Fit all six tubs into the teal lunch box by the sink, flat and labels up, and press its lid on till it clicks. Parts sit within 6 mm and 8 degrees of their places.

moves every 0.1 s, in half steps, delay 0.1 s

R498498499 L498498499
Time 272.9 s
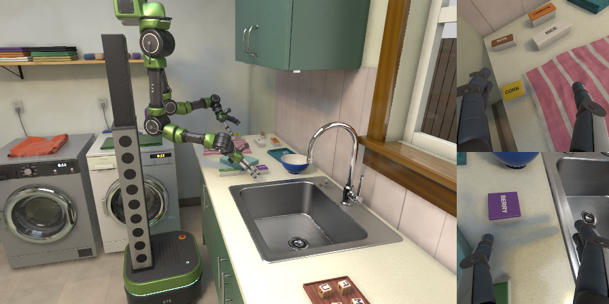C521 R526656585570571498516481403126t500425646i512574647m488574647e409598595 L505642735573569497470527408126t500575645i512426647m488426647e398598705

R498488499 L495492506500496503500
R497468500 L488480519499490504500
R495444503 L482466532499480507500
R494422508500500503500 L478454541501474508500
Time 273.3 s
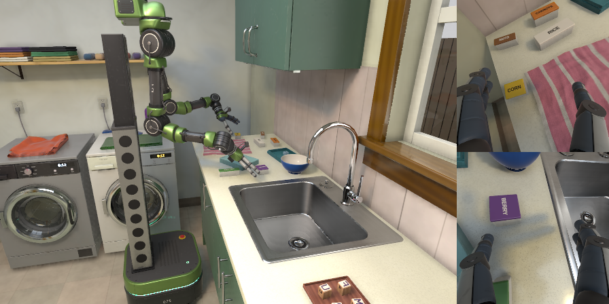C521 R526654585570571498516481403126t500425646i512574647m488574647e409598595 L504640737572570499473526407126t500575645i512426647m488426647e398598705

R488406519502498507500 L477448546501466511500
R484394530503498510500 L475444549500462513500
R478390544503498512500 L475444551500458513500
R474392553503496512500 L475444551500456513500
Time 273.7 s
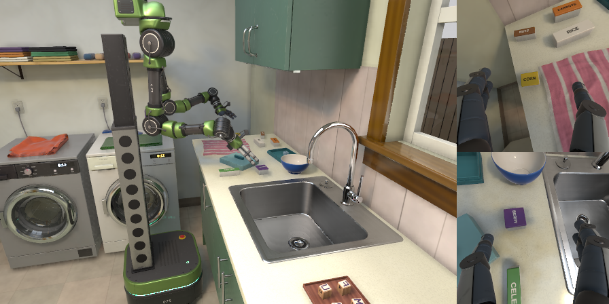C521 R524636589567575499517483403126t500425646i512574647m488574647e407598595 L500631747564575515493525403126t500575645i512426647m488426647e397598705

R470394561506496512500 L476446550497454510500
R468396564507494513500 L476446550497454508500
R467396565509494512500 L475444551493454505500
R467396565510492510500 L474442553493454502500
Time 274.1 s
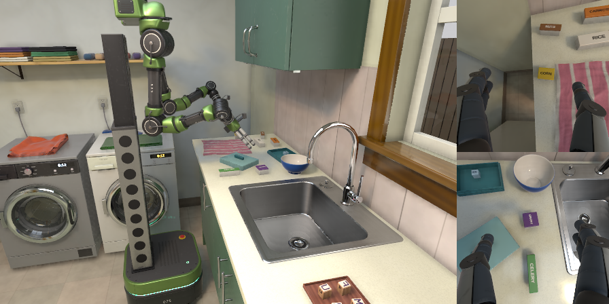C521 R519618600561579503521488403126t500425646i512574647m488574647e407598594 L496622756554579529517523404126t500575645i512426647m488426647e397598705

R465398564512492507500 L472440555490454500500
R466400562512492507500 L471440556488456496500
R469404559513492505500 L470438561485458493500
R470412555512492504500 L468434564483460492500
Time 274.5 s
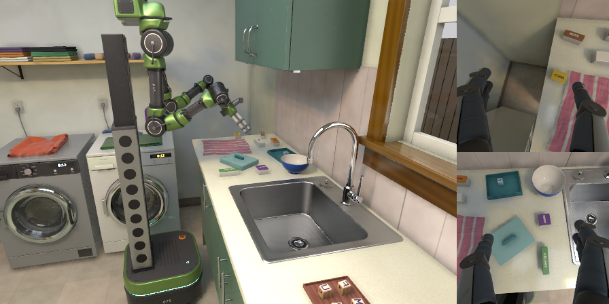C521 R513601611557582511526495403126t500425646i512574647m488574647e412598592 L491612765547580537542516411126t500575645i512426647m488426647e398597708

R474428546 L468432564483462489500
R479442537506496502500 L468434564483466489500
R486460524 L471440556485472490500
L475450549488478493500
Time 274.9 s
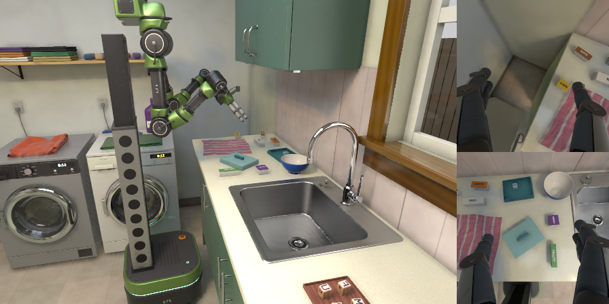C521 R510590618555582516528499404126t500425646i512574647m488574647e416599592 L486601776544582537560504420126t500575645i512426647m488426647e401596713

L481464534492486494500
L489480517
hold
hold
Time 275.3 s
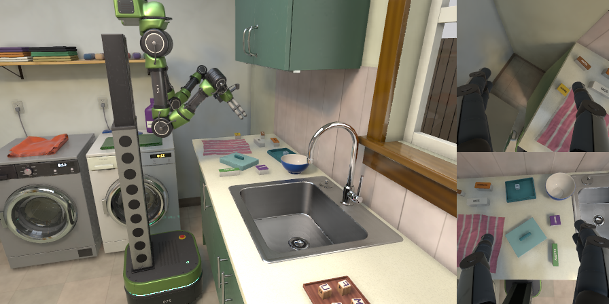C521 R509589619555582516528500404126t500425646i512574647m488574647e417599592 L484597781544582537565500424126t500575645i512426647m488426647e401596716

L498498499
hold
hold
hold
R496498499 L497498498
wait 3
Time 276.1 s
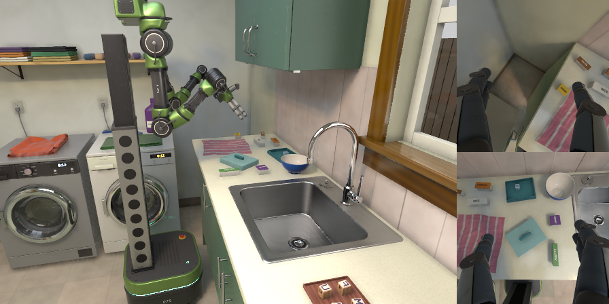C521 R509589619555582516528500404126t500425646i512574647m488574647e417599592 L483597781544582537565500424126t500575645i512426647m488426647e401596716

hold
R498502499 L498502499
R498512499e503514500 L498512499e502514501
R497528498e503530500 L497528498e502530501
R497546498e502546501 L497544498e502546501
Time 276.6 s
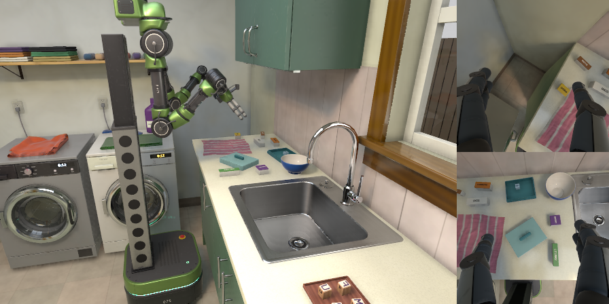C521 R509591619555582516528500404126t500425646i512574647m488574647e417600592 L483599781544582537565500424126t500575645i512426647m488426647e401598716

R500558497e496552499 L498556499e500554497
R500564497e493554499 L498562499e498554496
R498560499e494554501 L498560499e500554497
R497554498e500554500 L498554499e500554500
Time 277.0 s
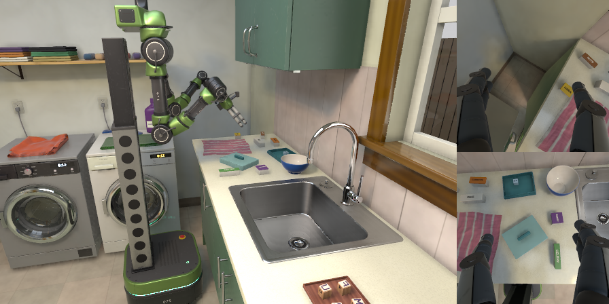C521 R509602619555582516528500404126t500425646i512574647m488574647e416609592 L483609781544582537565500424126t500575645i512426647m488426647e401607715

R497554498e500554500 L498554499e500554500
R498552499e503554500 L498552499e500554500
R498552499e503554500 L497550498e502554501
R498552499e503554500 L497552498e500554500
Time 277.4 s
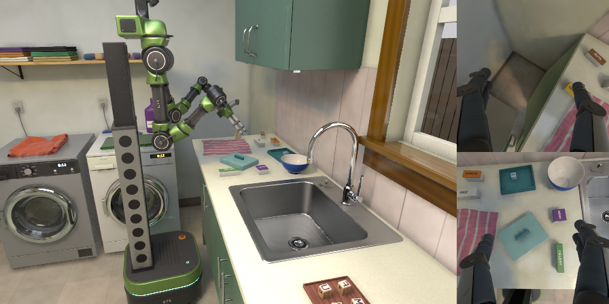C521 R509611619555582516528500404126t500425646i512574647m488574647e416618592 L483618781544582537565500424126t500575645i512426647m488426647e401616715

R498550499e503554500 L498550499e502554501
R498552499e502554501 L498552499e502552501
R498548499e506554499 L498546499e503552502
R498538499e513552500 L498538499e505550507
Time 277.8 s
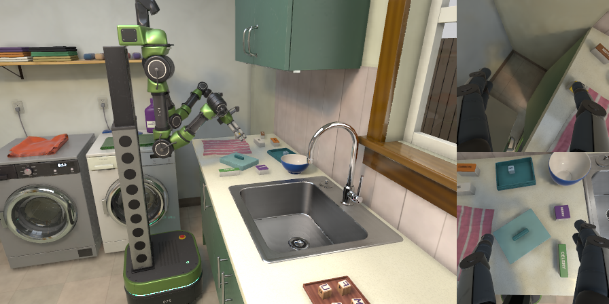C521 R509620619555582516528500404126t500425646i512574647m488574647e416628592 L483627781544582537565500424126t500575645i512426647m488426647e401625715

R498522499e513536500 Le505534507
hold
hold
L497500498
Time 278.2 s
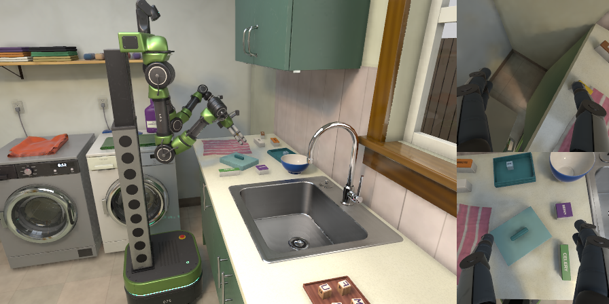C521 R509622619555582516528500404126t500425646i512574647m488574647e417632592 L484630781544582537565500424126t500575645i512426647m488426647e402629716

hold
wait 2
Lt500501500i500499500m500499500
Lt500507497i500493497m500493497
Lt500517490i500483491m500483491
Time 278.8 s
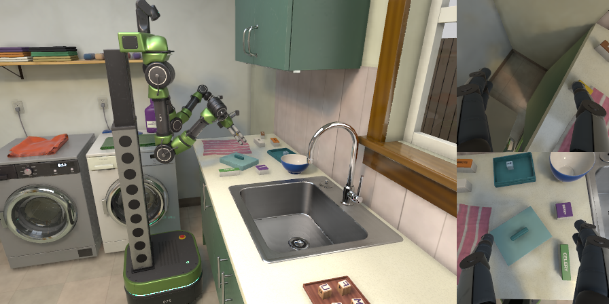C521 R509622619555582516528500404126t500425646i512574647m488574647e417632592 L483630781544582537565500424126t500576645i512425646m488425646e402629716

Lt500523484i500477485m500477485
Lt500521485i500479485m500479485
hold
hold
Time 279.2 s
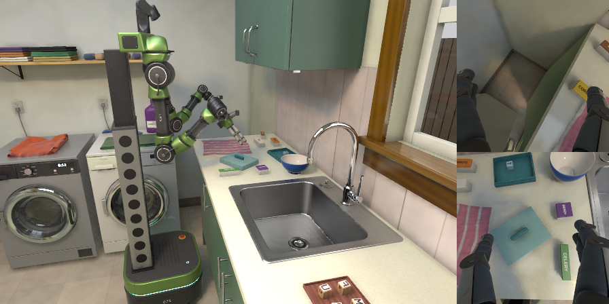C521 R509622619555582516528500404126t500425646i512574647m488574647e417632592 L483630781544582537565500424126t500600630i512402632m488402632e401629716

hold
hold
L510506485497494498500t500492505i500508505m500508505
L521514470494490495500t500487509i500513509m500513509
L533524455490482490500i500513508m500513508
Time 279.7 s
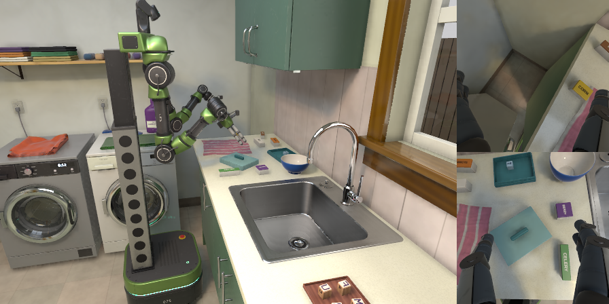C521 R509622619555582516528500404126t500425646i512574647m488574647e417632592 L484630780544582537566499425126t500599630i512402632m488402632e401630714

L539528447487476487500t500491506i500511507m500511507
L544530441484468488500t500490506i500510506m500510506
L545532439485464490500t500486509i500512508m500512508
L544530441487460495500t500488508i500512507m500512507
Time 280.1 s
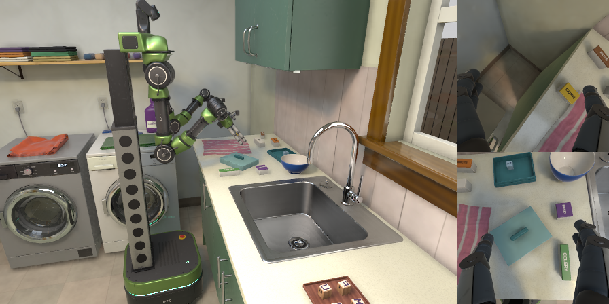C521 R509622619555582516528500404126t500425646i512574647m488574647e417632592 L491635771543582537576489436126t500586639i512416641m488416641e398631708

L542530444491458498500t500489505i500512505m500512505
L538526448496456502500t500486502i500513502m500513502
L535524452499456504500t500487501i500512501m500512501
L536520454501456508500t500489500i500512500m500512500
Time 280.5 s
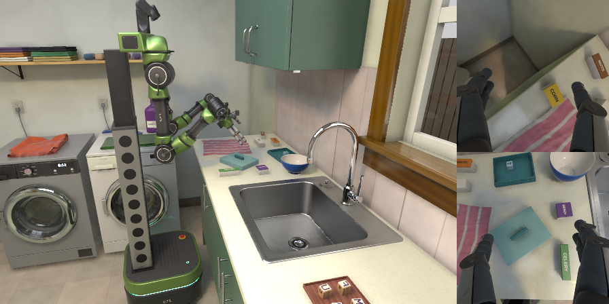C521 R509622619555582516528500404126t500425646i512574647m488574647e417632592 L498641762533584543590486458119t500569646i512433647m488433647e397631704

L535520456504458511500t500490500i500511500m500511500
L536520457506458512500t500490500i500511500m500511500
L533522458509458512500t500490500i500511500m500511500
L532520459510460510500t500490500i500511500m500511500
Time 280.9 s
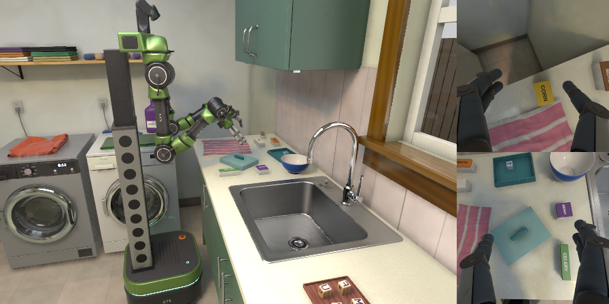C521 R509622619555582516528500404126t500425646i512574647m488574647e417632592 L504644756518585550597492478096t500557646i512445647m488445647e402631703

L531518461510466510500t500490500i500511500m500511500
L526516467507472508500t500490500i500504500m500504500
L522512472505478507500t500497500i500505500m500505500
L512508481t500496500i500504500m500504500
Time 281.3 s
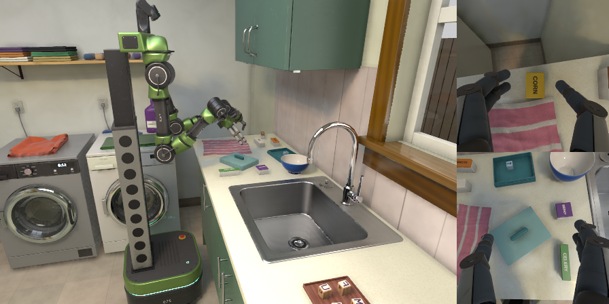C521 R509623619555582516528500404126t500425646i512574647m488574647e417632592 L509648749500583556600499501070t500544646i512456647m488456647e412629702

L505502491t500497499i500502500m500502500
Lt500486498i500509499m500509499
Lt500497499i500503499m500503499
Lt500502500i500501500m500501500
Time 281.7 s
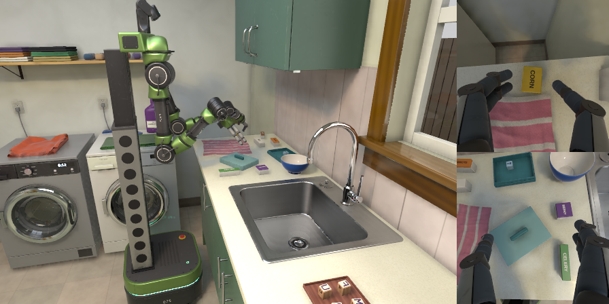C521 R509623619555582516528500404126t500425646i512574647m488574647e417632592 L511649747497582557600500505056t500536645i512462646m488462646e413628702

Li500497500m500497500
hold
L498506499t500495500i500505500m500505500
L497518500t500495500i500505500m500505500
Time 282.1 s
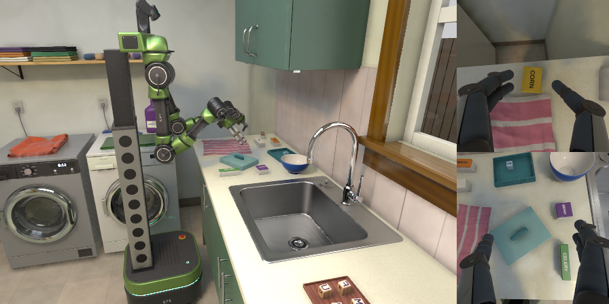C521 R509623619555582516528500404126t500425646i512574647m488574647e417632592 L511649747497582557600500505062t500540645i512461646m488461646e413628702

L497532500t500495500i500505500m500505500
L497542500t500495500i500505500m500505500
L498544499t500495500i500505500m500505500
L498540499t500495500i500505500m500505500
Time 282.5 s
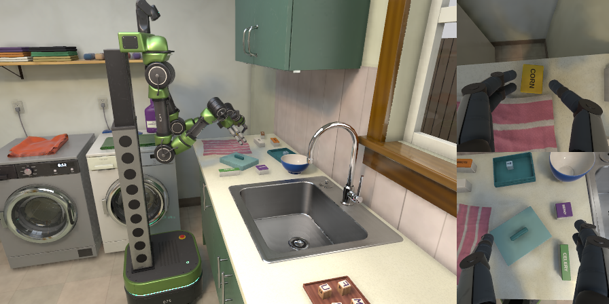C521 R509623619555582516528500404126t500425646i512574647m488574647e417632592 L511654747497582557600500505049t500534645i512467646m488467646e412629702

L497528500t500495500i500505500m500505500
L497514500t500495500i500505500m500505500
Lt500495500i500505500m500505500
Lt500495500i500505500m500505500
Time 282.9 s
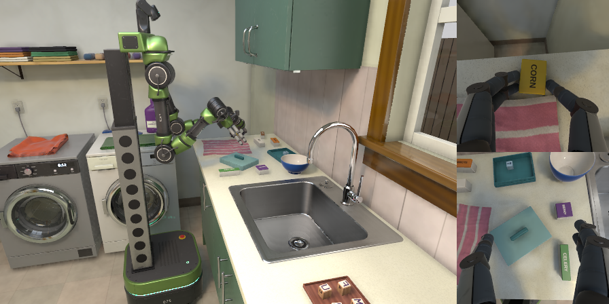C521 R509623619555582516528500404126t500425646i512574647m488574647e417632592 L511659747497582557600500505039t500528645i512472646m488472646e411629701

Lt500497499i500502499m500502499
Lt500490497i500507498m500507498
Lt500484495i500512497m500512497
Lt500483494i500513496m500513496
Lt500483494i500514496m500514496
hold
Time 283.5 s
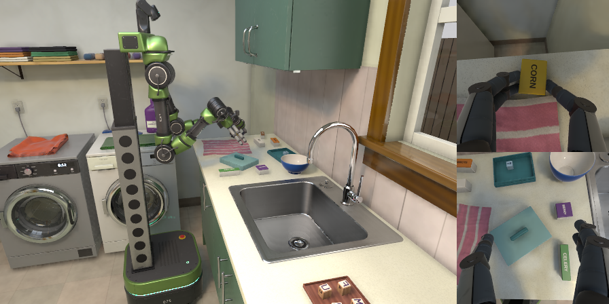C521 R509623619555582516528500404126t500425646i512574647m488574647e417632592 L511659747497582557600500505034t500525645i512474646m488474646e411629701

Lt500484495
hold
L498496499
L498478499
L502458494
L512438479501506498500
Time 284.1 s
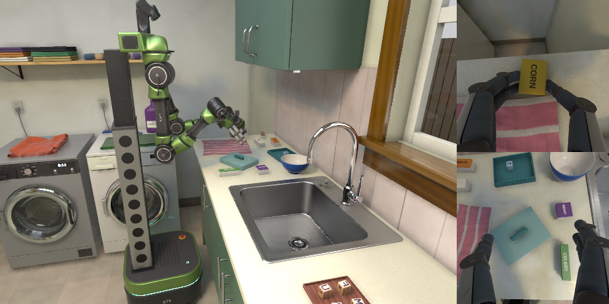C521 R509623619555582516528500404126t500425646i512574647m488574647e417632592 L511656747497582557600500505034t500525645i512474646m488474646e411629701

L526432457501514498500
L546444432500522500500
L560462410500528500500
L569482396502532501500
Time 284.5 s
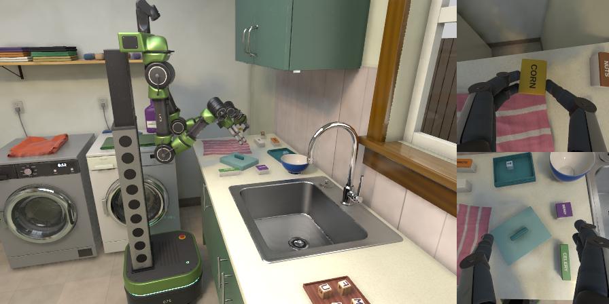C521 R509622619555582516528500404126t500425646i512574647m488574647e417632592 L516647740502582557600500496034t500525645i512474646m488474646e414628701

L572490392502536501500
L574494390500540500500
L574494390498542499500
L572496392498544499500
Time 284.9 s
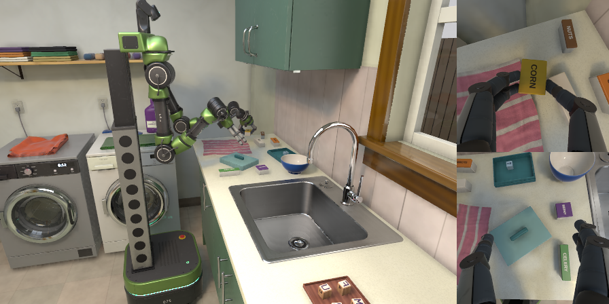C521 R509623619555582516528500404126t500425646i512574647m488574647e417632592 L531646719515582556596501472034t500525645i512474646m488474646e423625696

L571496393498546499500
L571496393500548500500
L571496393500548500500
L571494393498548499500
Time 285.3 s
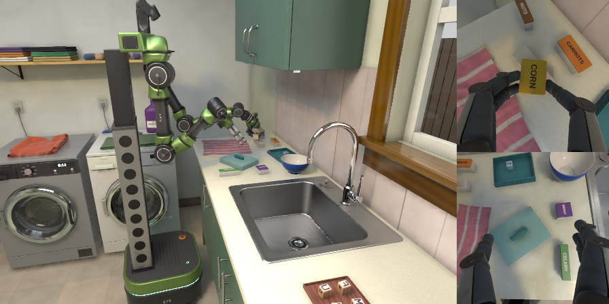C521 R509623619555582516528500404126t500425646i512574647m488574647e417632592 L543645703528581551587501451034t500525645i512474646m488474646e428623693

L573494394498546499500
L571496393498546499500
L573496394498546499500
L571496393498544499500
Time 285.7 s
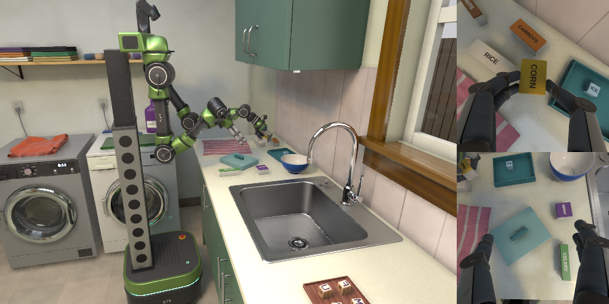C521 R509623619555582516528500404126t500425646i512574647m488574647e417632592 L557645682542582540568501427034t500525645i512474646m488474646e438616688

L573494394498542499500
L573494394500540500500
L571498396500538500500
L565506404498534499500
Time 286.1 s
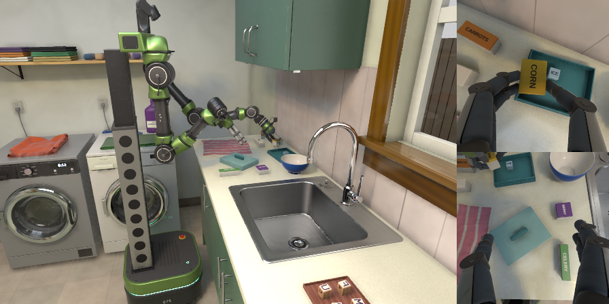C521 R509623619555582516528500404126t500425646i512574647m488574647e417632592 L571644664550581529549501413034t500525645i512474646m488474646e450607683

L557518418498528499500
L539532444498520499500
R496498502 L521538470498514499500
L506532489
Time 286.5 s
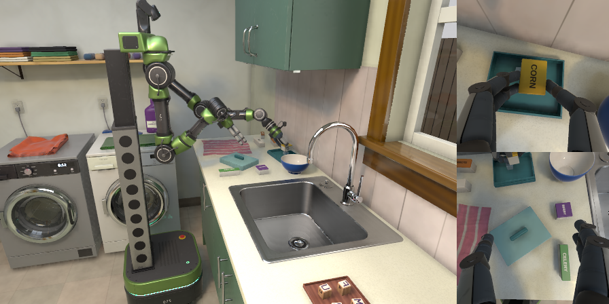C521 R510623619555582516528500404126t500425646i512574647m488574647e417632592 L579648653554581523537501407034t500525645i512474646m488474646e458597679

hold
L497502500500502500500
L496500502
L496498502
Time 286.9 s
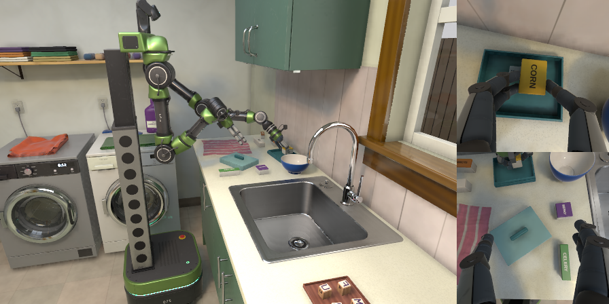C521 R509623619555582516528500404126t500425646i512574647m488574647e417632592 L579651652554581521535501406034t500525645i512474646m488474646e460595679

hold
L496498502
L496502502499500502500
L497506500
L497510500
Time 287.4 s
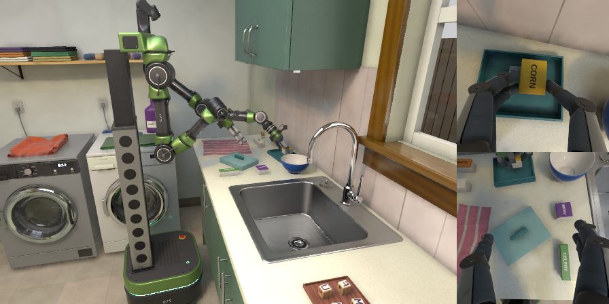C521 R509623619555582516528500404126t500425646i512574647m488574647e417632592 L579652652554582521535501406034t500525645i512474646m488474646e460595679

L497512500
L496512502
L498510503
L496510505
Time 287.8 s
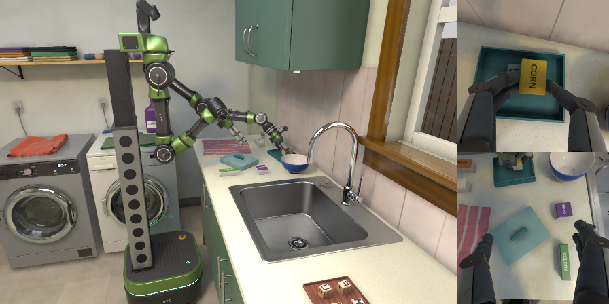C521 R509623619555582516528500404126t500425646i512574647m488574647e417632592 L579654652553582520535501406034t500525645i512474646m488474646e461594678

L496512505
L495512503
L496512502
L496510502
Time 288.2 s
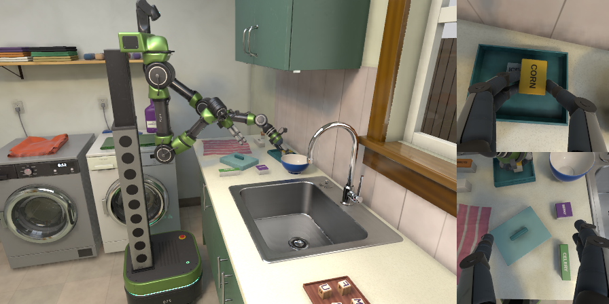C521 R509623619555582516528500404126t500425646i512574647m488574647e417632592 L579657652553582520535501406034t500525645i512474646m488474646e461593679

hold
hold
hold
Lt500487496i500512497m500512497
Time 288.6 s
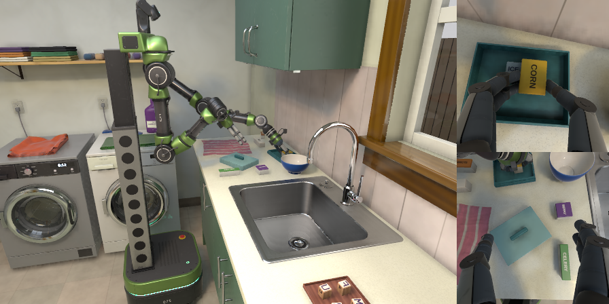C521 R509623619555582516528500404126t500425646i512574647m488574647e417632592 L579658652554582521535501406034t500525645i512474646m488474646e461593678

L496500502t500494499i500505499m500505499
Lt500501500i500499500m500499500
Lt500502500i500498500m500498500
Lt500502500i500497500m500497500
L496498502t500503500i500496500m500496500
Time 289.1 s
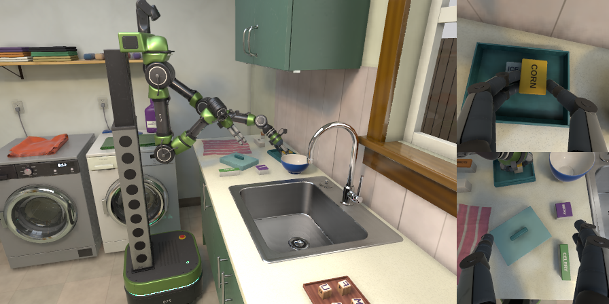C521 R509623619555582516528500404126t500425646i512574647m488574647e417632592 L579658652554582521535501406038t500528645i512473646m488472646e461593678

L496490502t500505500i500494500m500496500
L496478502i500493501
L495460509498500499500i500496501m500498500
L492444519494498498500i500499500
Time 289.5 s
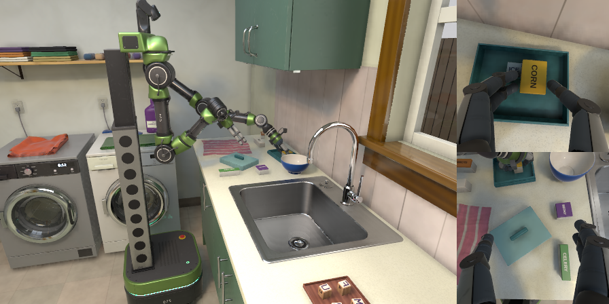C521 R509623619555582516528500404126t500425646i512574647m488574647e417632592 L579656652553582520534501406047t500532645i512467646m488469646e461593679

L487442546489494494500
L480450574482492491500i500501500
L473468603474488487500
L469484623467484487500
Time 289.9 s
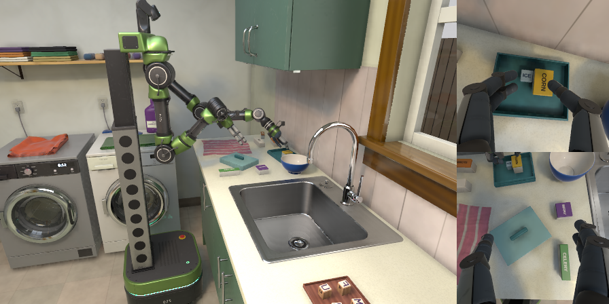C521 R509623619555582516528500404126t500425646i512574647m488574647e417632592 L577647662556581515538491408048t500533645i512467647m488468646e453604686

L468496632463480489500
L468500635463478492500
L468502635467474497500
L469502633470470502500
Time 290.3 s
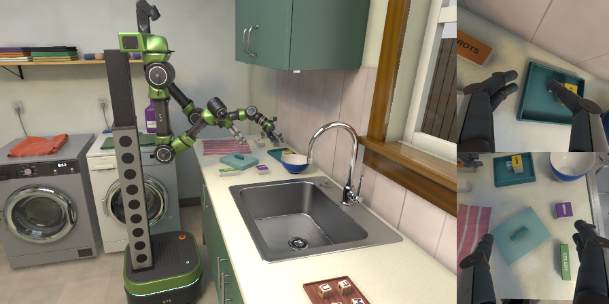C521 R509623619555582516528500404126t500425646i512574647m488574647e417632592 L572646682560580506546472416048t500533645i512467647m488468646e445612695

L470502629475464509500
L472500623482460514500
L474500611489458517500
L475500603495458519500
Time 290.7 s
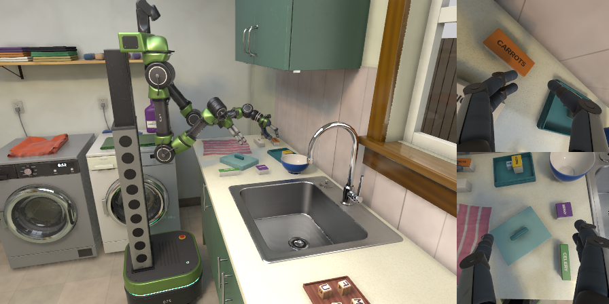C521 R509623619555582516528500404126t500425646i512574647m488574647e417632592 L567647706553585507566464434048t500533645i512467647m488468646e440616704

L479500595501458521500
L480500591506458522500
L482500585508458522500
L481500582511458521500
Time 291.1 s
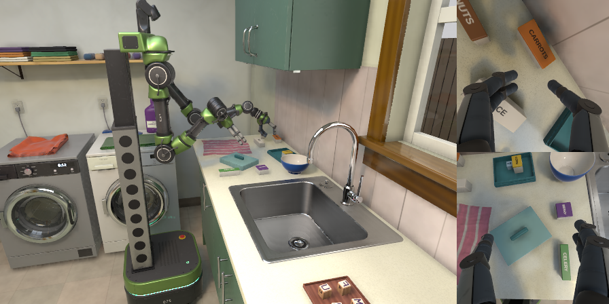C521 R509623619555582516528500404126t500425646i512574647m488574647e417632592 L563648722538590520584474453048t500533645i512467647m488468646e442614706

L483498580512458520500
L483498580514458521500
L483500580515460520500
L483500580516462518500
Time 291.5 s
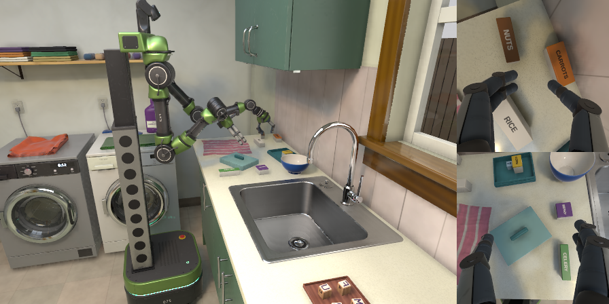C521 R509623619555582516528500404126t500425646i512574647m488574647e417632592 L560648736521592533596488473048t500533645i512467647m488468646e447610708

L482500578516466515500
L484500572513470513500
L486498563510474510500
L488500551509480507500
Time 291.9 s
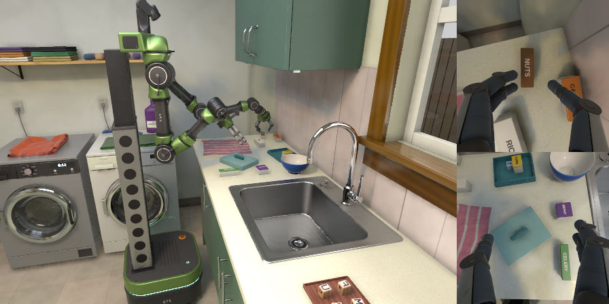C521 R509623619555582516528500404126t500425646i512574647m488574647e417632592 L557648749506590543600498491048t500533645i512467647m488468646e451606710

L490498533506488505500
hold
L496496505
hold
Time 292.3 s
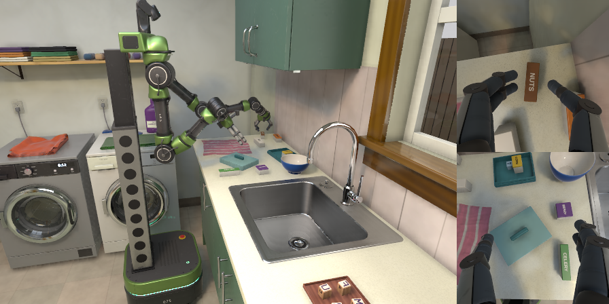C521 R509623619555582516528500404126t500425646i512574647m488574647e417632592 L556648753502589545600500497048t500533645i512467647m488468646e452605711

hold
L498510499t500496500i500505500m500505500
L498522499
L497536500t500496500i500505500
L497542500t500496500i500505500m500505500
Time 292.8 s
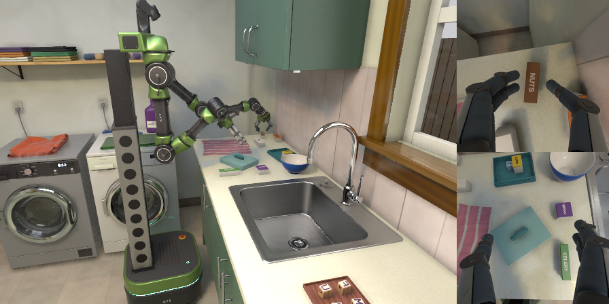C521 R509623619555582516528500404126t500425646i512574647m488574647e417632592 L556651753502589545600500496040t500529645i512472647m488472646e452605711

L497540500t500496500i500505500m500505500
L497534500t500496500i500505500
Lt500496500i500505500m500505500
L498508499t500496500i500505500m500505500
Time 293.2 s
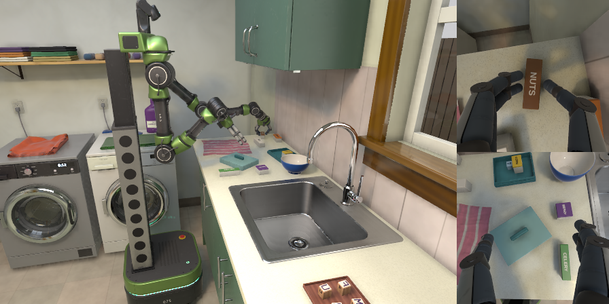C521 R509623619555582516528500404126t500425646i512574647m488574647e417632592 L556658753502589545600500496030t500525645i512478647m488477646e452605711

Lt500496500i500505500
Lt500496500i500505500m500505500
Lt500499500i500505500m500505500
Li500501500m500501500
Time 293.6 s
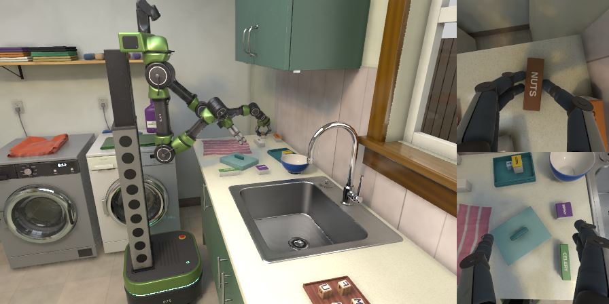C521 R509622619555582516528500404126t500425646i512574647m488574647e417632592 L556658753502589545600500496024t500522645i512481647m488481647e452605711

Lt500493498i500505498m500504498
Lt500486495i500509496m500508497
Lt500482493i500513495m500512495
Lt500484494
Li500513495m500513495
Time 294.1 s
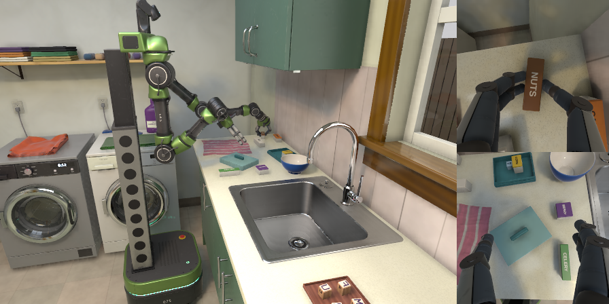C521 R509623619555582516528500404126t500425646i512574647m488574647e417632592 L556658753502589545600500496021t500520644i512482646m488482646e452605711

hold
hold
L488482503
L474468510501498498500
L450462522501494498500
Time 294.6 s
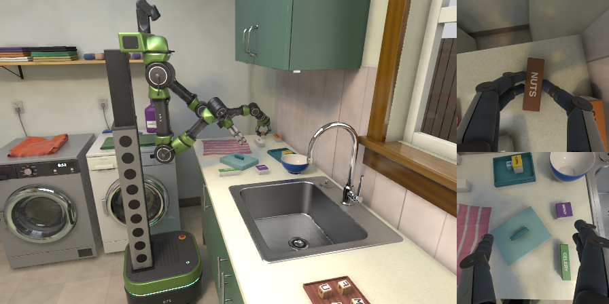C521 R509623619555582516528500404126t500425646i512574647m488574647e417632592 L555657753502589545600500496021t500520644i512482646m488482646e451606711

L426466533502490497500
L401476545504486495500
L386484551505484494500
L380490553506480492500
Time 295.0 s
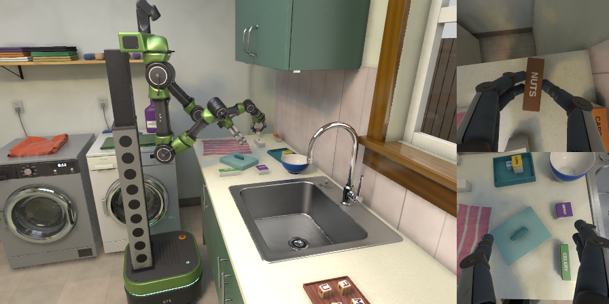C521 R509623619555582516528500404126t500425646i512574647m488574647e417632592 L543652759501588547600497502021t500520644i512482646m488482646e439615711

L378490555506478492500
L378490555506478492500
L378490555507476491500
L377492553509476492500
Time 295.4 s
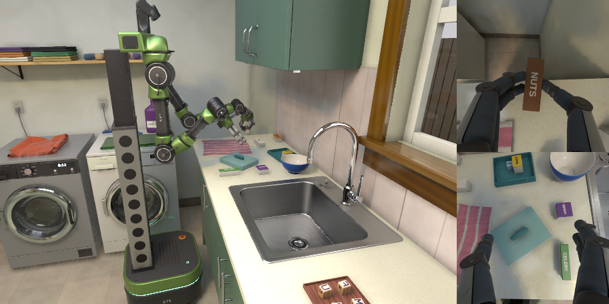C521 R509622619555582516528500404126t500425646i512574647m488574647e417632592 L525650767500587549599493512021t500520644i512482646m488482646e427622711

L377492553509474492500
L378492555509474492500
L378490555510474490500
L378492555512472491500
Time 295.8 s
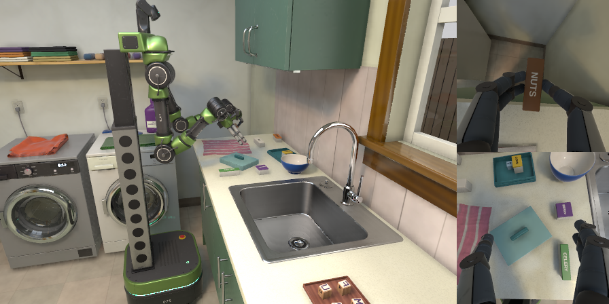C521 R509622619555582516528500404126t500425646i512574647m488574647e417632592 L502649777497584553595486528021t500520644i512482646m488482646e409629708

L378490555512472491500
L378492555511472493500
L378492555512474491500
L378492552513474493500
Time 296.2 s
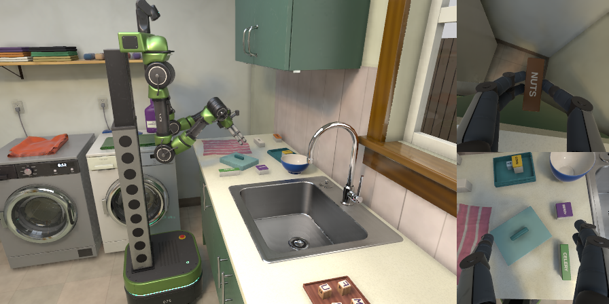C521 R509622619555582516528500404126t500425646i512574647m488574647e417632592 L481648787493581558589479541021t500520644i512482646m488482646e397631704

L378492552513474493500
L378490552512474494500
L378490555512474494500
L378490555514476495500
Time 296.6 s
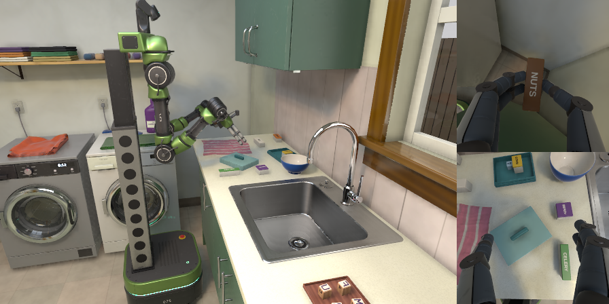C521 R509622619555582516528500404126t500425646i512574647m488574647e417632592 L460646796487578562580471552021t500520644i512482646m488482646e388632699

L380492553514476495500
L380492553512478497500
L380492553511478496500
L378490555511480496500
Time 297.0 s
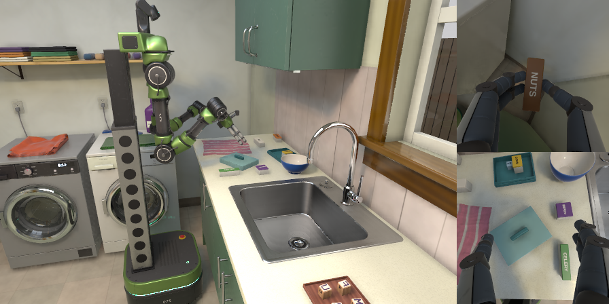C521 R509622619555582516528500404126t500425646i512574647m488574647e417632592 L440645805481574565572465560021t500520644i512482646m488482646e384632694

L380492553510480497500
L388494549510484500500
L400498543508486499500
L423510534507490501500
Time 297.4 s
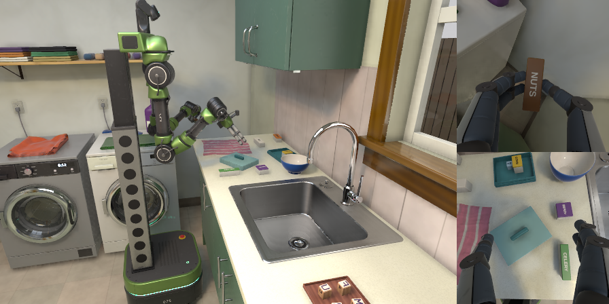C521 R509622619555582516528500404126t500425646i512574647m488574647e417632592 L422644813476571566565461565021t500520644i512482646m488482646e384632691

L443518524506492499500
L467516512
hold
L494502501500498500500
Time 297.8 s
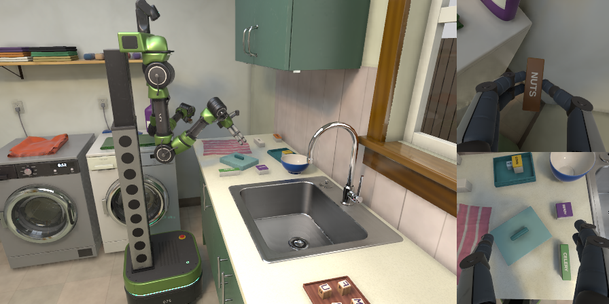C521 R509622619555582516528500404126t500425646i512574647m488574647e417632592 L411646818473569567562459567021t500520644i512482646m488482646e384632690

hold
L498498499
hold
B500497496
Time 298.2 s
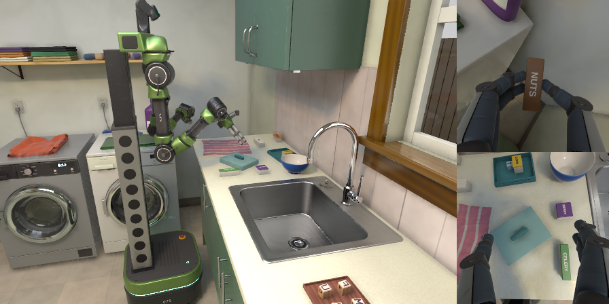C521 R509622619555582516528500404126t500425646i512574647m488574647e417632592 L411647818472569567561459568021t500520644i512482646m488482646e384632690

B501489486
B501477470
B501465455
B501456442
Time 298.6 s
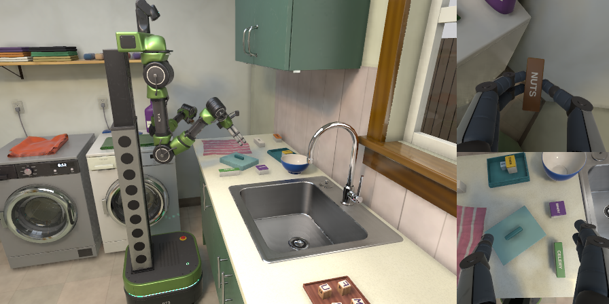C521 R509622607556582512523499403126t500425646i512574647m488574647e416632581 L423647812476569568565459564021t500520644i512482646m488482646e391632682

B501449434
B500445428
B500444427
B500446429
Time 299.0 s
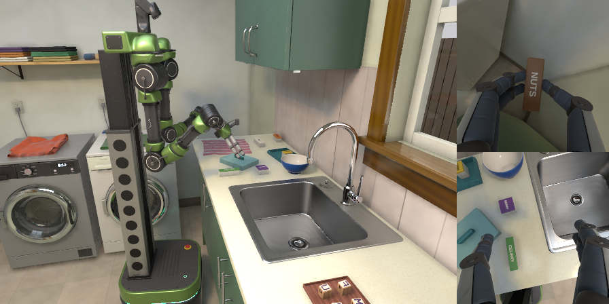C521 R507623560557582502503500400126t500425646i512574647m488574647e409632554 L462646778490569572576459550021t500520644i512482646m488482646e405632658

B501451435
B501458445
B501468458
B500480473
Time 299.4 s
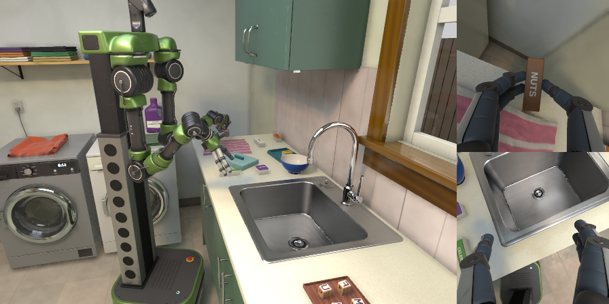C521 R496623520557582492485500401126t500425646i512574647m488574647e400632534 L491646742503568573584459535021t500520644i512482646m488482646e413632636

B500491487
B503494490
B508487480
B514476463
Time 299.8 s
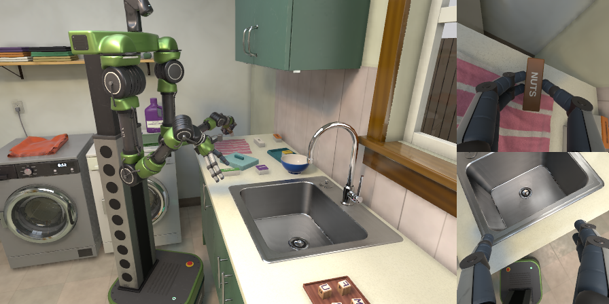C521 R492622512556582488480499402126t500425646i512574647m488574647e398632529 L498647734507569572586459531021t500520644i512482646m488482646e416632631

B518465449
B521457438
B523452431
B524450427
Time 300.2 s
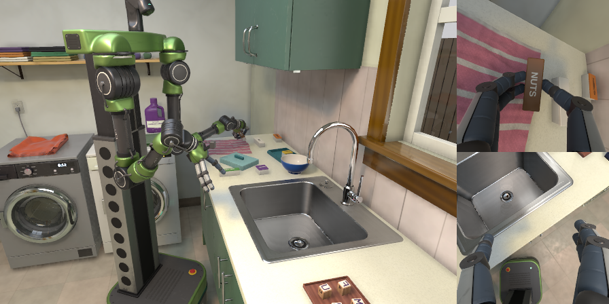C521 R483623479554582480465500406126t500425646i512574647m488574647e392632510 L524646698518569570590459517021t500520644i512482646m488482646e427632607

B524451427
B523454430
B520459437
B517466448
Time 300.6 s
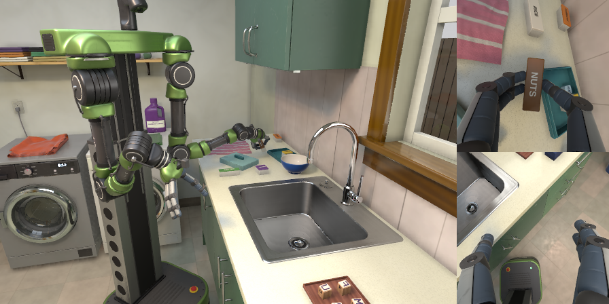C521 R464623440548582469446500416126t500425646i512574647m488574647e381632490 L549646645532569565591459498021t500520644i512482646m488482646e436632578

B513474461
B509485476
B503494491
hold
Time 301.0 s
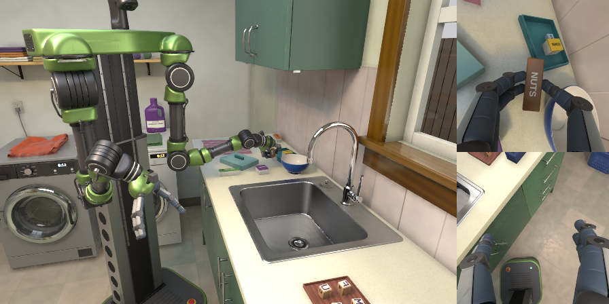C521 R451623422545582465438500421126t500425646i512574647m488574647e376632483 L557646618539568562590459489021t500520644i512482646m488482646e437632566

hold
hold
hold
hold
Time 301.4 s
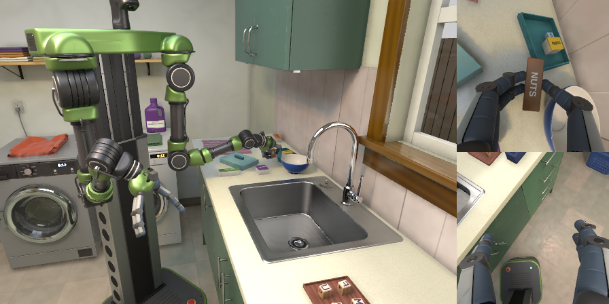C521 R452622425545582464438500421126t500425646i512574647m488574647e376632483 L557647620538569561591459490021t500520644i512482646m488482646e437632567

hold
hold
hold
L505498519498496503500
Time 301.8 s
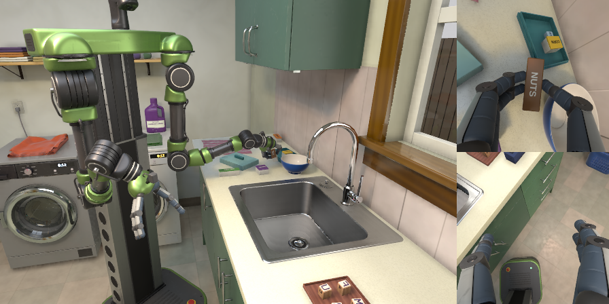C521 R452623424545582464438500421126t500425646i512574647m488574647e376632483 L557646619538569562591459489021t500520644i512482646m488482646e437632567

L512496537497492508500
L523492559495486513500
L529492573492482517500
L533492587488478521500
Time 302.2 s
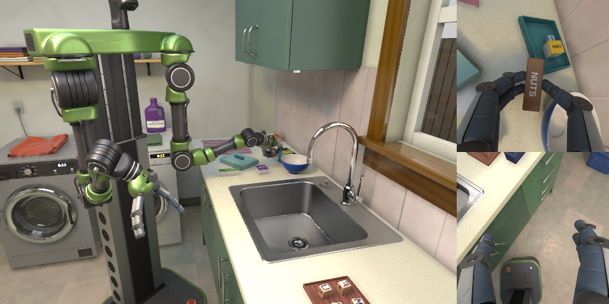C521 R452623424545582464438500421126t500425646i512574647m488574647e376632483 L559646626532572562593463495021t500520644i512482646m488482646e447632569

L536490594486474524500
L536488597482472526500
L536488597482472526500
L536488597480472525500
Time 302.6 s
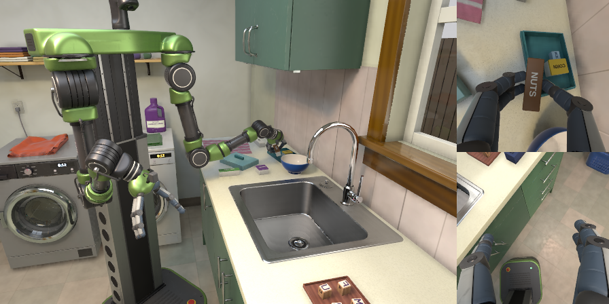C521 R452622424545582464438500421126t500425646i512574647m488574647e376632483 L565645642512580558597477512021t500520644i512482646m488482646e467629578

L537488598479474524500
L534490596478476521500
L530496587481480518500
L523506569486486512500
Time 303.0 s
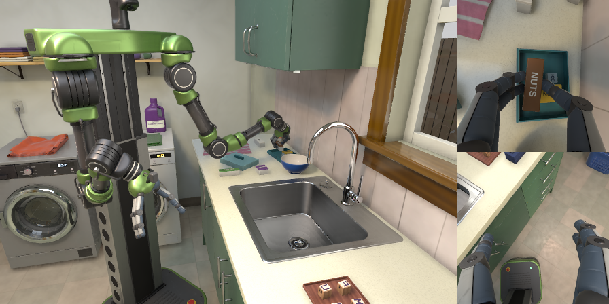C521 R452622424545582464438500421126t500425646i512574647m488574647e376632483 L571644658492587548596493528021t500520644i512482646m488482646e486620590

L515514550491490508500
L506512528
hold
L499500502500500500500
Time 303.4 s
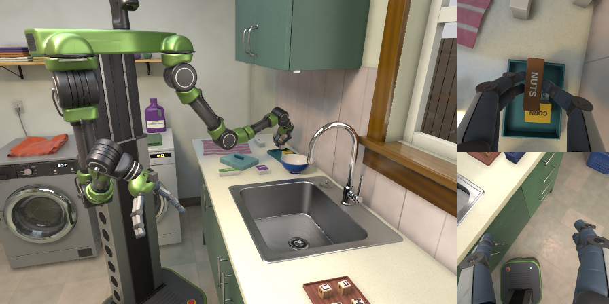C521 R452622424545582464438500421126t500425646i512574647m488574647e376632483 L574647666484589543594500534021t500520644i512482646m488482646e492615595

hold
Lt500486495i500514494
hold
hold
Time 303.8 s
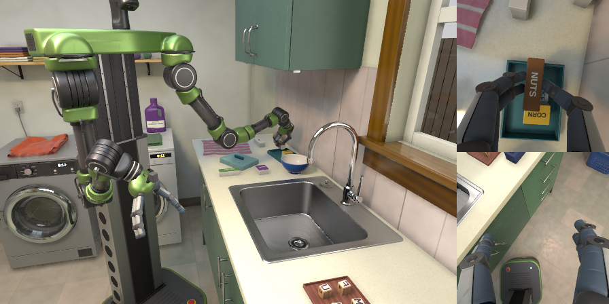C521 R452622424545582464438500421126t500425646i512574647m488574647e376632483 L574647666484589543594500534021t500520644i512483646m488482646e492615595

hold
L497496498
hold
L497496498
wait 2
L496498499498498499500
L492502497498496496500
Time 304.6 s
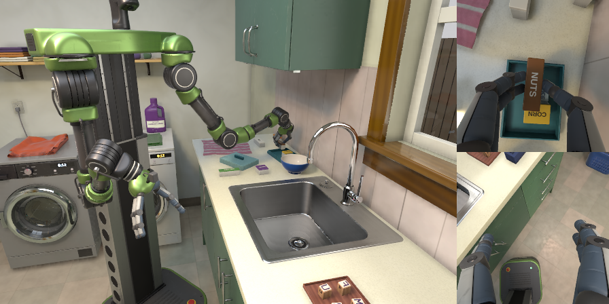C521 R452622424545582464438500421126t500425646i512574647m488574647e376632483 L574647666484589543594500534021t500520644i512483646m488482646e492615595

L492504497
L494508498498498496500
L496510499
L496512499
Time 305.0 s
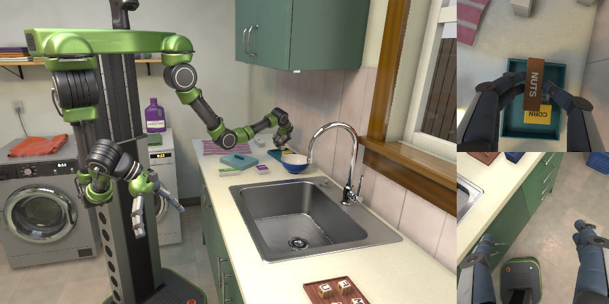C521 R452622424545582464438500421126t500425646i512574647m488574647e376632483 L573648666485590542593499536021t500520644i512483646m488482646e491616595

L497512500
L497512500
L497512500
L496512499
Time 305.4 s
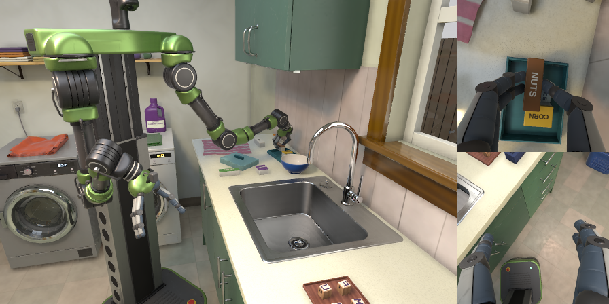C521 R452622424545582464438500421126t500425646i512574647m488574647e376632483 L573651666486590541593498536021t500520644i512483646m488482646e490616595

L496512499
L497512500
L500512500
L500512500
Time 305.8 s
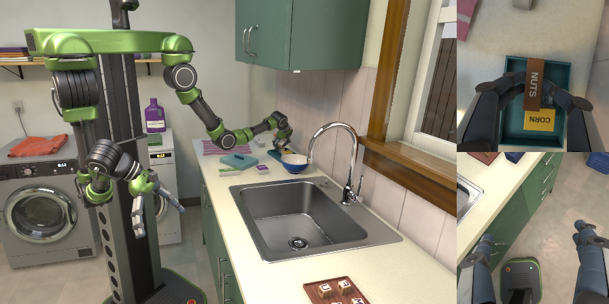C521 R452622424545582464438500421126t500425646i512574647m488574647e376632483 L573653666486590541593498536021t500520644i512483646m488482646e490617594

L500512500
L497512500
L497512500
L497510500
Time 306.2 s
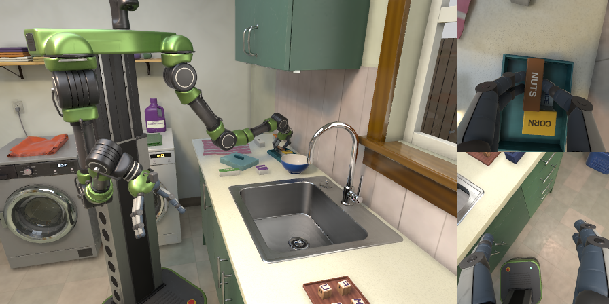C521 R452622424545582464438500421126t500425646i512574647m488574647e376632483 L573656666486590541593499536021t500520644i512483646m488482646e490617594

L497506500
hold
hold
Li500513496
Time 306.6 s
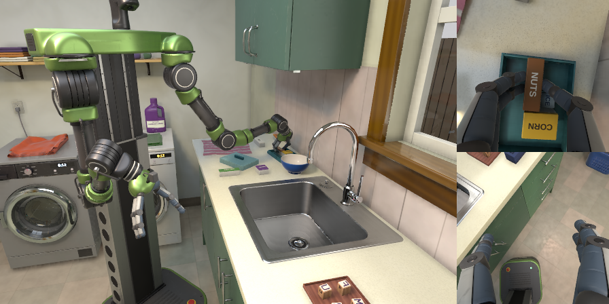C521 R452622424545582464438500421126t500425646i512574647m488574647e376632483 L573657666486590541593498536021t500520644i512483646m488482646e490617594

Lt500493498i500506498m500506498
L497496500t500501500i500499500m500499500
Lt500502500i500499500m500498500
Lt500502500i500497500m500497500
Lt500503500i500497500m500497500
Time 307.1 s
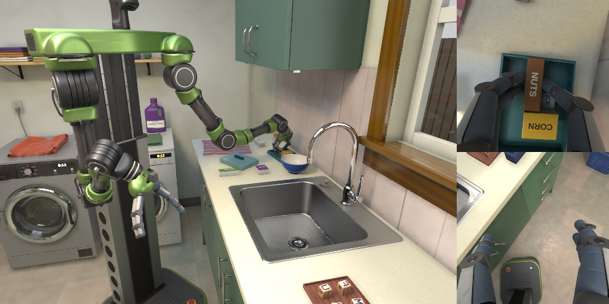C521 R452622424545582464438500421126t500425646i512574647m488574647e376632483 L573657666486590541593498536025t500523645i512481646m488480646e490617594

L498494499
L498488499i500496500m500497500
L497480498m500497500
L496468492501502498500
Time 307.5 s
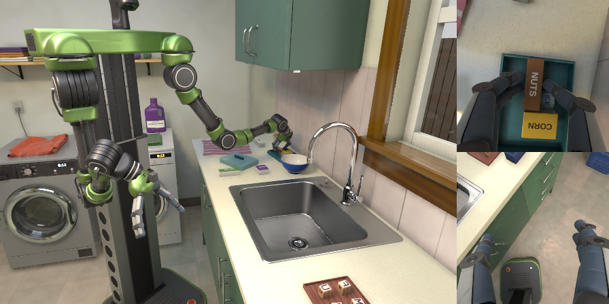C521 R452622424545582464438500421126t500425646i512574647m488574647e376632483 L574656666486590541593498536031t500525645i512477646m488477646e490617594

L497460485501506496500i500498500
L497460478499514492500
L495466473497522488500t500501500
L495472471497532485500
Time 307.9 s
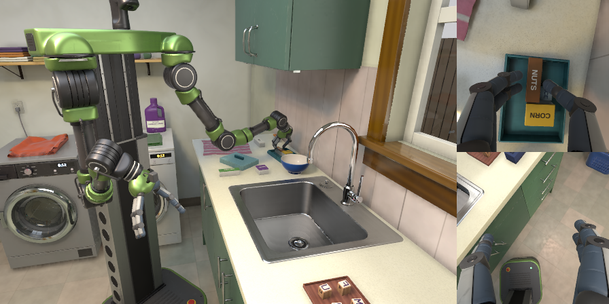C521 R452622424545582464438500421126t500425646i512574647m488574647e376632483 L574650663490590542595496531033t500525645i512475646m488476646e488618593

L493478467496536482500
L493480467498540480500
L494484465499540479500
L494484465500542480500
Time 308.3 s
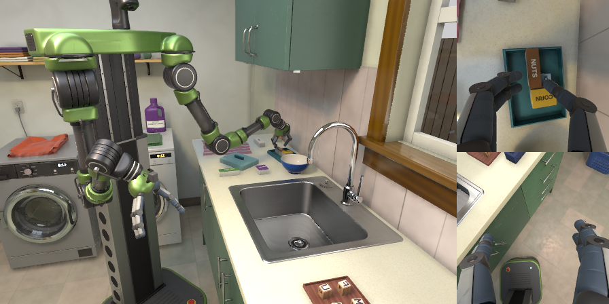C521 R452622424545582464438500421126t500425646i512574647m488574647e376632483 L574647658506591541598487514034t500526645i512475646m488476646e481622591

L494486462502542481500
L494488462504542482500
L495488461505542484500
L495488461505544487500
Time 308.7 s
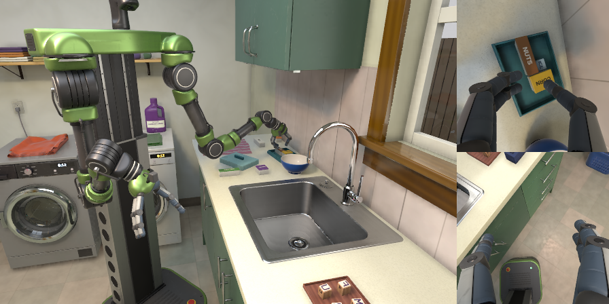C521 R452622424545582464438500421126t500425646i512574647m488574647e376632483 L574645651528589537596476486034t500526645i512475646m488476646e472626587

L496488459507544491500
L496486456511544496500
L496488453512544501500
L497486452514542508500
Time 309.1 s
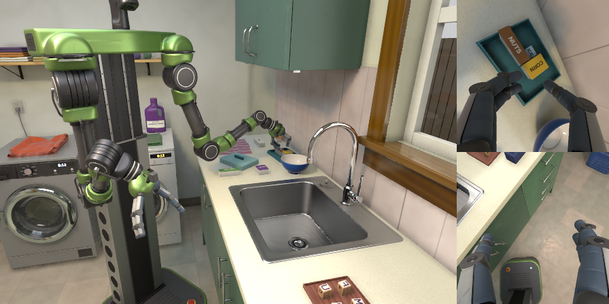C521 R452622424545582464438500421126t500425646i512574647m488574647e376632483 L574643644541585533588473461034t500526645i512475646m488476646e468628585

L498484450514540514500
L500484449515536520500
L501484447513534523500
L500484449511528524500
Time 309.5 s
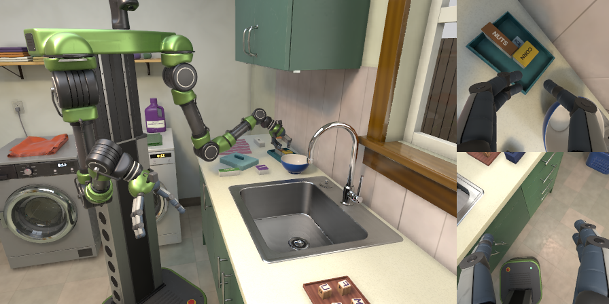C521 R452622424545582464438500421126t500425646i512574647m488574647e376632483 L574641635541586531578484440034t500526645i512475646m488476646e470627585

L499486453510524523500
L498486460507518521500
L499488466503514515500
L497492478503508510500
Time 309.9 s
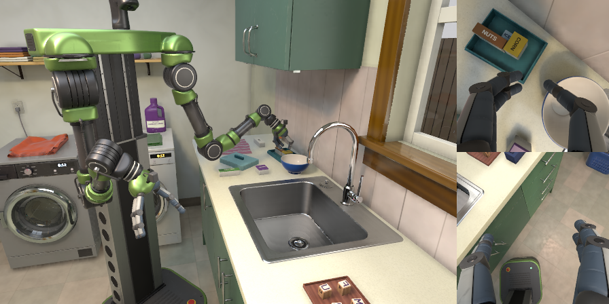C521 R452622424545582464438500421126t500425646i512574647m488574647e376632483 L574639628534589530570497429034t500526645i512475646m488476646e475626585

hold
hold
hold
hold
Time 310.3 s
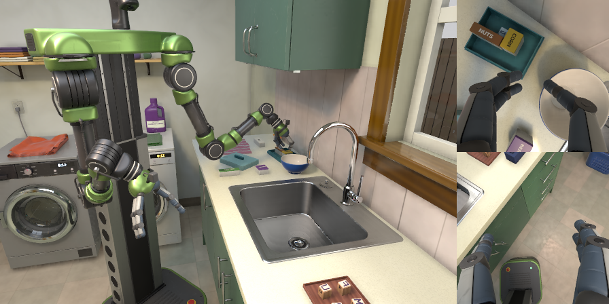C521 R452622424545582464438500421126t500425646i512574647m488574647e376632483 L574638626532590530569500427034t500526645i512475646m488476646e476626585

B496503500
B490508500
B481514501
B474520501
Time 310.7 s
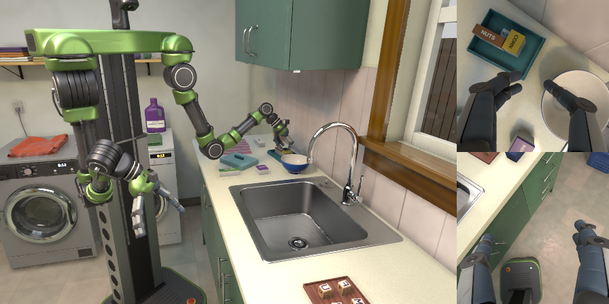C521 R451623426545582465438500421126t500425646i512574647m488574647e376632485 L574638628532590531569501427034t500526645i512475646m488476646e475626587

B466525502
B460530502
B455534502
B451537501
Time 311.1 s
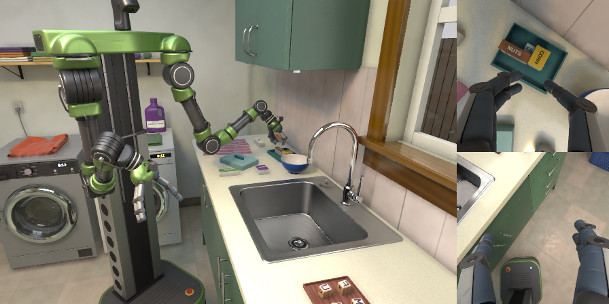C521 R446622448545582465439500421126t500425646i512574647m488574647e370632507 L567638651532590531569500428034t500526645i512475646m488476646e468626610

B448539502
B445541503
B444542503
B443543502
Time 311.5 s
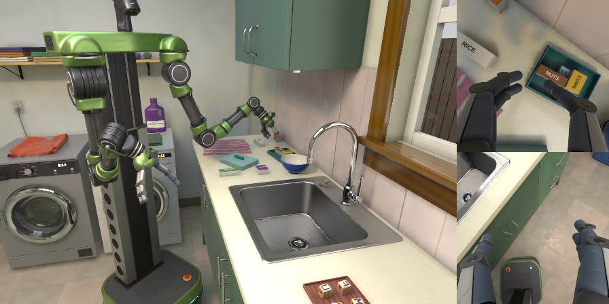C521 R439622476545582465439500421126t500425646i512574647m488574647e363632535 L559638680532590531570500428034t500526645i512475646m488476646e461626638

B444542502
B446540502
B449538502
B453535502
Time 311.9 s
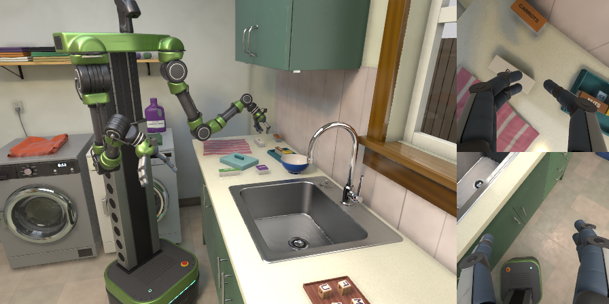C521 R432622505546582465440500420126t500425646i512574647m488574647e355632562 L550638709532590531570500429034t500526645i512475646m488476646e452626666

B458531502
B465527502
L498496496500500500500 B471522501
B478517501
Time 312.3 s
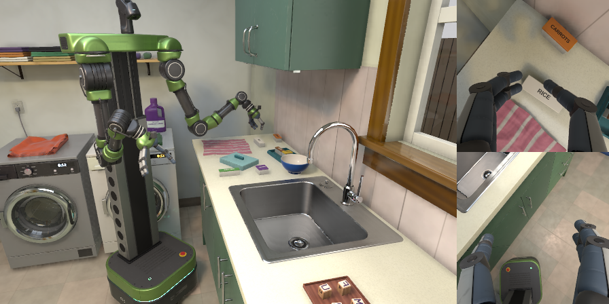C521 R426622524546582465440500420126t500425646i512574647m488574647e350632581 L544638729531590531570500429034t500526645i512475646m488476646e447626685

B485511501
R499502494
hold
hold
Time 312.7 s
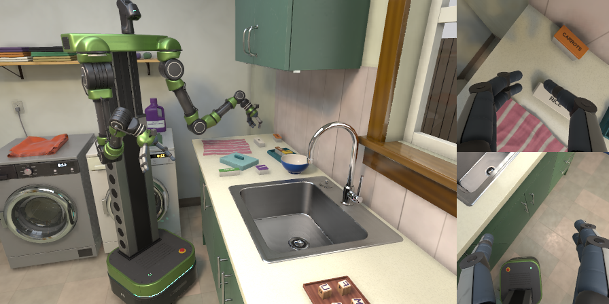C521 R425622529546582465440500420126t500425646i512574647m488574647e349632586 L542638734531590531570500429034t500526645i512475646m488476646e445626690

hold
hold
hold
hold
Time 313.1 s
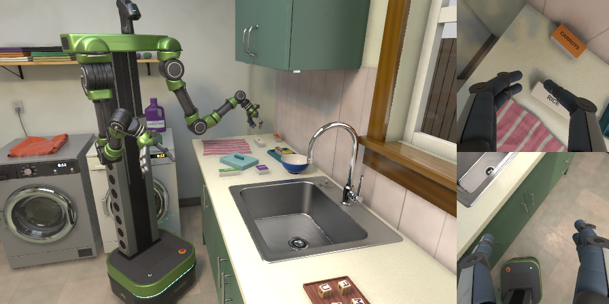C521 R426622528546582466440500420126t500425646i512574647m488574647e349632585 L543638733531590531570500429034t500526645i512475646m488476646e445625690

hold
hold
L498504486498508499500t500503500i500497500m500496500
L500510477497516498500t500512500i500488500m500488500
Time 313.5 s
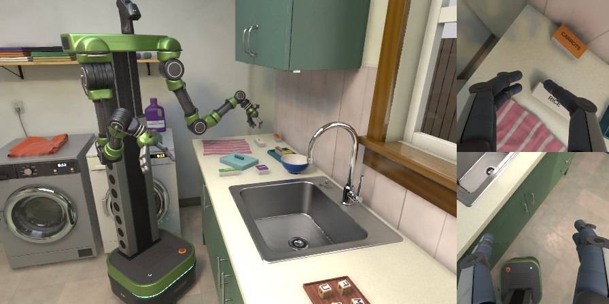C521 R426623528546582466440500420126t500425646i512574647m488574647e349632585 L543638732532590531570500428035t500527645i512474646m488475646e445626690

L502516466494526498500t500520500i500480500m500480500
L502518461494532501500t500525500i500475500m500475500
L503520457492538507500t500526500i500473500m500473500
L505522455492540514500t500524501i500473500m500475500
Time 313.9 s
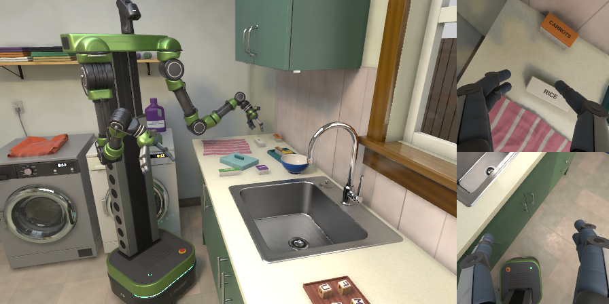C521 R426622528546582465440500420126t500425646i512574647m488574647e349632585 L544642726536591522557498418087t500553645i512448647m488449647e445626690

L506520457491540521500t500524499i500473497m500473497
L506520459491538528500t500518497i500481496m500480496
L507516462489534530500t500512496
L506514467492528529500t500506497
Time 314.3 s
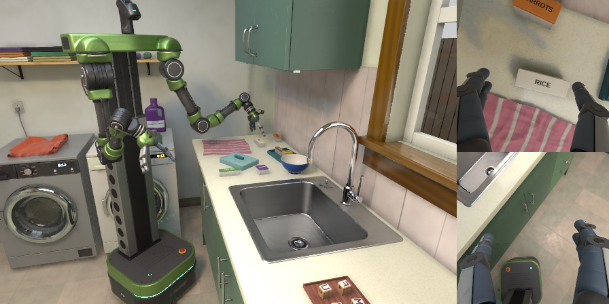C521 R426623528546582466440500420126t500425646i512574647m488574647e349632585 L545646719526596510537499407126t500578643i512422644m488422644e453622692

L503512470493522525500i500498499
L503510474495516519500
L499506482496510512500
hold
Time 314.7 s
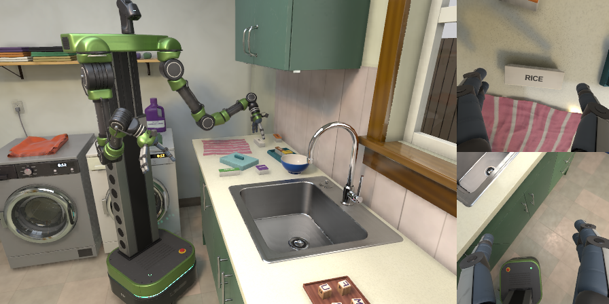C521 R426622528546582465440500420126t500425646i512574647m488574647e349632585 L546648714515599505527500404126t500581642i512421643m488421643e458619693

hold
L498498499
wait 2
L497508500t500498502i500505503m500504503
L497518500
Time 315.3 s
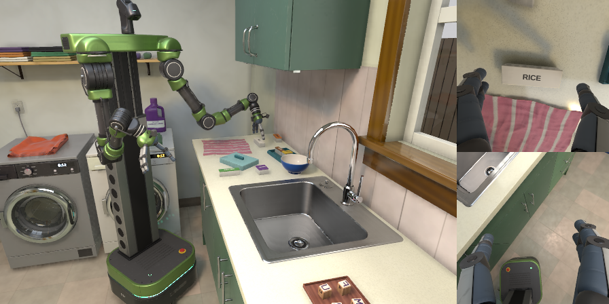C521 R426622528546582465440500420126t500425646i512574647m488574647e349632585 L546648714514599503526500403126t500581642i512420643m488421643e459618694

L497530500t500497502i500505503m500505503
L497536500t500494502i500505501m500507501
L497534500t500494502i500506501m500507501
L497528500i500505500m500505500
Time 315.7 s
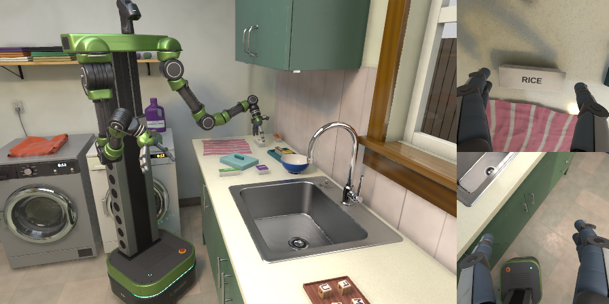C521 R426622528546582465440500420126t500425646i512574647m488574647e349632585 L546653714513599503526500403126t500576645i512427647m488428647e458619693

L497516500t500494501i500505500m500504500
Li500504500m500504500
L497500500t500495500i500505500m500505500
Lt500501500i500505500m500499500
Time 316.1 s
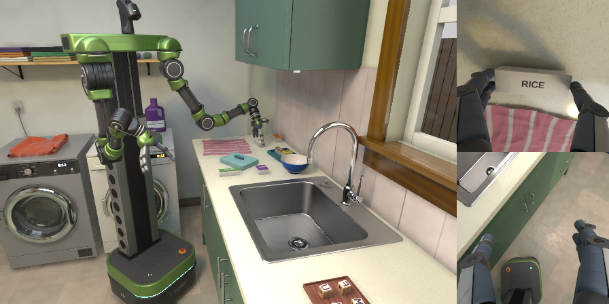C521 R426622528546582465440500420126t500425646i512574647m488574647e349632585 L546656714514599503526500403120t500570646i512433647m488433647e458620693

Lt500496501i500502501m500502501
Lt500488503i500507502m500508502
Lt500480504i500512503m500515503
Lt500481504i500515503m500515503
Lt500481503i500516502m500516502
hold
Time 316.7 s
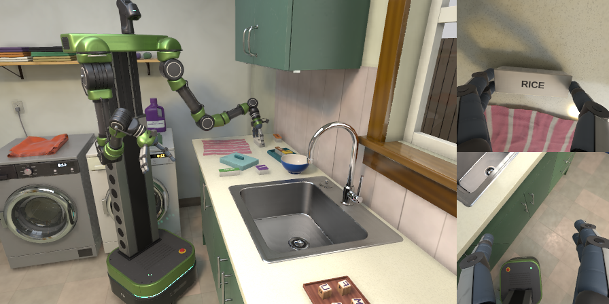C521 R426622528546582465440500420126t500425646i512574647m488574647e349632585 L546657714514599503526500403116t500567646i512434647m488434647e458620693

hold
Li500516503
L498488499
L498468499
L501448488
L508432471
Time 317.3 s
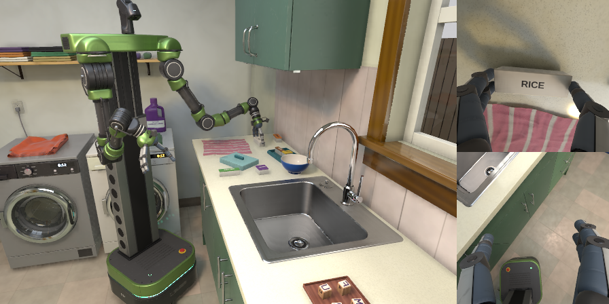C521 R426622528546582465440500420126t500425646i512574647m488574647e349632585 L546654714514599503526500403116t500567646i512434647m488434647e458619693

L517434442500498500500
L528448415500496500500
L537468394
L540482384500494500500
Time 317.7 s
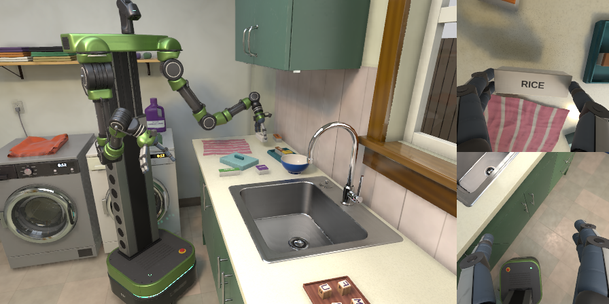C521 R426622528546582465440500420126t500425646i512574647m488574647e349632585 L550644704513599504527500404116t500567646i512434647m488434647e461618691

L543488381500494500500
L541490380500494500500
L541490380500494500500
L541492380498494499500
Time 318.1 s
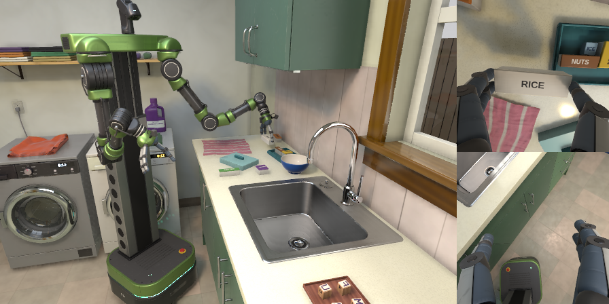C521 R426622528546582465440500420126t500425646i512574647m488574647e349632585 L559643681513599505531501405116t500567646i512434647m488434647e466617682

L539494386
L536496396500496497500
L528504415
L518514438500498500500
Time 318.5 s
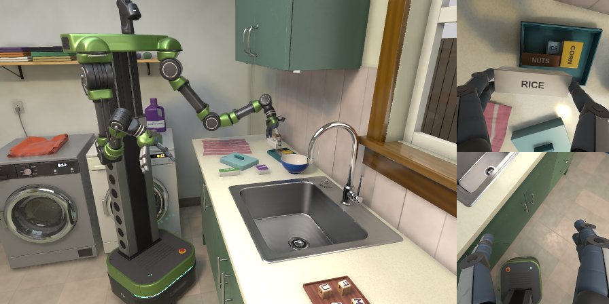C521 R426623528546582465440500420126t500425646i512574647m488574647e349632585 L566643663513599505533500406116t500567646i512434647m488434647e470614675

L510516462500498500500
L504512482
L501504493
hold
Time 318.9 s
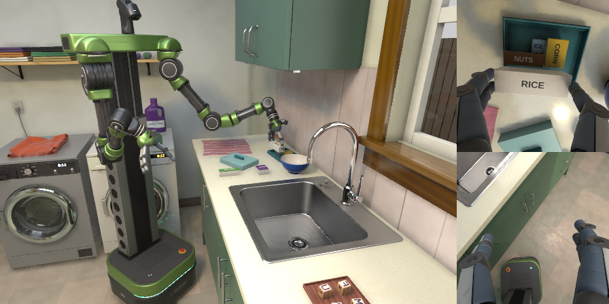C521 R426622528546582465440500420126t500425646i512574647m488574647e348632585 L567645659513599505534501406116t500567646i512434647m488434647e471614673

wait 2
L497498500
L497502500500500497500
L497506500
L496508499
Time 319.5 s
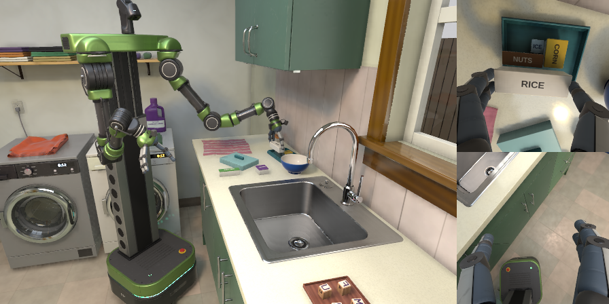C521 R426623528546582465440500420126t500425646i512574647m488574647e348632585 L568646658513599505534500406116t500567646i512434647m488434647e471614673

L496510499
L497512500
L497512500
L497510500
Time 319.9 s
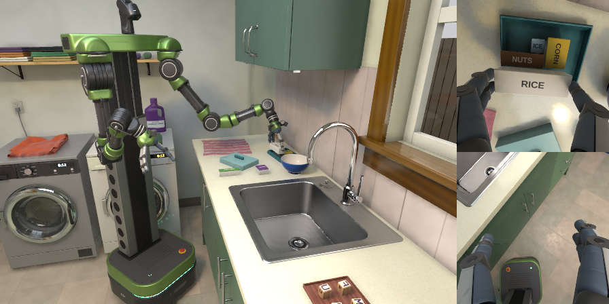C521 R426622528546582465440500420126t500425646i512574647m488574647e348632585 L568648658514599505534500406116t500567646i512434647m488434647e470615673

L497510500
L497512500
L497512500
L497512500
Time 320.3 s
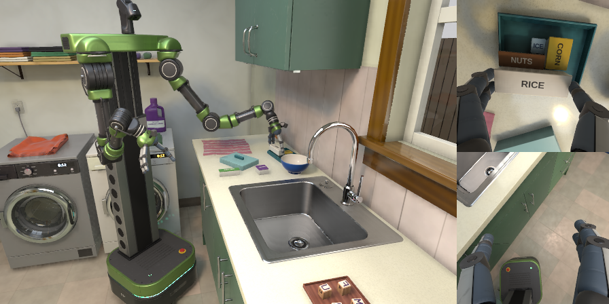C521 R426622528546582465440500420126t500425646i512574647m488574647e348632585 L568650658514599505534500406116t500567646i512434647m488434647e469615673

L497512500
L497512500
L496512502
L496510502
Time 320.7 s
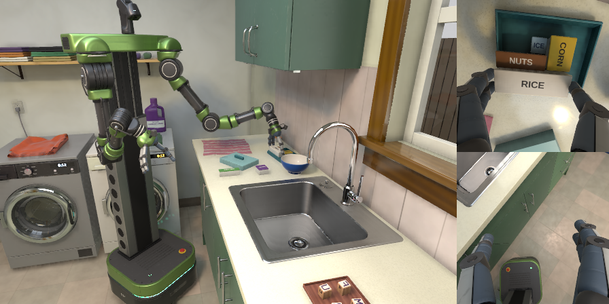C521 R426622528546582465440500420126t500425646i512574647m488574647e348632585 L568653659514599505534500406116t500567646i512434647m488434647e469615673

L496510502
L497510500
hold
hold
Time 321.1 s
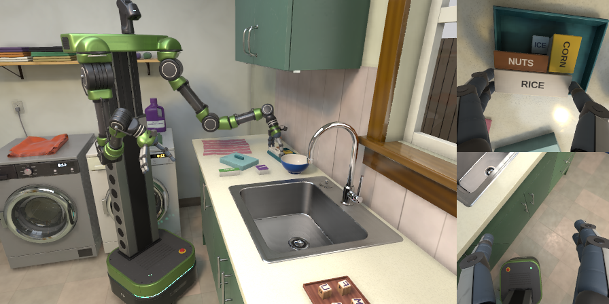C521 R426622528546582465440500420126t500425646i512574647m488574647e348632585 L567655659514599505534500406116t500567646i512434647m488434647e469616673

hold
Lt500489502i500511502m500511502
Lt500497501i500503501m500503501
L497496500t500501500i500499500m500499500
Lt500502500i500497500m500497500
Lt500503500i500496500m500496500
L497494500t500504500i500495500m500495500
L497488500m500497500
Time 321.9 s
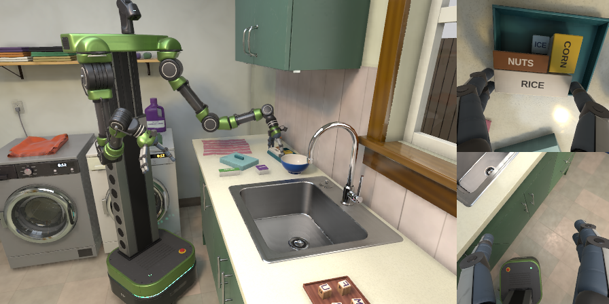C521 R426623528546582465440500420126t500425646i512574647m488574647e348632585 L567655659514599505534500406126t500572645i512429646m488429646e469616673

L498478503
L499466514500502497500
L502458530501502493500
L505462555504504482500
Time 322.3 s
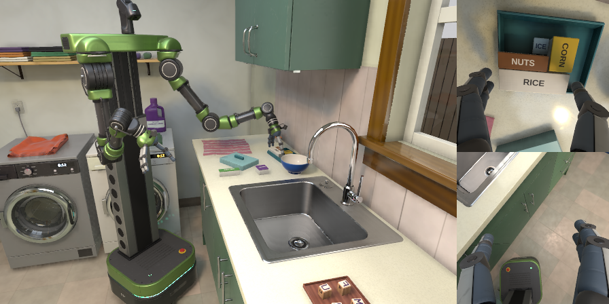C521 R426623528546582466440500420126t500425646i512574647m488574647e348632585 L568651661515599505534499406126t500573645i512427646m488428646e469615674

L508472577505506474500
L509484596506508464500
L510492607506510459500
L510500614507510455500
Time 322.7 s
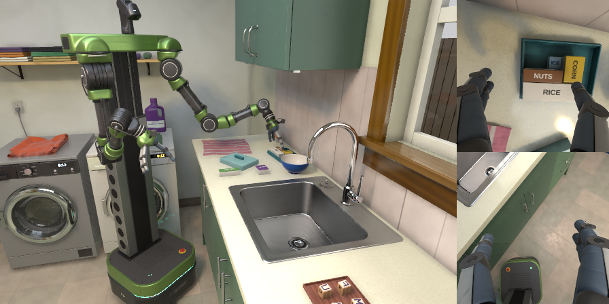C521 R426622528546582466440500420126t500425646i512574647m488574647e348632585 L570647673530595507530497405126t500573645i512427646m488428646e466617677

L511502618509510456500
L514502625510510462500
L517502630509512469500
L517502633508512483500
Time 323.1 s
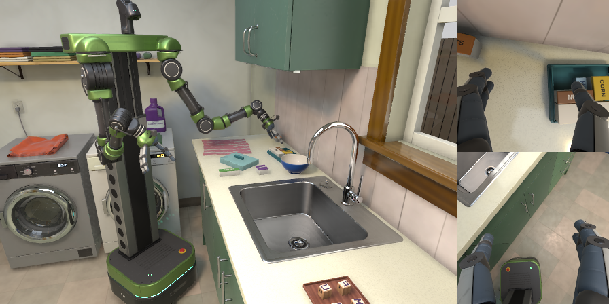C521 R426622528546582466440500420126t500425646i512574647m488574647e349632585 L572647693552585509523496403126t500573645i512427646m488428646e458621683

L519500634507512495500
L520498633504510508500
L520498627503508515500
L517498615501506518500
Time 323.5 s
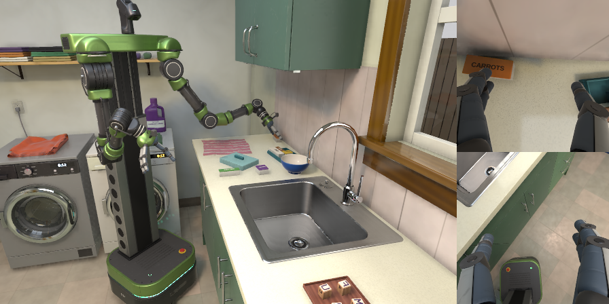C521 R426622528546582466440500420126t500425646i512574647m488574647e349632585 L577648719554584507515498401126t500573645i512427646m488428646e466614696

L512496601502506517500
L510496581502504514500
L506496563501504511500
L503496538
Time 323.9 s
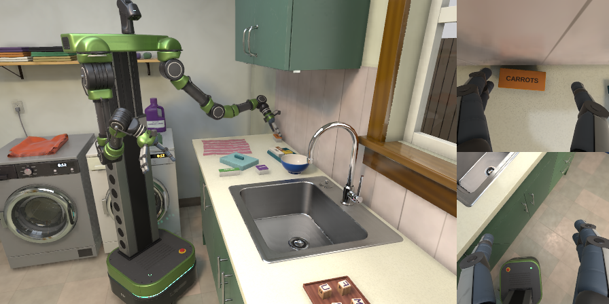C521 R426622528546582465440500420126t500425646i512574647m488574647e349632585 L579648733547588506513500401126t500573645i512427646m488428646e473605704

L501496518
hold
hold
hold
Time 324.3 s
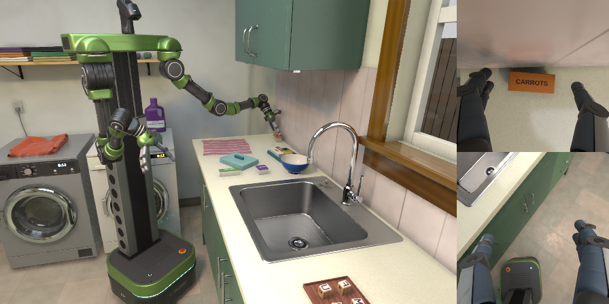C521 R426623528546582466440500420126t500425646i512574647m488574647e349632585 L579648737545589506512500401126t500573645i512427646m488428646e477600708

L496510499t500495500i500505500m500505500
L496522499
L496536499t500495500i500505500m500505500
L497542500500498500500t500495500i500505500m500505500
L498540499t500495500i500505500m500505500
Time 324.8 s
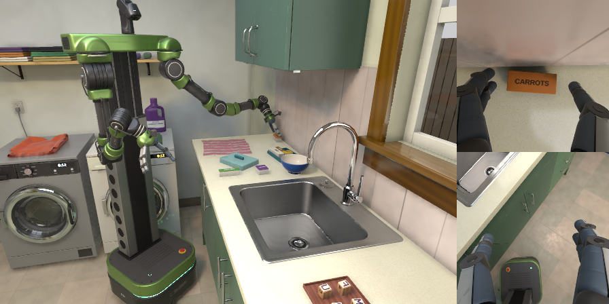C521 R426622528546582465440500420126t500425646i512574647m488574647e349632585 L579653737545589506512500401117t500568645i512433647m488434647e477600708

L498532499t500495500i500505500m500505500
L498518499t500495500i500505500m500505500
Lt500495500i500505500m500505500
Lt500495500i500505500m500505500
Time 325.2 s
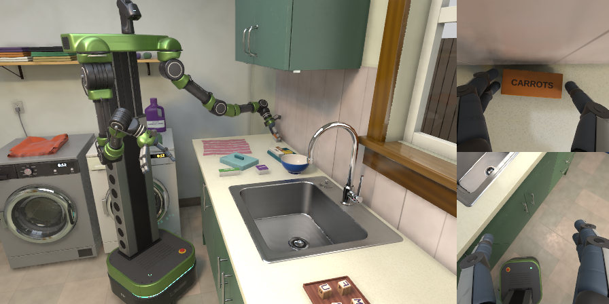C521 R426622528546582465440500420126t500425646i512574647m488574647e349632585 L579658736545589506513500401104t500561646i512440647m488440647e477600708

Lt500495500i500505500m500505500
Lt500495500i500505500m500505500
Lt500495500i500505500m500505500
Lt500495500i500505500m500505500
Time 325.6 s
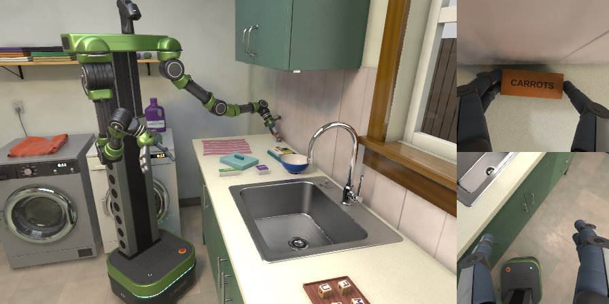C521 R426622528546582465440500420126t500425646i512574647m488574647e349632585 L579658736545589506513500401093t500555646i512446647m488446647e477600708

Lt500499500i500501500m500501500
Lt500493501i500505501m500505501
Lt500485501i500511501m500511501
Lt500480499i500515500m500515500
Lt500481499i500515500m500515500
Lt500481499i500516500m500516500
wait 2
L492482491
L489470481500498500500
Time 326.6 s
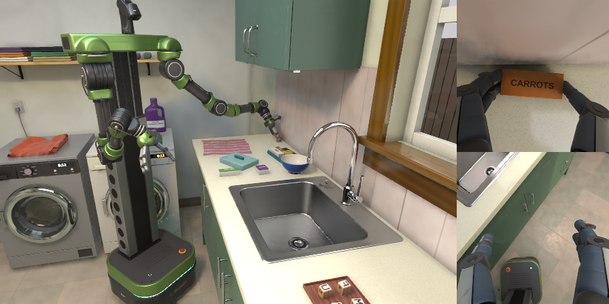C521 R426622528546582465440500420126t500425646i512574647m488574647e349632585 L579658736545589506513500401088t500552645i512447647m488447647e477600708

L483466464500488500500
L477472449500476500500
L471484437500466500500
L471492434500460500500
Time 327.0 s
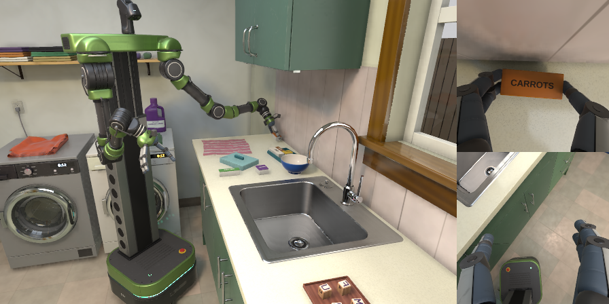C521 R426622528546582465440500420126t500425646i512574647m488574647e349632585 L577654730544589510521501402088t500552645i512447647m488447647e470609701

L472496435498456499500
L473498438498456499500
L473500441500456500500
L474500442500456500500
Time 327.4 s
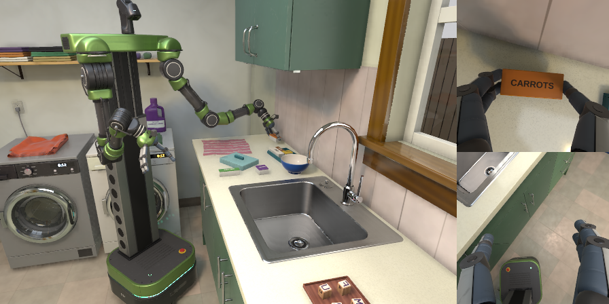C521 R426622528546582465440500420126t500425646i512574647m488574647e349632585 L572653720540589520545500411088t500552645i512447647m488447647e462618691

L476500443501456498500
L478500444501456498500
L476500443501456498500
L476500443500456500500
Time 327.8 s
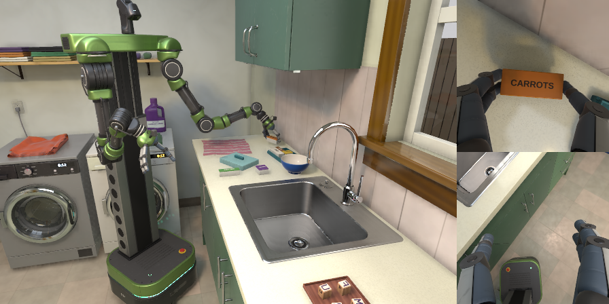C521 R426622528546582465440500420126t500425646i512574647m488574647e349632585 L569654712534589529564500423088t500552645i512447647m488447647e457621685

L474500442500456500500
L474500439500456500500
L476498440501460498500
L476498443501464498500
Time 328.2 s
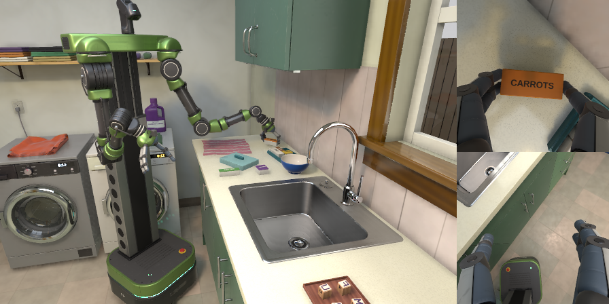C521 R426622528546582465440500420126t500425646i512574647m488574647e349632585 L565654701524589538583501445088t500552645i512447647m488447647e452624677

L478500450500470500500
L481498457498476499500
L487500472
L491498485500494500500
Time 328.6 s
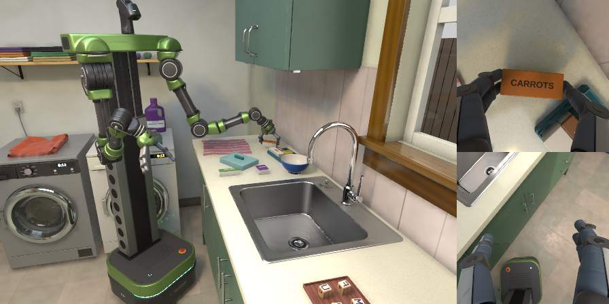C521 R426623528546582465440500420126t500425646i512574647m488574647e349632585 L561655692518589542592500460088t500552645i512447647m488447647e451625674

L495498496
hold
hold
hold
hold
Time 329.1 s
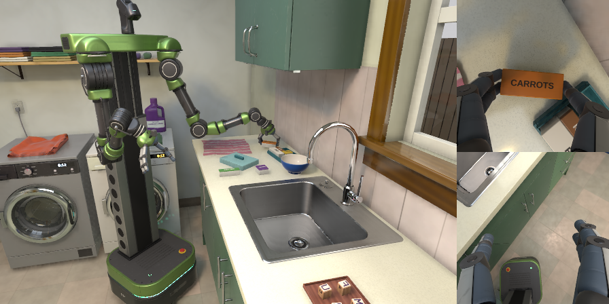C521 R426623528546582466440500420126t500425646i512574647m488574647e349632585 L561655691517589542592500461088t500552645i512447647m488447647e451625673

hold
L498498503
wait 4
L497500498
L497504498
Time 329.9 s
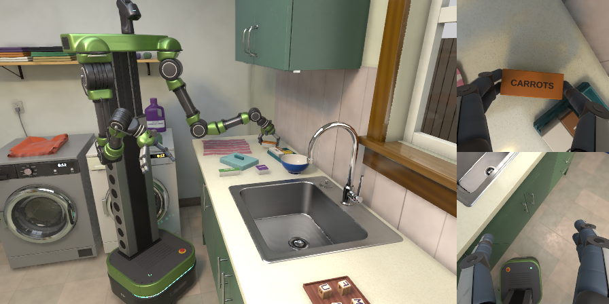C521 R426622528546582465440500420126t500425646i512574647m488574647e349632585 L561655692517589542592500461088t500552645i512447647m488447647e451625674

L497508498
L497512500
L497512500
L497512500
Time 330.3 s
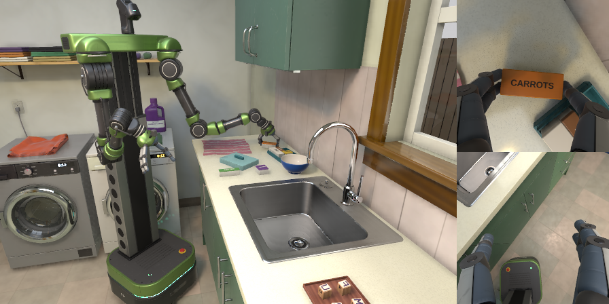C521 R426622528546582466440500420126t500425646i512574647m488574647e349632585 L561657692517589542592500461088t500552645i512447647m488447647e450625673

L498512499
L498512499
L498512499
L497496500
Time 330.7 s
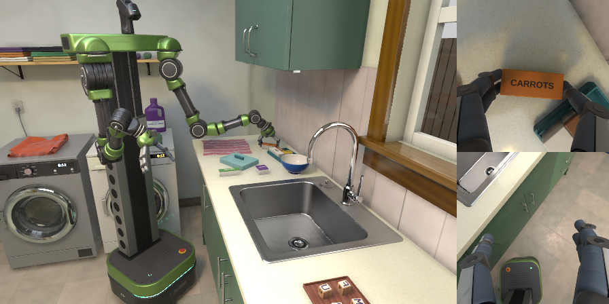C521 R426622528546582465440500420126t500425646i512574647m488574647e349632585 L561658691517589542592500461088t500552645i512447647m488447647e450625673

hold
hold
L499498502
hold
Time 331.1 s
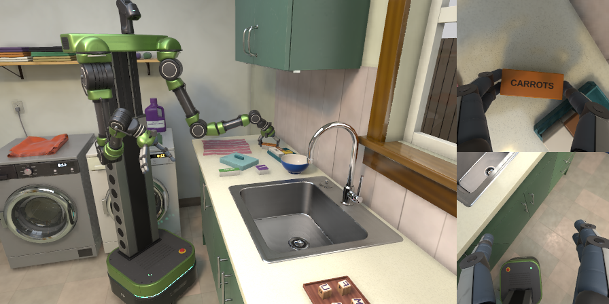C521 R426623528546582466440500420126t500425646i512574647m488574647e349632585 L561658691517589542592501461088t500552645i512447647m488447647e450625673

hold
Lt500489500i500510500m500510500
L497496500t500498500i500502500m500502500
Lt500501500i500499500m500499500
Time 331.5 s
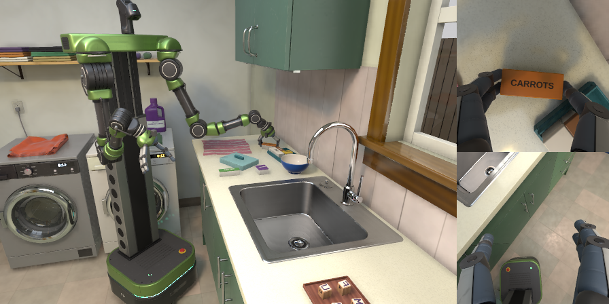C521 R426623528546582466440500420126t500425646i512574647m488574647e349632585 L561658692517589542592500461091t500554645i512446647m488446647e450625673

Lt500502500i500497500m500497500
L499496502496500502500t500503500i500496500m500496500
L499496502493500502500t500507500i500494500m500494500
L499494502486500505500t500509500i500494500m500494500
L499494502481500508500t500506500
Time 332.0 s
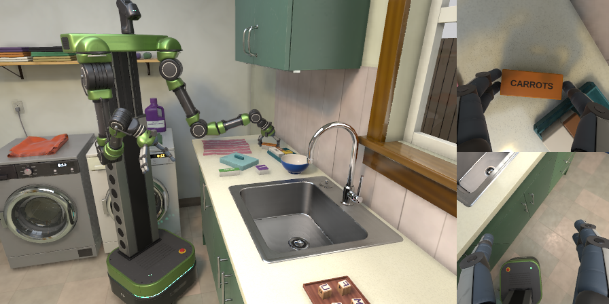C521 R426622528546582466440500420126t500425646i512574647m488574647e349632585 L561658692516591539592500461103t500560645i512440647m488440647e451625674

L499490502475500509500
L499488504471500511500
L499490504471500511500
L499490504473500512500
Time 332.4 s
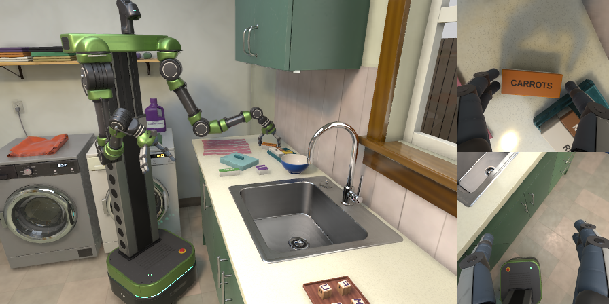C521 R426622528546582466440500420126t500425646i512574647m488574647e349632585 L561657692511596524592500461107t500563645i512438647m488438647e455623677

L499490502477500510500
L498492503484500508500
L497494500489500504500
hold
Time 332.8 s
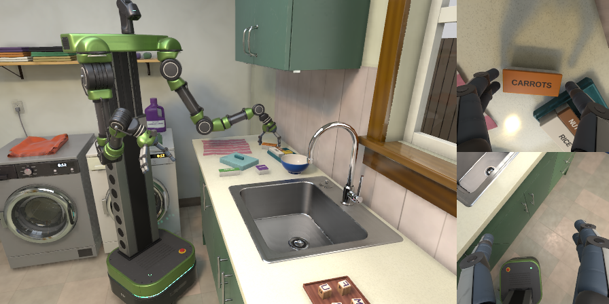C521 R426622528546582465440500420126t500425646i512574647m488574647e349632585 L561656692506599514592500461107t500563645i512438647m488438647e458621679

L497496500
hold
hold
L497502500t500494500i500505500m500505500
L496506499
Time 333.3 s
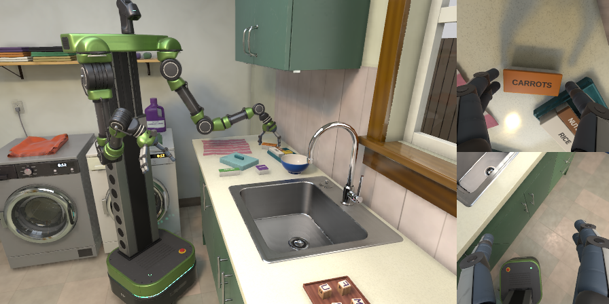C521 R426622528546582465440500420126t500425646i512574647m488574647e349632585 L561656692506599512592500461107t500563645i512439647m488439647e458621679

Lt500494500i500505500m500505500
Lt500494500i500505500m500505500
L497498500t500494500i500505500m500505500
Lt500494500i500505500m500505500
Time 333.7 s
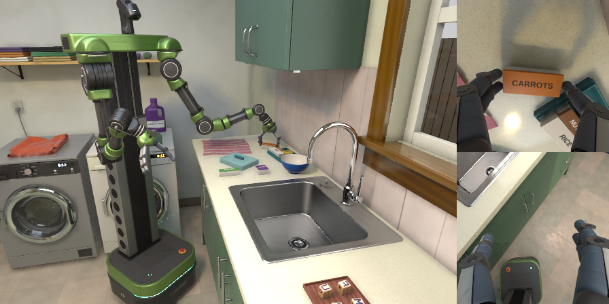C521 R426622528546582465440500420126t500425646i512574647m488574647e349632585 L561657692506599513592500461093t500555645i512445647m488445647e458622679

Lt500498500i500501500m500501500
Lt500492501i500506501m500506501
Lt500484501i500511501m500511501
Lt500479500i500516501m500516501
Lt500481499
Lt500481499i500517500m500517500
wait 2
L497480510
L496464525500498500500
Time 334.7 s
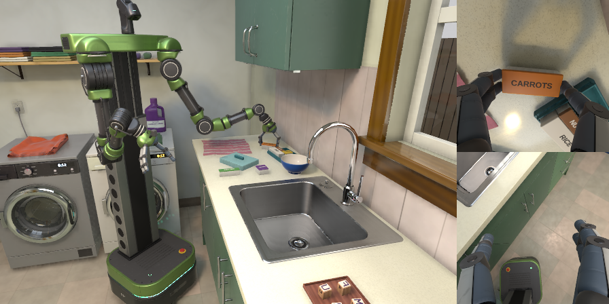C521 R426623528546582465440500420126t500425646i512574647m488574647e349632585 L561656692506599513592500461088t500551645i512446647m488446647e458621679

L498454554500490500500
L496456583500480500500
L495462610500470500500
L495468626500462500500
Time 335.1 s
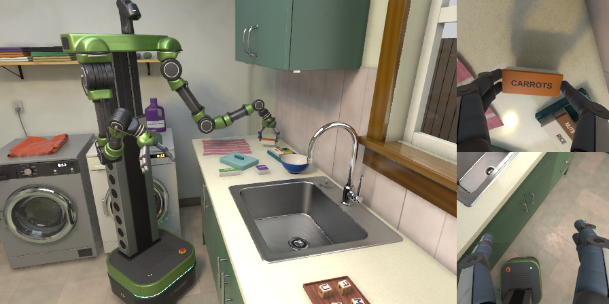C521 R426622528546582466440500420126t500425646i512574647m488574647e349632585 L560649704504599513595500470088t500551645i512446647m488446647e461620684

L495472633500456500500
L495474636500454500500
L493474635503452500500
L493474635503452500500
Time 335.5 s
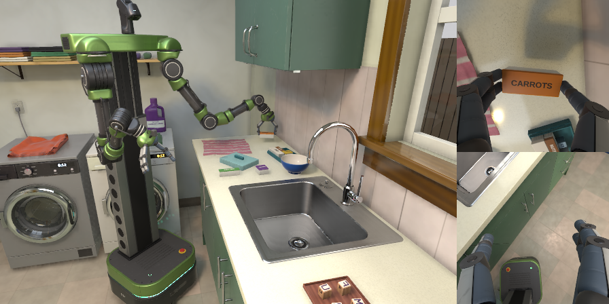C521 R426622528546582466440500420126t500425646i512574647m488574647e349632585 L560645727501599513600500496088t500551645i512446647m488446647e464616691

L493472635503452500500
L495472633501454498500
L495474626500460500500
L495478616500466500500
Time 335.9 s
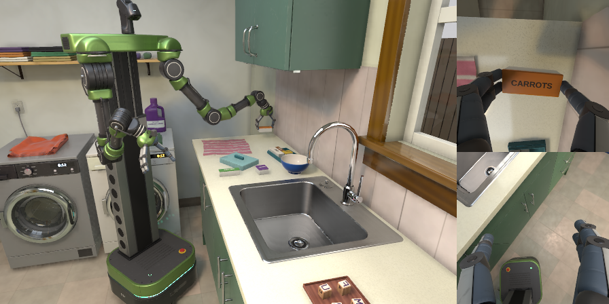C521 R426622528546582466440500420126t500425646i512574647m488574647e349632585 L559642747497599513598500520088t500551645i512446647m488446647e468612698

L496480596501474498500
L495484575501482498500
L497488543
L495492519
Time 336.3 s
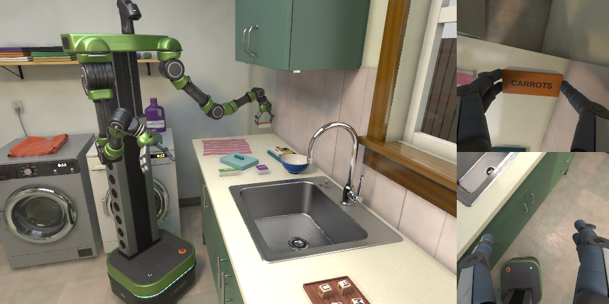C521 R426622528546582465440500420126t500425646i512574647m488574647e349632585 L559639764496599512594500535088t500551645i512446647m488446647e472604707

hold
hold
hold
hold
B501499500
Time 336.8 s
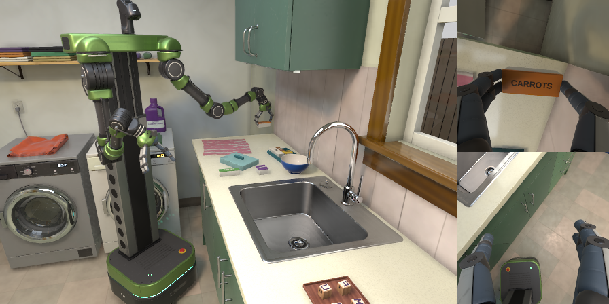C521 R426622528546582465440500420126t500425646i512574647m488574647e349632585 L558639764496599513594500535088t500551645i512446647m488446647e472604708

B505494500
B511487500
B516480500
B522474499
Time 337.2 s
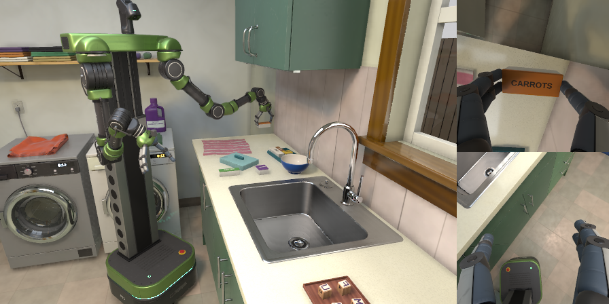C521 R426622523546582465440499420126t500425646i512574647m488574647e349632579 L559639759496599512594500535088t500551645i512446647m488446647e472604701

B527468499
B531462499
B535458499
B539454499
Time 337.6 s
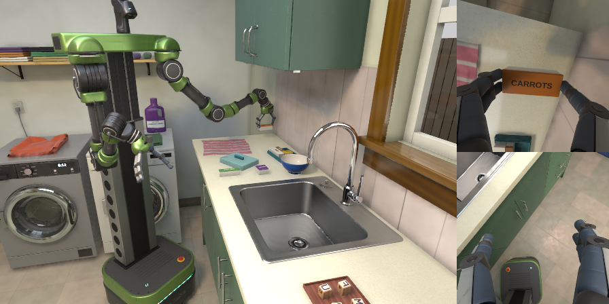C521 R427622502546582465440500420126t500425646i512574647m488574647e350632559 L560639738496599513594500535088t500551645i512446647m488446647e474604681

B542451499
B543447499
B545445498
B546444498
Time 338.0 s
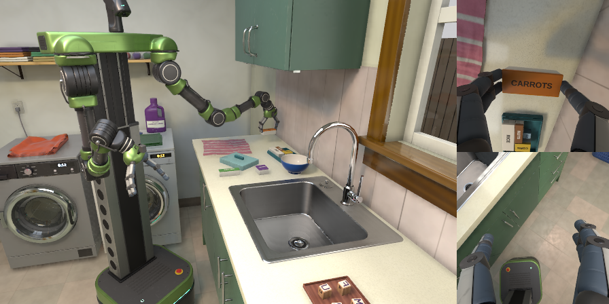C521 R428622473546582465440500420126t500425646i512574647m488574647e351632531 L562639709496599513594500534088t500551645i512446647m488446647e476604652

B546445498
B546445499
B545447499
B543449499
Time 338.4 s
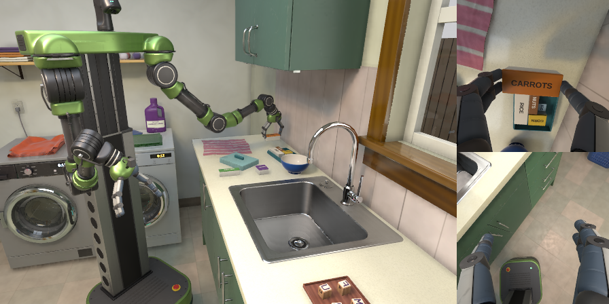C521 R429622446546582465439500420126t500425646i512574647m488574647e352632508 L564639681496599513594500534088t500551645i512446647m488446647e477604629

B539452499
B536456499
L496496502 B533460499
B529466499
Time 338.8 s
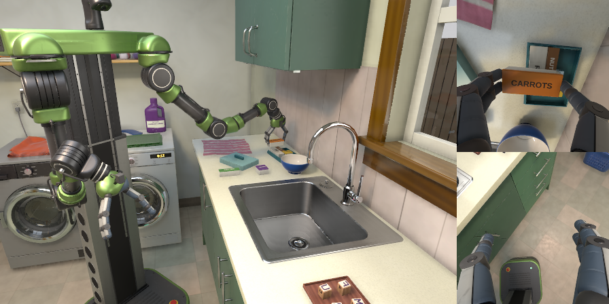C521 R430623417545582465439500421126t500425646i512574647m488574647e353632476 L566639652496599513594499534088t500551645i512446647m488446647e479604597

B524471499
B519478499
B513484500
B507491500
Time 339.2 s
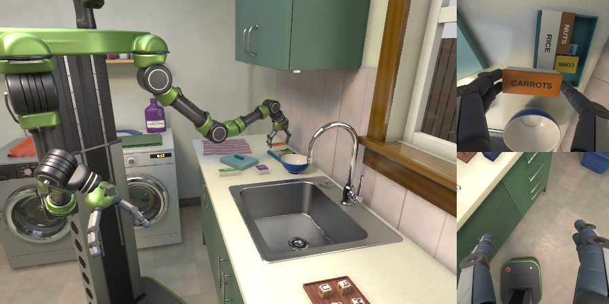C521 R430623404545582465439500421126t500425646i512574647m488574647e354632463 L567639638496599513594499533088t500551645i512446647m488446647e480604583

hold
hold
hold
hold
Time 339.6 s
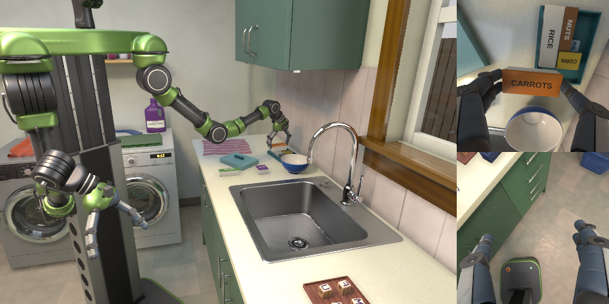C521 R430622404545582465439500421126t500425646i512574647m488574647e354632462 L566639638496599513594500533088t500551645i512446647m488446647e480604582

hold
hold
hold
hold
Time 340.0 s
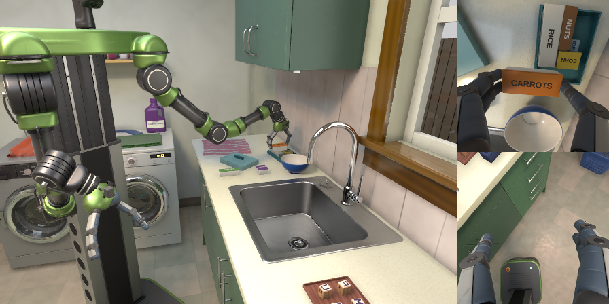C521 R430623403545582465439500421126t500425646i512574647m488574647e354632462 L567639637496599513594500533088t500551645i512446647m488446647e480604582

hold
hold
hold
hold
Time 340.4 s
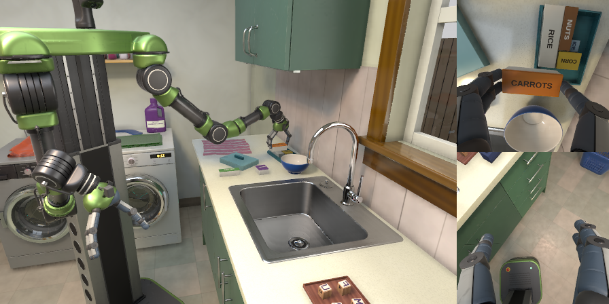C521 R430622404545582465439500421126t500425646i512574647m488574647e354632462 L567639638496599513594500533088t500551645i512446647m488446647e480604582

L513504503
L531512509
L552520515500498500500
L562524518
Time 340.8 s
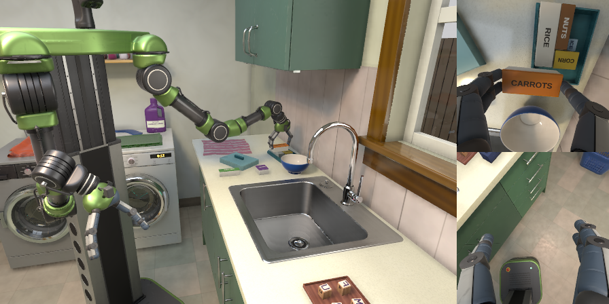C521 R430622404545582465439500421126t500425646i512574647m488574647e354632462 L571641639496599513594500534088t500551645i512446647m488446647e483600584

L560522517
L551518512
L531510506
L513502503
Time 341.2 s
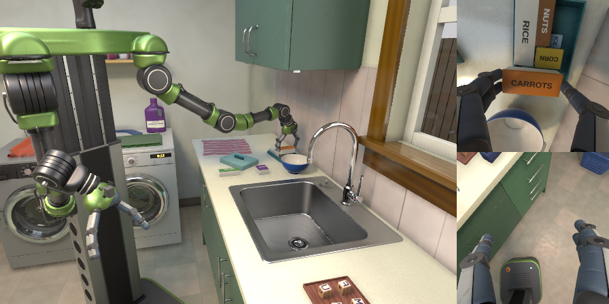C521 R430622404545582465439500421126t500425646i512574647m488574647e354632462 L581645642495599513594500534088t500551645i512446647m488446647e491590587

hold
hold
hold
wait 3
L494496498
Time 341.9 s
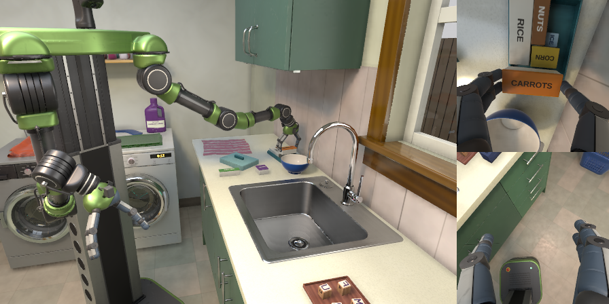C521 R430622404545582465439500421126t500425646i512574647m488574647e354632462 L581645642496599513594500534088t500551645i512446647m488446647e491589587

hold
hold
hold
L498496499
L500498500
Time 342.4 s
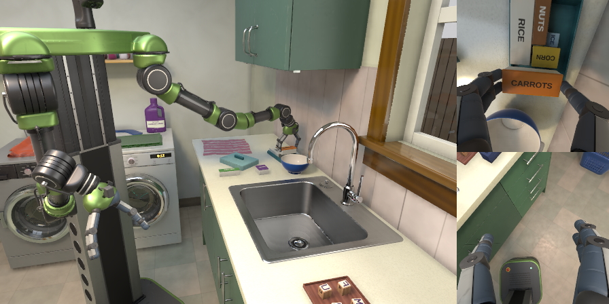C521 R430622404545582465439500421126t500425646i512574647m488574647e354632462 L581645642496599513594500534088t500551645i512446647m488446647e491589587

L502502501
L499506502502498501500
L497510500
L497510500
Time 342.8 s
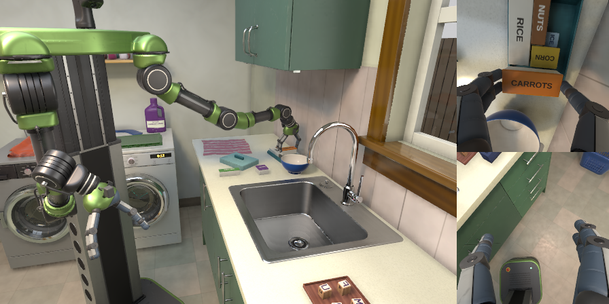C521 R430622404545582465439500421126t500425646i512574647m488574647e354632462 L582646642495599513594500535088t500551645i512446647m488446647e492588587

L497512500501500498500
L496510499
L496512499
L496510499
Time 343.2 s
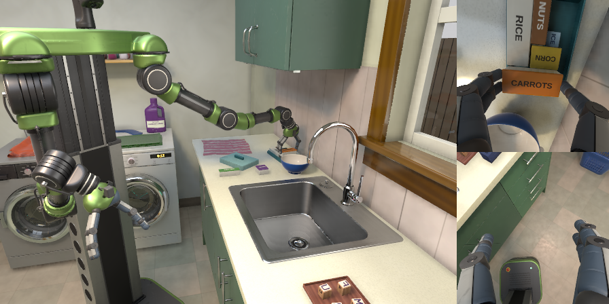C521 R430622404545582465439500421126t500425646i512574647m488574647e354632462 L581649642495599514594500535088t500551645i512446647m488446647e492588587

L497510500
L497510500
L496512499
L496510499
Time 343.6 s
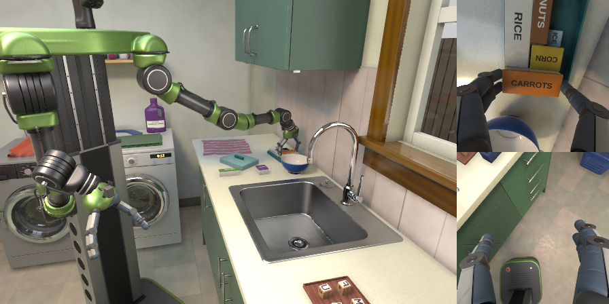C521 R430622404545582465439500421126t500425646i512574647m488574647e354632462 L582651642495599514594499535088t500551645i512446647m488446647e492588587

L494512498
L494510498
L496512499
L496510499
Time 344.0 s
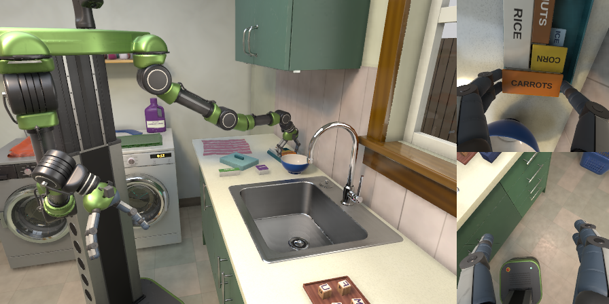C521 R430622404545582465439500421126t500425646i512574647m488574647e354632462 L581654642495599514594500535088t500551645i512446647m488446647e492588587

L497510500
hold
hold
hold
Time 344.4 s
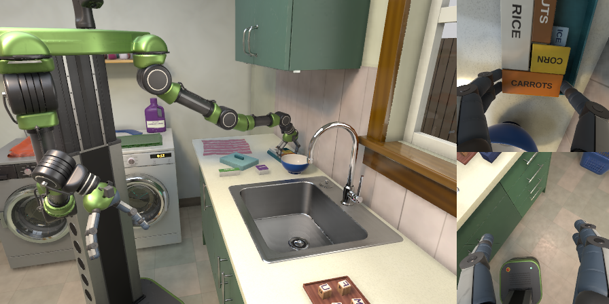C521 R430622404545582465439500421126t500425646i512574647m488574647e354632462 L581656642495599514594500535088t500551645i512446647m488446647e492588587

L496496499t500483499i500515500m500515500
Lt500492500i500507500m500507500
Lt500501500i500499500m500499500
L497494498t500501500i500498500m500498500
L497484498t500502500i500497500m500497500
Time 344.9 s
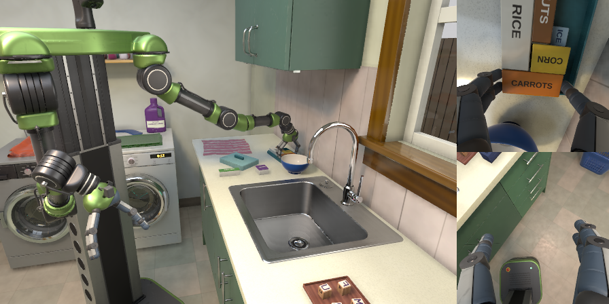C521 R430622404545582465439500421126t500425646i512574647m488574647e354632462 L581655642495599514594499535092t500553645i512445647m488445647e492588587

L497474498t500503500i500496500m500496500
L491458495500502497500t500512500i500491500m500491500
L482446491502502494500t500518500i500484500m500484500
L462444480504504488500t500517500
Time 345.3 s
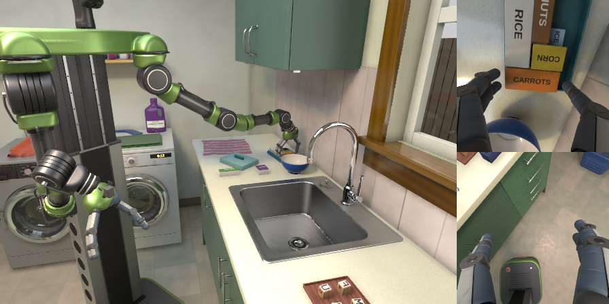C521 R430622404545582465439500421126t500425646i512574647m488574647e354632462 L581651642496599514594499534106t500561646i512438647m488438647e491589586

L443450468506506482500
L417464453508510473500
L396476441510512467500
L381488432513514464500
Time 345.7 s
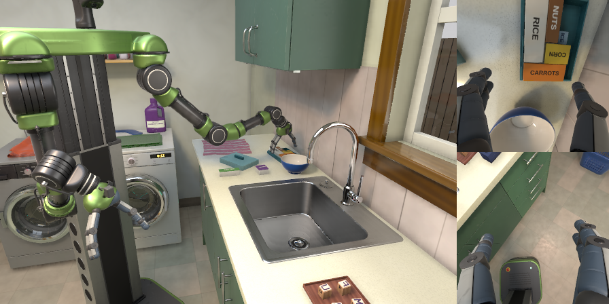C521 R430622404545582465439500421126t500425646i512574647m488574647e354632462 L570643635511598519594484529126t500575645i512427647m488427647e473611578

L375494430514514463500
L376496428514512466500
L376496428515510471500
L379496428512506481500
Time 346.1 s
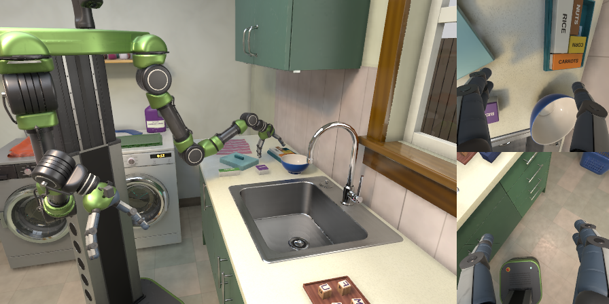C521 R430622404545582465439500421126t500425646i512574647m488574647e354632462 L550642623532591525590462520126t500575645i512427647m488427647e446628563

L379496428512504491500
L380496429509502505500
L382496430509500515500
L383496431506496525500
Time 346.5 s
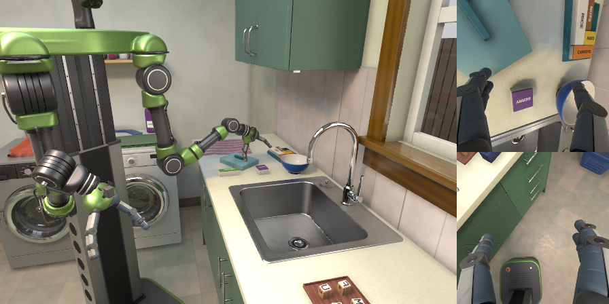C521 R430623403545582465439500421126t500425646i512574647m488574647e354632462 L530641611534589531590460516126t500575645i512427647m488427647e426632551

L383498431504494534500
L386498431502492540500
L389500434501492544500
L400506439501492541500
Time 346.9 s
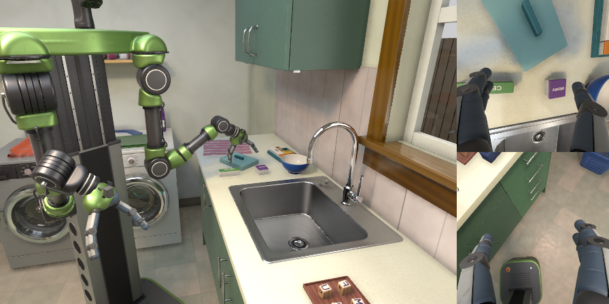C521 R430623403545582465439500421126t500425646i512574647m488574647e354632462 L513641600517593533595476518126t500575645i512427647m488427647e417632546

L414518448500494536500
L437532463499494530500
L460542479498496522500
L480536490499498514500
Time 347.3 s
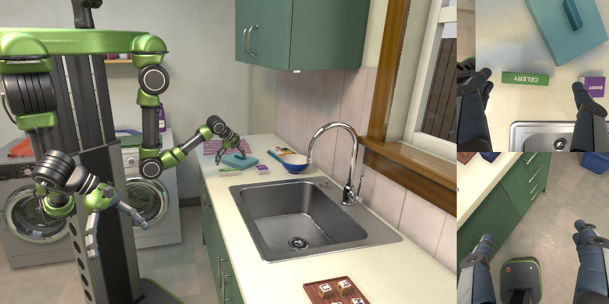C521 R430623403545582465439500421126t500425646i512574647m488574647e354632462 L499644592497594534598495522126t500575645i512427647m488427647e411631544

L492522497
hold
hold
hold
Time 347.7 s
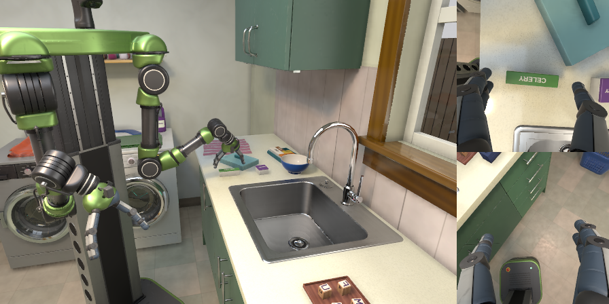C521 R430623403545582465439500421126t500425646i512574647m488574647e354632462 L497648591493594533598500522126t500575645i512427647m488427647e409631544

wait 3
L500500503
hold
hold
L499500502
hold
hold
L497510500t500495500i500505500m500505500
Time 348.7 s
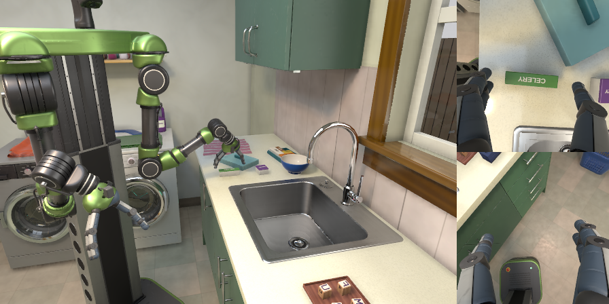C521 R430623403545582465439500421126t500425646i512574647m488574647e354632462 L498648591493594533598500522126t500575645i512427647m488427647e410631544

L497522500
L497534500t500495500i500505500m500505500
L497540500t500495500i500504500m500504500
L496538502t500495500i500504500m500505500
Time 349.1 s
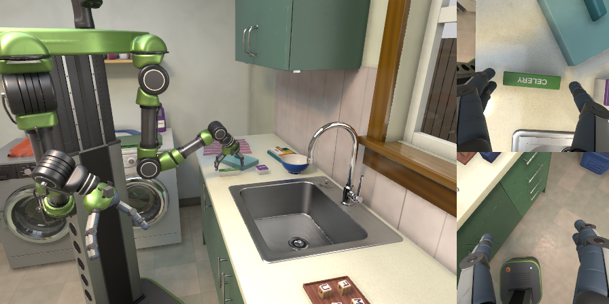C521 R430623403545582465439500421126t500425646i512574647m488574647e354632462 L498652591493594533598500522119t500569646i512433647m488433647e408631544

L496530502t500495500i500504500m500504500
L499518502t500496500i500504500m500504500
Lt500496500i500504500m500504500
Lt500496500i500504500m500504500
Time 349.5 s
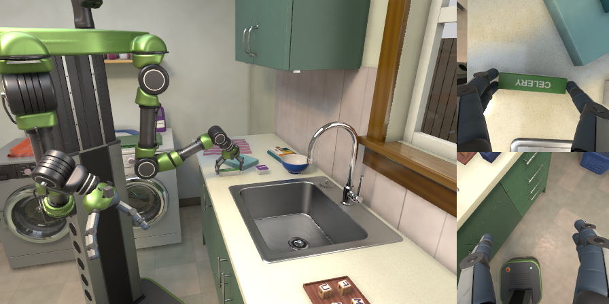C521 R430623403545582465439500421126t500425646i512574647m488574647e354632462 L497657591493594533598500522107t500563646i512438647m488438647e406631543

L497500500t500498500i500504500m500504500
Lt500497500i500501500m500502500
Lt500489501i500506501m500507501
Lt500481502i500512502m500512502
Lt500480502i500515502m500515502
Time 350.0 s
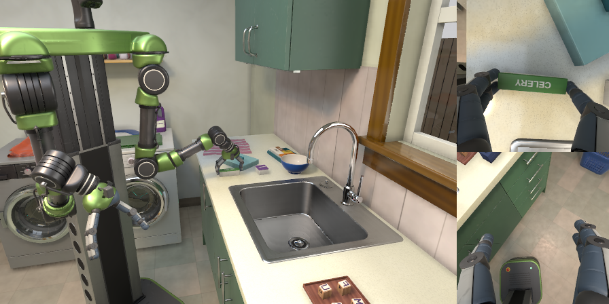C521 R430623403545582465439500421126t500425646i512574647m488574647e354632462 L497657591493594533598500522102t500559645i512440647m488440647e406631543

Lt500480501i500517501m500518501
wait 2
L503478502
L511458506500504500500
L534442512500514500500
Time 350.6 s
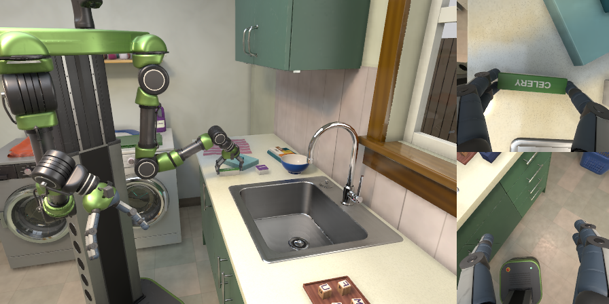C521 R430623403545582465439500421126t500425646i512574647m488574647e354632462 L498655592493594533598500522101t500559645i512441647m488441647e407631544

L556440519500526500500
L577450525500536500500
L587462528500544500500
L587472528500548500500
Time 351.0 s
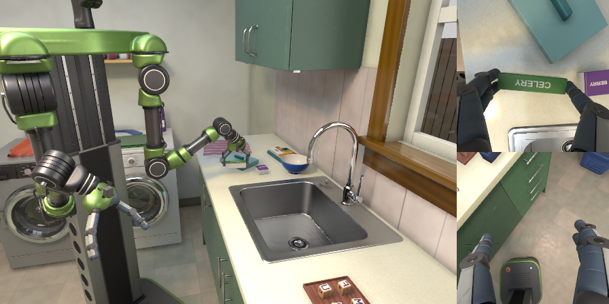C521 R430623403545582465439500421126t500425646i512574647m488574647e354632462 L509646595499594534600500504101t500559645i512441647m488441647e420632548

L583476527500550500500
L579478526498550499500
L577478525498548499500
L577478525500548497500
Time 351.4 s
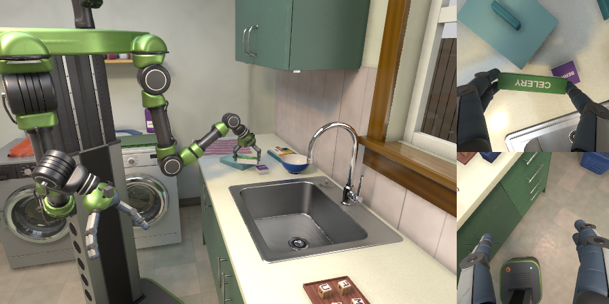C521 R430622403545582465439500421126t500425646i512574647m488574647e354632462 L524643600508594533597501475101t500559645i512441647m488441647e434631554

L577480525501548498500
L579480526500550500500
L580478527498548499500
L580476527498546499500
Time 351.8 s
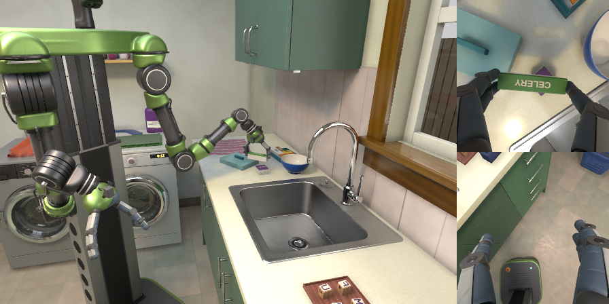C521 R430622403545582465439500421126t500425646i512574647m488574647e354632462 L538640604517594529586501448101t500559645i512441647m488441647e446628561

L579478526498542499500
L571480523501534498500
L559482518501526498500
L535488510
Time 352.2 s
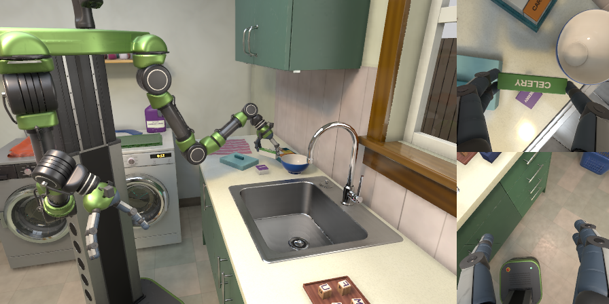C521 R430622404545582465439500421126t500425646i512574647m488574647e354632462 L551637608523594525572500431101t500559645i512441647m488441647e458623569

L516492505
L502494501498502499500
hold
hold
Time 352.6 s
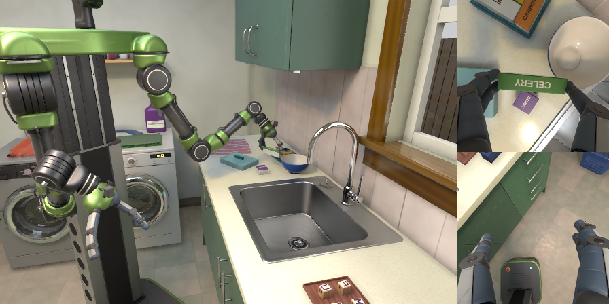C521 R430622404545582465439500421126t500425646i512574647m488574647e354632462 L554636609524594524570500429101t500559645i512441647m488441647e460621570

hold
hold
hold
L497498498
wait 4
B498507500
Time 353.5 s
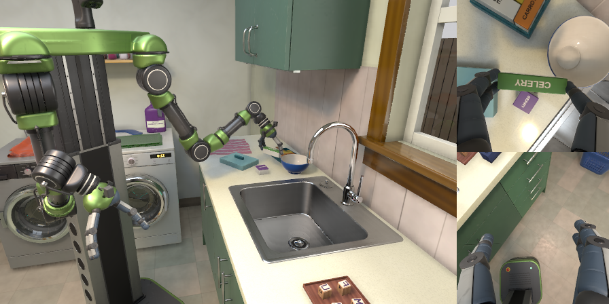C521 R430622404545582465439500421126t500425646i512574647m488574647e354632462 L553636609524594524570500429101t500559645i512441647m488441647e460621570

B495520500
B491534501
B487545501
B485552501
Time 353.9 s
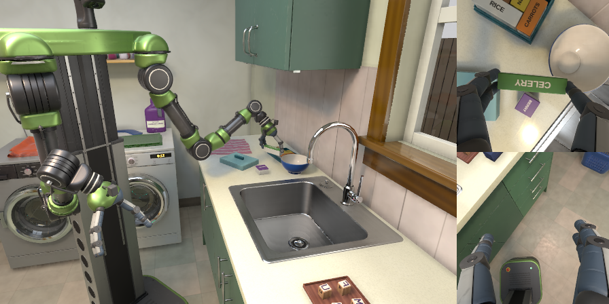C521 R433623411546582465439500421126t500425646i512574647m488574647e359632474 L556635617525594524570500429101t500559645i512441647m488441647e464621582

B485555501
B486552501
B488544501
B491534500
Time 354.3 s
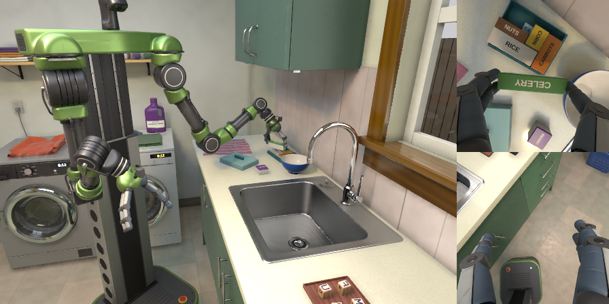C521 R443622436545582465439499421126t500425646i512574647m488574647e367632495 L566637641524594523571500429101t500559645i512441647m488441647e473621603

B495521500
hold
hold
hold
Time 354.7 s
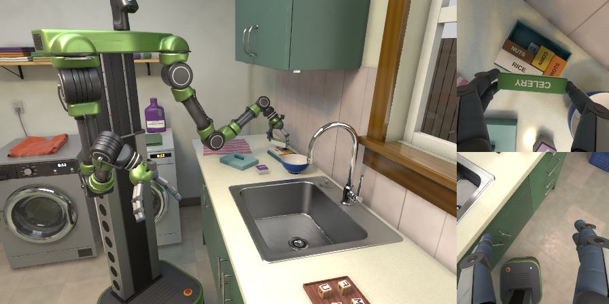C521 R446622442545582465439499421126t500425646i512574647m488574647e370632500 L569636648524594524571500429101t500559645i512441647m488441647e475622608

hold
hold
hold
hold
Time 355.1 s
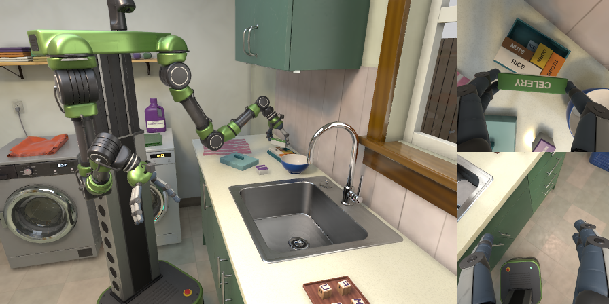C521 R446623441546582465439500420126t500425646i512574647m488574647e369632500 L568636647524594524571500429101t500559645i512441647m488441647e475621608

hold
hold
hold
hold
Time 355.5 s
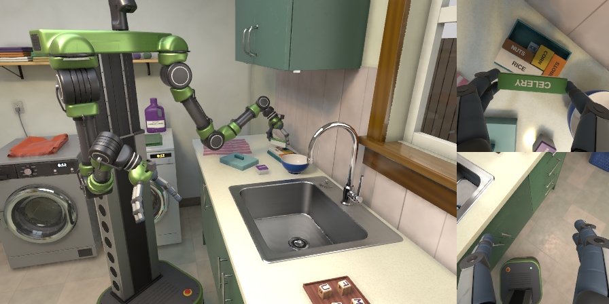C521 R446622442545582465439500420126t500425646i512574647m488574647e370632500 L568636647524594524571500429101t500559645i512441647m488441647e475621608

hold
L512504507500506500500
L527510511500514500500
L543516516500522500500
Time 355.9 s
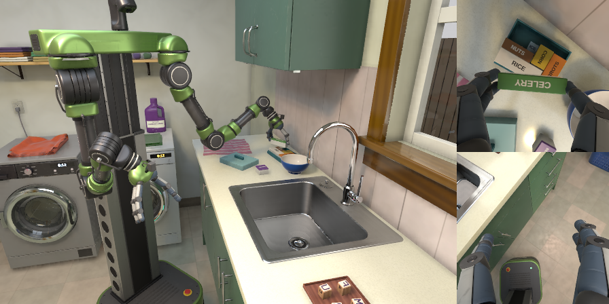C521 R446622442546582465439500420126t500425646i512574647m488574647e369632500 L569636647524594524570500429101t500559645i512441647m488441647e475621608

L552520518500528500500
L557524522500534500500
L561524523500538497500
L558524523500538497500
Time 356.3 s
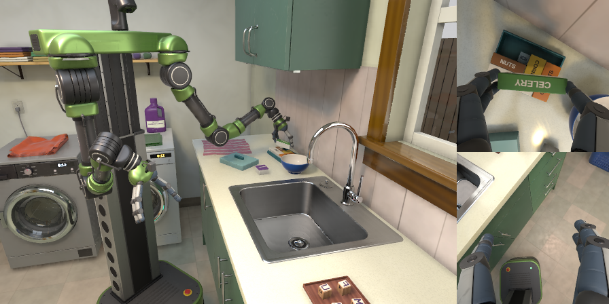C521 R446622442546582465439500420126t500425646i512574647m488574647e370632500 L579641651528594519556500417101t500559645i512441647m488441647e484615614

L557522522500536497500
L549518518500530500500
L542514515500522500500
L525508510
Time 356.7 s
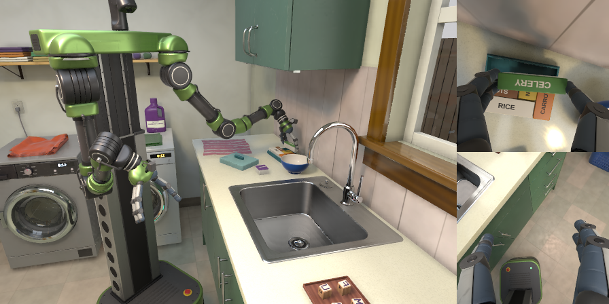C521 R446622442546582465439500420126t500425646i512574647m488574647e369632500 L588645654531594513540500408101t500559645i512441647m488441647e491608619

L512502504501506498500
hold
hold
hold
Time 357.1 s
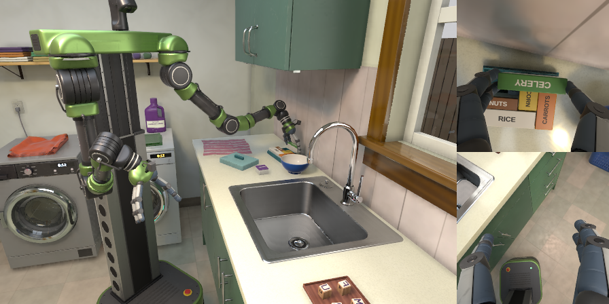C521 R446622442545582465439500420126t500425646i512574647m488574647e369632500 L592646655532594512535500406101t500559645i512441647m488441647e494605621

L496498499
L497500500499500502500
L497502500
L499504502499500502500
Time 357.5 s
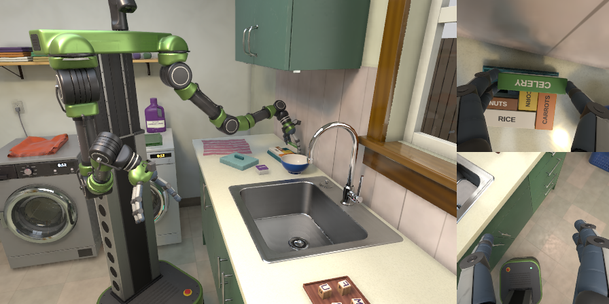C521 R446622442545582465439500421126t500425646i512574647m488574647e369632500 L592646655532594512535500406101t500559645i512441647m488441647e494605621

L497508500499500502500
L497510500
L496512499
L496512499
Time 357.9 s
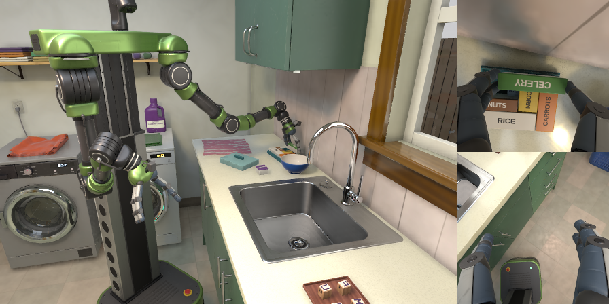C521 R446622442546582465439500420126t500425646i512574647m488574647e369632500 L592648656531594511535500406101t500559645i512441647m488441647e495604621

L496512499
L496512499
L494512498
L495512496
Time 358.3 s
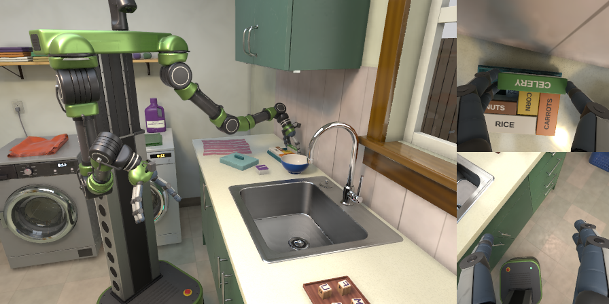C521 R446622442545582465439500421126t500425646i512574647m488574647e369632500 L592651656531594511535500406101t500559645i512441647m488441647e494604621

L497510498
L498510499
L498510499
L498512499
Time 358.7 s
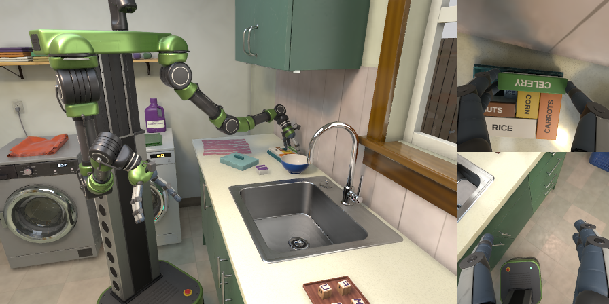C521 R446622442545582465439500420126t500425646i512574647m488574647e369632500 L591653655531594511535500406101t500559645i512441647m488441647e494605621

L497512498
L497512498
L497510498
L497506500
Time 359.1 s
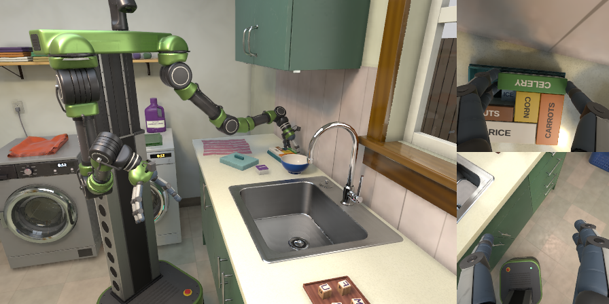C521 R446622442545582465439500420126t500425646i512574647m488574647e369632500 L591656655531594511535500406101t500559645i512441647m488441647e494605621

L497502500
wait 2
Lt500489501i500509501m500509501
L497498500t500499500i500501500m500501500
L497496500t500501500i500499500m500499500
Lt500502500i500497500m500497500
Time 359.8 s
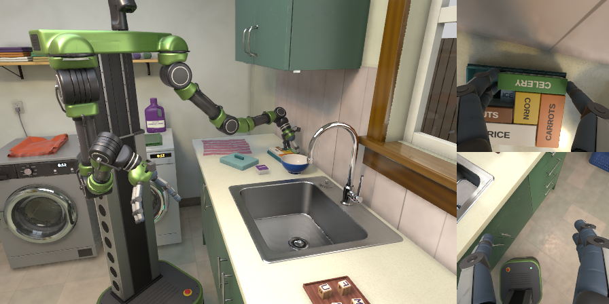C521 R446622442545582465439500420126t500425646i512574647m488574647e369632500 L591656655531594511535500406104t500561645i512440646m488440646e494605621

Lt500503500i500496500m500496500
L498494499t500505500i500495500m500495500
L498488499i500497500m500497500
L498476499
L496460499501500498500
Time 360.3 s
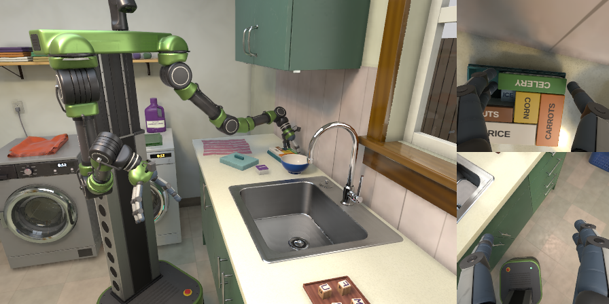C521 R446622442546582465439500420126t500425646i512574647m488574647e369632500 L592655655531594511535500406115t500567645i512435646m488434646e494605621

L491444495501500496500
L480432484503500490500
L466426468505502484500
L442440444507502475500
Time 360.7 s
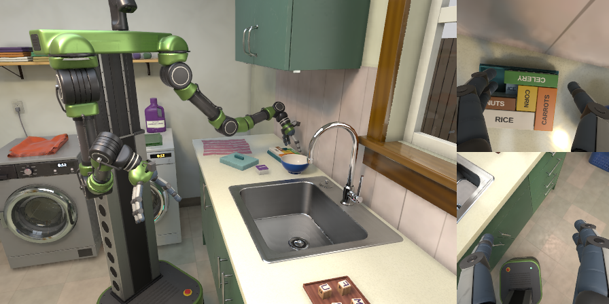C521 R446622442545582465439500421126t500425646i512574647m488574647e370632500 L589645653536593513534500406115t500567645i512435646m488434646e490609619

L422458424509502472500
L408480410508502471500
L404492405507504475500
L403500403504504482500
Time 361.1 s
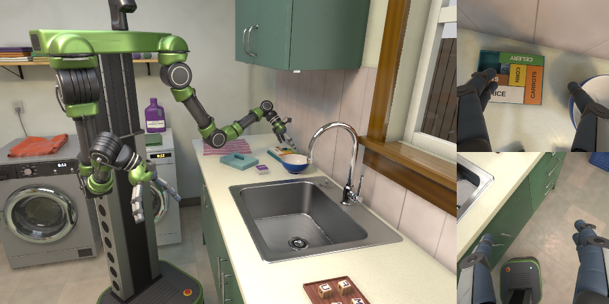C521 R446622442545582465439500421126t500425646i512574647m488574647e370632500 L578639641549586516533499406115t500567645i512435646m488434646e478620610

L403502403
L404502405499502504500
L407502404496502515500
L409500406493504528500
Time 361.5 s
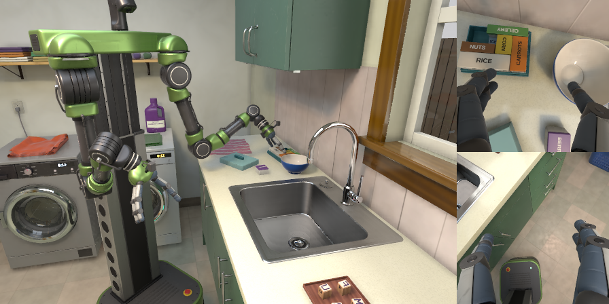C521 R446622442545582465439500421126t500425646i512574647m488574647e370632500 L561640623551584516532499405115t500567645i512435646m488434646e456630596

L412502408490502535500
L415502413488502541500
L420506417487502543500
L430514427488502539500
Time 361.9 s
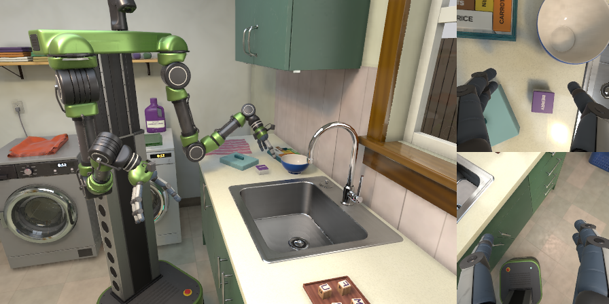C521 R446623441545582465439500421126t500425646i512574647m488574647e370632500 L546641607532594510531500405115t500567645i512435646m488434646e452631592

L440524440488502534500
L458536459492502527500
L474540477494500521500
L490530490
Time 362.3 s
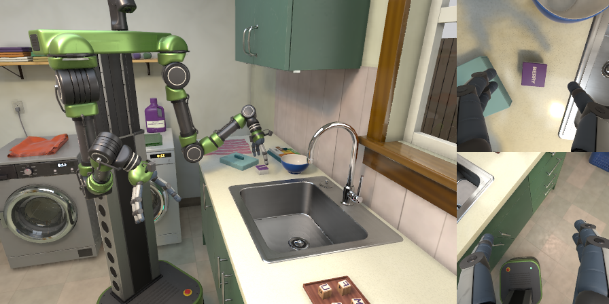C521 R446623441546582465439500421126t500425646i512574647m488574647e370632500 L538646599516599505530500405115t500567645i512435646m488434646e451631591

L495516496498500506500
hold
hold
hold
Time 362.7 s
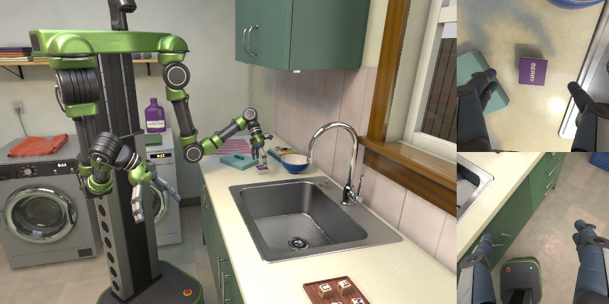C521 R446623442546582465439500420126t500425646i512574647m488574647e370632500 L537648598513599504530500405115t500567645i512435646m488434646e451631591

hold
hold
L499498502
L500498503
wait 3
L497508500t500494500i500505500m500505500
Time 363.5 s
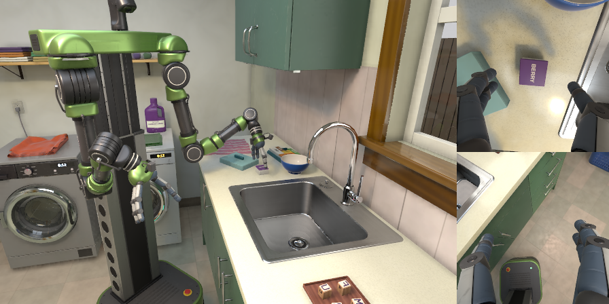C521 R446623442546582465439500420126t500425646i512574647m488574647e370632500 L538648598513599504530500405115t500567645i512435646m488434646e451631591

L497520500t500487500i500512500m500513500
L496532499t500487500i500512500m500513500
L497536500t500487500i500512500m500512500
L496536499t500487500i500512500m500513500
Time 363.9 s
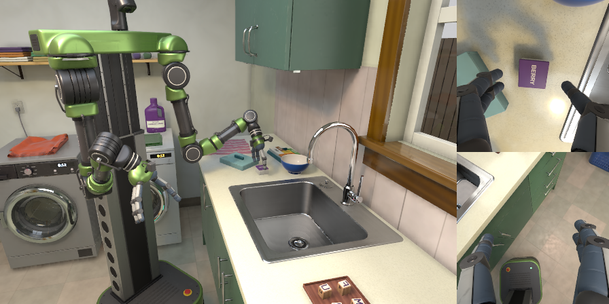C521 R446623442546582465439500420126t500425646i512574647m488574647e370632500 L538653598513599504530500405088t500553645i512447646m488448646e449631590

L497530500t500487500i500512500m500513500
Lt500487500i500512500m500512500
Lt500488500i500512500m500512500
Lt500488500i500512500m500512500
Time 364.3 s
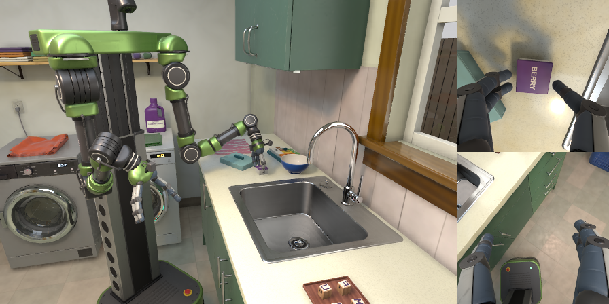C521 R446623442546582465439500420126t500425646i512574647m488574647e370632500 L537657598513599504530500405062t500539645i512460646m488461646e448631590

Lt500490500i500512500m500512500
Lt500499500i500502500m500501500
Lt500494498i500503499m500504499
L498500499t500486496i500508498m500509498
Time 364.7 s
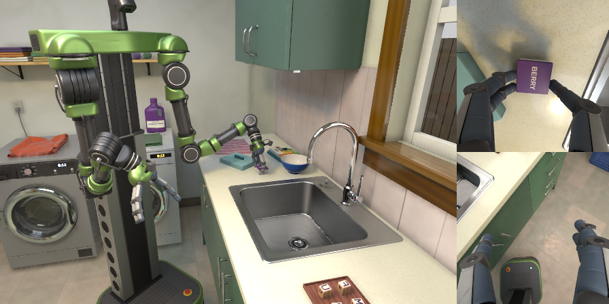C521 R446623442546582465439500420126t500425646i512574647m488574647e370632500 L537657598513599504530500405050t500534645i512467647m488467647e447631590

Lt500482495i500512497m500513497
Lm500514497
Lt500483496i500514497m500515497
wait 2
L499478502
L501458506
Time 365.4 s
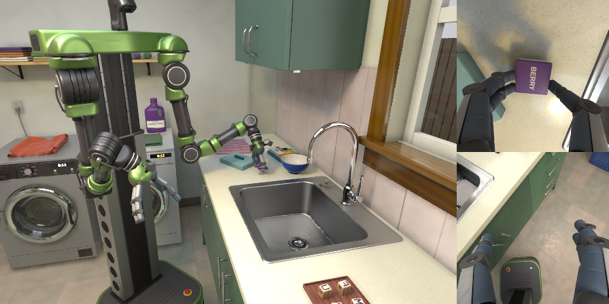C521 R446623442546582465439500420126t500425646i512574647m488574647e370632500 L538657598513599504530500405048t500531645i512467646m488467647e447631590

L510436523
L522432543
L538444571
L551462594500498500500
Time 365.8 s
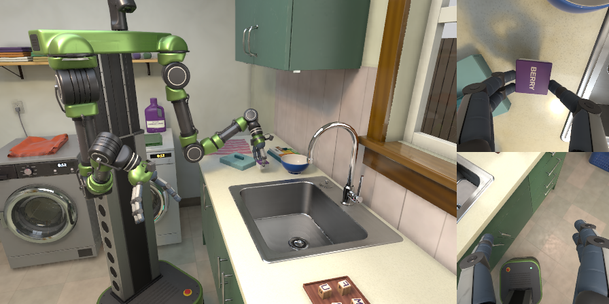C521 R446623441546582465439500420126t500425646i512574647m488574647e370632500 L540647602513599504530500405048t500531645i512467646m488467647e456630593

L560478608
L565488615
L564492616501498498500
L562494615
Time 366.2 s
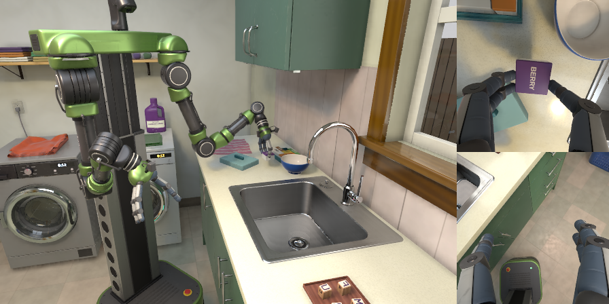C521 R446622442546582465439500420126t500425646i512574647m488574647e370632500 L550644620513599504531500405048t500531645i512467646m488467647e469625603

L564492613501496498500
L564492613
L564492613501496498500
L562492615
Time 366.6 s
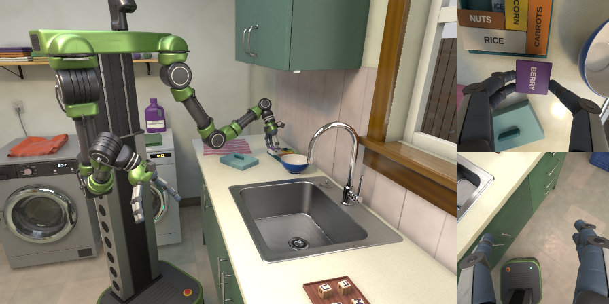C521 R446622442546582465439500420126t500425646i512574647m488574647e369632500 L562643640513599504532499405048t500531645i512467646m488467647e481617614

L562492612
L562492612501498498500
L557496603
L550500592501498498500
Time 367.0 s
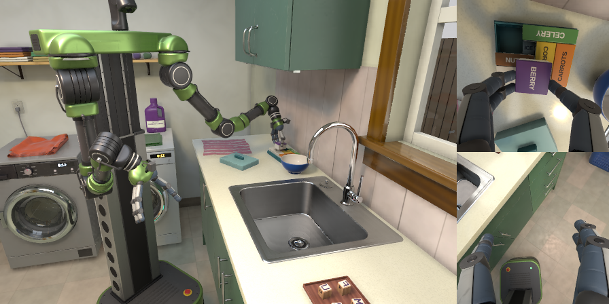C521 R446622442546582465439500420126t500425646i512574647m488574647e370632500 L573642660513599504533499406048t500531645i512467646m488467647e492604626

L537510570
L525516550
L513514525
L504506511501498498500
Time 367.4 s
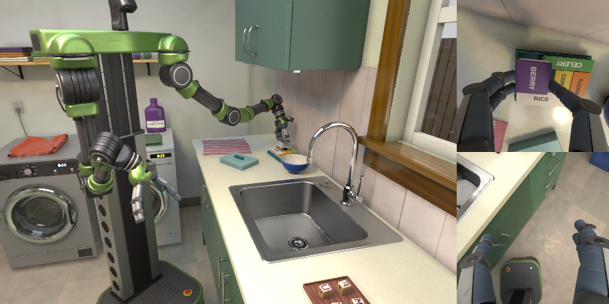C521 R446622442546582465439500420126t500425646i512574647m488574647e370632500 L579645671513599504534499406048t500531645i512467646m488467647e497593633

hold
hold
hold
hold
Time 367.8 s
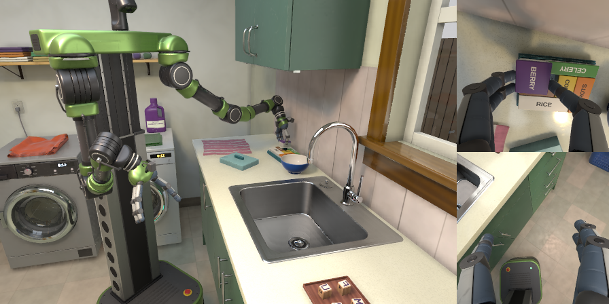C521 R446622442545582465439500420126t500425646i512574647m488574647e370632500 L580645672514599505535500406048t500531645i512467646m488467647e497593633

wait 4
L497498498502500501500
L497500498
L497504498503502502500
L496508499
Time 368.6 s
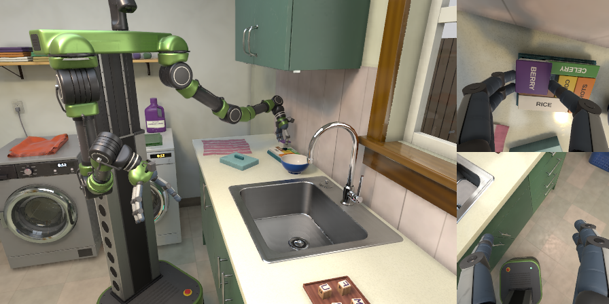C521 R446622442545582465439500421126t500425646i512574647m488574647e370632500 L580646672513599505534501406048t500531645i512467646m488467647e498593633

L496510499
L496512499500500500500
L497512498
L498512499
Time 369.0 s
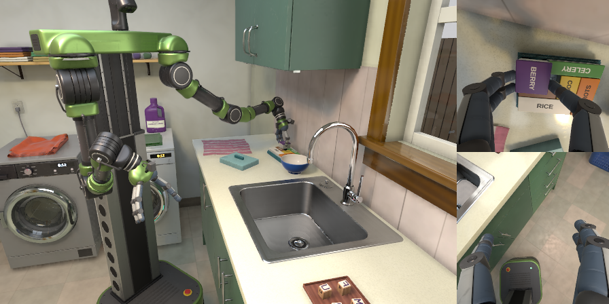C521 R446622442545582465439500420126t500425646i512574647m488574647e370632500 L579648672512599506534501406048t500531645i512467646m488467647e498593633

L498512499
L497512500
L496512499
L496510499
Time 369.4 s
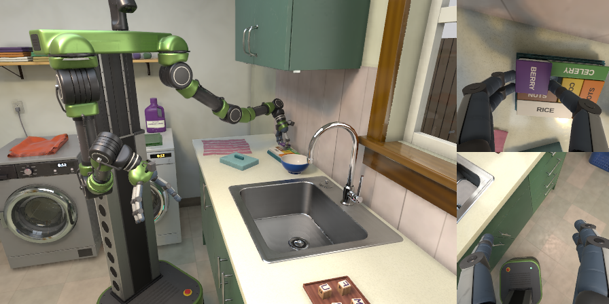C521 R446622442545582465439500420126t500425646i512574647m488574647e370632500 L580651672512599506534501406048t500531645i512467646m488467647e498593633

L497510500
L497512500
L497512500
L498512499
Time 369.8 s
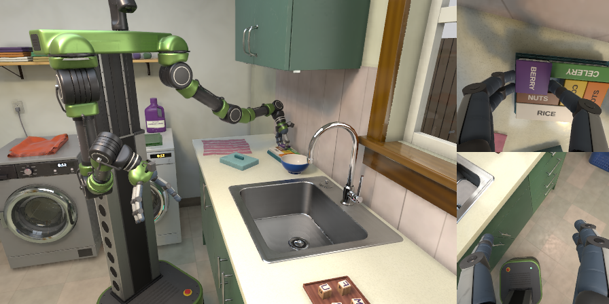C521 R446622442545582465439500420126t500425646i512574647m488574647e370632500 L580653672512599506534501406048t500531645i512467646m488467647e498593633

L498510499
L498510499
L496506499
L496502499
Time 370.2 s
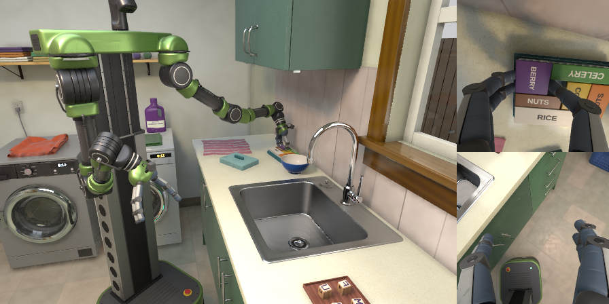C521 R446622442545582465439500420126t500425646i512574647m488574647e370632500 L580655672512599506534501406048t500531645i512467646m488467647e498593633

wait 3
Lt500488498i500511498m500512498
L497496500t500496499i500504499m500504499
Lt500501500i500499500m500499500
Lt500502500i500498500m500498500
Lt500503500i500497500m500497500
L497494498t500504500i500496500m500496500
L497486498
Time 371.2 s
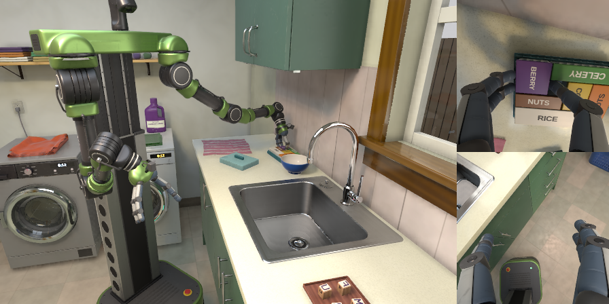C521 R446622442545582465439500420126t500425646i512574647m488574647e370632500 L580655672512599506534501406055t500536645i512464646m488464647e498593633

L494478498t500503500i500498500
L486466502501496498500
L475458506504492495500t500502501
L460458509506484489500
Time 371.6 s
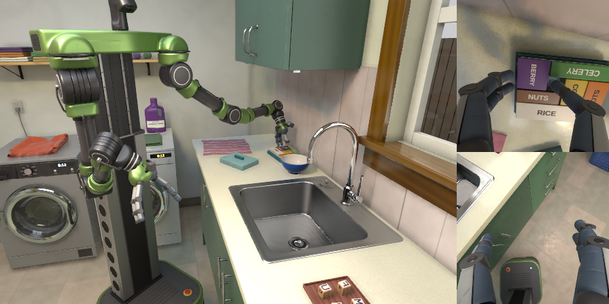C521 R446622442545582465439500421126t500425646i512574647m488574647e370632500 L578651672513599507536502407060t500538645i512462646m488462647e496596632

L446466511508478483500
L435476512510470480500
L432482513510466477500
L432488513510462475500
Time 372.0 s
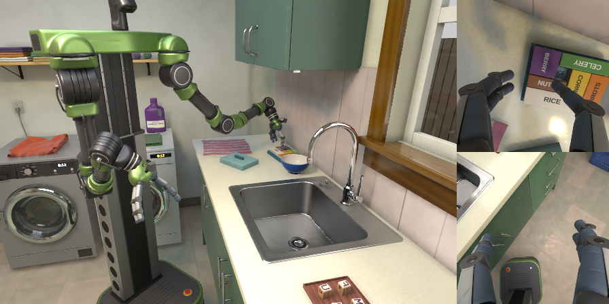C521 R446622442545582465439500421126t500425646i512574647m488574647e370632500 L570646674521597514547502412061t500539646i512462646m488462647e487606628

L433492511508462473500
L436494511507462475500
L436494511505462474500
L437494512503460474500
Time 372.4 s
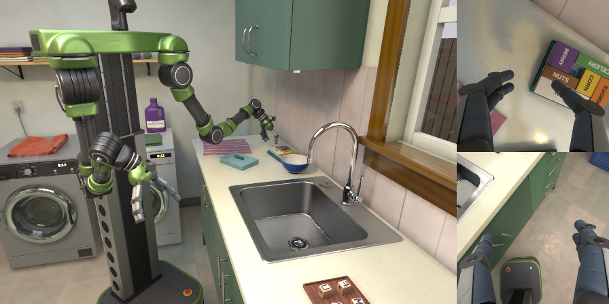C521 R446622442545582465439500421126t500425646i512574647m488574647e370632500 L559645677532591525568497427061t500539646i512462646m488462647e470620618

L437494512500460474500
L440492511499458476500
L440492511496460476500
L440494511493458479500
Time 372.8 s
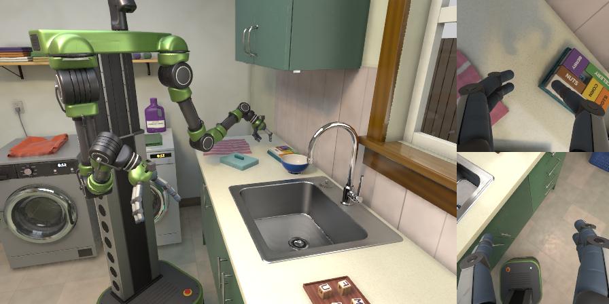C521 R446622442545582465439500421126t500425646i512574647m488574647e370632500 L550644678537587532581487442061t500539646i512462646m488462647e461625612

L440494511490458480500
L443494511488458483500
L443494511487458485500
L445494512484458488500
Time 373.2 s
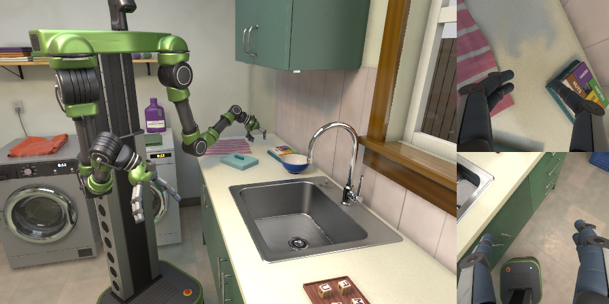C521 R446622442545582465439500421126t500425646i512574647m488574647e370632500 L539643681538585536591473468061t500539646i512462646m488462647e451630603

L443492514482458491500
L446492514481458495500
L445494512478458498500
L446492514479456501500
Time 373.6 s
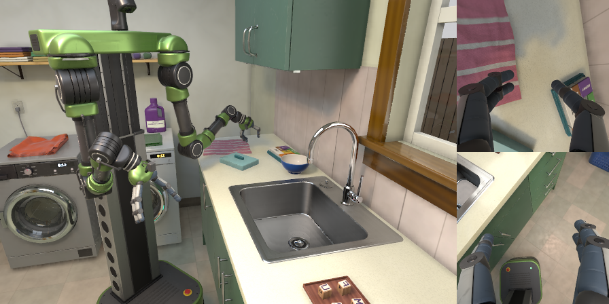C521 R446622442546582465439500421126t500425646i512574647m488574647e370632500 L530642683533587536594467494061t500539646i512462646m488462647e447631600

L446492514479458504500
L446492514479458507500
L446492514478458508500
L446492514480458510500
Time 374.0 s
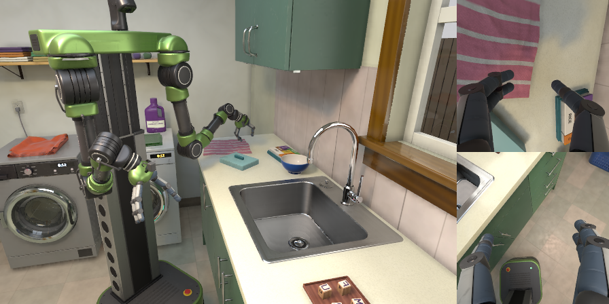C521 R446622442546582465439500421126t500425646i512574647m488574647e370632500 L522641685523592532594470518061t500539646i512462646m488462647e446631599

L446492514479460511500
L446492514479460514500
L445492515480460515500
L443492514482460516500
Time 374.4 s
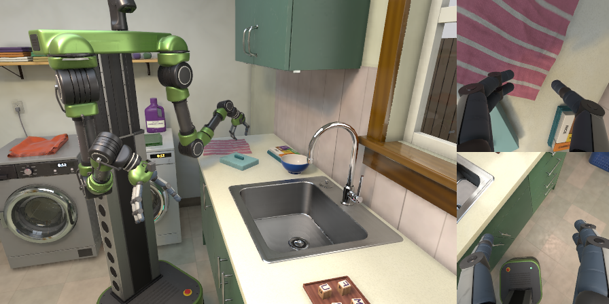C521 R446622442546582465439500420126t500425646i512574647m488574647e370632500 L511641687509597523587481546061t500539646i512462646m488462647e448630603

L442492516484462518500
L446492514485466516500
L449494513486470514500
L456494511490476513500
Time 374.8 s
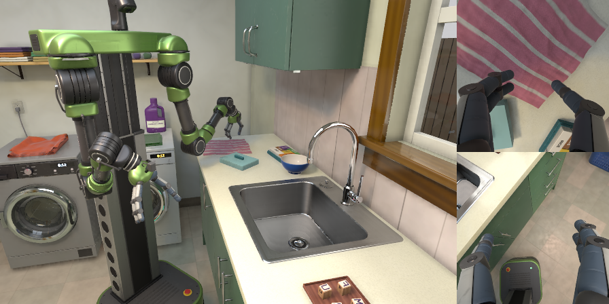C521 R446622442546582465439500420126t500425646i512574647m488574647e370632500 L502640689496599514576494565061t500539646i512462646m488462647e451629607

L463494509491480511500
L475496506
hold
hold
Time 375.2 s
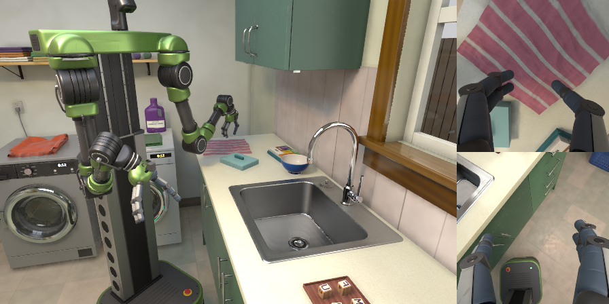C521 R446622442546582465439500420126t500425646i512574647m488574647e370632500 L497639690490599509570500571061t500539646i512462646m488462647e451628610

hold
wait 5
B502498500
B510492500
B520484500
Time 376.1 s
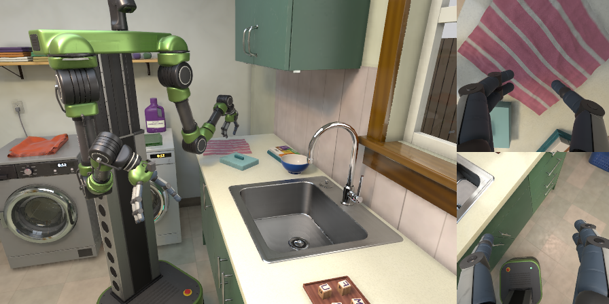C521 R446622441546582465439500421126t500425646i512574647m488574647e370632498 L497639690490599509570500571061t500539646i512462646m488462647e452628608

L499496492 B531476500
B539469500
B546464499
B549461499
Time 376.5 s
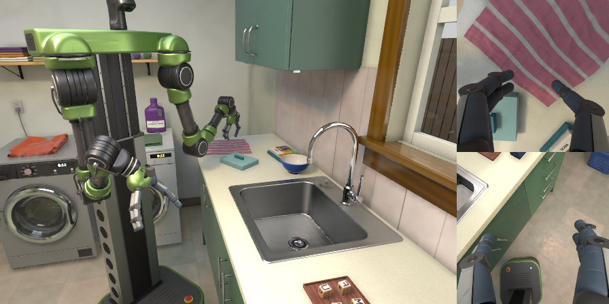C521 R450622424546582465439500421126t500425646i512574647m488574647e375632479 L501639673490599509570500571061t500539646i512462646m488462647e457628588

B550460500
B549461500
B546465500
B540469500
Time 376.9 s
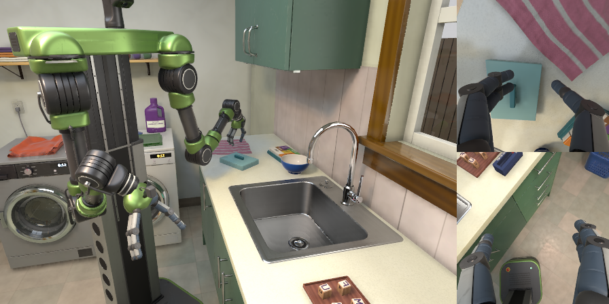C521 R457623398545582465439500421126t500425646i512574647m488574647e382632453 L509639646490599510570500571061t500539646i512462646m488462647e464628563

B531475500
B522482499
B511491499
hold
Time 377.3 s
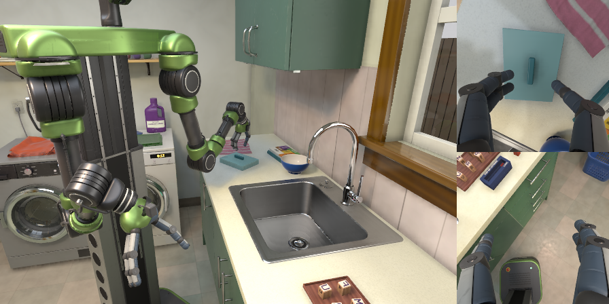C521 R461623382545582465439500421126t500425646i512574647m488574647e384632442 L513639631490599510570500571061t500539646i512462646m488462647e466628552

hold
hold
hold
hold
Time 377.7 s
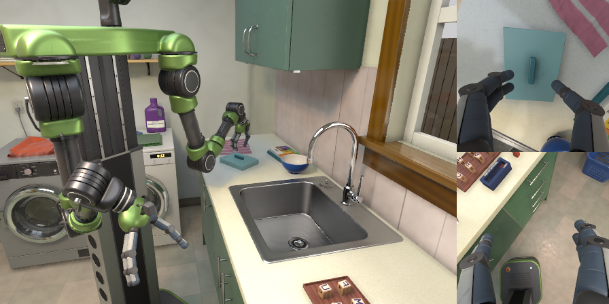C521 R460622384546582465439499421126t500425646i512574647m488574647e384632441 L512640632490599509570500571061t500539646i512462646m488462647e467628551

hold
hold
hold
hold
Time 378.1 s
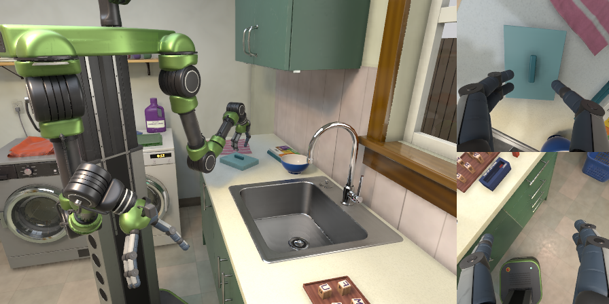C521 R461623382545582465439500421126t500425646i512574647m488574647e385632441 L513639631490599510571500571061t500539646i512462646m488462647e467628551

L493512505501500498500
L491524505
L488534506501498498500
L488532506500498500500
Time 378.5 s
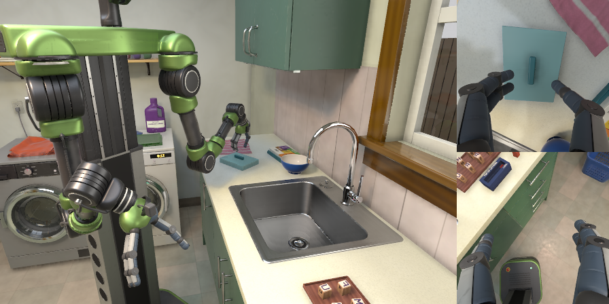C521 R461622383545582465439500421126t500425646i512574647m488574647e385632441 L512641632491599510570499571061t500539646i512462646m488462647e466628550

L491522505
hold
hold
hold
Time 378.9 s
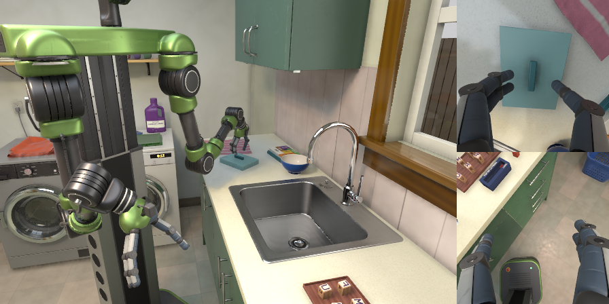C521 R461622383545582465439500421126t500425646i512574647m488574647e385632441 L511646633491599510570500572061t500539646i512462646m488462647e465629548

hold
L497516498t500492500i500508500m500508500
L497532498499500502500t500488500i500512500m500512500
L497544498t500488500i500512500m500512500
L498542499t500487500i500512500m500512500
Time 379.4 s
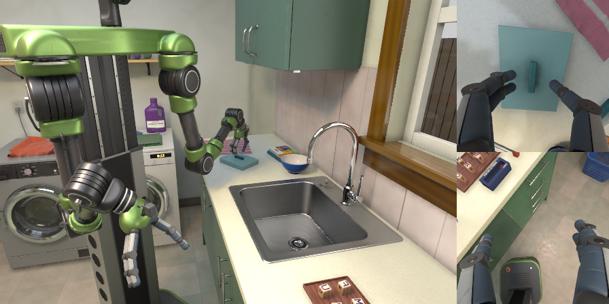C521 R461622383545582465439500421126t500425646i512574647m488574647e384632441 L511649633490599509570500572044t500531646i512470646m488470647e464629547

L498530499t500487500i500512500m500512500
Lt500487500i500512500m500512500
Lt500494500i500512500m500512500
Lt500494500i500505500m500505500
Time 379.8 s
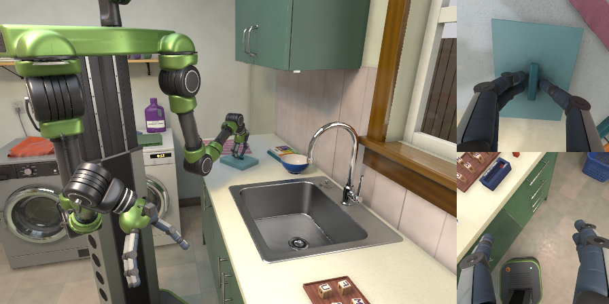C521 R461622383545582465439500421126t500425646i512574647m488574647e385632441 L511654632490599509570501572016t500516646i512483647m488483647e463630546

Lt500500499i500505500m500505500
Lt500490496i500505498m500505498
Lt500482492i500512495m500512495
Lt500476488i500516492m500515492
Lm500516493
Lt500477488i500517492
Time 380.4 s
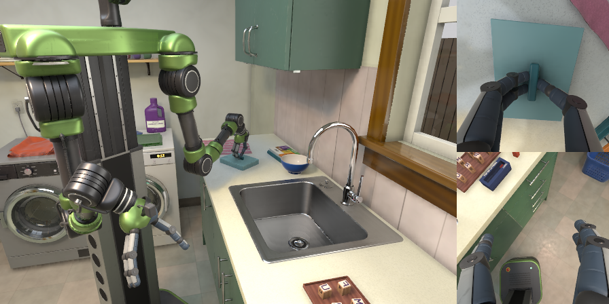C521 R461622383545582465439500421126t500425646i512574647m488574647e384632441 L511654632490599509570501572009t500513645i512487646m488487646e463630546

Lm500517493
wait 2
L506480502
L519462508502502501500
L548448517502510501500
L573448527500518500500
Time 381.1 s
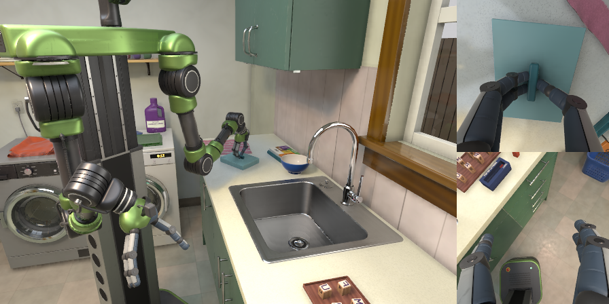C521 R461622383545582465439500421126t500425646i512574647m488574647e385632441 L513650633489599509570501571009t500513645i512487646m488487646e466629549

L600452535498528499500
L615454542498536499500
L622456545500540500500
L622456545501542498500
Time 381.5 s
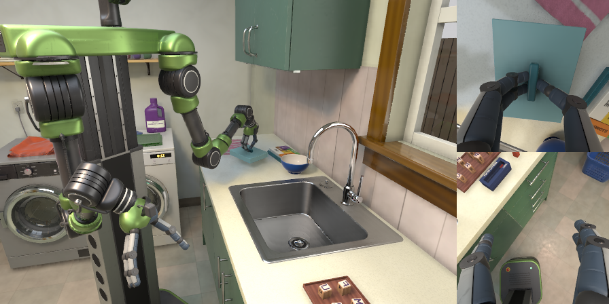C521 R461622383545582465439500421126t500425646i512574647m488574647e385632441 L530643640491599511581501559009t500513644i512487646m488487646e477622561

L615462542501538498500
L604468536500534497500t500479490i500519492m500518492
L582484529501524498500
L560500521501518498500
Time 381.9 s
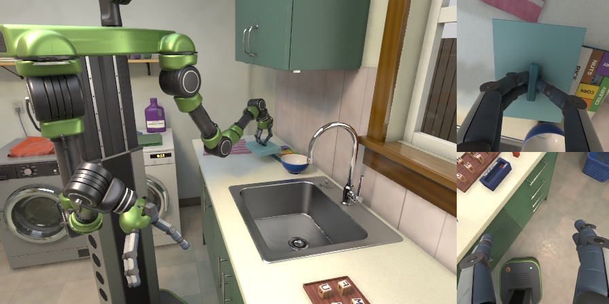C521 R461622383545582465439500421126t500425646i512574647m488574647e385632441 L549637647493599512592502540009t500513645i512487646m488487646e488613571

L531506512
hold
hold
hold
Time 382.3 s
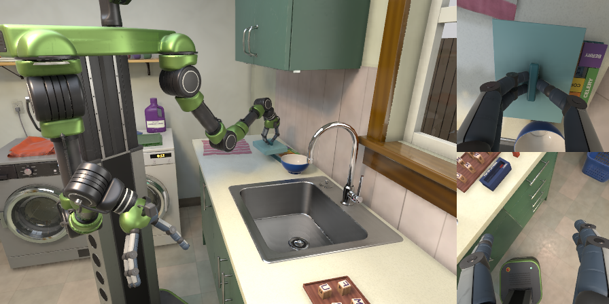C521 R461622383545582465439500421126t500425646i512574647m488574647e385632441 L556638649494599513594501534009t500513645i512487646m488487646e490611573

hold
L497498500
L508498503
L527498508499500502500
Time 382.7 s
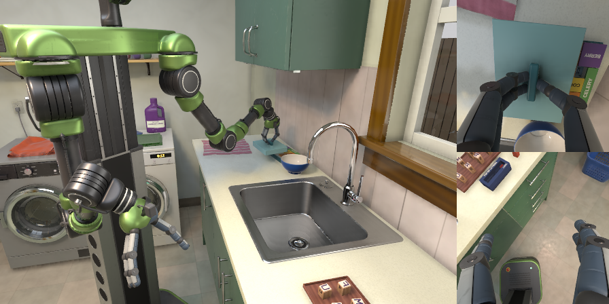C521 R461622383545582465439500421126t500425646i512574647m488574647e385632441 L555638649494599513594501534009t500513645i512487646m488487646e490611573

L550498517499500504500
L576498524498500506500
L590500528499500507500
L595502531499498507500
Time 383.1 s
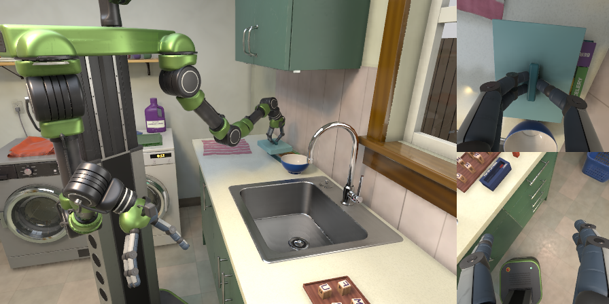C521 R461622383545582465439500421126t500425646i512574647m488574647e385632441 L567638653491599512594505534009t500513645i512487646m488487646e499602578

L583508527501500506500
L561516520501500506500
L537518511
hold
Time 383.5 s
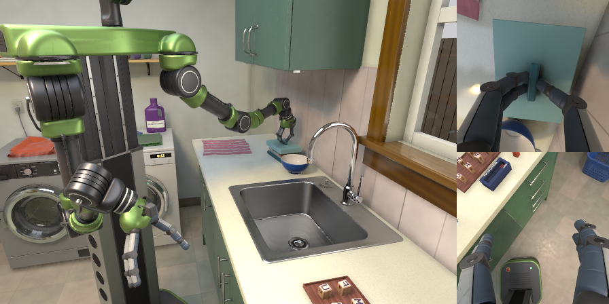C521 R461622383545582465439500421126t500425646i512574647m488574647e384632441 L579641657487598512593509534009t500513645i512487646m488487646e508589583

hold
L498498499
Li500519491
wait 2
L497502500
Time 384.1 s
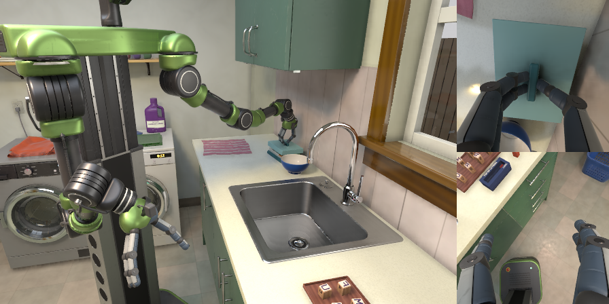C521 R461622383545582465439500421126t500425646i512574647m488574647e384632441 L580642657487598512594508534009t500513645i512487646m488487646e509588584

L497504500
L497508500
L497510500
L497512500
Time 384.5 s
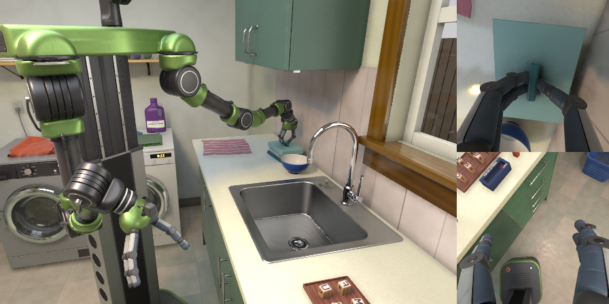C521 R461622383545582465439500421126t500425646i512574647m488574647e384632441 L580643657487598512593508534009t500513645i512487646m488487646e509588584

L497512500
L498512499
L497510498
L497510498
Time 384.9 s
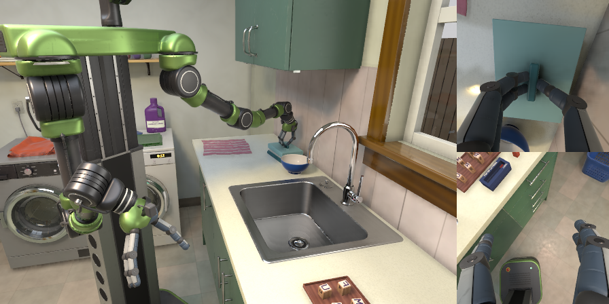C521 R461622383545582465439500421126t500425646i512574647m488574647e385632441 L580646657487598512593508535009t500513645i512487646m488487646e509588584

L496512499
L494510501t500480491i500520490
L493506502
L490502503
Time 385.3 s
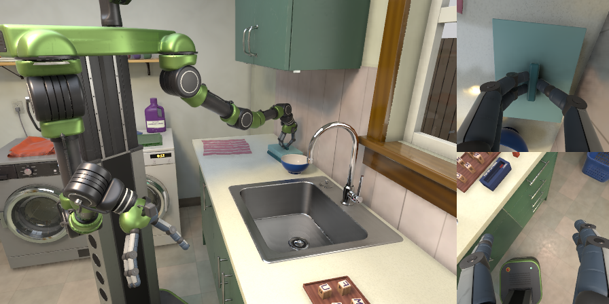C521 R461622383545582465439500421126t500425646i512574647m488574647e384632441 L580648658487598512594508534009t500513645i512487646m488487646e509588584

L489504501498500496500
L490504503498500493500
L493508502
L497508500
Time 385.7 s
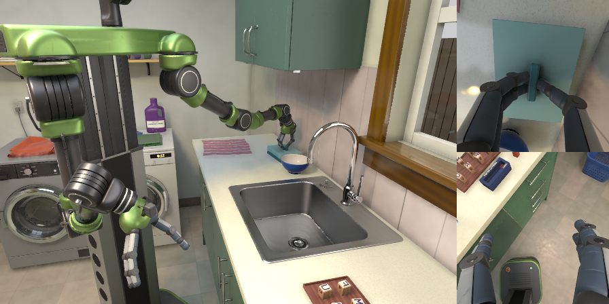C521 R461622383545582465439500421126t500425646i512574647m488574647e384632441 L579649658489599511594506534009t500513645i512487646m488487646e508589584

L498508499
hold
L497498500
hold
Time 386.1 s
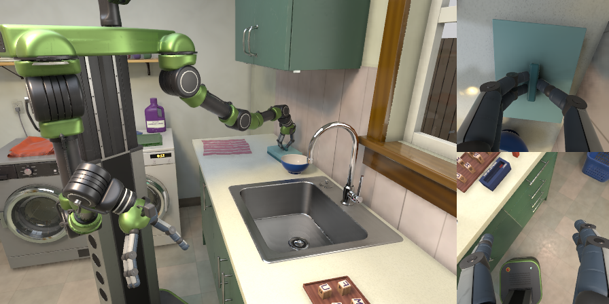C521 R461623382545582465439500421126t500425646i512574647m488574647e384632441 L579650658490599511594506534009t500513645i512487646m488487646e508589584

hold
hold
hold
hold
hold
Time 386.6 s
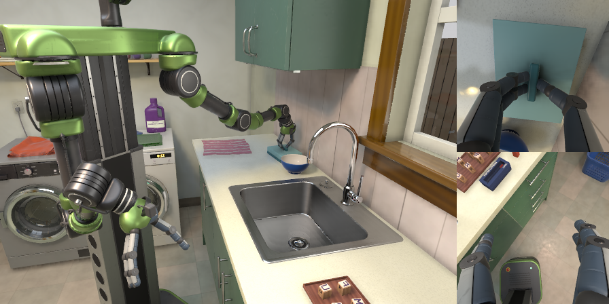C521 R461622383545582465439500421126t500425646i512574647m488574647e384632441 L579650658490599511594506534009t500513645i512487646m488487646e507590584

L497502500
L497508500
L497512500
L497516500
L497522500
L497526500
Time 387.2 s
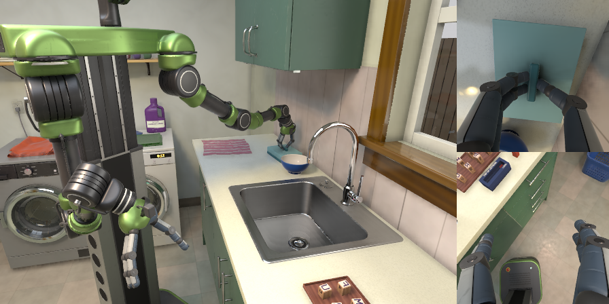C521 R460623382546582465439500421126t500425646i512574647m488574647e384632441 L579650658490599511594505534009t500513645i512487646m488487646e508589584

L497532500
L497536500t500478489i500517493m500517493
L496540502
L496544502
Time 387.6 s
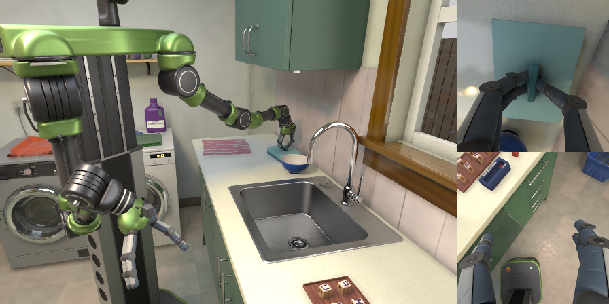C521 R460623382546582465439500421126t500425646i512574647m488574647e384632441 L579650658491599511594505534009t500512644i512487646m488486645e508588584

L494548501
L494552501
L494556501
L505508507500500500500
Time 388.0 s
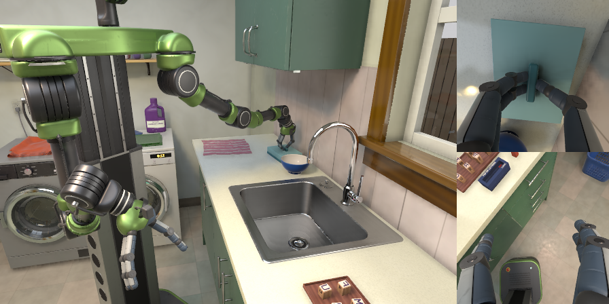C521 R460623382546582465439500421126t500425646i512574647m488574647e384632441 L579651658491599512594504534009t500512644i512486646m488485645e509587585

hold
hold
hold
hold
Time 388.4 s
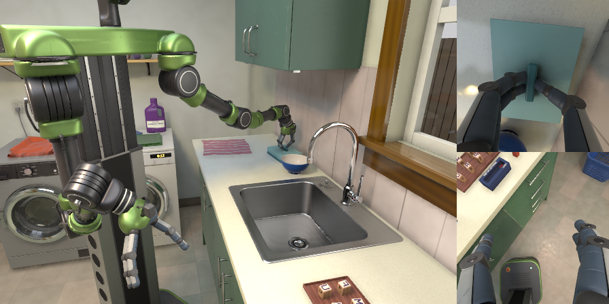C521 R460623382545582465439500421126t500425646i512574647m488574647e385632441 L580650658490599511594505534009t500510643i512485647m488484646e508588585

hold
L498506506t500483492i500517493m500517494
L496504505500502500500t500493497i500507498m500507498
R500500503 Lt500501500i500499500m500499500
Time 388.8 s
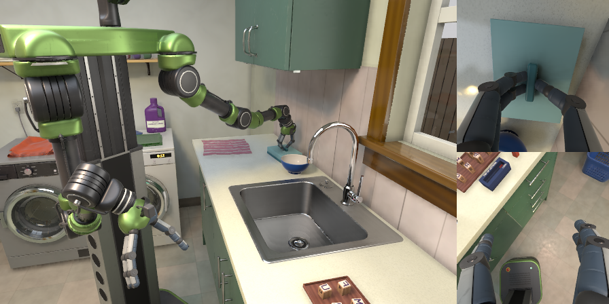C521 R460623382545582465439500421126t500425646i512574647m488574647e385632441 L579650658490599511594505534009t500511644i512484647m488485646e508588585

L496502505t500502500i500498500m500498500
L496496505t500503500i500498500m500497500
L496486502t500504500i500497500m500496500
L496468502t500513501i500491500m500489501
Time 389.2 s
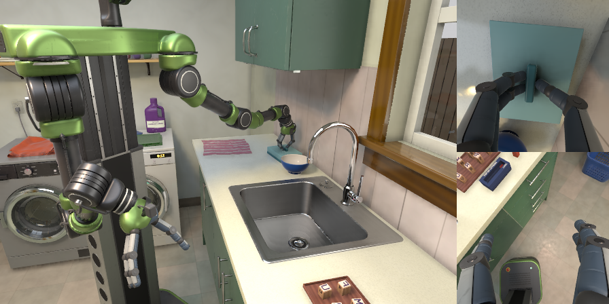C521 R461623383545582465439500421126t500425646i512574647m488574647e385632441 L579650659490599511594506534016t500514644i512481647m488481646e508588585

L497450498t500521501i500483499m500482500
L497444498t500526501i500478499m500477500
L497448498t500519501i500483500m500484500
L497466498t500511500
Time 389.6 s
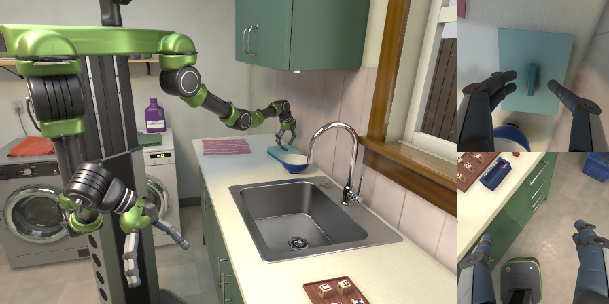C521 R461623383545582465439500421126t500425646i512574647m488574647e385632441 L579643659490599511594505534057t500537645i512463646m488462646e508589584

hold
Lt500502500
hold
hold
hold
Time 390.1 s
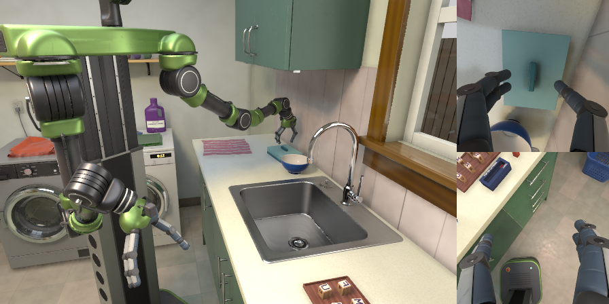C521 R461623383545582465439500421126t500425646i512574647m488574647e384632441 L579640658490599511594505534070t500544646i512457647m488457646e508589584

hold
hold
L496496499
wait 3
L487494490505504497500t500504500i500496500m500496500
L478488480509510492500t500513500i500487500m500487500
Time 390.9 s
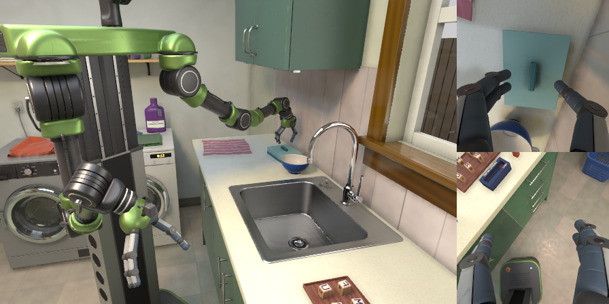C521 R461623383545582465439500421126t500425646i512574647m488574647e384632441 L579640658491599512594505533071t500545646i512456647m488456646e507590584

L466484468515516487500t500520500i500480500m500480500
L460478464518522484500
L457478458522526482500
L453476456526530480500
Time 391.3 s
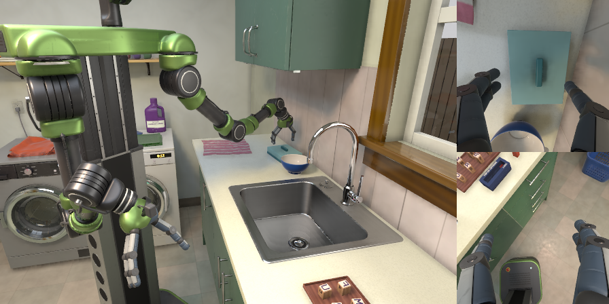C521 R461623383545582465439500421126t500425646i512574647m488574647e384632441 L574637653501597522597494522109t500564646i512438647m488438647e498605576

L449476452529532482500
L445472450531532486500
L442470444531532496500
L440468440531530506500
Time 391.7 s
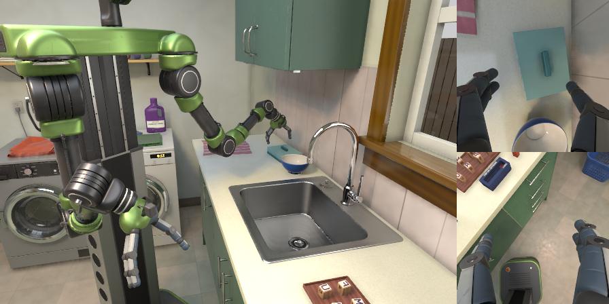C521 R461623383545582465439500421126t500425646i512574647m488574647e384632441 L567633646514592536599483504111t500565646i512437647m488437647e489615567

L440466437526526515500
L443468440521522522500
L450470448514518521500
L457476458508512519500
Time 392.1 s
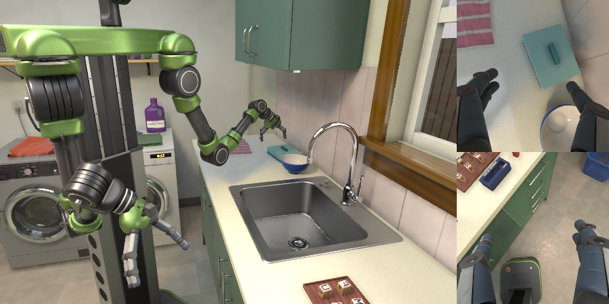C521 R461623383545582465439500421126t500425646i512574647m488574647e384632441 L556627635512587548599494486111t500565646i512437647m488437646e480623557

L471484472503506512500
hold
L492496497
hold
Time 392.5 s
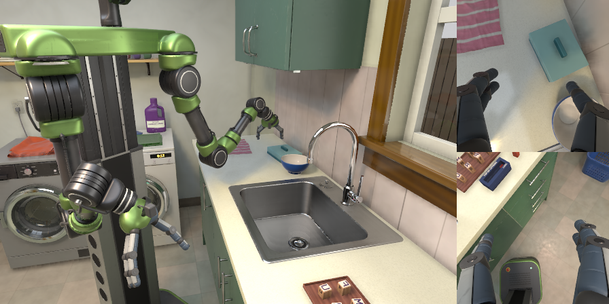C521 R461623383545582465439500421126t500425646i512574647m488574647e384632441 L553625631509586549599500483111t500565646i512437647m488437646e480624555

L497498500500500500500
hold
hold
hold
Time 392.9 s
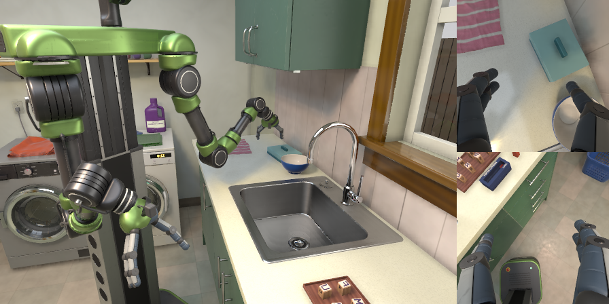C521 R461623383545582465439500421126t500425646i512574647m488574647e384632441 L553625631509587549599500483111t500565646i512437647m488437646e480624555

hold
hold
hold
hold
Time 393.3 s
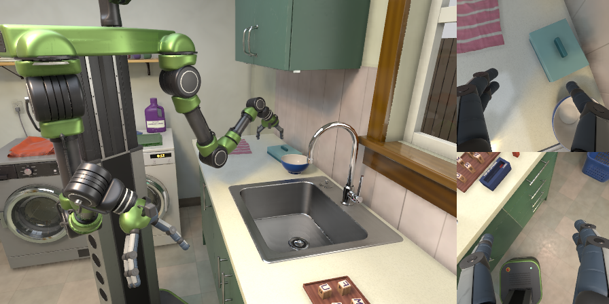C521 R461623383545582465439500421126t500425646i512574647m488574647e384632441 L553625631509587549599500483111t500565646i512437647m488437646e480624555

done
